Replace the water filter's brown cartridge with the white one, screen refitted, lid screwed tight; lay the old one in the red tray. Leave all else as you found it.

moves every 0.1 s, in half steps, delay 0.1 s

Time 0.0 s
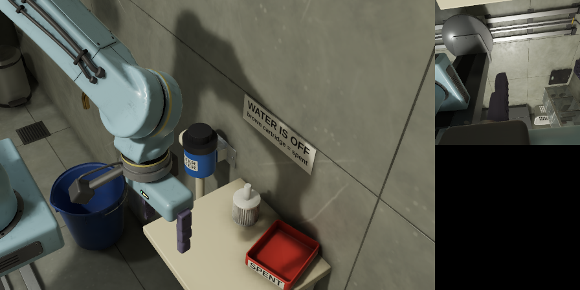C542 R476639368499600496567498425072e413548403

hold
R502502514500502500500
R505508536500506500500
R508512562500508500500
R511516583503512499500
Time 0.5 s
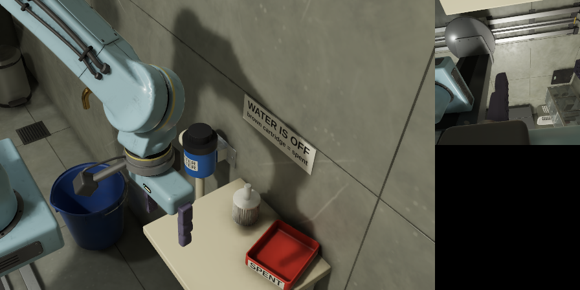C542 R477640373499600496564498423072e413548404

R510518594503514499500
R512520599503514499500
R513520602502516501500
R514520600500516500500
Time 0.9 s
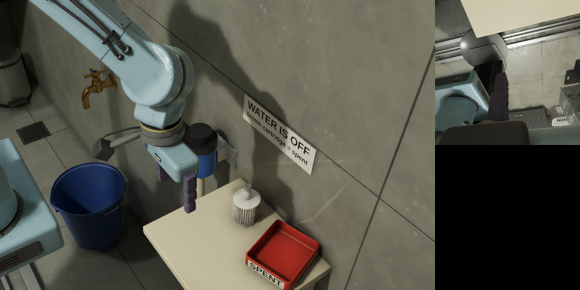C542 R479645394499600498556499417072e413548409

R512520599501514498500
R511520601503514499500
R512520599503516499500
R514522600503516499500
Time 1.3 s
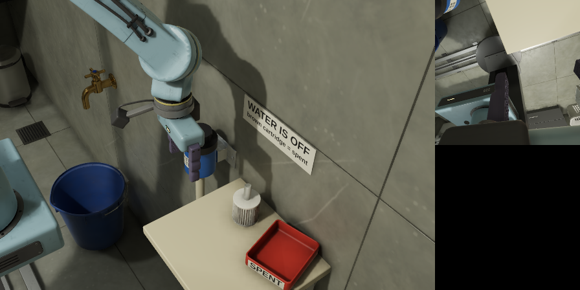C542 R482649416499600498546499411072e416549416

R514520600503514499500
R514520600503514499500
R511520596503514499500
R511518592500514500500
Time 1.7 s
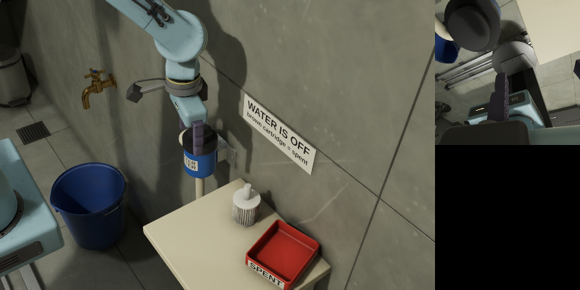C542 R484653438500600499536500407072e420552425

R510514576500512500500
R508512557503510499500
R505506531
hold
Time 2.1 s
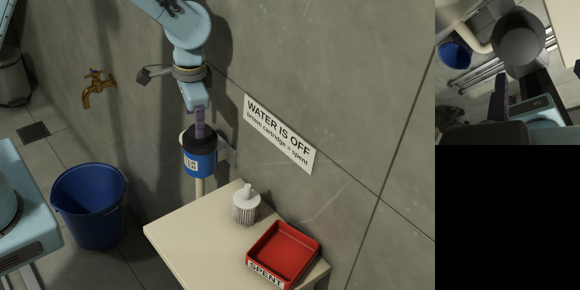C542 R486657453500600500527500404072e424556433

R499500502500500500500
hold
R500500500500500500491
R505510503
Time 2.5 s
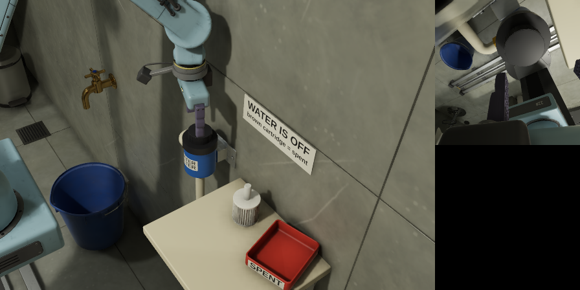C542 R486657454500600500527500404072e424556434

R512526508
R513536511
R508538506
R504536502
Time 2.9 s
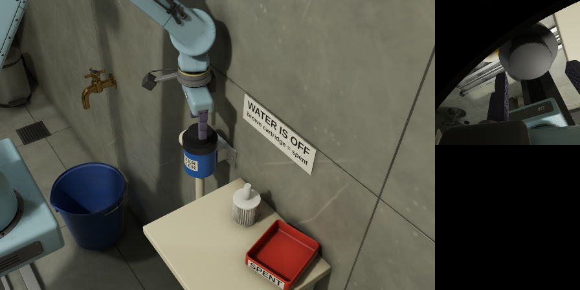C542 R488662455500600500527500404063e428558436

R503534499
R501524498
hold
hold
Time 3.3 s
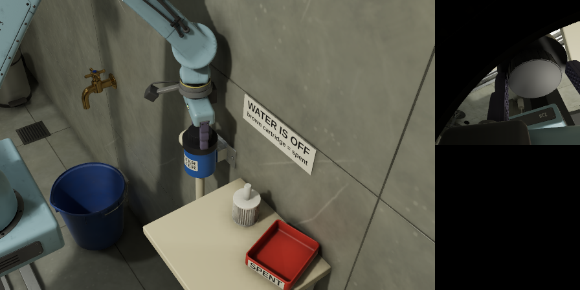C542 R489668455500600500527500404063e432561438

hold
R500500500500500500460
R501500498500500500460
R502500496500496500460
R498500495498476499460
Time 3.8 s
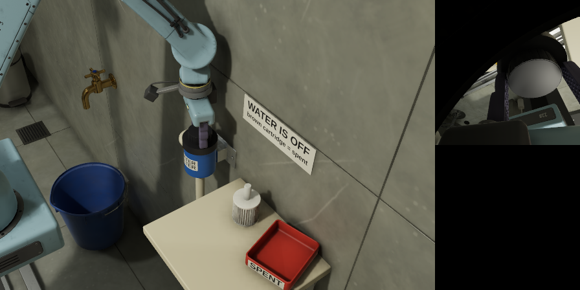C542 R489668455500600500527500404053e432561438

R494498495498452499490
R488498492500426500490
R486498489498406499490
R486498482498396499500
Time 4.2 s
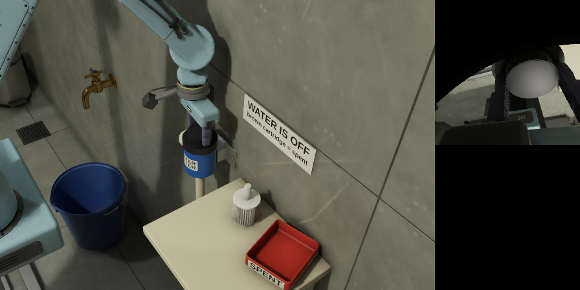C542 R487668453500600500557500418050e432560434

R489498481498390499500
R494498479498390499500
R497500479498392499500
R502500479498390499500
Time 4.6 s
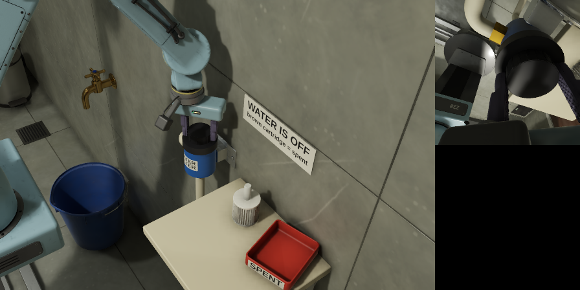C542 R485668449500600500599500485050e433558425

R506500478498390499500
R511500481498388499500
R514500485498390499500
R515500487498396499500
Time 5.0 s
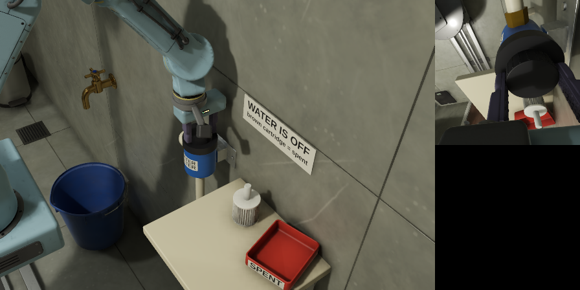C542 R486668444500600500578500563050e436559416

R515500492500406500500
R512500494500428500500e511506483
R508500497500448500500
R501500498500472500500
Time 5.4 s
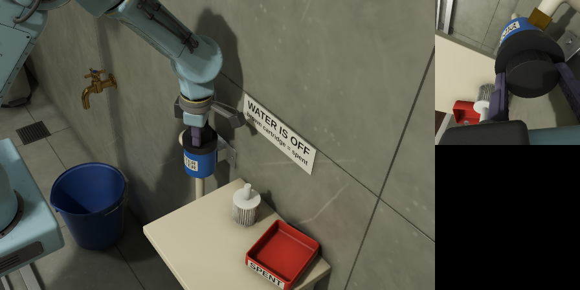C542 R490668442500600500520500598050e440561410

hold
hold
R497500496500500500510
R496500494500506500500
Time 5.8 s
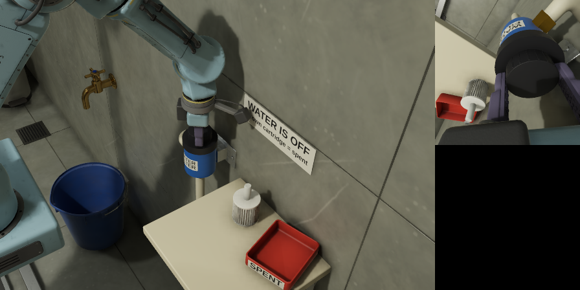C542 R491668442500600500507500600050e441561409

R489500495500538500500
R483500503500572500500
R478500509500592500500
R479500512500602500500
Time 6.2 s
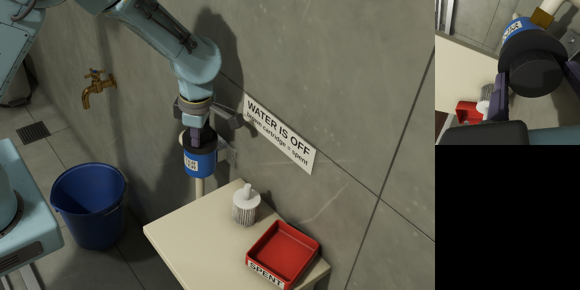C542 R489668442500600500535500594060e439560411

R481500517500606500500
R485500522500606500500
R490500524501606498500
R494500526501608498500
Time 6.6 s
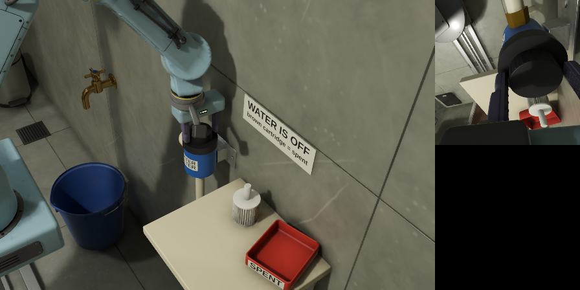C542 R485668445500600500591500541060e434558419

R499500529500612500500
R504500529502612501500
R512500526502610501500
R516500521500610500500
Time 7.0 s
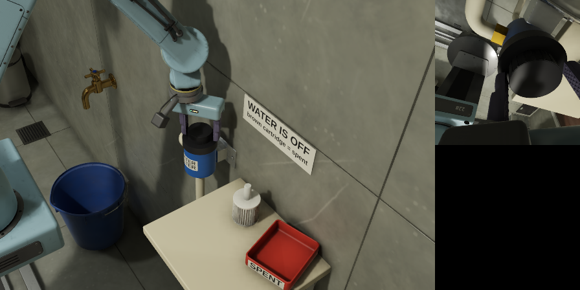C542 R485668451500600500591500460060e432558428

R519500516500602500500
R520500510500590500500
R514500503500558500500
hold
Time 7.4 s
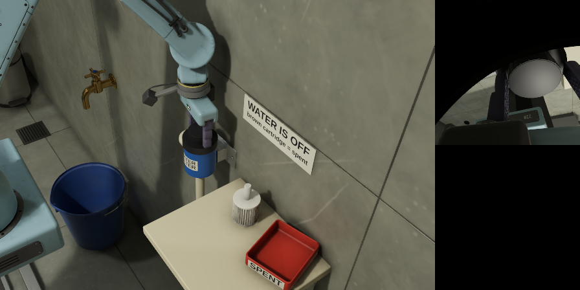C542 R489668455500600500537500407060e432561437

R500500500500504500500
R500500500500500500500
R500500500500498500460
R501500498500498500460
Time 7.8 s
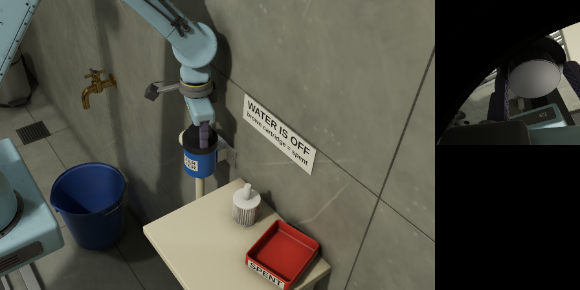C542 R489668455500600500527500404060e432561438

R501500498500498500460
R497500496500482500460
R491500496500458500490
R488500492500432500490
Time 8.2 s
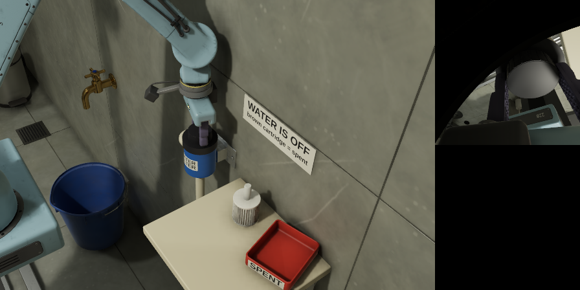C542 R489668454500600500533500406051e432561437

R486500489500410500490
R486500482500398500500
R490500480498394499500
R493500477498392499500
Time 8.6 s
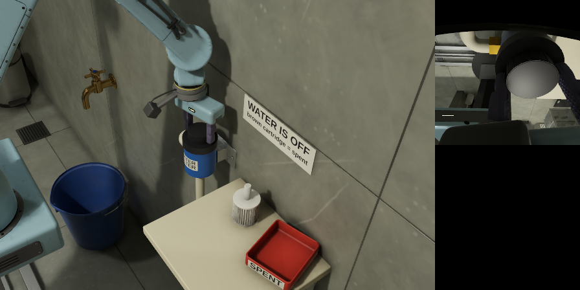C542 R486668452500600500582500443050e432559430

R499500475498390499500
R505500476498390499500
R509500478498392499500
R514500480498390499500
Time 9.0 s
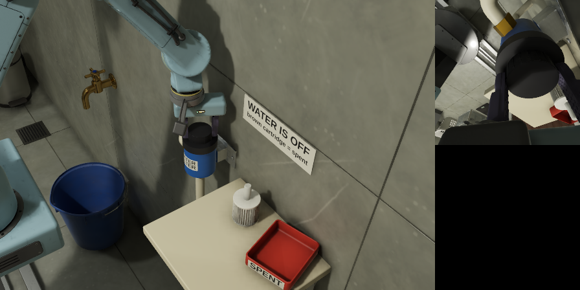C542 R485668447499600501597500523050e434558420

R518500482498390499500
R520500487499398497500
R520500490499404497500e516510477
R518500495499422497500
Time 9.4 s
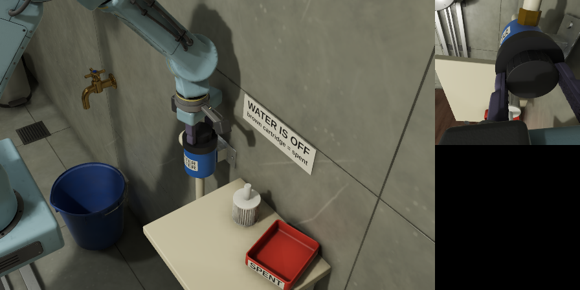C542 R488667443499600500550500587050e438560412

R514500498499444497500
R509502500499468497500
hold
hold
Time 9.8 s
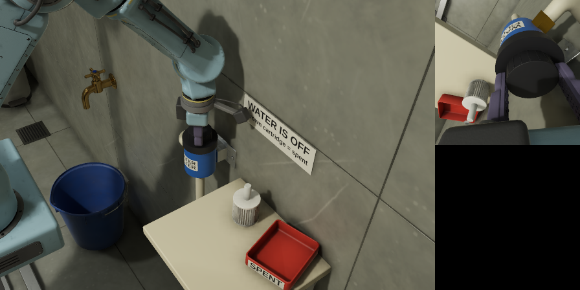C542 R491667442500600500507500600050e441561409

R502502496500502500510
R499502493500508500500
R491502496500538500500
R481500502500572500500
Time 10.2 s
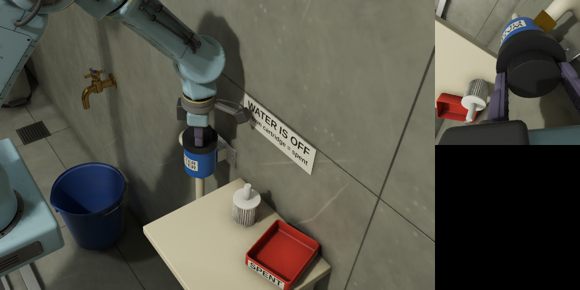C542 R491668441500600500509500600058e441561408

R478500509500594500500
R478498514500604500500
R480498519500606500500
R483500521500606500500
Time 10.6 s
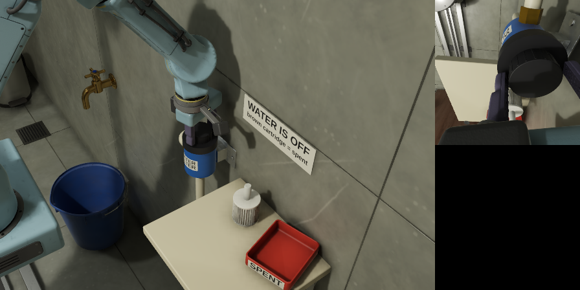C542 R487668443500600500567500574061e436559414

R490500524500606500500
R496500527500610500500
R499500529500610500500
R505500527500612500500
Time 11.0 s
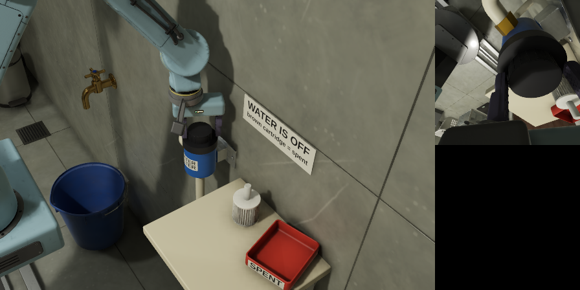C542 R484668448500600500600500501061e433558423

R512500526500610500500
R515500523500610500500
R519500516500604500500
R521500508500592500500
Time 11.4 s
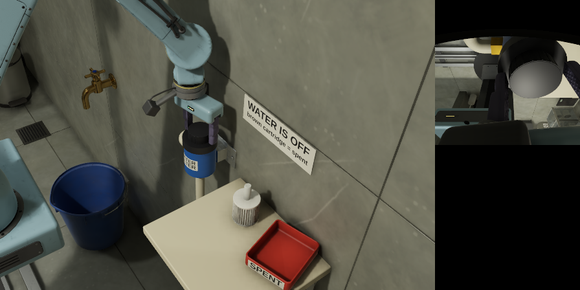C542 R486667454500600500567500426061e432559433

R513500504500558500500
R504500502500522500500
hold
hold
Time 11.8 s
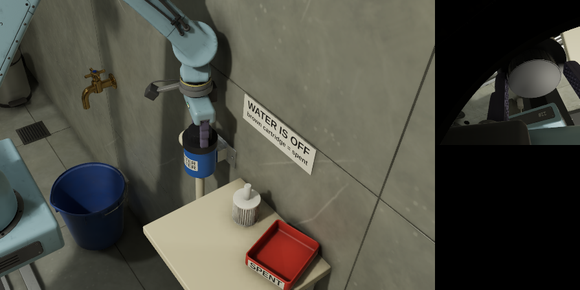C542 R489667455500600500527500404061e432561438

R501502498500498500460
R502502496500496500460
R497500496500476500460
R492500494500452500460
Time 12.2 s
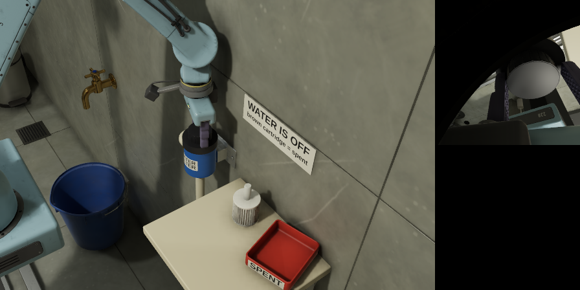C542 R489668455500600500528500404053e432561437

R487500489500428500490
R485500486500408500490
R486500482498396499490
R491500478498392499500
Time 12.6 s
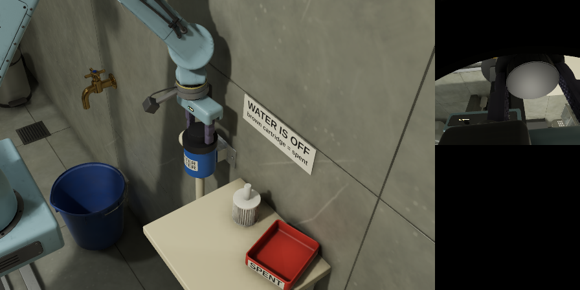C542 R487668453500600500572500431050e432559432

R494500475498392499500
R499500475498390499500
R505500476498392499500
R510500476498390499500
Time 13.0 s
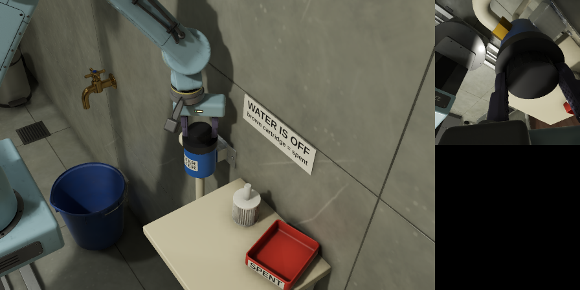C542 R485668448500600500600500506050e434558422

R515500478499390497500
R518500482499392497500e515506469
R522500486499398497500
R522500491499408497500
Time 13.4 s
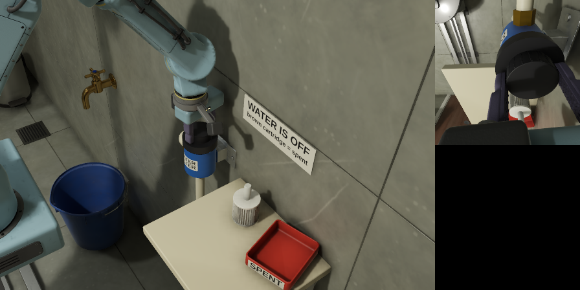C542 R487667443499600500562500578050e437559414

R518500495499426497500
R514500498499448497500
R509500500501472498500
R504500500
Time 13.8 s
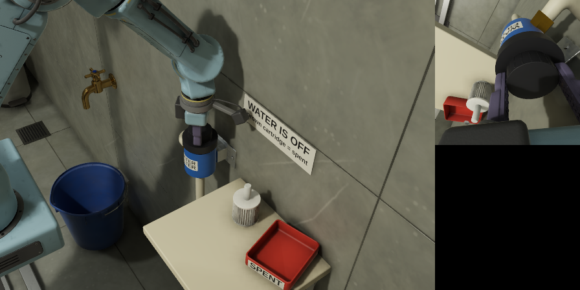C542 R491667442499600500510500599050e440561409

hold
hold
R502500496501502498510
R501500494501508498500
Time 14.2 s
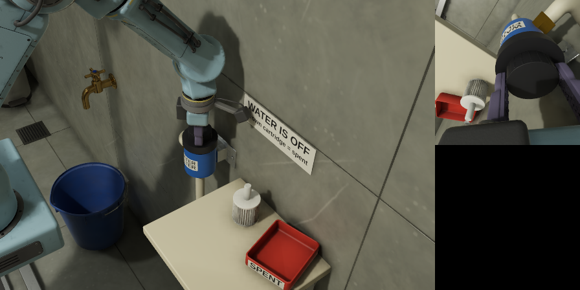C542 R491667442500600500506500600050e441561408

R491500496500540500500
R481500502500574500500
R478500509500594500500
R478500514500602500500
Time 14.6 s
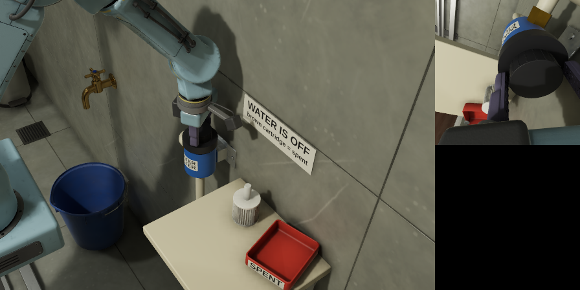C542 R488667442500600500543500590060e439560410

R481500520500604500500
R485500522500604500500
R489500523501608498500
R493500528501612498500
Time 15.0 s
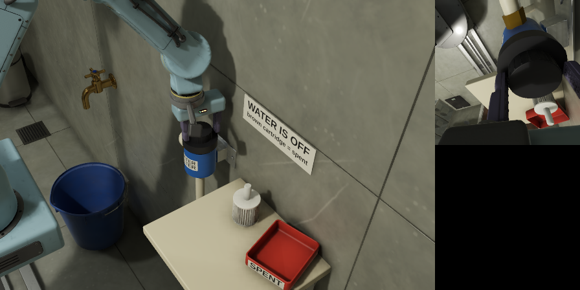C542 R485667446500600500595500532060e434558419

R499500529500610500500
R505500527502608501500
R512500526502612501500
R516500521500610500500
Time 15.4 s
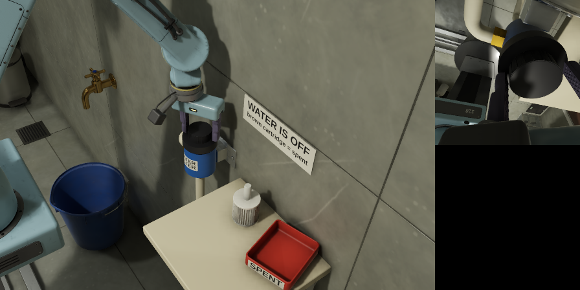C542 R485667452500600500587500450060e432558428

R519500516500602500500
R518500509500590500500
R514500503500558500500
R506500501
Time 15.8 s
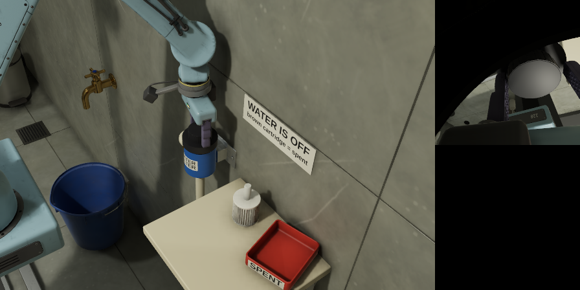C542 R489667455500600500532500405060e432560436

R502500501500504500500
hold
hold
R499498497502498501460
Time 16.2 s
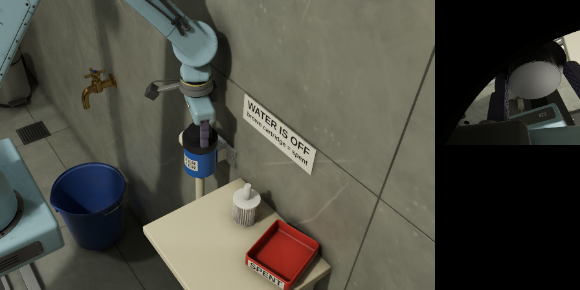C542 R489667455500600500527500404060e432561437

R498498495502494501460
R494500495500476500460
R491500496498454499460
R486500491498428499490
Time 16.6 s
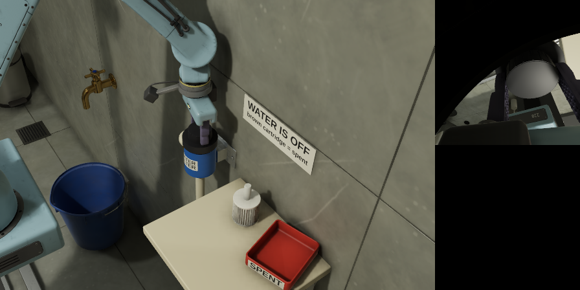C542 R488667454500600500539500408050e432560436

R485500486498408499490
R486500482498398499490
R488500479498392499500
R493500477498392499500
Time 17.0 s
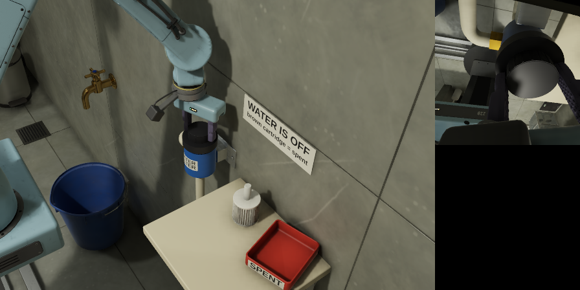C542 R485667451499600501590501456050e432559429

R499500475499392497500
R503500475499392497500
R509500478499390497500
R512500479499392497500e512504470
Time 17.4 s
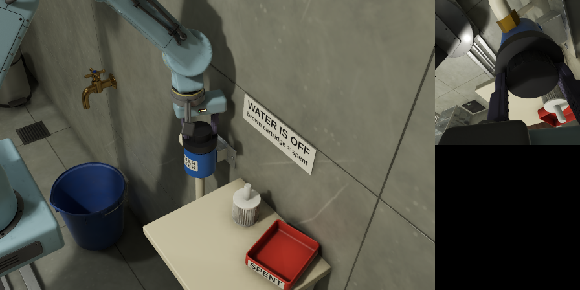C542 R485667446499600501593501537050e434558419

R518500482499392497500
R518500486499398497500
R518500491499408497500
R516500494501426498500
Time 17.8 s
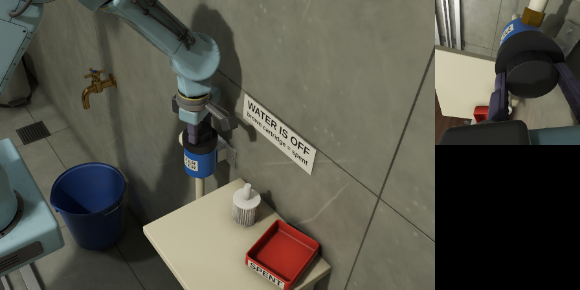C542 R489667442499600500539501592050e438560412

R512500497501448498500
R507500499501472498500
hold
hold
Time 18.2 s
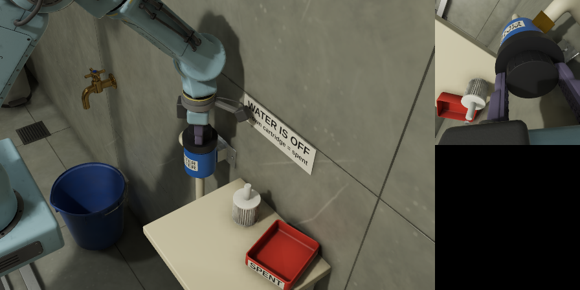C542 R491667442499600500506500600050e441561408

R500502496501500498510
R499502493501508498500
R491500496501538498500
R481498502501572498500
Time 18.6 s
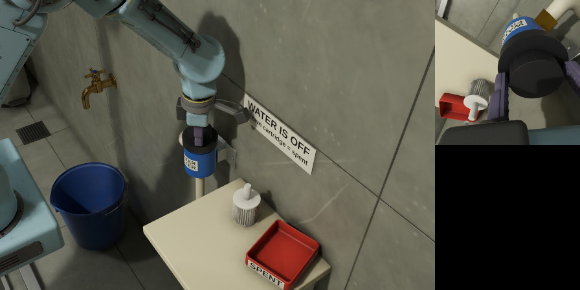C542 R491667441500600500513500599060e440561408

R478500509500592500500
R478500514500604500500
R480500519500606500500
R483498521500604500500
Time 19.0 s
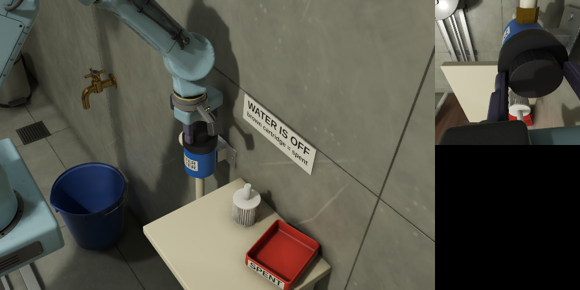C542 R486667443500600500575500566060e436558414

R490500524502606501500
R494500526502610501500
R499500529500610500500
R506500529500610500500
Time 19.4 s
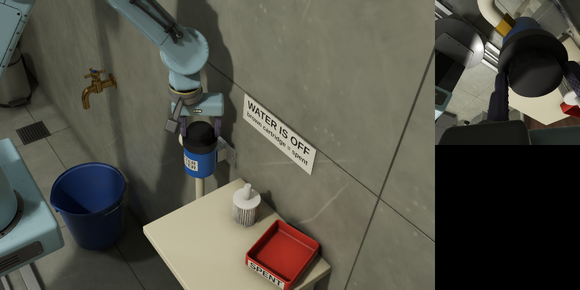C542 R484667449500600501599501490060e433558423

R512500526500610500500
R516500521500610500500
R519500516500602500500
R520500510500592500500
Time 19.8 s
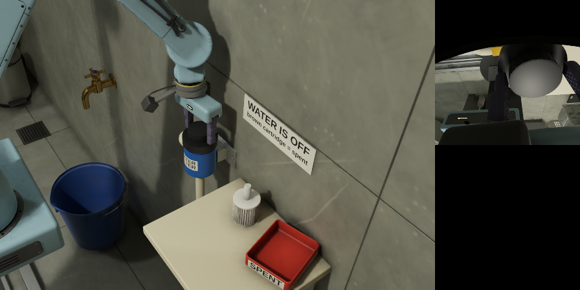C542 R487667454500600500559500420060e431559432

R513500504500558500500
R504500500500522500500
R501500498
hold
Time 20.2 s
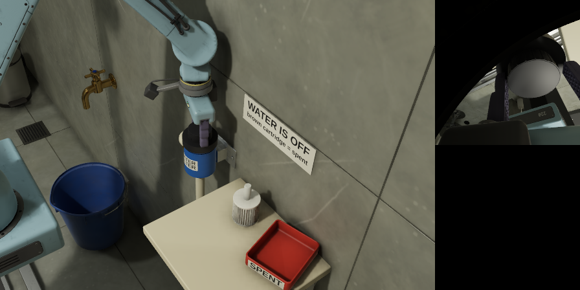C542 R489667455500600500527500404060e431561437

R500500500500500500460
R500500500500500500460
R501500498500498500460
R497500496500480500460
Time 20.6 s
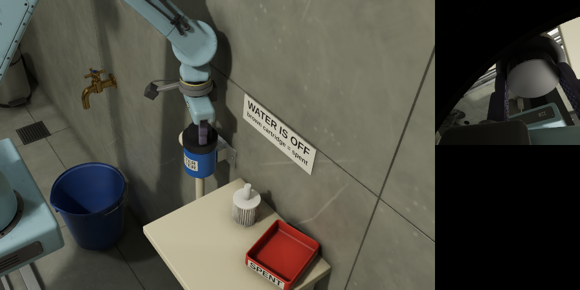C542 R489667454500600500527500404051e431561437

R493500497500458500490
R488500492500432500490
R486500489500410500490
R487500485500398500500
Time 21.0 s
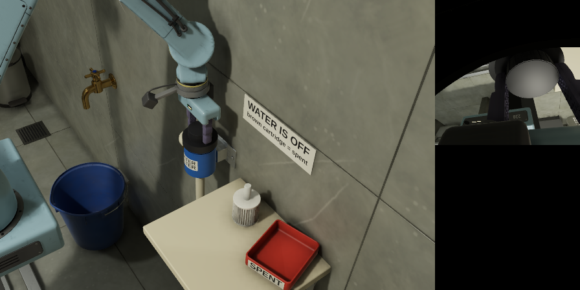C542 R487667453500600500562500422050e432559433

R489500481498392499500
R494500479498392499500
R498500477498390499500
R504500478498390499500
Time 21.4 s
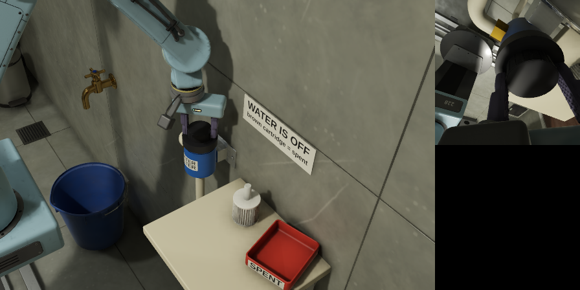C542 R485667449500600501600500491050e433558424

R508500479498390499500
R511500481498392499500
R517502484499390497500e514506471
R518502486499396497500
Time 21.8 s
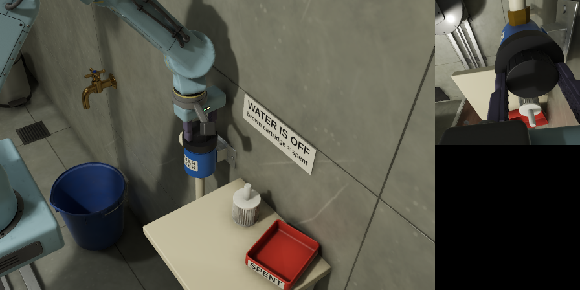C542 R487667444499600500573500568050e436558415

R520502492499404497500
R515502496499422497500
R512502499501444498500
R507502499501468498500
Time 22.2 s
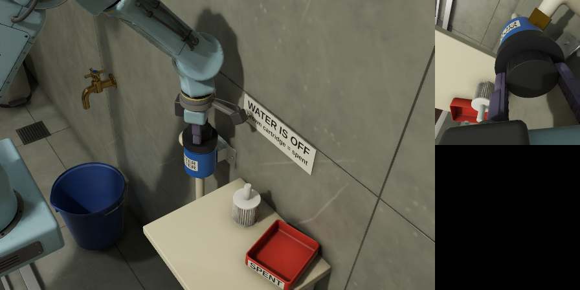C542 R490666442499600500516500599050e439560410

hold
hold
R499502497500500500510
R498502495500506500500
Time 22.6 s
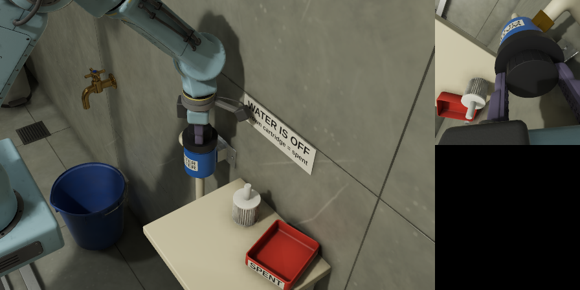C542 R491666442499600500507500600050e440561408

R491500496501538498500
R481500502501572498500
R478500509500594500500
R478500514500602500500
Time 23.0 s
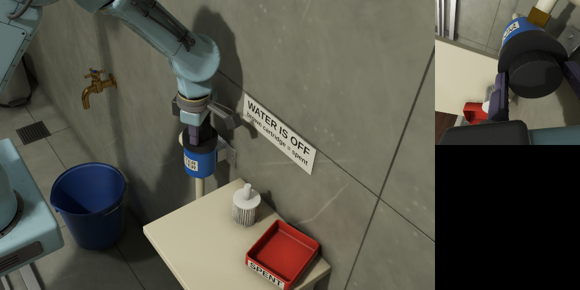C542 R488667442500600500542500591060e438560410

R481500517500606500500
R483498521500606500500
R490500524500606500500
R494500526500608500500
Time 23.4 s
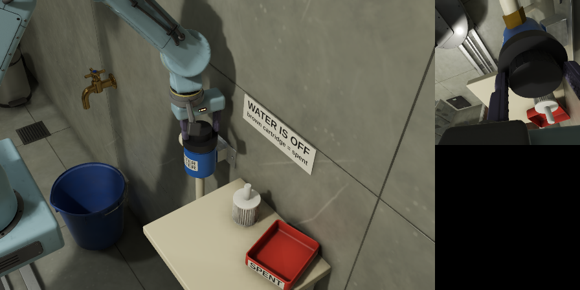C542 R484667446500600500595500532060e434558419

R499500529500610500500
R504500529500612500500
R512500526500612500500
R516500521500610500500
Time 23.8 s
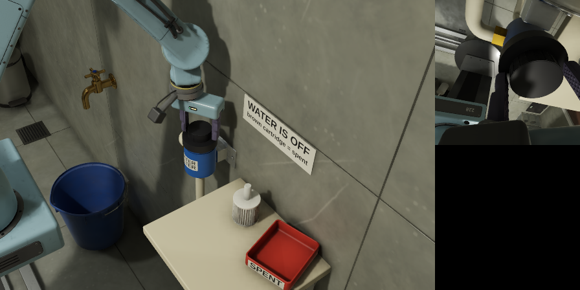C542 R485667452500600500587500451060e432558428

R519500516500604500500
R520500510500592500500
R513500504500558500500
R506500501
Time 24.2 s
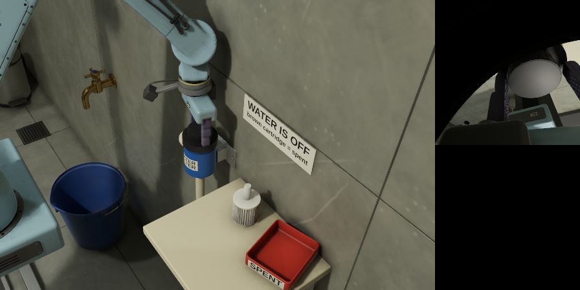C542 R489667455500600500531500405060e431560436

hold
R500500500500500500500
hold
R500500500500500500460
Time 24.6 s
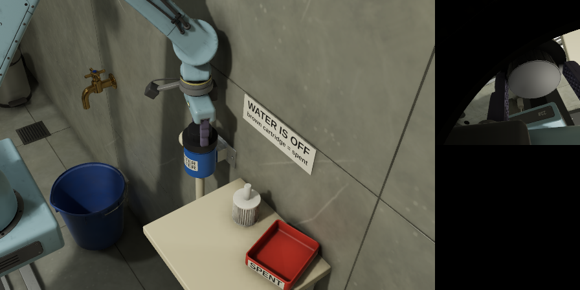C542 R489667455500600500527500404060e432561437

R501500498500498500460
R499500497500498500460
R495500497501482498460
R491500496500458500490
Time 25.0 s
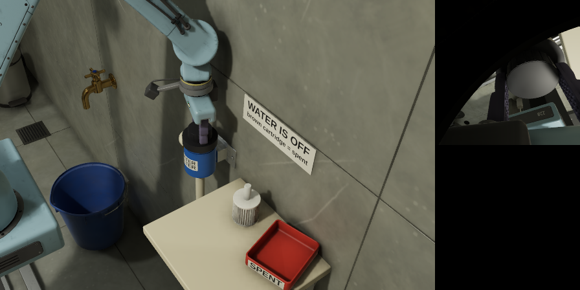C542 R489667454500600500529500404051e432561437

R486500491500430500490
R484500488500410500490
R484500483500398500500
R488500479500394500500
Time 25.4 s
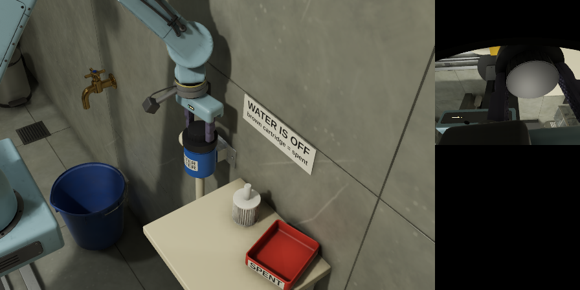C542 R486666452500600500577500436050e432559431

R493500477498392499500
R498500477498392499500
R502500477498392499500
R507500477498390499500
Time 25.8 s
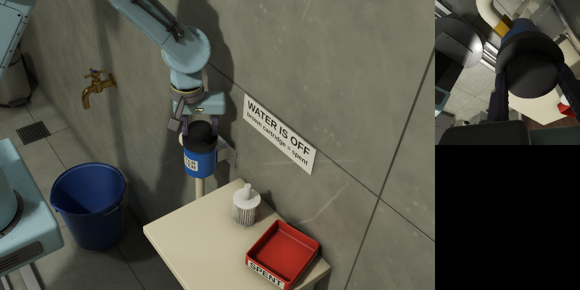C542 R485666447500600501599500512050e433558422

R512500479498390499500
R516500481498392499500
R518500486499396497500
R520500492499404497500
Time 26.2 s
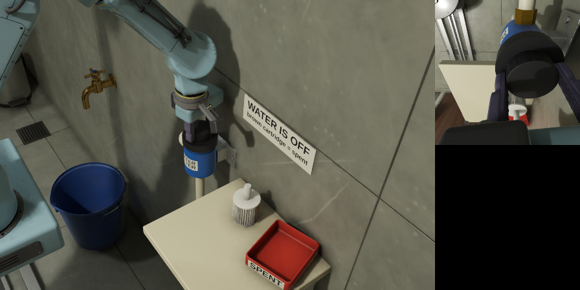C542 R488666443499600500558500582050e437559413

R518500495499422497500e514508485
R512500497499444497500
R507502499499468497500
hold
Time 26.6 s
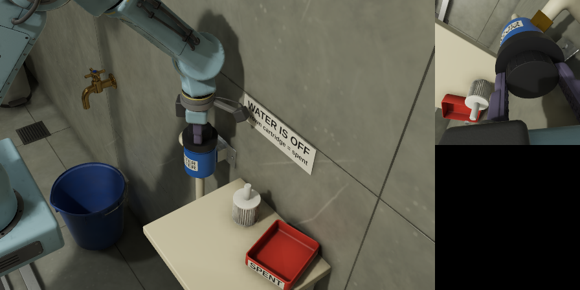C542 R491666442499600500509500600050e440561408

hold
R500502496501500498510
R499502493501506498500
R491500496501538498500
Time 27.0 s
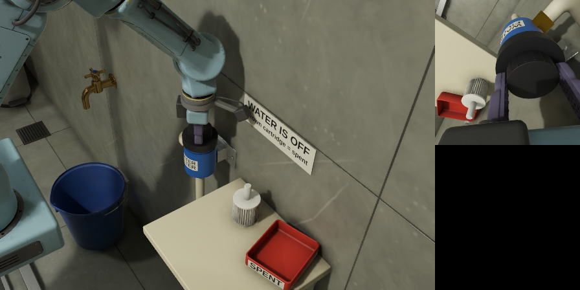C542 R491666442499600500507500600055e440561408

R483500503500572500500
R478500509500594500500
R478500514500604500500
R480498519500604500500
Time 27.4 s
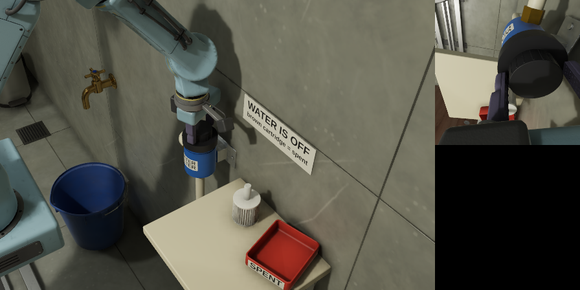C542 R487666442500600500560500580060e437559412

R485498522500604500500
R489500523500604500500
R494500526500604500500
R500500527500606500500
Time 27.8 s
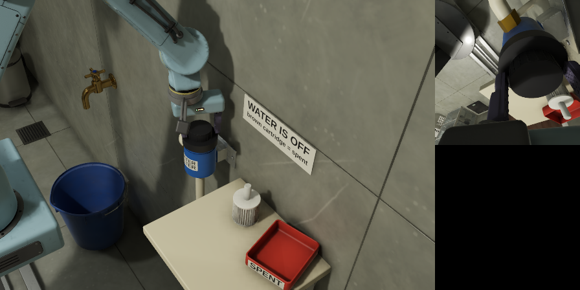C542 R484666447500600500599500512060e433557421

R505500527502608501500
R510500525502610501500
R514500522500610500500
R519500516500604500500
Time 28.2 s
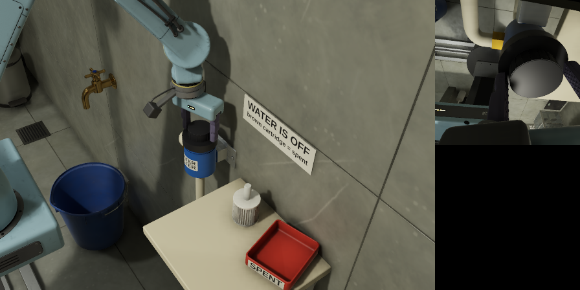C542 R485666453500600501576500435060e431558429

R522500510500594500500
R515500505500562500500
R505502503500526500500
hold
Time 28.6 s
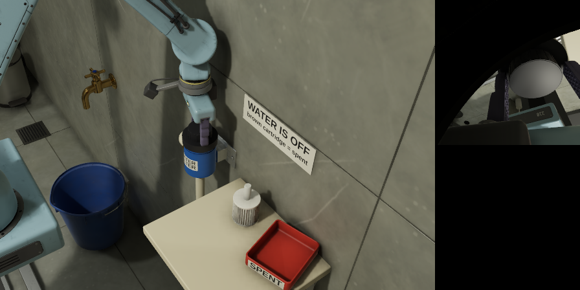C542 R489666455500600500528500404060e431560436

hold
R501500498500498500460
R500498496500496500460
R498498495500480500460
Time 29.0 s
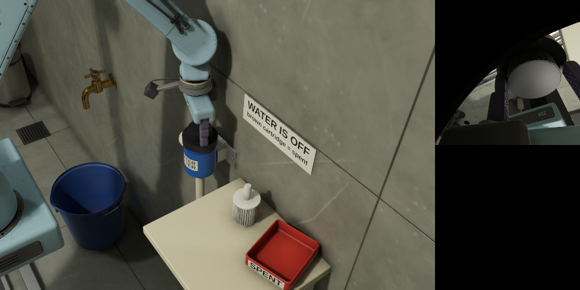C542 R489666455500600500528500404057e431560437

R492500494500458500460
R488500492500436500490
R486500489500418500490
R487500485498410499490
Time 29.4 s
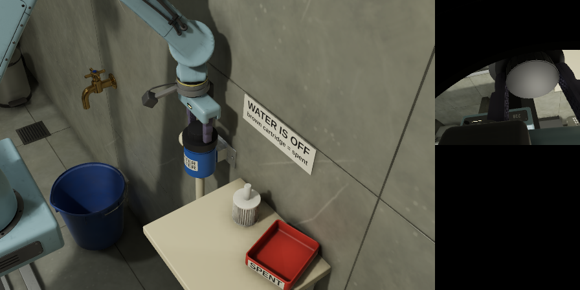C542 R487666453500600500561500421050e431559433

R489500481498404499500
R492500480498402499500
R496500480498404499500
R502500479498404499500
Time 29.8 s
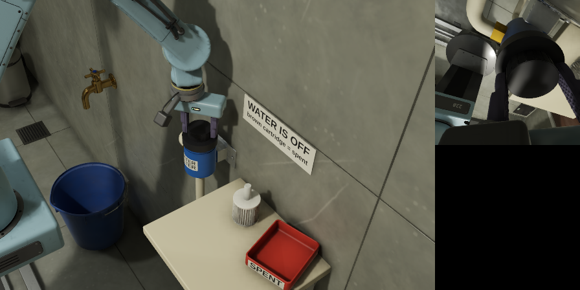C542 R485666449500600501598501482050e432558425

R503500479498404499500
R508500479499404497500
R511500481499404497500
R513498486499410497500
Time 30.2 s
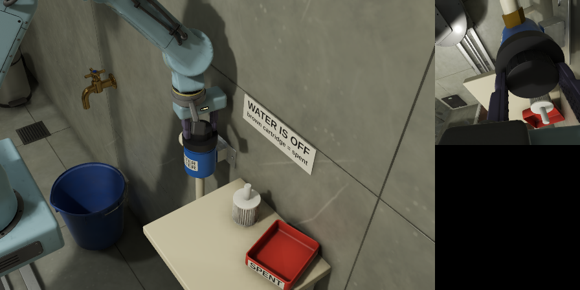C542 R486666445499600500585501553050e435558417

R514498489499418497500
R512496493499434497500
R509496495500454500500
R505498498500476500500
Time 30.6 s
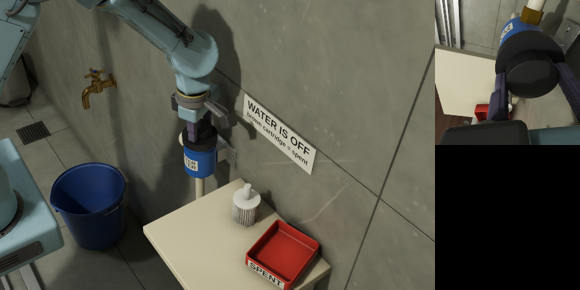C542 R489665443500600500543500590050e437559411

hold
R500500500
hold
R500496500500500500505
R500482500
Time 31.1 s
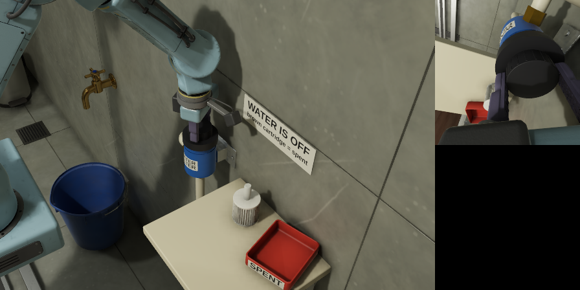C542 R489665442500600500537500593050e438559410

R500466500
R498460499
R500464500
R500480500
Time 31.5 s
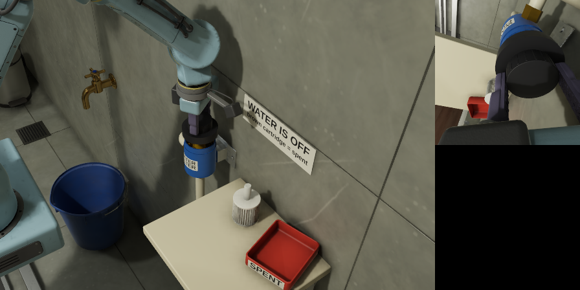C542 R489659442500600500537500593051e434557410

R500494500
hold
hold
R494502475500514500500
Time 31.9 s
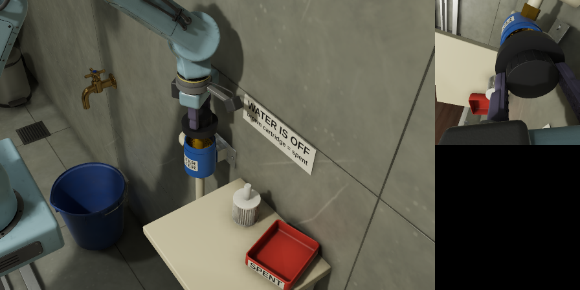C542 R489657442500600500537500593051e433556409

R487504449500528500500
R479504423502542501500
R476506408502550501500
R473510400500554500500
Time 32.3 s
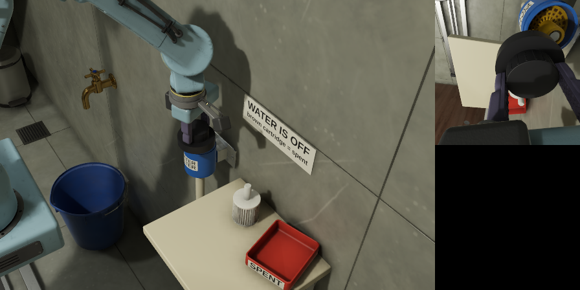C542 R486658430500600500559500581051e429554406

R474516403500558500500
R478528418500560500500
R481542433500558500500
R484560450499558502500
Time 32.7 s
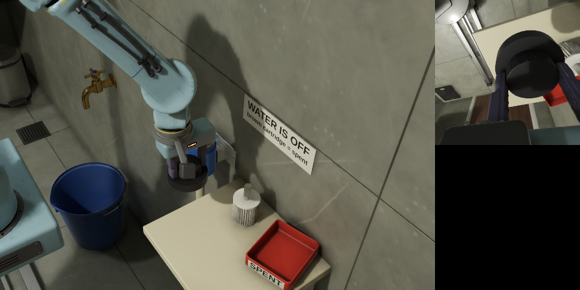C542 R480662410500600501588500548051e424552401

R489572463499558502500
R494580481498554499500
R496580494498548499500
R497566501500532500500
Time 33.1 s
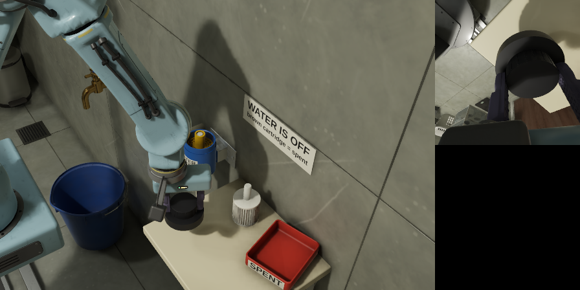C542 R478679404500600500600500507051e434557400

R499548502501516498500
R499532502501506498500
R499522502
R500512500
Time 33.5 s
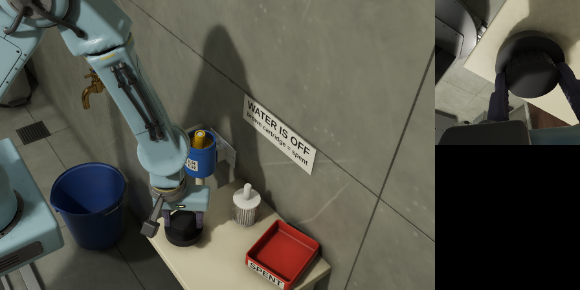C542 R478689404500600501600500495051e443563401

R500506500
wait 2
R500504500500500500511
R498502499
R496498500
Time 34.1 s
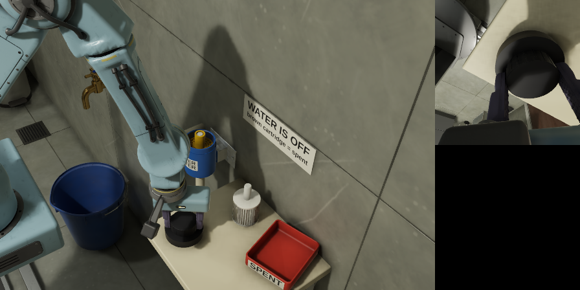C542 R478689404500600501600500495052e444564402

R493490501
R495476502
R499462502500502500500e469478509
R503454512506518501500
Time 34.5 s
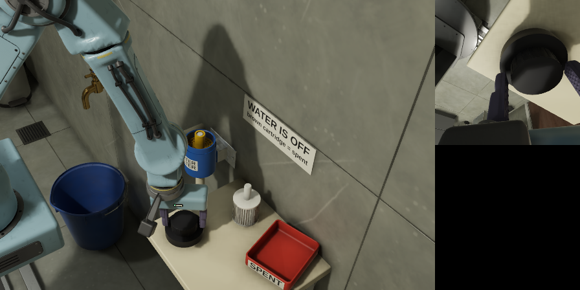C542 R477687404500600500600500495062e441562402

R504452529513534500500
R505456545517544497500
R509460560518548495500
R513464571517548493500
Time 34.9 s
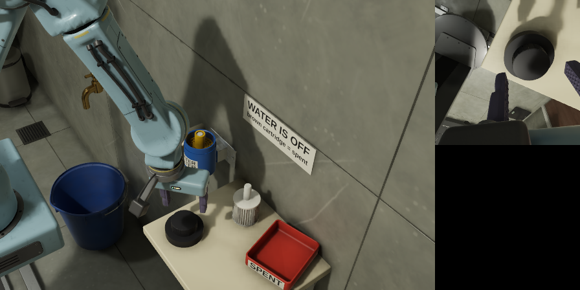C542 R478677410502600508596500473062e433557402

R515468574518548491500
R515470579516550490500
R517474579514550489500
R519474580513548486500
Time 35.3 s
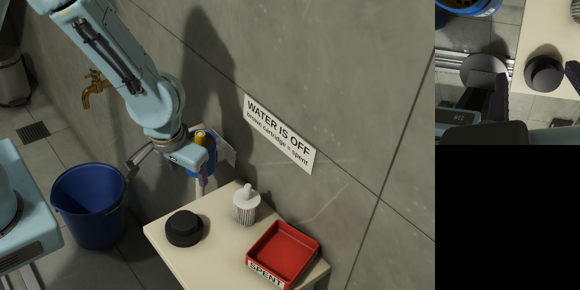C542 R481669426514597518579500439062e427553408

R518474578514548485500
R515476570511542486500
R514480558508536488500
R514482549507530490500
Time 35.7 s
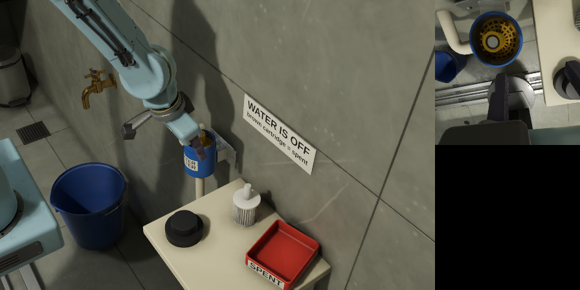C542 R484664442530593519553500415062e421551418

R510486538504524491500
R507490526503518495500
R503496512
R501500503
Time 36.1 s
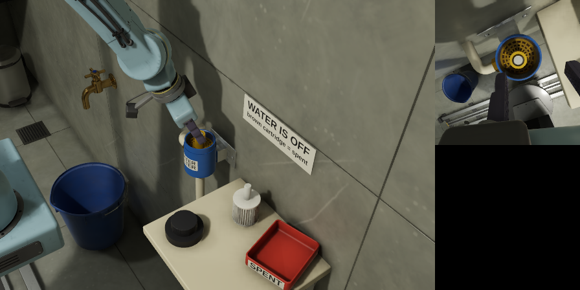C542 R487661451539591515536500407062e417551428

hold
hold
R511512501500500500468
R521522503
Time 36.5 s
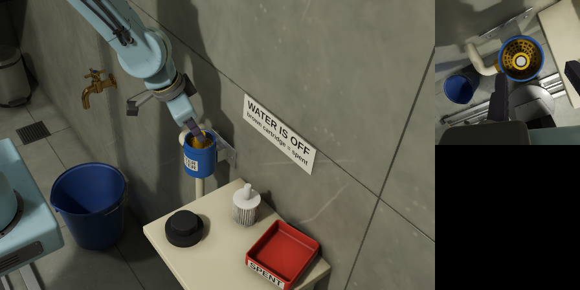C542 R487661452539591515536500407062e417551429

R519530502
R507530499
R502530496
R501526498
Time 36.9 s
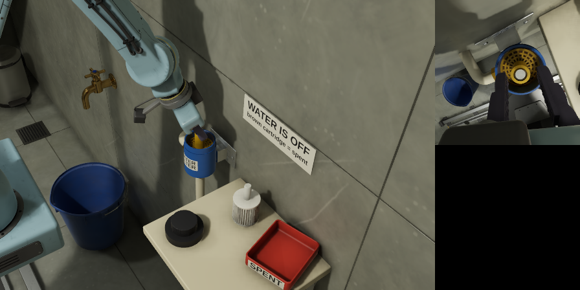C542 R490666452539591515535500406030e424554429

R501514498
R500504500
hold
hold
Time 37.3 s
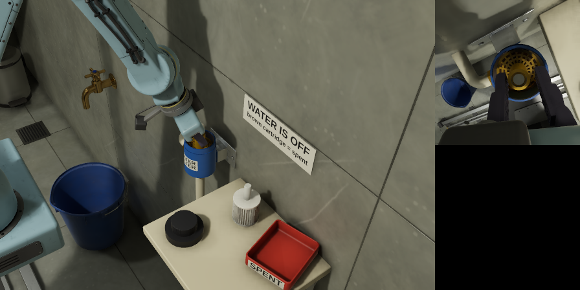C542 R490670452539591515535500407030e427556428

R501498498500500500490
R502498496
hold
R501498498500500500497
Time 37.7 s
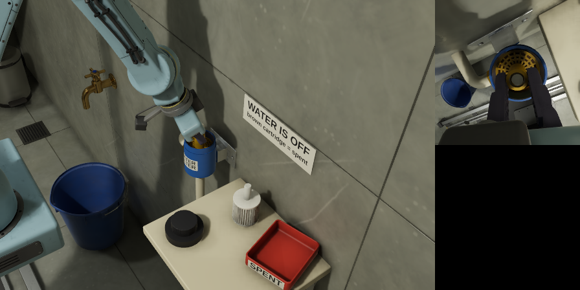C542 R490670451539591515536500407021e427556428

R500496500
R500490500
R500480500
R500468500
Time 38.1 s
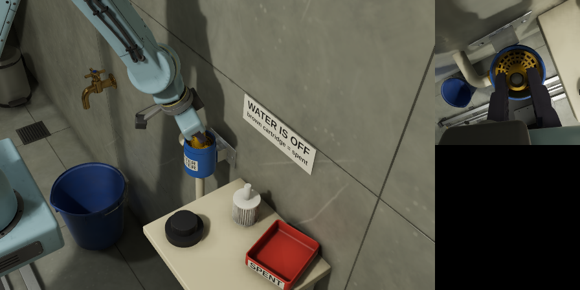C542 R491668451539591515535500406021e426555428

R500460500
R500458500
R500462500e472488493
R500470500
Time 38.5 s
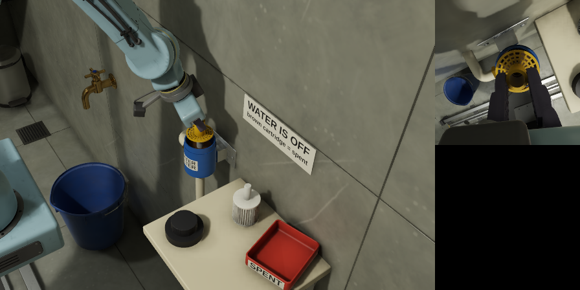C542 R491660451539591515536500407021e419552428

R500484500
hold
hold
R500500500
R502500496
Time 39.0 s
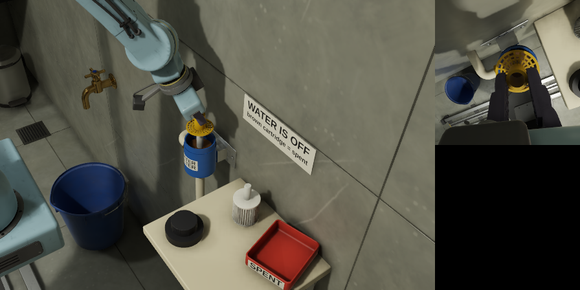C542 R491657451539591515535500407021e417551427

R506504478500504500500
R512510457500506500500
R519518434500510500500
R522522417500514500500
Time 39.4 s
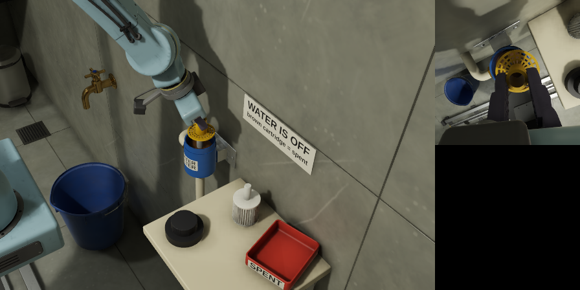C542 R492658446540591514533500406021e418551425

R524526409500514500500
R524534414500514500500
R518558435500516500500
R511580459500518500500
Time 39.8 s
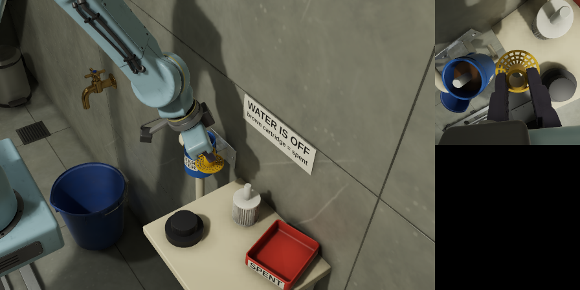C542 R497664428541591510523500403021e426553416

R507586477500516500500
R505578489498512499500
R502560496498508499500
R500542500500504500500
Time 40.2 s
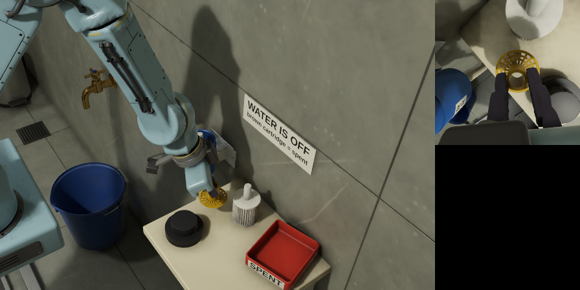C542 R499681422542591505512500401021e441562411

R498528499
R500522500
hold
hold
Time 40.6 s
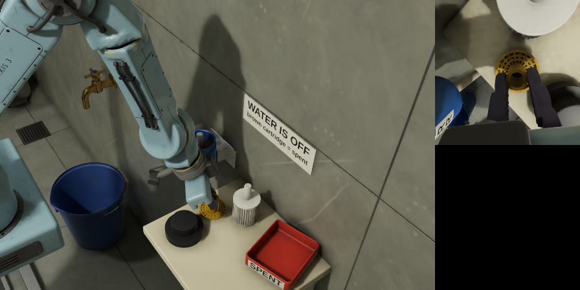C542 R499688422542591504510500401022e448567410

R499504502
hold
R499504502500500500506
hold
R499500502
R501494503
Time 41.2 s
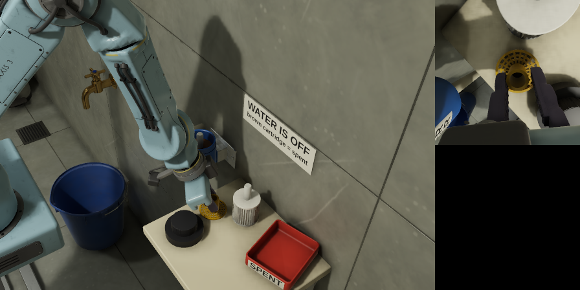C542 R499689422542590504510500400027e448567410

R500490504
R500476504
R499458502
R497440507500494500500
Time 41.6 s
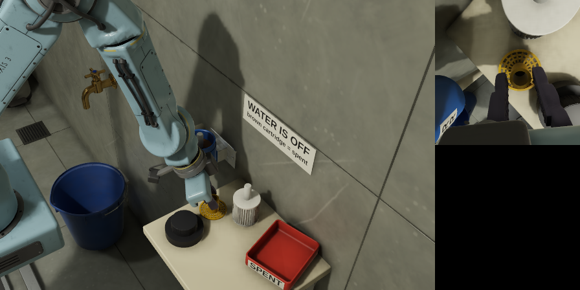C542 R499686422542590504510500401027e446565411

R495426515500488500500
R489424537500484500500
R485432559500482500500
R480448579500482500500
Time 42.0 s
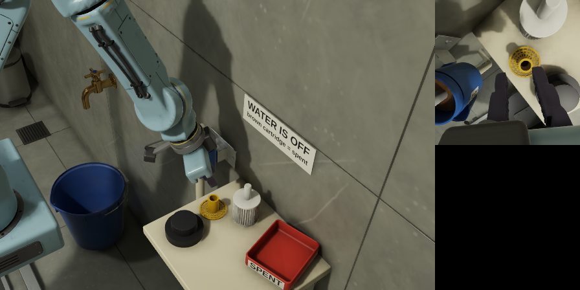C542 R497671426542590508518500402027e432556416

R477464589500484500500
R478484587500484500500
R479498576500484500500
R487518545500490500500
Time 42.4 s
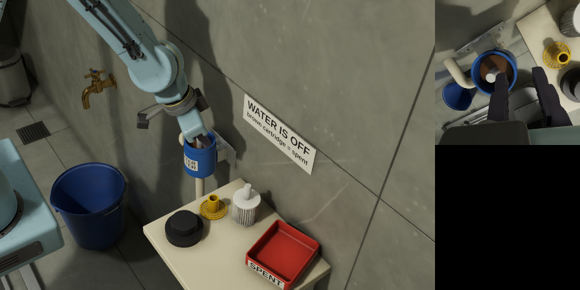C542 R493663445541590513530500405027e422553426

R495534520500496500500
R500538504
R500532500
R500520500
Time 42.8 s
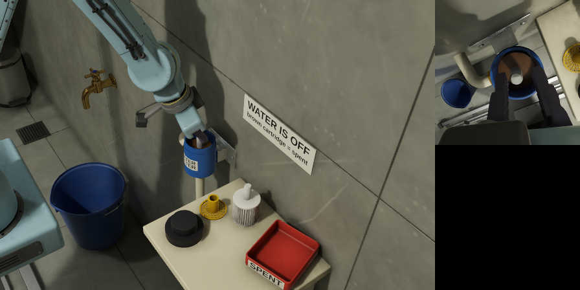C542 R491669451540590515535500406027e426555429

hold
hold
hold
R502498496500498500472
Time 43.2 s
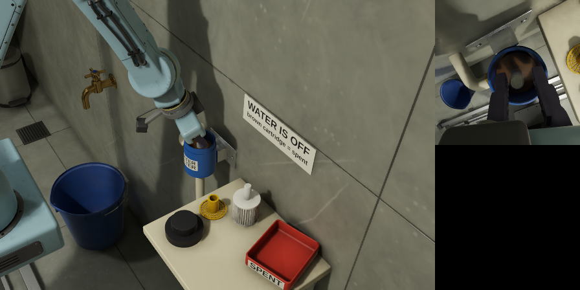C542 R491671451540590515535500406027e429556428

R503498495
hold
hold
R500496500
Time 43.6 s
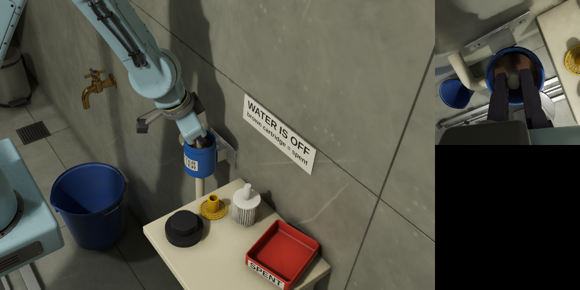C542 R491671450540590515536500407013e429556427

R500490500
R500472500
R498450499
R498432499
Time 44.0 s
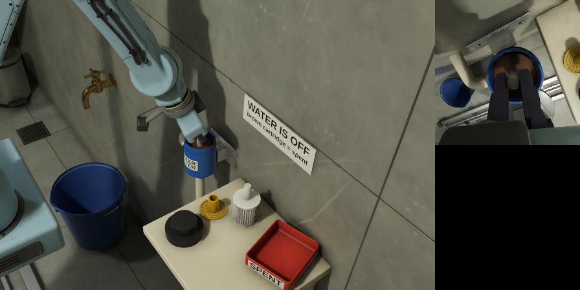C542 R491669450539591515536500407013e428556427

R496414498
R496412498
R496420498
R496436498
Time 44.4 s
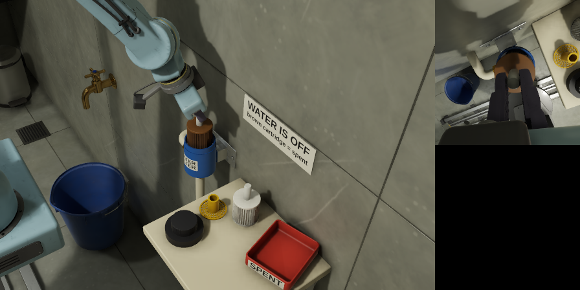C542 R491653450540590515536500407013e416551428

R496448498
R495472497
R504510502
hold
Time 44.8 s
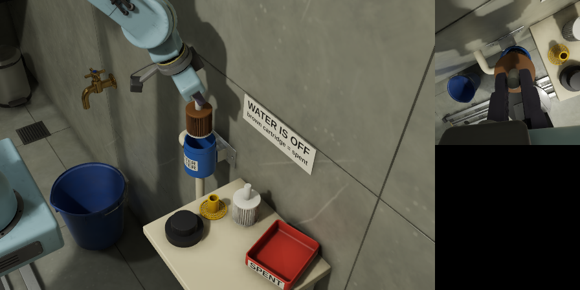C542 R491645450540590515536500407013e408548425

R500508500
hold
hold
R513498482500504500500
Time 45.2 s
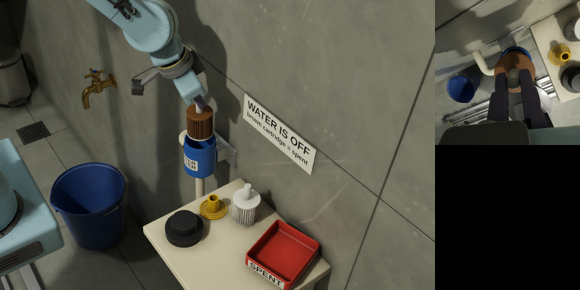C542 R491646450540590515536500407013e410548426

R525496461500508500500
R540496441500510500500
R550496429500512500500
R554494422500514500500
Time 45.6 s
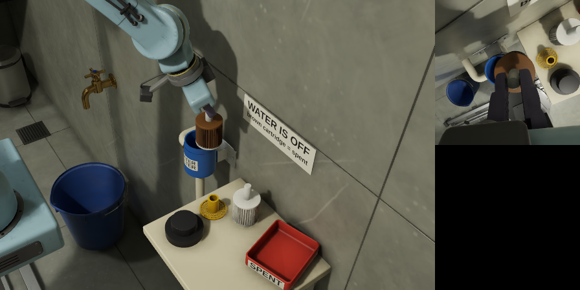C542 R498646441541590513530500405013e413549424

R555494418500516500500
R555492418500516500500
R558494417500516500500e541516493
R557496419498516499500
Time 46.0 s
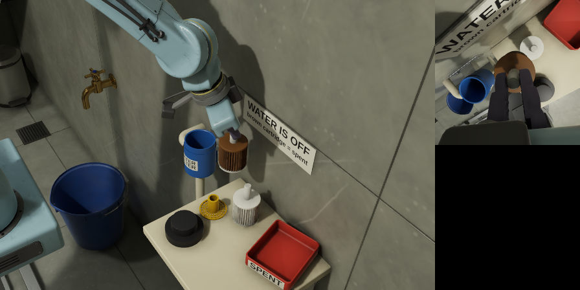C542 R510644423542591508519500402013e421551420

R555500422498516499500
R555506418500516500500
R554514420500518500500
R552530425500520500500
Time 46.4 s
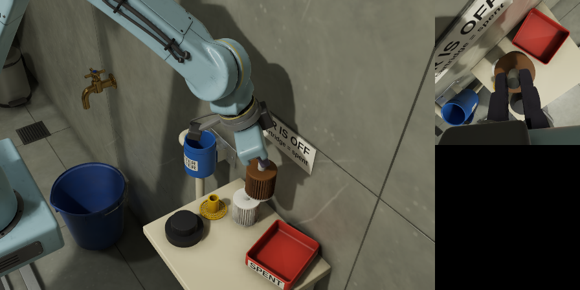C542 R523645405542591503506500400013e431556418

R547544431501520498500
R535558446499518497500
R524566465498516499500
R511558486500512500500
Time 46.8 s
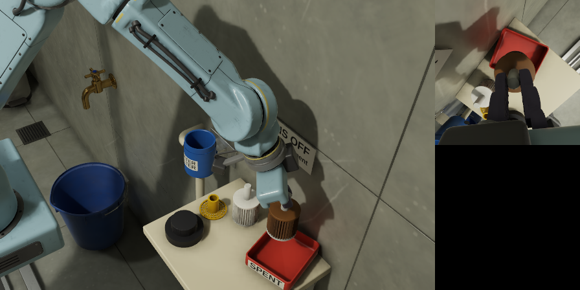C542 R532656391543590496492500400013e444564414

R504542495
R498522499500502500500
hold
hold
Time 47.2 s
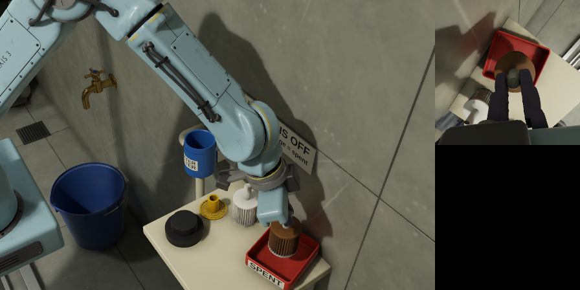C542 R533664390542590495487500401013e449568413

R500498500
R500502500
R500514500
R500528500
R500534500
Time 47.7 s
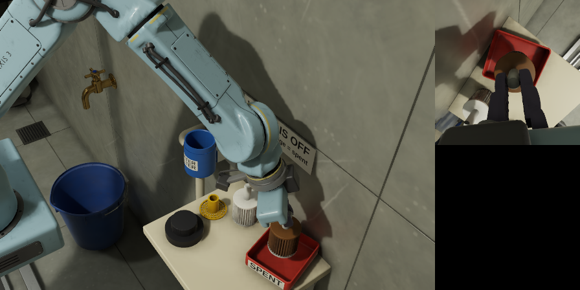C542 R533665390542590495488500401013e450569413

R498532499
R498526499
R500520500
hold
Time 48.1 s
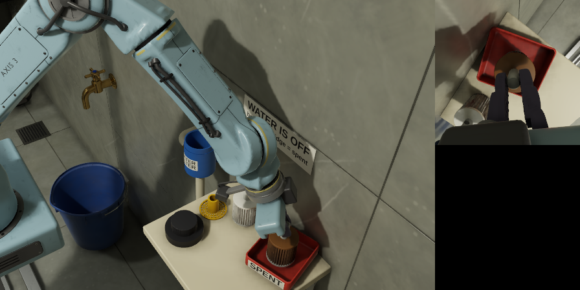C542 R533672390542590495488500401013e453572411

R500502500
hold
hold
R500500500500500500518
hold
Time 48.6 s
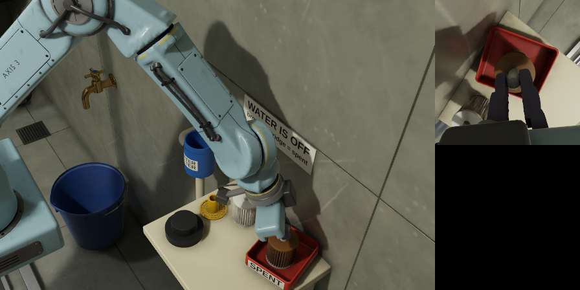C542 R533674390542590495488500401013e454572411

hold
hold
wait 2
R501498503
R502494510
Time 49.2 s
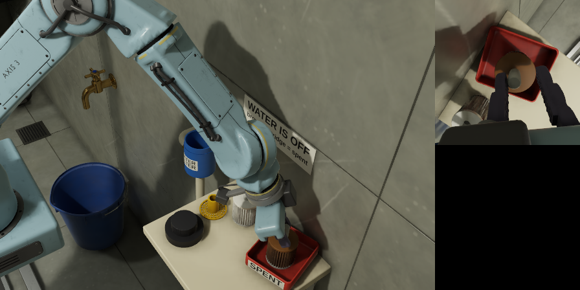C542 R533674390542590495488500401031e454572411

R501484512
R501470507
R489464513500496500500
R472468535500492500500
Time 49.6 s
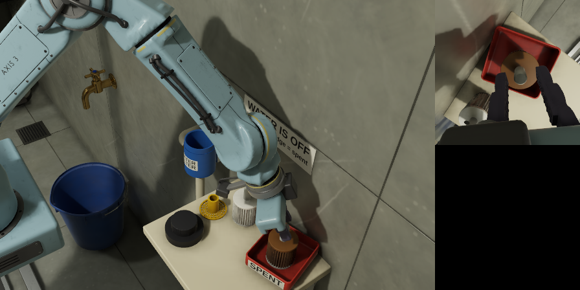C542 R533670392542590495488500401031e452571413

R454478558499488497500
R446492570499486497500
R443500572501486498500
R446504570501488498500
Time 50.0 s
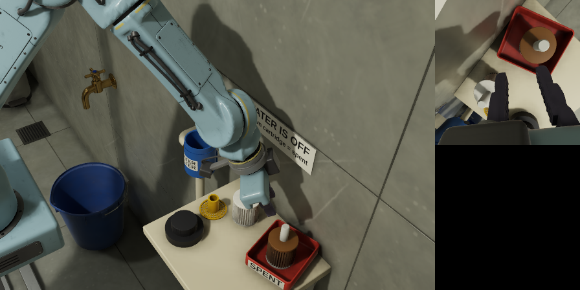C542 R524665403544590498496500400031e443564416

R454504558501490498500
R466504543500492500500
R481502526500494500500
hold
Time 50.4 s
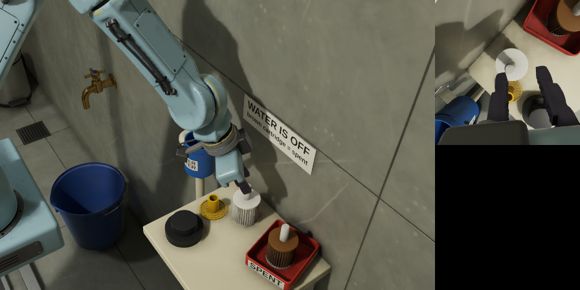C542 R514666416545589502504500400031e436559419

hold
R500500500
hold
R506506501500500500496
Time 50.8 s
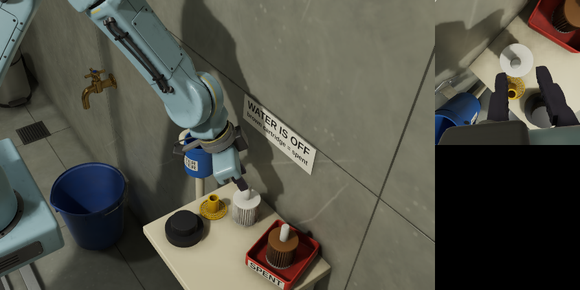C542 R513666417545589502505500400031e436559419

R518516500
R520526501
R512530499
R504530497
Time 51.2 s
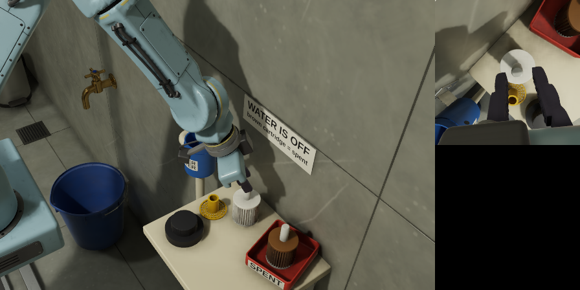C542 R516669417545589502505500400027e440561419

R502528496
R501520498
R500510500
hold
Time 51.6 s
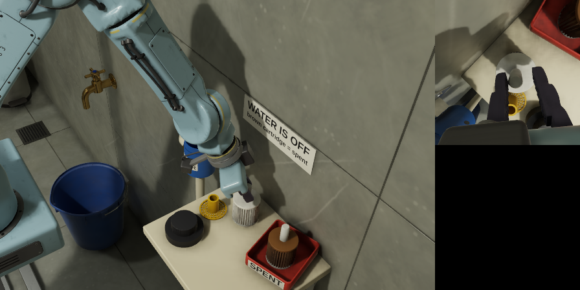C542 R517675417545589502505500400027e444564416

hold
hold
R502500496500500500482
R503500495
hold
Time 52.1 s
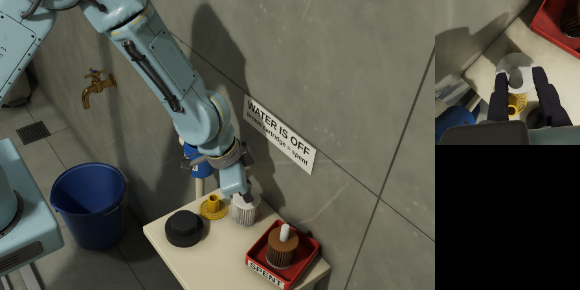C542 R517675416545589502505500400027e444564415

R500498500
R500496500
R500492500
R500484500500500500495
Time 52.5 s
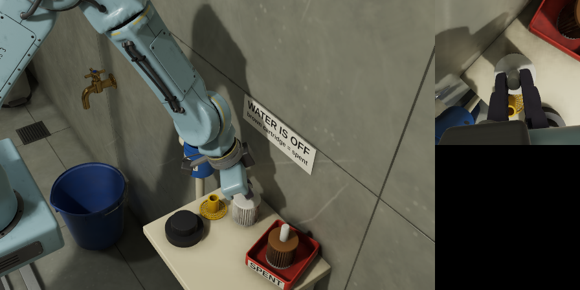C542 R517675416545589502505500400014e444564415

R499474502
R493452510500496500500
R483434521500490500500
R471426537500486500500
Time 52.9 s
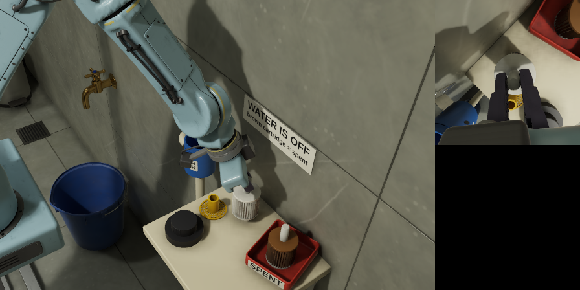C542 R516669417545589503506500400013e439561418

R460432554500484500500
R452440568500484500500
R447446572500486500500
R446454574500486500500
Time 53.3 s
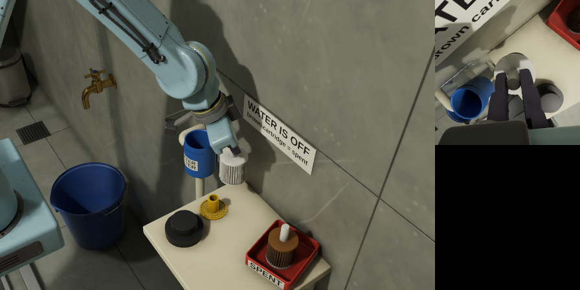C542 R508653428545589508518500402013e424553422

R445460576500486500500
R446472574500484500500
R448490570500482500500
R467514544500486500500
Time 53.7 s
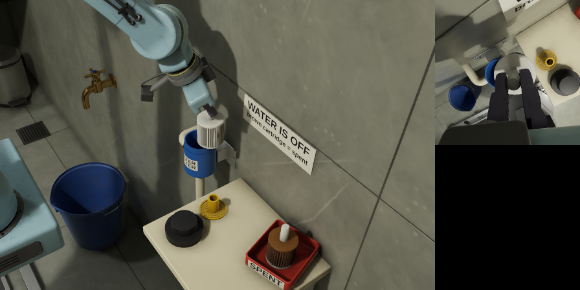C542 R496645444544589513529500404013e411549426

R486528520
R498520504
R500508500
R500500500500498500500
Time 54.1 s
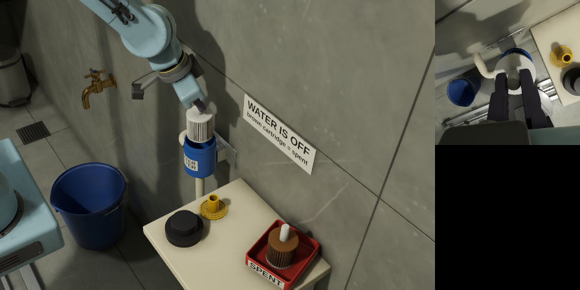C542 R491649450543589515534500406013e410549427

hold
hold
R500504500
R500510500
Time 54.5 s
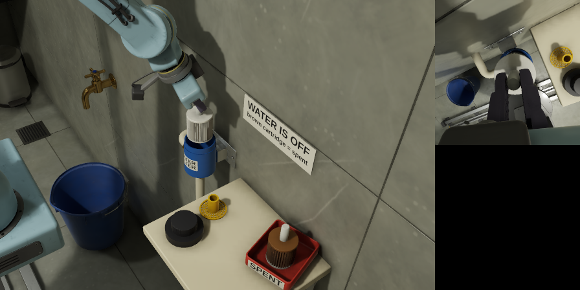C542 R491649450543589516535500406013e411549427

R501518498
R501524498
R500534500
R500542500
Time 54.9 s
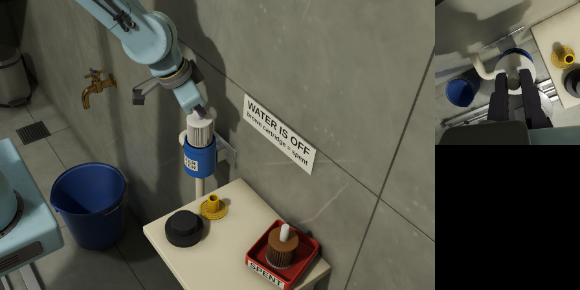C542 R491652450542589516535500406013e413550427

R500550500
R500554500
R500554500
R500548500
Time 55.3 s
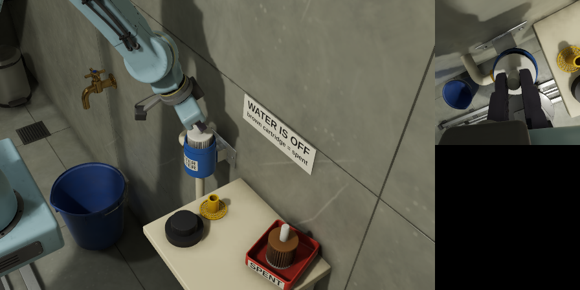C542 R491663450542589516535500406013e422553427

R500536500
R500524500
R498512499
hold
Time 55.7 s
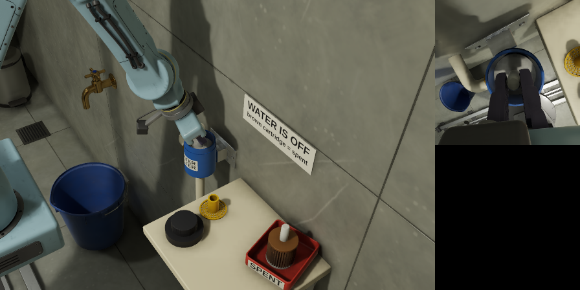C542 R492671450543589516535500406013e430556426

hold
hold
R500502500500500500512
R499500502
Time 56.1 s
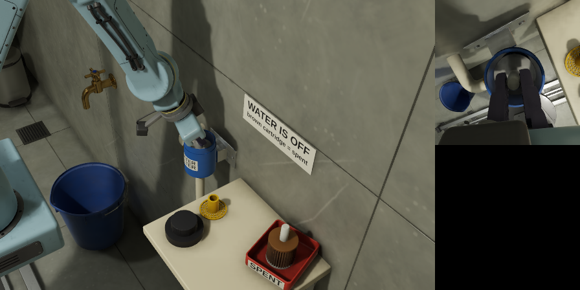C542 R491672450543589516535500406013e430557426

R499496506
R498490508
R497476505
R499464497499502502500
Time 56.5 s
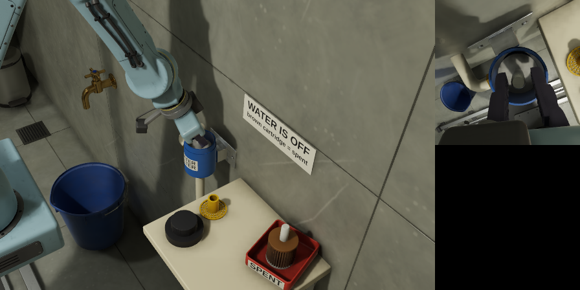C542 R491670451543589516535500406026e429556427

R503458479499508502500
R508464460499514502500
R512486435499516502500
R512512419499516502500
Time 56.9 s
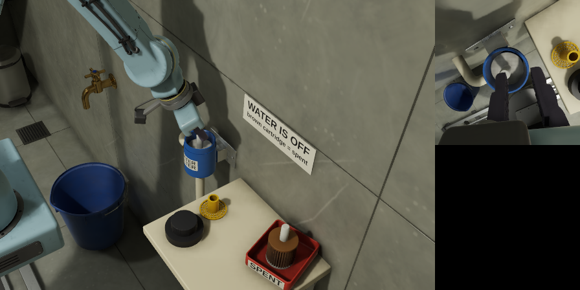C542 R492662445543590512528500404026e421553428

R514532416501516503500
R512542421499516502500
R508550437499514502500
R507556454500514500500
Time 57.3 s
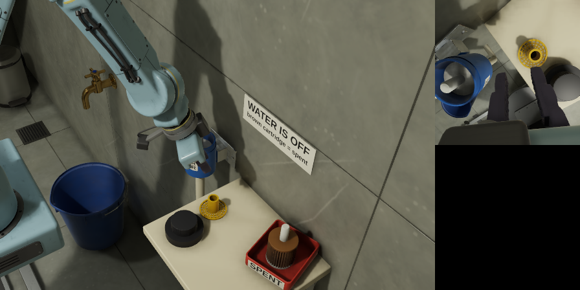C542 R495670428542590507517500401026e428554419

R505550471500512500500
R503536490e534520481
R500518500500502500500
hold
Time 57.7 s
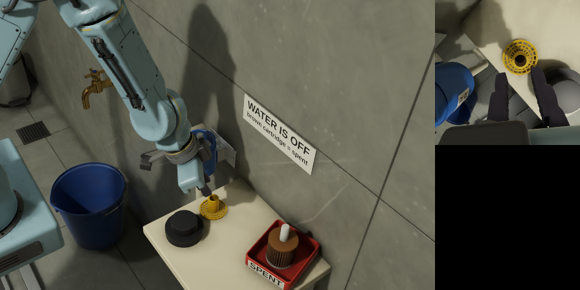C542 R496679423542590504510500401026e438559412

hold
hold
R510510498500500500509
R519522498
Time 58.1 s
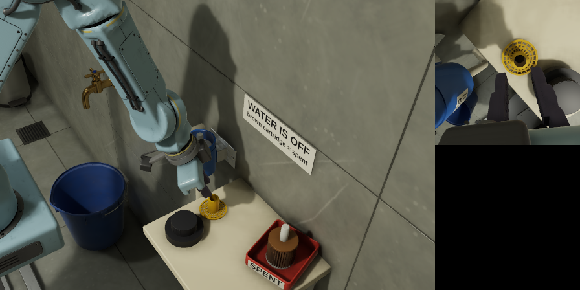C542 R496679423542590504510500400026e438560412

R517530497
R508530497
R503528499
R501524498
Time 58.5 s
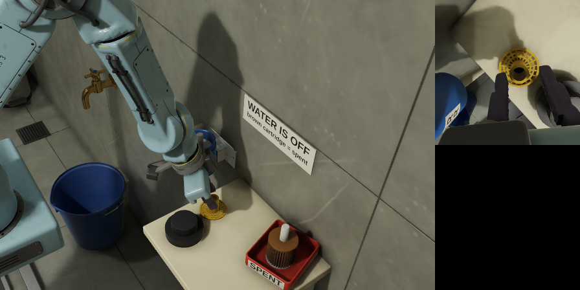C542 R499686422542591504510500400035e445564410

R500514500
R500504500
hold
hold
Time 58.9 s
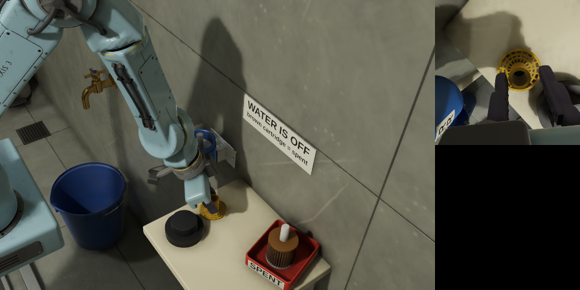C542 R499688422542590504510500400035e447567409

R502500496500500500485
R501500494
hold
R500498500
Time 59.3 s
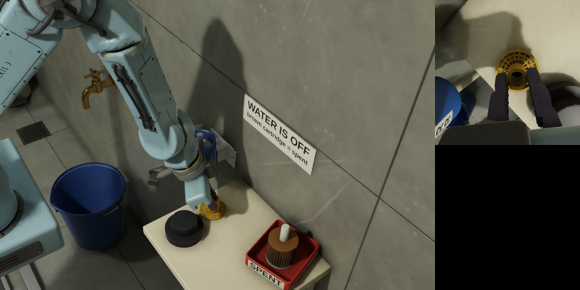C542 R499688421542590504510500400021e447567408

R502496501
R500492500
R500486500
R499476502
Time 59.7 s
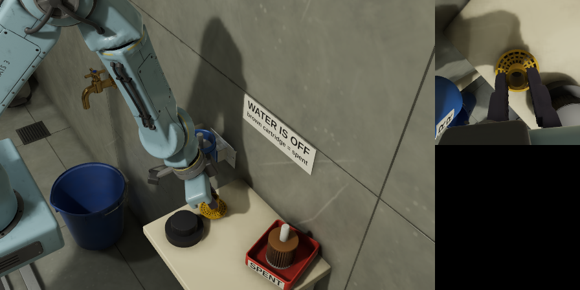C542 R499687421542590504510500400021e447566408

R499456502500496500500
R497436505500492500500
R494422517500488500500
R491418529499486502500
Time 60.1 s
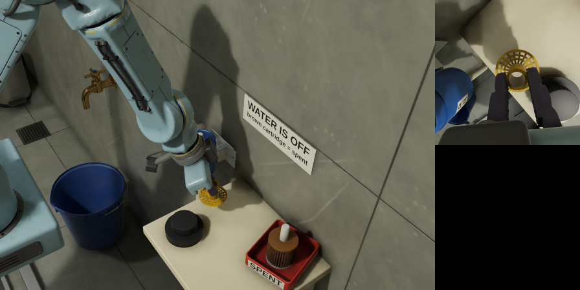C542 R499676422542590506514500401021e439560411

R487424545500486500500
R484434561500486500500
R481452571500486500500
R479462581500486500500
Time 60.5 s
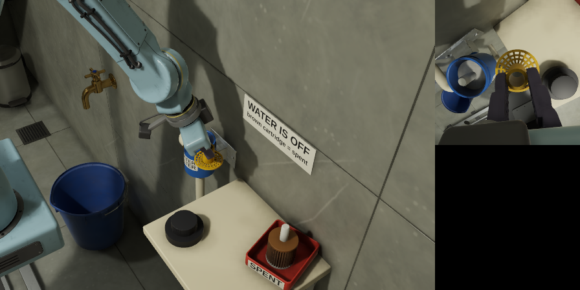C542 R495660433541591510525500403021e423552420

R478474578500488500500
R481486571500488500500
R489506546500492500500
R495520520500496500500
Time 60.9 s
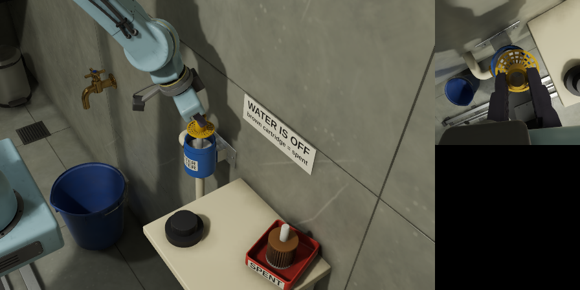C542 R491655449540591514534500406021e415551428

R497516505
R500506500
hold
hold
R500504500
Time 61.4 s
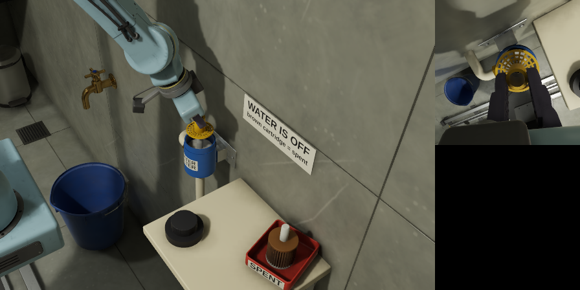C542 R491658451540591515534500406021e417552429

R500510500
R500518500
R500526500
R500534500
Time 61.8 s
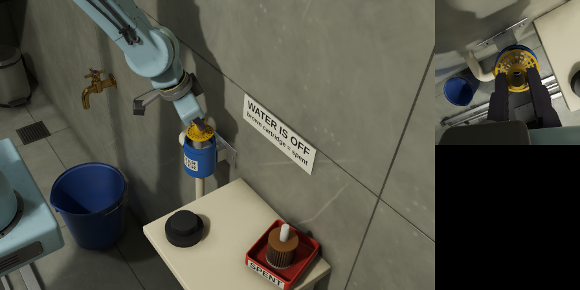C542 R490660451540591515534500406021e419552430

R500542500
R500538500
R500526500
R500514500
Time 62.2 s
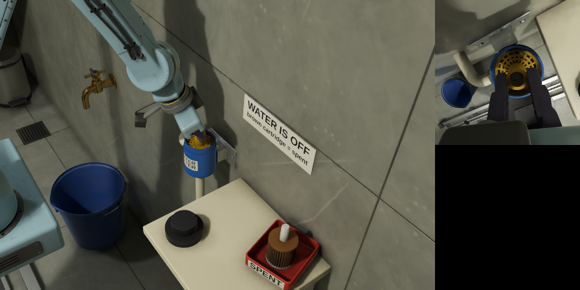C542 R491668451540591515534500406021e426555429

hold
hold
R500502500500500500509
R499500502
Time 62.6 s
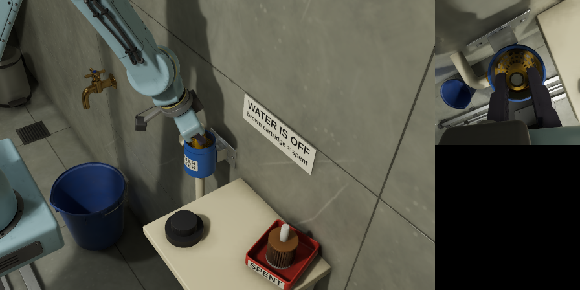C542 R491670451540590515534500406021e427556429

R498496504
R497490505
R500476504
R500464500499496502500
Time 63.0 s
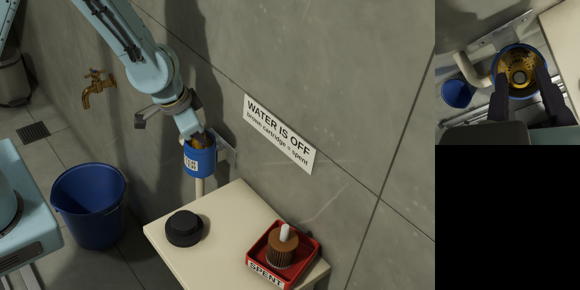C542 R490669452540590515534500406030e426555429

R492470485497482507500
R484486468494466513500
R480502450493456514500e509494444
R476510439490452515500e515498447
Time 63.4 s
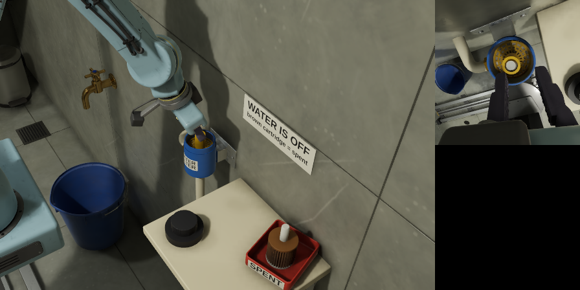C542 R488664447531593518551500414030e422553424

R475518432489450514500
R478522427487450514500
R477524424485450513500
R479524423484450510500
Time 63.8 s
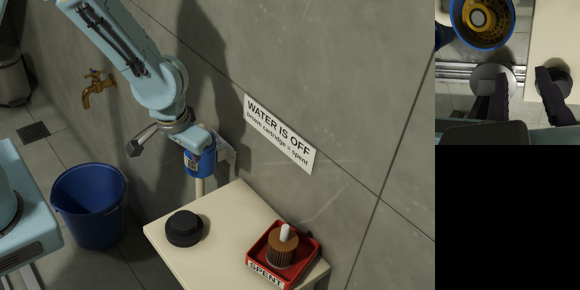C542 R483667432514597518579500439030e426553413

R480526422482450509500
R482526422482452509500
R484524423481454506500
R486522429483458503500
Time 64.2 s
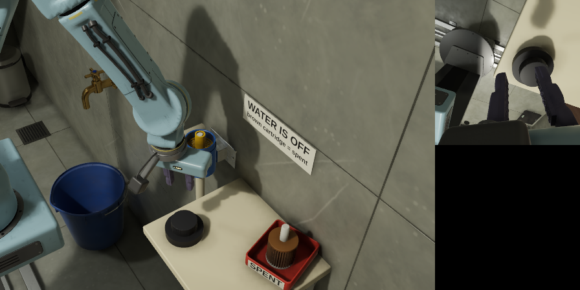C542 R478673415502600508596500472030e430555407

R490516446488466501500
R495510464493478501500
R497506483495490502500
R498502495
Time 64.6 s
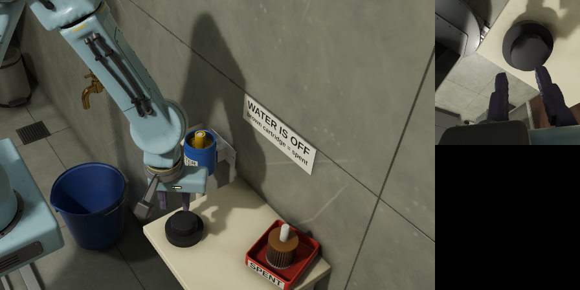C542 R477676404500600501600500494030e432556404

hold
hold
R502518501500500500532
R504536502
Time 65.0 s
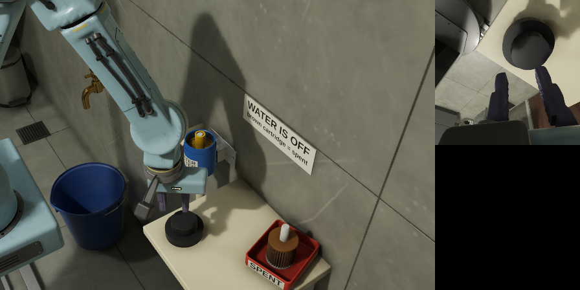C542 R477677404500600500600500494030e433556404

R504542500
R503540499
R503536499
R504530502
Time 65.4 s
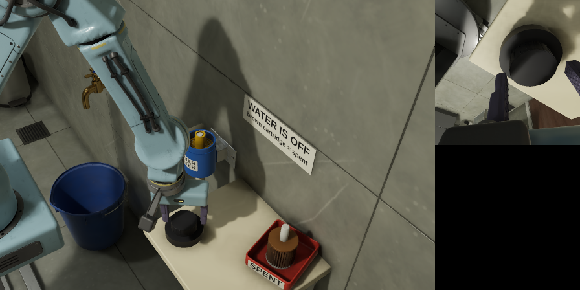C542 R477686404499600500600501495062e440561404

R502518501
hold
hold
hold
R502500501500500500485
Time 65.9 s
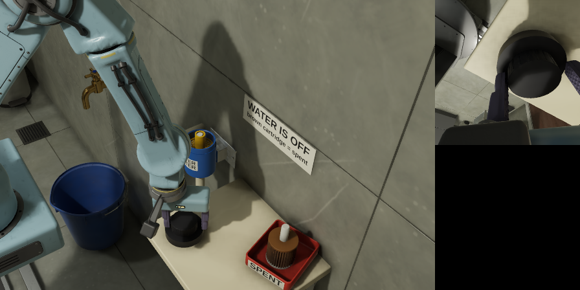C542 R478689404499600500600501494062e444564404

R503498499
R503498499
hold
R500496500
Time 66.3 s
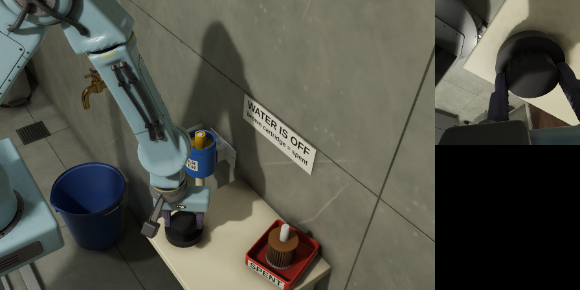C542 R478688404499600500600501494051e443563404

R500492500500500500494
R500484500
R501476503501496498500
R502450505501472498500
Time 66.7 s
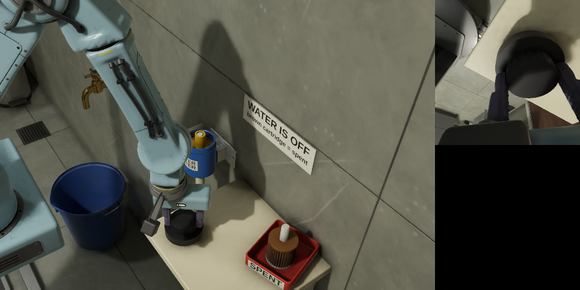C542 R478687404499600500600501494051e442562404

R504424511500446500500
R509416531498428499500
R518422555498420499500
R524434574499420502500e471484519
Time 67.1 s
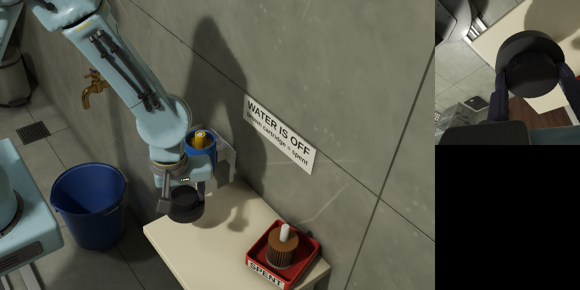C542 R479672407500600500595500530051e431555402

R525446586499422502500
R528458594500424500500
R529466596500422500500
R530482590500422500500
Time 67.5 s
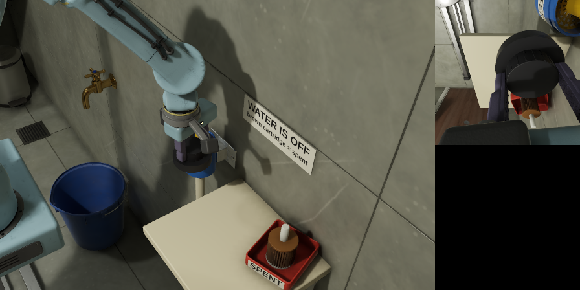C542 R485660425500600499561500579051e427553407

R530500577500426500500
R519520547502446501500
R510530520502470501500
R505520504
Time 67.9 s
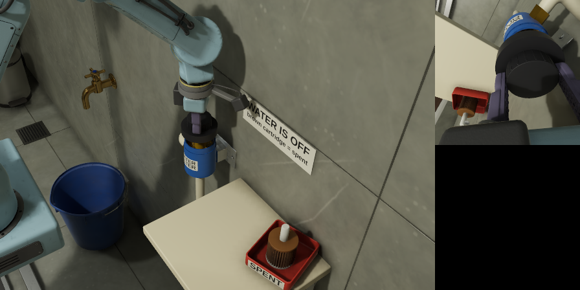C542 R490659441500600500513500599051e435558409

R500508500500498500500
hold
hold
R503504499500500500490
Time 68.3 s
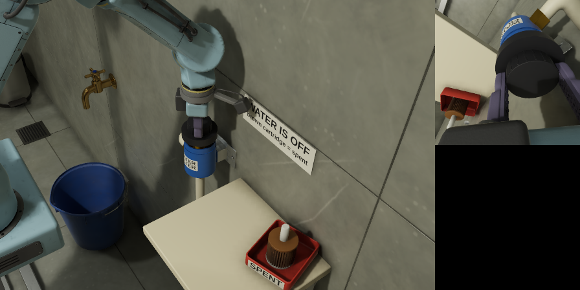C542 R491662442500600500507500600051e437559410

R503508499
R500512500
R498514499
R500514500
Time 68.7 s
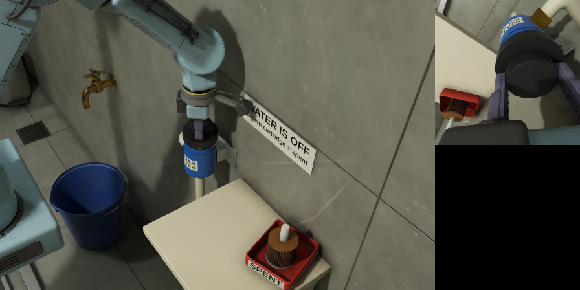C542 R491664442500600500507500600050e438560410

R500514500501504498500
R496508500501522498500
R490504502500546500500
R485504504500574500500
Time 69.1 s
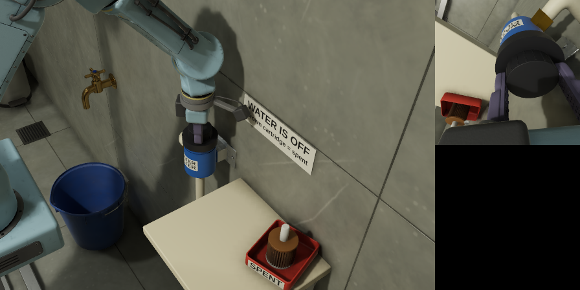C542 R490666442500600500514500599050e439560410

R482504509502592501500
R482504514502604501500
R485504517503610499500
R488504521503608499500
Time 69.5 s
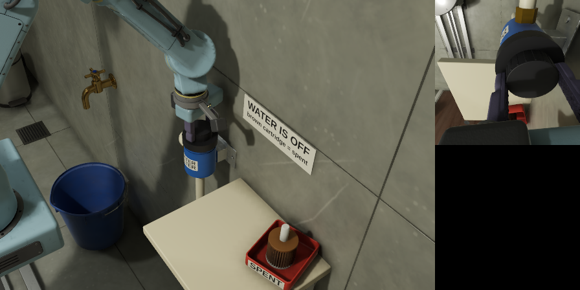C542 R487666444500600499572500570050e435558417

R493504523503610499500
R498504523503612499500
R502504523503610499500
R509504522503610499500
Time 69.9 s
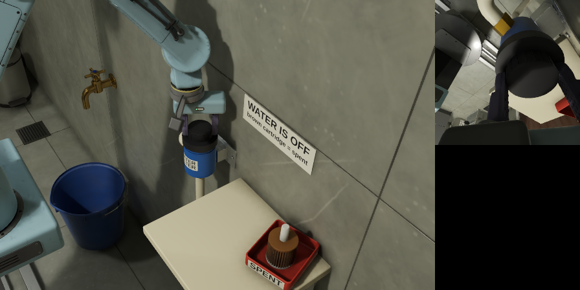C542 R485666448500600499600500494050e432558425

R512504521501610498500
R516504517501604498500
R516502512502596496500
R514502509502574496500
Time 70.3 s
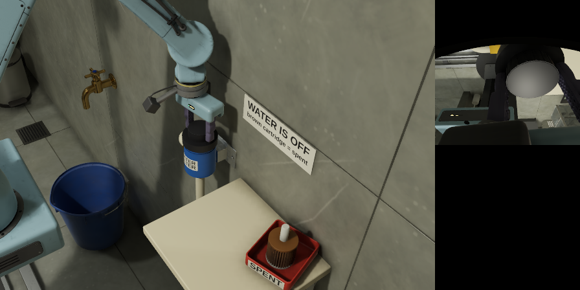C542 R487666453499600499564500424050e431559434

R511502505501554498500
R506502501501530498500
hold
hold
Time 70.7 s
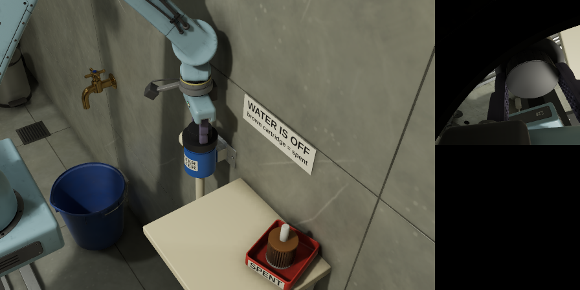C542 R489666454500600500529500404050e431561438

R500500504501502498510
R497500505501494498500
R490500502500462500500
R484498492500428500500
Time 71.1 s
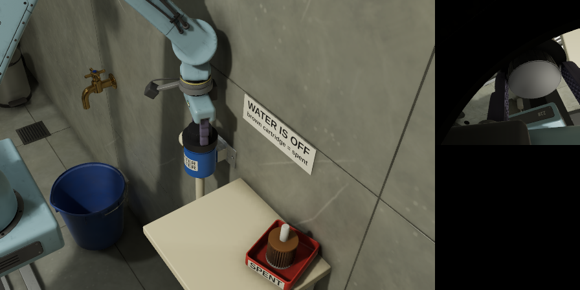C542 R489666455500600500529500404061e431561438

R483498485500406500500
R481500480498394499500
R486500478498392499500
R491500473500390500500
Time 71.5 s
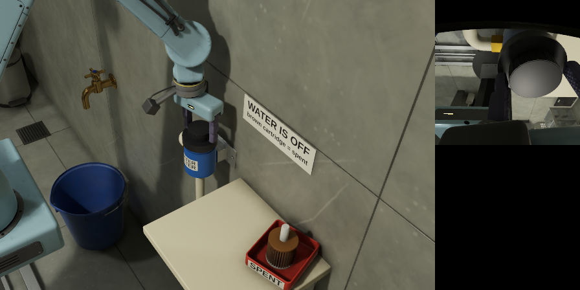C542 R485666452500600500582500443061e431558431

R496500471500388500500
R502500472500390500500
R508500475500392500500e512500466
R513500477498394499500
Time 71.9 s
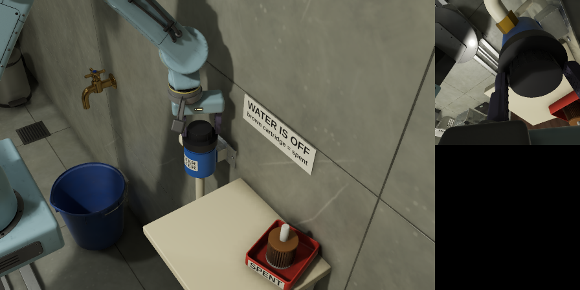C542 R484666446500600500597500524061e432557421

R518500482498394499500
R522500482500396500500
R523502489499400502500
R521500497500408500500
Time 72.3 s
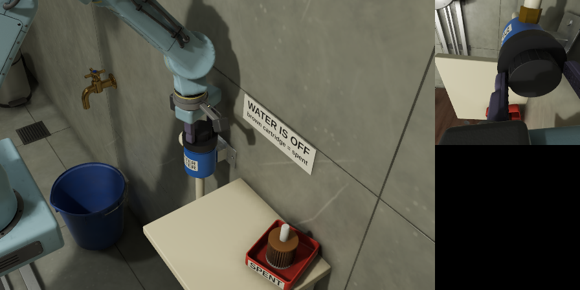C542 R488666442500600500550500586061e436558414

R515500501500440500500
hold
hold
R499500502500500500460
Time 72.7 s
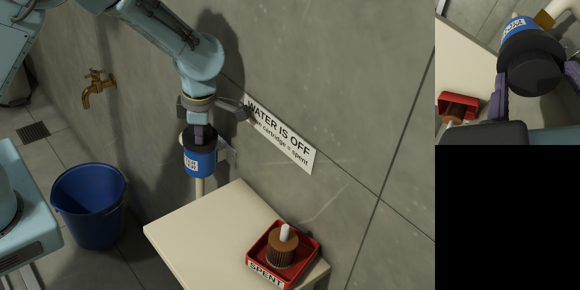C542 R491666442500600500507500600060e439560409

R498502504500504500460
R494502504500524500460
R489500504500548500460
R484500506500574500490
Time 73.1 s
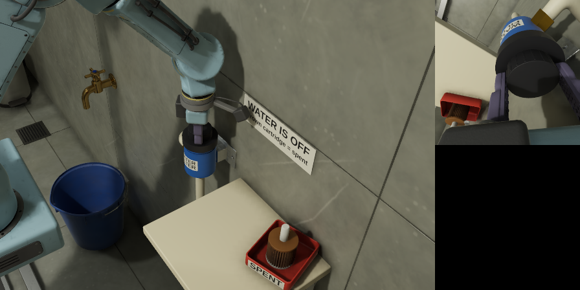C542 R491666442500600500514500599051e439560410

R482500509502592501490
R482500514502602501490
R484500519501608498500
R488500521503610499500
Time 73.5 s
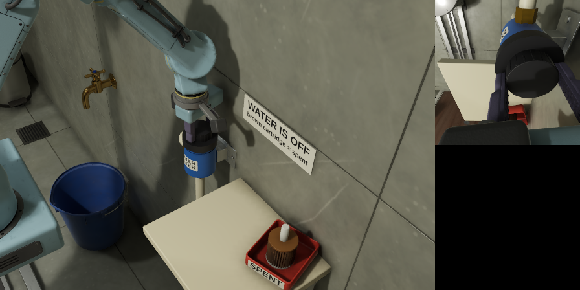C542 R487666444500600500572500570050e435558417

R491500522503610499500
R498500523503608499500
R502500523501608498500
R507500523501610498500
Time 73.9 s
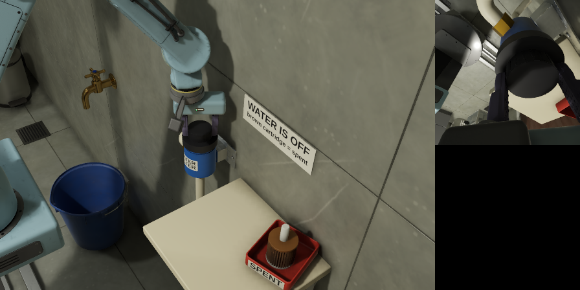C542 R485666448500600499600500494050e432558425

R512500521501608498500
R514500518501602498500
R515500514501592498500
R514500509501574498500
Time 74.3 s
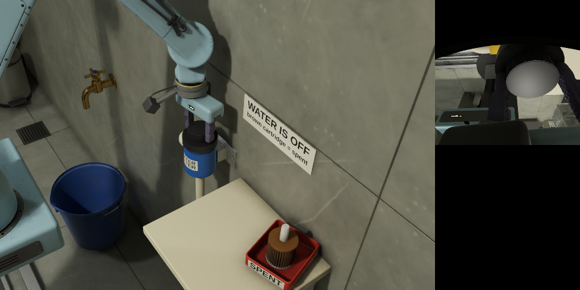C542 R487667453499600499564500423050e431559434

R511500505502552496500
R505500503501528498500
R502500501501508498500
hold
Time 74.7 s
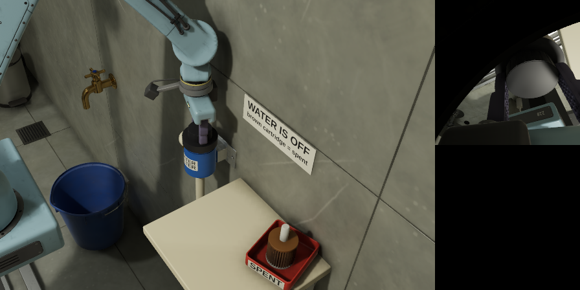C542 R489667454500600500527500404050e431561438

hold
R498500504501500498510
R497500507501494498500
R490500502501462498500
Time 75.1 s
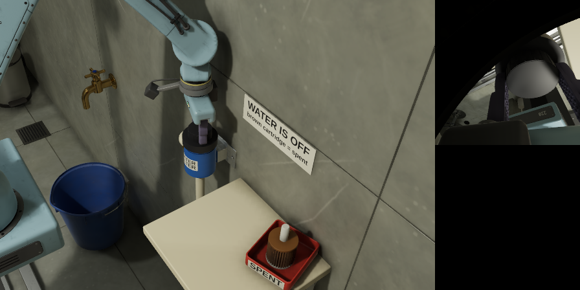C542 R489667455500600500527500404054e431561438

R484500492500426500500
R481500484500404500500e497490470
R483500481498394499500
R487500476498390499500
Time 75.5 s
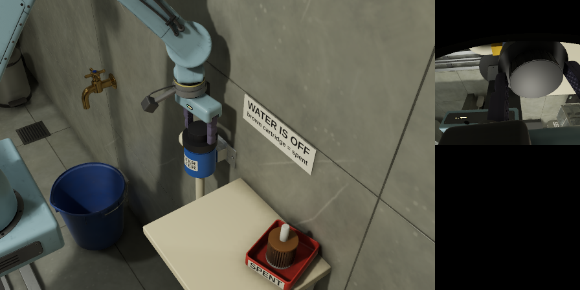C542 R486667453500600500575500434060e431559434

R491500473500388500500
R495500473500388500500
R502500472498392499500
R509500473498392499500
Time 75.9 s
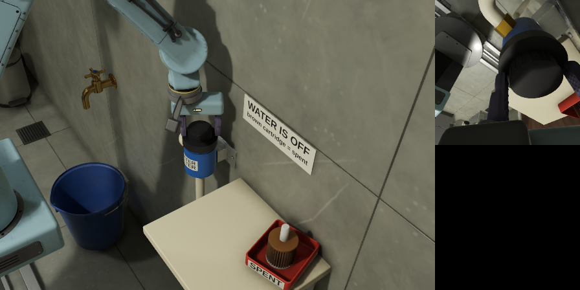C542 R484667447500600500599500513060e432557424

R513500477499394502500
R517500479499394502500
R521500484500394500500
R522500491500402500500
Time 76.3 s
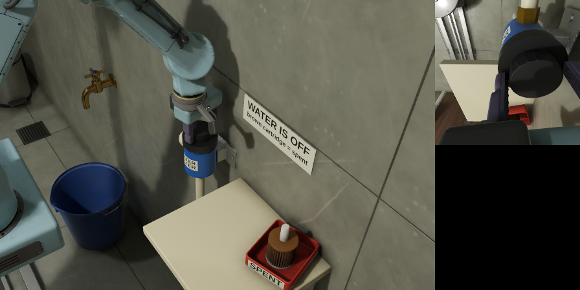C542 R487667442500600500558500581060e435558415

R521500497500412500500
R513500500500442500500
R504500500500478500500
hold
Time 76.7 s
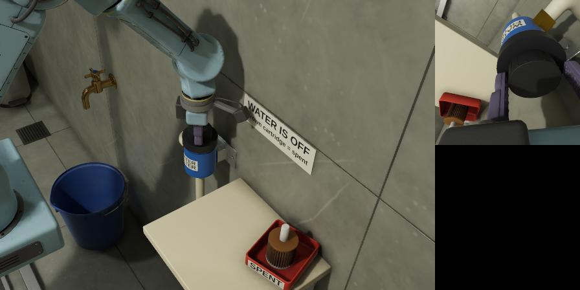C542 R491667442500600500507500600060e439561409

hold
R502500501500500500460
R501500503500504500460
R496500503500524500460
R490500502500548500460
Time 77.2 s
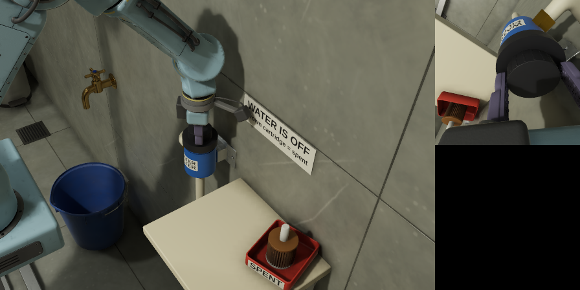C542 R491667442500600500508500600051e440561410

R484500506500572500490
R482500509500592500490
R482500514502602501490
R485500517503608499500
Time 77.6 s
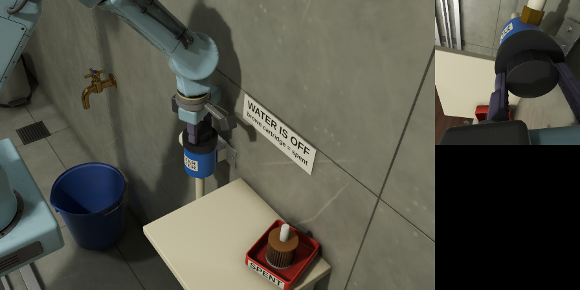C542 R488667443500600500556500583050e437559414

R488500521503608499500
R493500523503608499500
R497500525503610499500
R503500526503610499500
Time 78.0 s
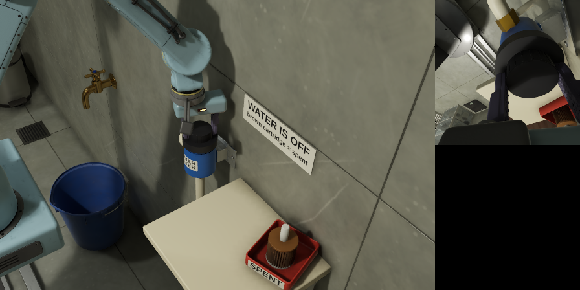C542 R485667447500600499599500515050e433558423

R508500524501610498500
R512500521501608498500e492506545
R515500519502602496500e492508543
R515500514502590496500e496508536
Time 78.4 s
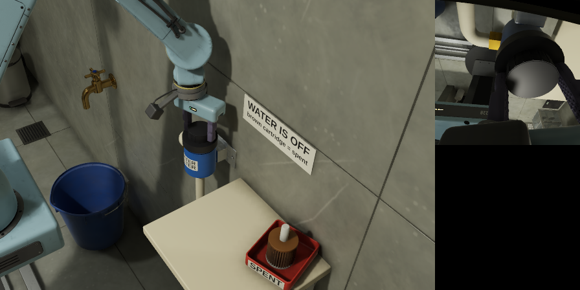C542 R486667452499600499577500436050e431559432

R515500510501572498500e498508528
R511500505501552498500
R507500503501528498500
hold
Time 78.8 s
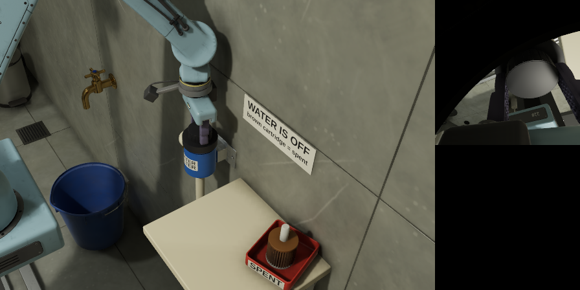C542 R489667454499600500530500405050e431561439

hold
R500500504501498498510
R499500506501492498500
R490500502501462498500
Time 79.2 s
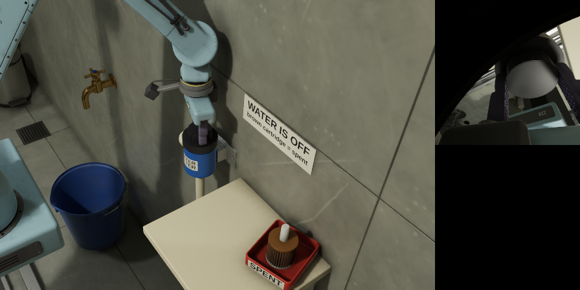C542 R489667455500600500527500404052e431561439

R482500491500426500500
R481500484500404500500
R483500481498394499500
R487500476498390499500
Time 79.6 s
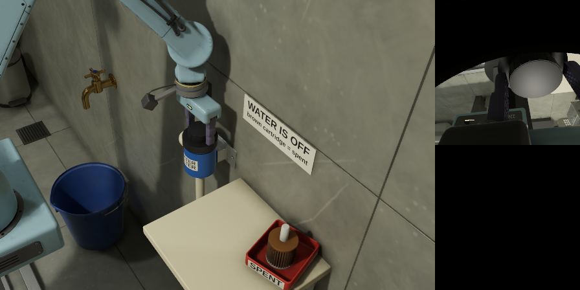C542 R486667453500600500569500427060e431559434

R490500475500390500500
R496500471500390500500
R502500472500390500500
R508500475498392499500
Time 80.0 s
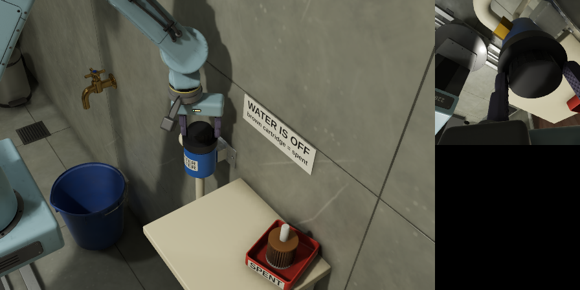C542 R484667448500600500600500503060e432558424

R511500477498394499500
R516500481499396502500
R521500484499394502500
R523500489500402500500
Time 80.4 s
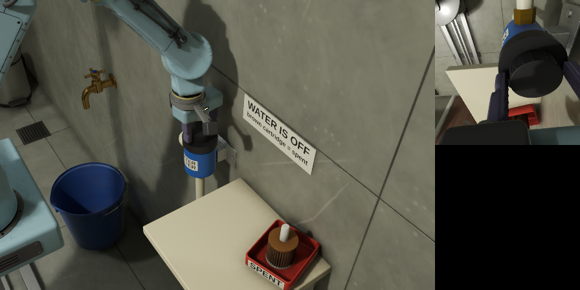C542 R487667443500600500566500575060e436558415

R522500495500410500500
R515500501500440500500
R506500501500478500500
R500500500
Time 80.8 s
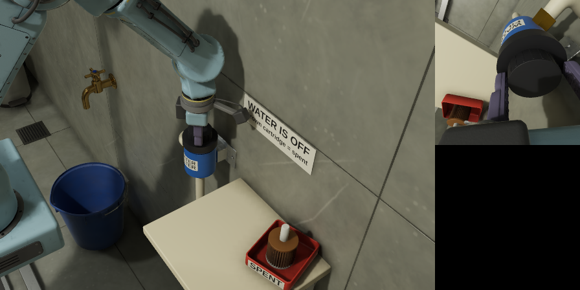C542 R491667442500600500509500600060e440561409

hold
R500502500500500500460
R499500502500500500460
R498500504500502500460
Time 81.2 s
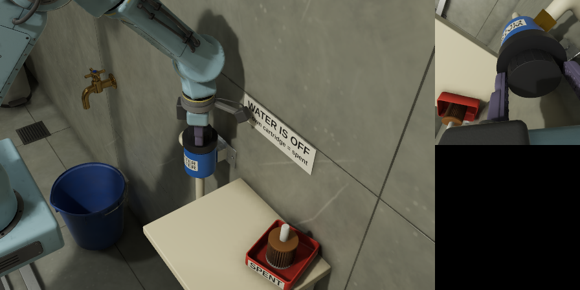C542 R491667442500600500507500600057e440561409

R496500505500520500460
R490500502500542500490
R485500504500568500490
R482500509502588501490
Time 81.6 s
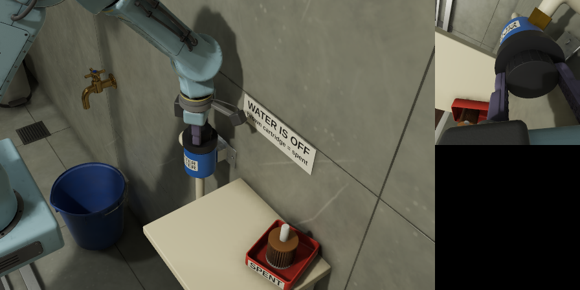C542 R490667442500600500529500596050e439560411

R480500513502602501500
R483500516503606499500e479490543
R488500521503608499500e481494544
R491500522503610499500
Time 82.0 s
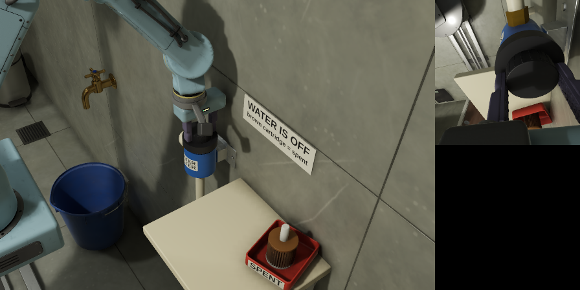C542 R486667445500600499588501547050e435558419

R497500525503608499500
R501500525503608499500
R507500523501608498500
R511500523501606498500
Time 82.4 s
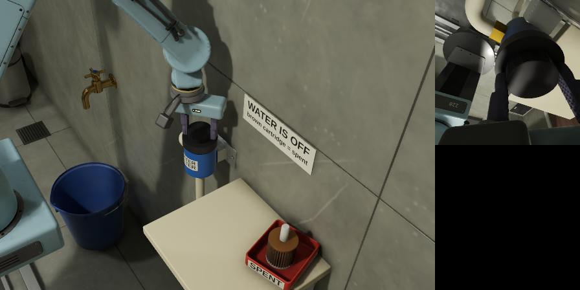C542 R485667450499600499594501467050e432558428

R515500520501604498500
R515500514501594498500
R515500510501576498500
R513500506501558498500
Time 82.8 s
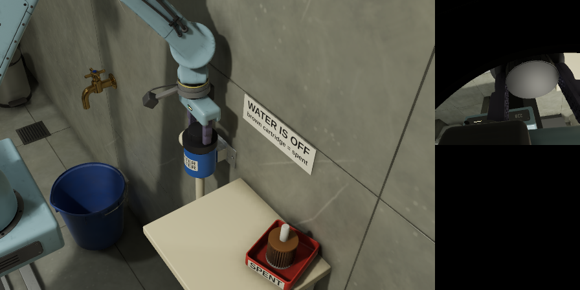C542 R488667454499600500546500411050e431560436

R507500503501532498500
hold
hold
R500500504501500498510
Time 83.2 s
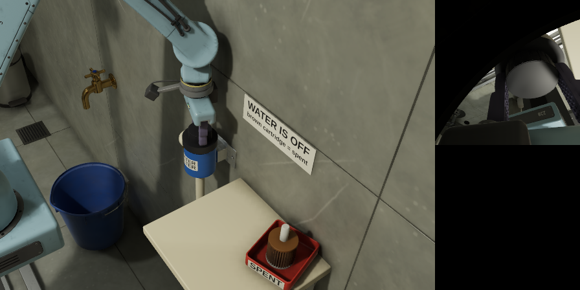C542 R489667454499600500527500404050e431561439

R498500508501494498500
R489500504501462498500
R482500491501428498500
R482498482500404500500
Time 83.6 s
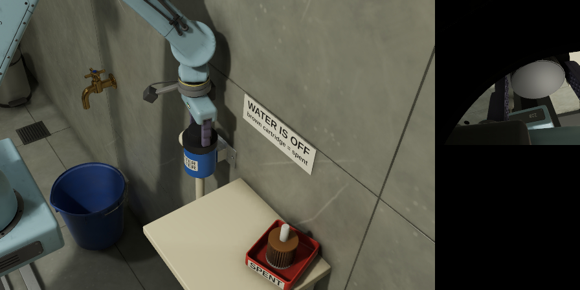C542 R488668455500600500545500411060e431561438

R483500481498392499500
R486500478498390499500
R490500475500390500500
R496500471500388500500
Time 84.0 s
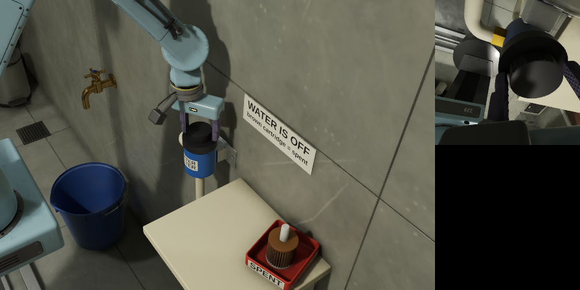C542 R484667450500600500596500472060e431558429

R502500472500392500500
R508500475500392500500
R514502476500394500500
R519500480500396500500
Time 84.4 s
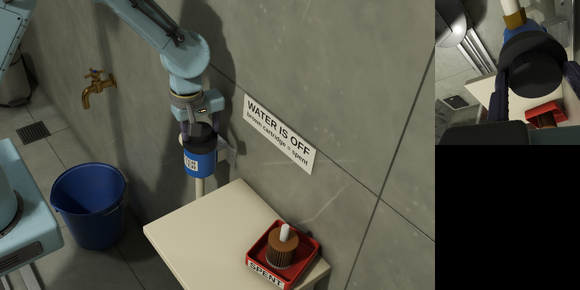C542 R485667445500600500585500552060e434558419

R521500484498396499500e518508471
R520500490498400499500e518510476
R520500496500410500500
R516500499500442500500
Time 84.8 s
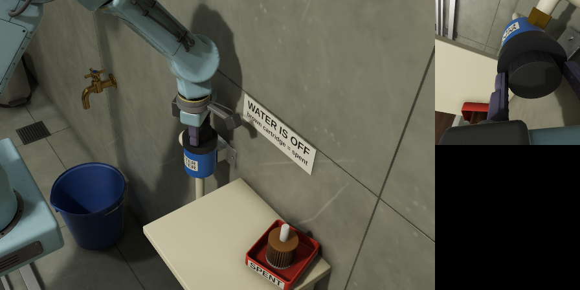C542 R489667442500600500525500597060e438560412

R506500501500478500500
hold
hold
R500500500500502500460
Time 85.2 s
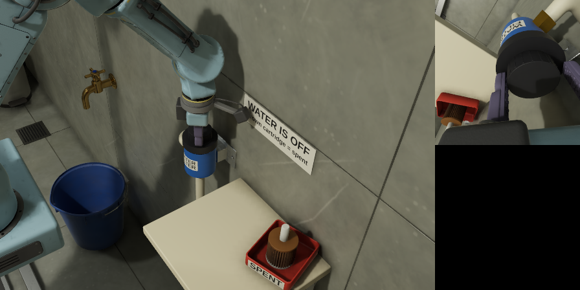C542 R491667442500600500507500600060e440561410

R499500502500504500460
R495500502500522500460
R490500502500548500460
R484500506500574500490
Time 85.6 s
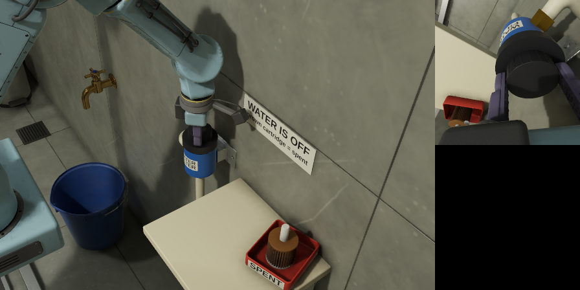C542 R490667442500600500519500598051e440561410

R482500509500592500490
R482500514502602501490
R485500517502608501500
R488500521502610501500
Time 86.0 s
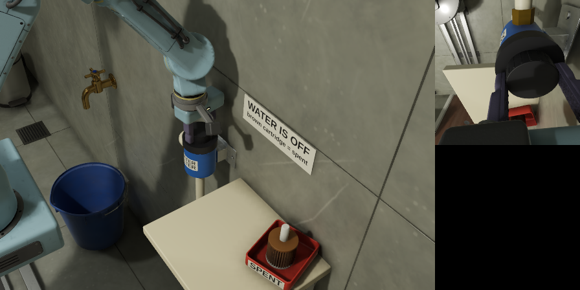C542 R486667444500600499579500562050e436559417

R493500523502610501500
R498500523503610499500
R502500523503610499500
R507500521503610499500
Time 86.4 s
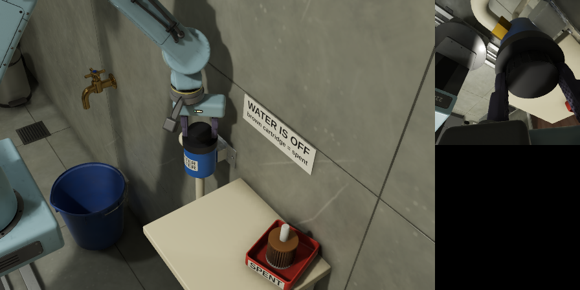C542 R485668449500600499599500483050e433558426

R512500521501608498500
R515500516501602498500
R516500512501592498500
R514500509501572498500
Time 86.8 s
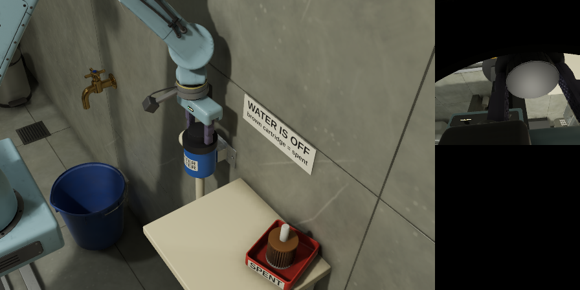C542 R487668453499600500557500418050e432560434

R511500505501552498500
R505500503501526498500
R502500501501510498500
hold
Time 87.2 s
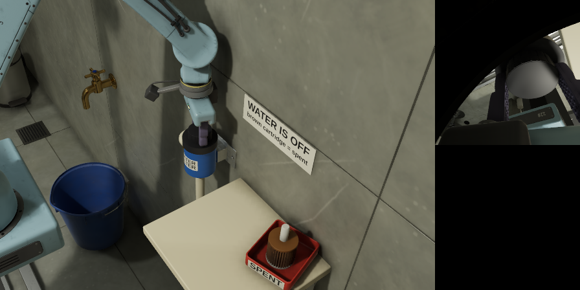C542 R489668454500600500527500404050e432561438

hold
R498500504500498500510
R497500505500492500500
R490500502501462498500
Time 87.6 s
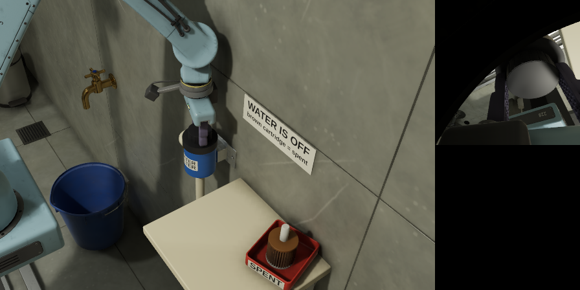C542 R489668455499600500528500404054e432561439

R484500492500428500500
R481498484500406500500
R483500481500394500500
R485500475498390499500e500490462
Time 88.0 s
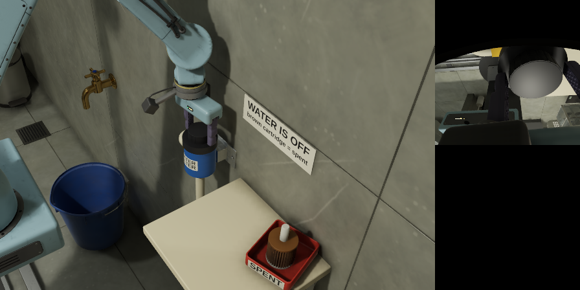C542 R486668453500600500576500434060e432559433

R491500473498390499500e502492463
R495500473500388500500e507496459
R502500472500390500500
R508500475500392500500
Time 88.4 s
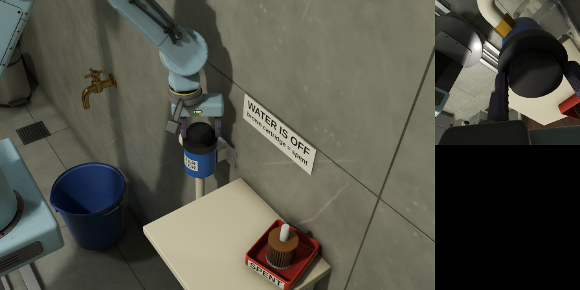C542 R484668447500600500599500513060e432558425

R511500477499394502500
R517500479499396502500
R521500484500394500500
R522500491500400500500
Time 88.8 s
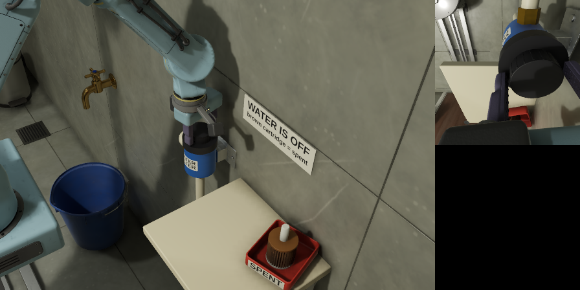C542 R487668442500600500558500581060e436559416

R521500497500410500500
R516500499500440500500
hold
hold
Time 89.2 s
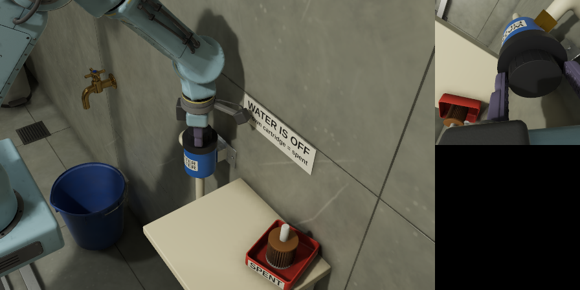C542 R491668441500600500508500600060e440561409

R500500504500500500460
R500500504500504500460
R496500505500524500460
R489500504500548500460
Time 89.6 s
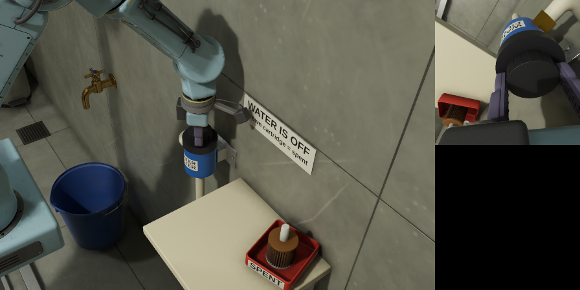C542 R491668442500600500511500599051e440561410

R486500506501572498490
R481500511501592498490
R481500515502602501490
R484500519503608499500
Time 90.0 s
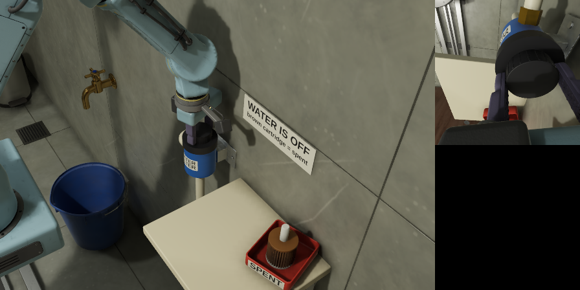C542 R487668443500600499565501576050e437559415

R490500522503608499500
R493500523503610499500
R499500526503610499500
R503500526501610498500
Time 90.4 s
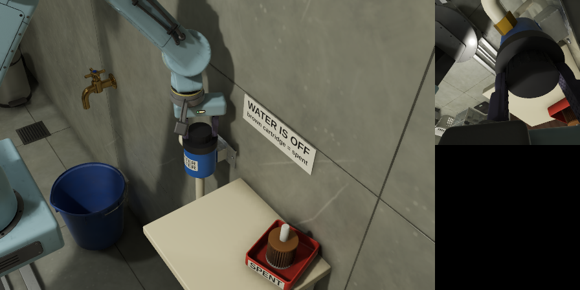C542 R485668448499600499600501504050e434558423

R508500524501610498500
R512500521501610498500
R515500519501602498500e493508546
R515500514501592498500
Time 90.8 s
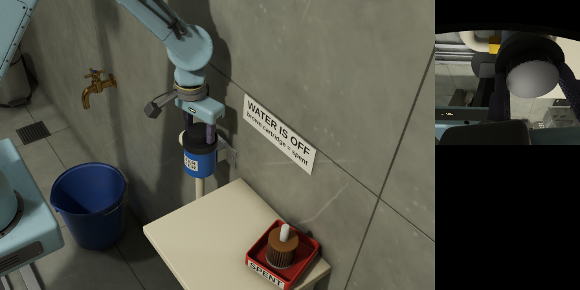C542 R486668453499600500570500429050e432559432

R515500510501572498500
R511500505501552498500
R507500503501528498500
hold
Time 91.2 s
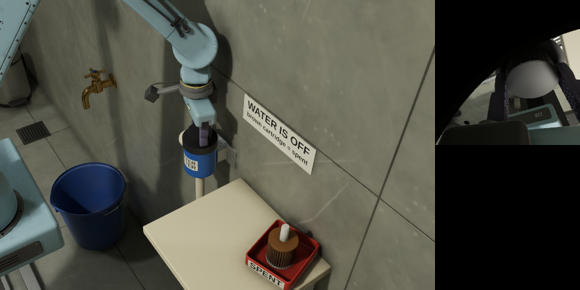C542 R489668454499600500529500404050e432561439

hold
R500500504501498498510
R497500507501492498500
R489500504501462498500
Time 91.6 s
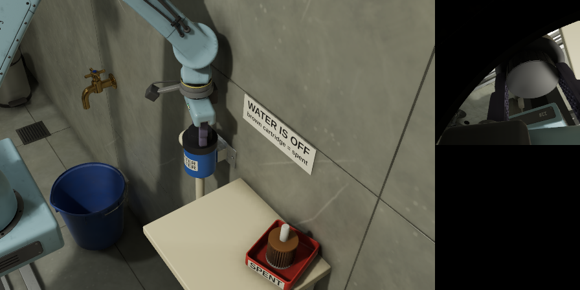C542 R489668455499600500527500404053e432561439

R484500492499426497500
R481500484498404499500
R481500480500394500500
R485500475500390500500
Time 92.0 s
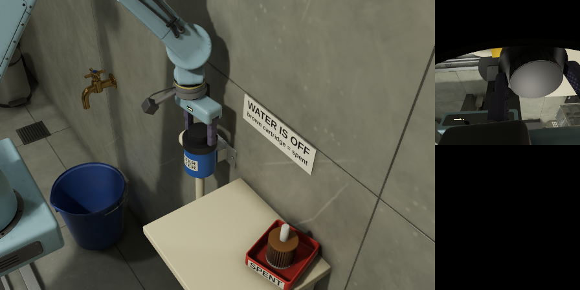C542 R486668453500600500576500434061e431560434

R491500473500388500500
R497500474500390500500
R502500472500390500500
R508500475498392499500
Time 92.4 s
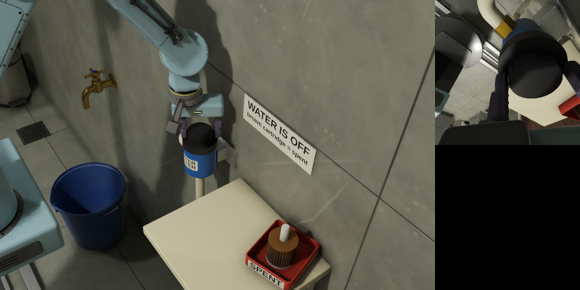C542 R484668447500600500599500513061e433558424

R513500477498394499500
R519500480500396500500
R519500483499396502500
R522500491500402500500
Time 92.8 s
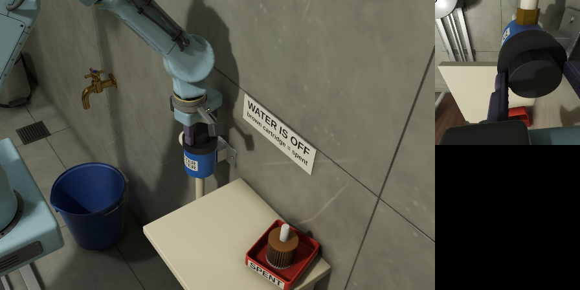C542 R487668442500600500558500581061e436559415

R521502497500410500500
R516500499500442500500
R506500501500478500500
R500500500
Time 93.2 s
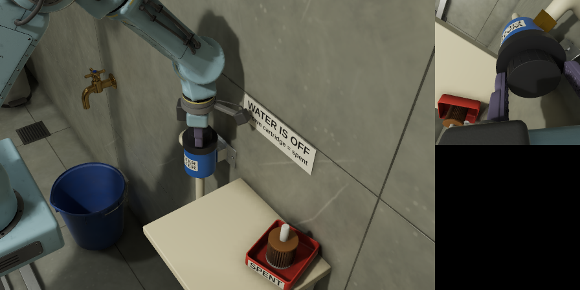C542 R491668442500600500508500600061e441561409

hold
R500500500500502500460
R499500502500500500460
R499500502500502500460
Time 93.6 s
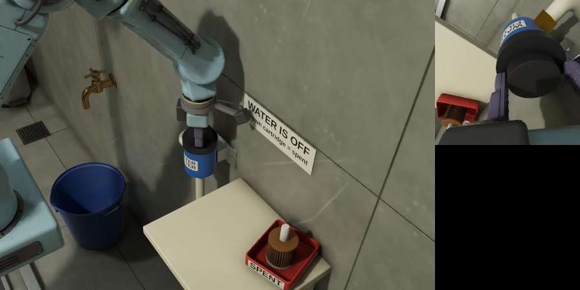C542 R491668442500600500508500600058e441561409

R496500503500518500460
R492500503500538500490
R487500505500560500490
R483500507500580500490e479490534
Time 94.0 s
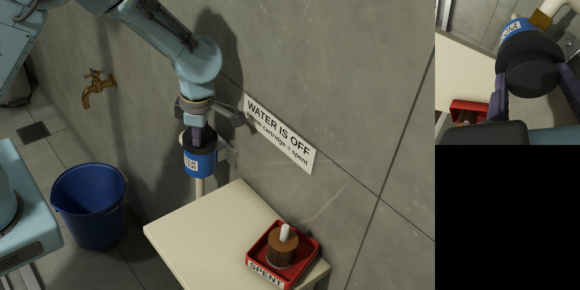C542 R490668442500600500527500596050e440561410

R483500512500590500500e479490539
R484500515500596500500e483492536
R488500516502596501500e483494534
R490500520502598501500
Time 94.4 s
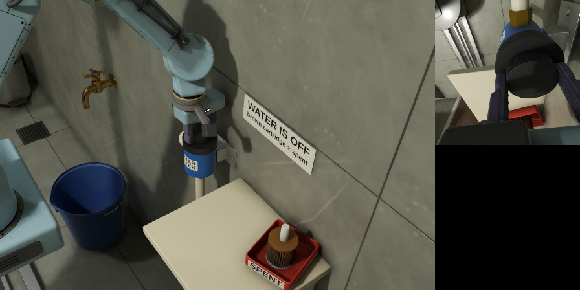C542 R486668445500600500582500557050e436559418

R494500522501598498500
R498500523503598499500
R502500523503598499500
R506500521501598498500
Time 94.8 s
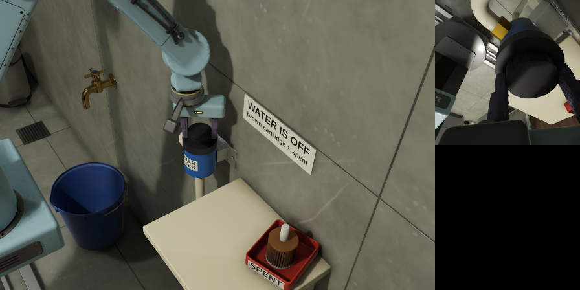C542 R485668449500600500599500485050e433558426

R507500517501578498500
R507500512501558498500
R506500510501548498500
R507500508501546498500
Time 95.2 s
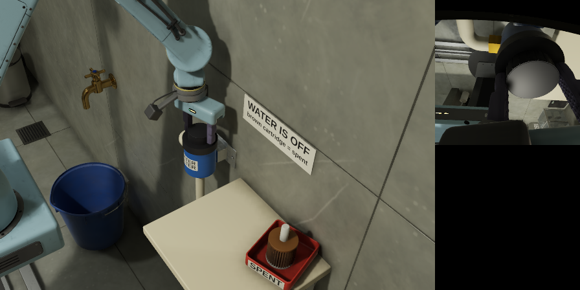C542 R486668452500600500578500437051e432560432

R506500505501550498500
R506500505500548500500
R505500504500534500500
hold
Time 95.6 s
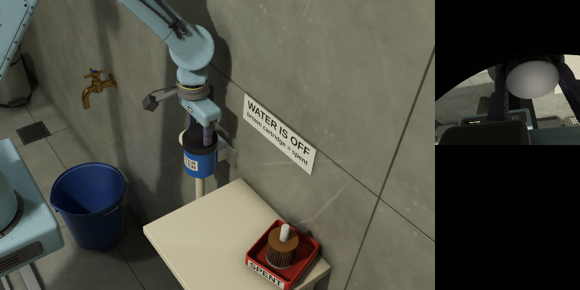C542 R488668454500600500555500416050e432560436

R500500500
hold
R500500500500506500522
hold
R499500502
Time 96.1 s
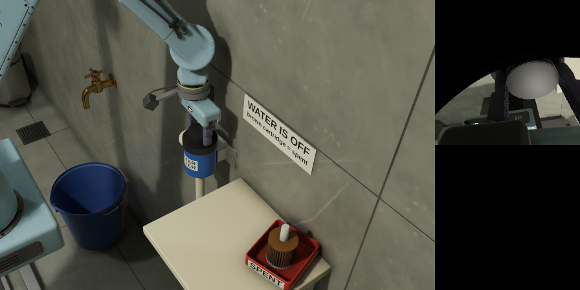C542 R488668454500600500553500415053e432561436

hold
hold
R499498502
R498494504
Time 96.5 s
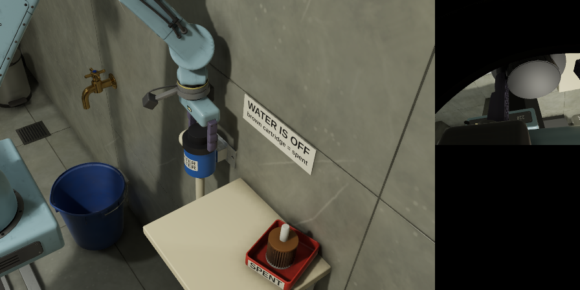C542 R488668454500600500551500414072e432561436

R498480504
R499464502
R494448499504500491500
R488436497511500481500
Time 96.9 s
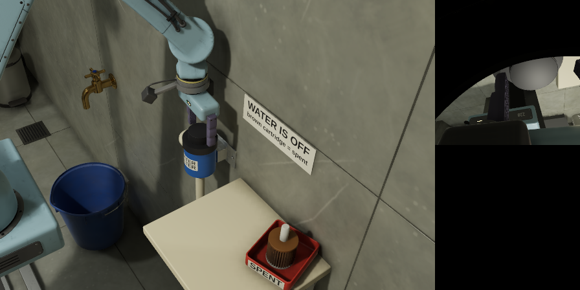C542 R487664455500600500551500414072e429559436

R471434491515500474500
R454444484516500472500
R439456479518500473500
R432466476517500475500
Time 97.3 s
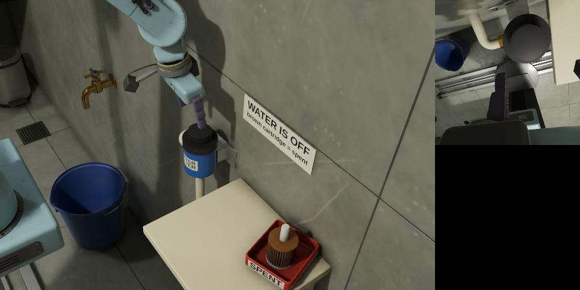C542 R481651453518598510551500414072e413549426

R442476478512500479500
R460484487507500486500
R479492492503500493500
hold
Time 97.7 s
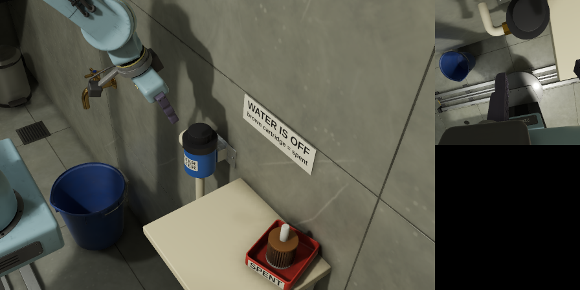C542 R469645448533592519551500414072e395544415

R500502500
hold
hold
hold
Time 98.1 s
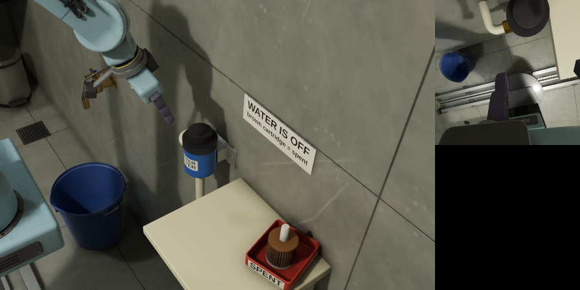C542 R468645448534592520551500414072e394544414

hold
hold
hold
hold
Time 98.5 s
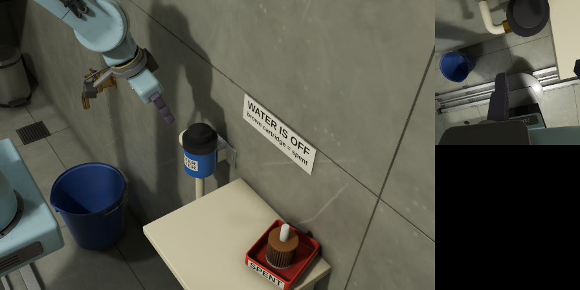C542 R468645448534592520551500414072e394544414

hold
hold
hold
hold
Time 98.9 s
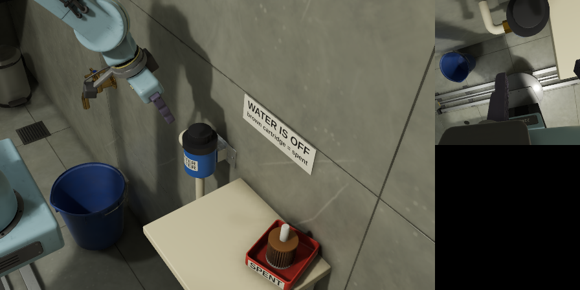C542 R468645448534592520551500414072e394544414

done
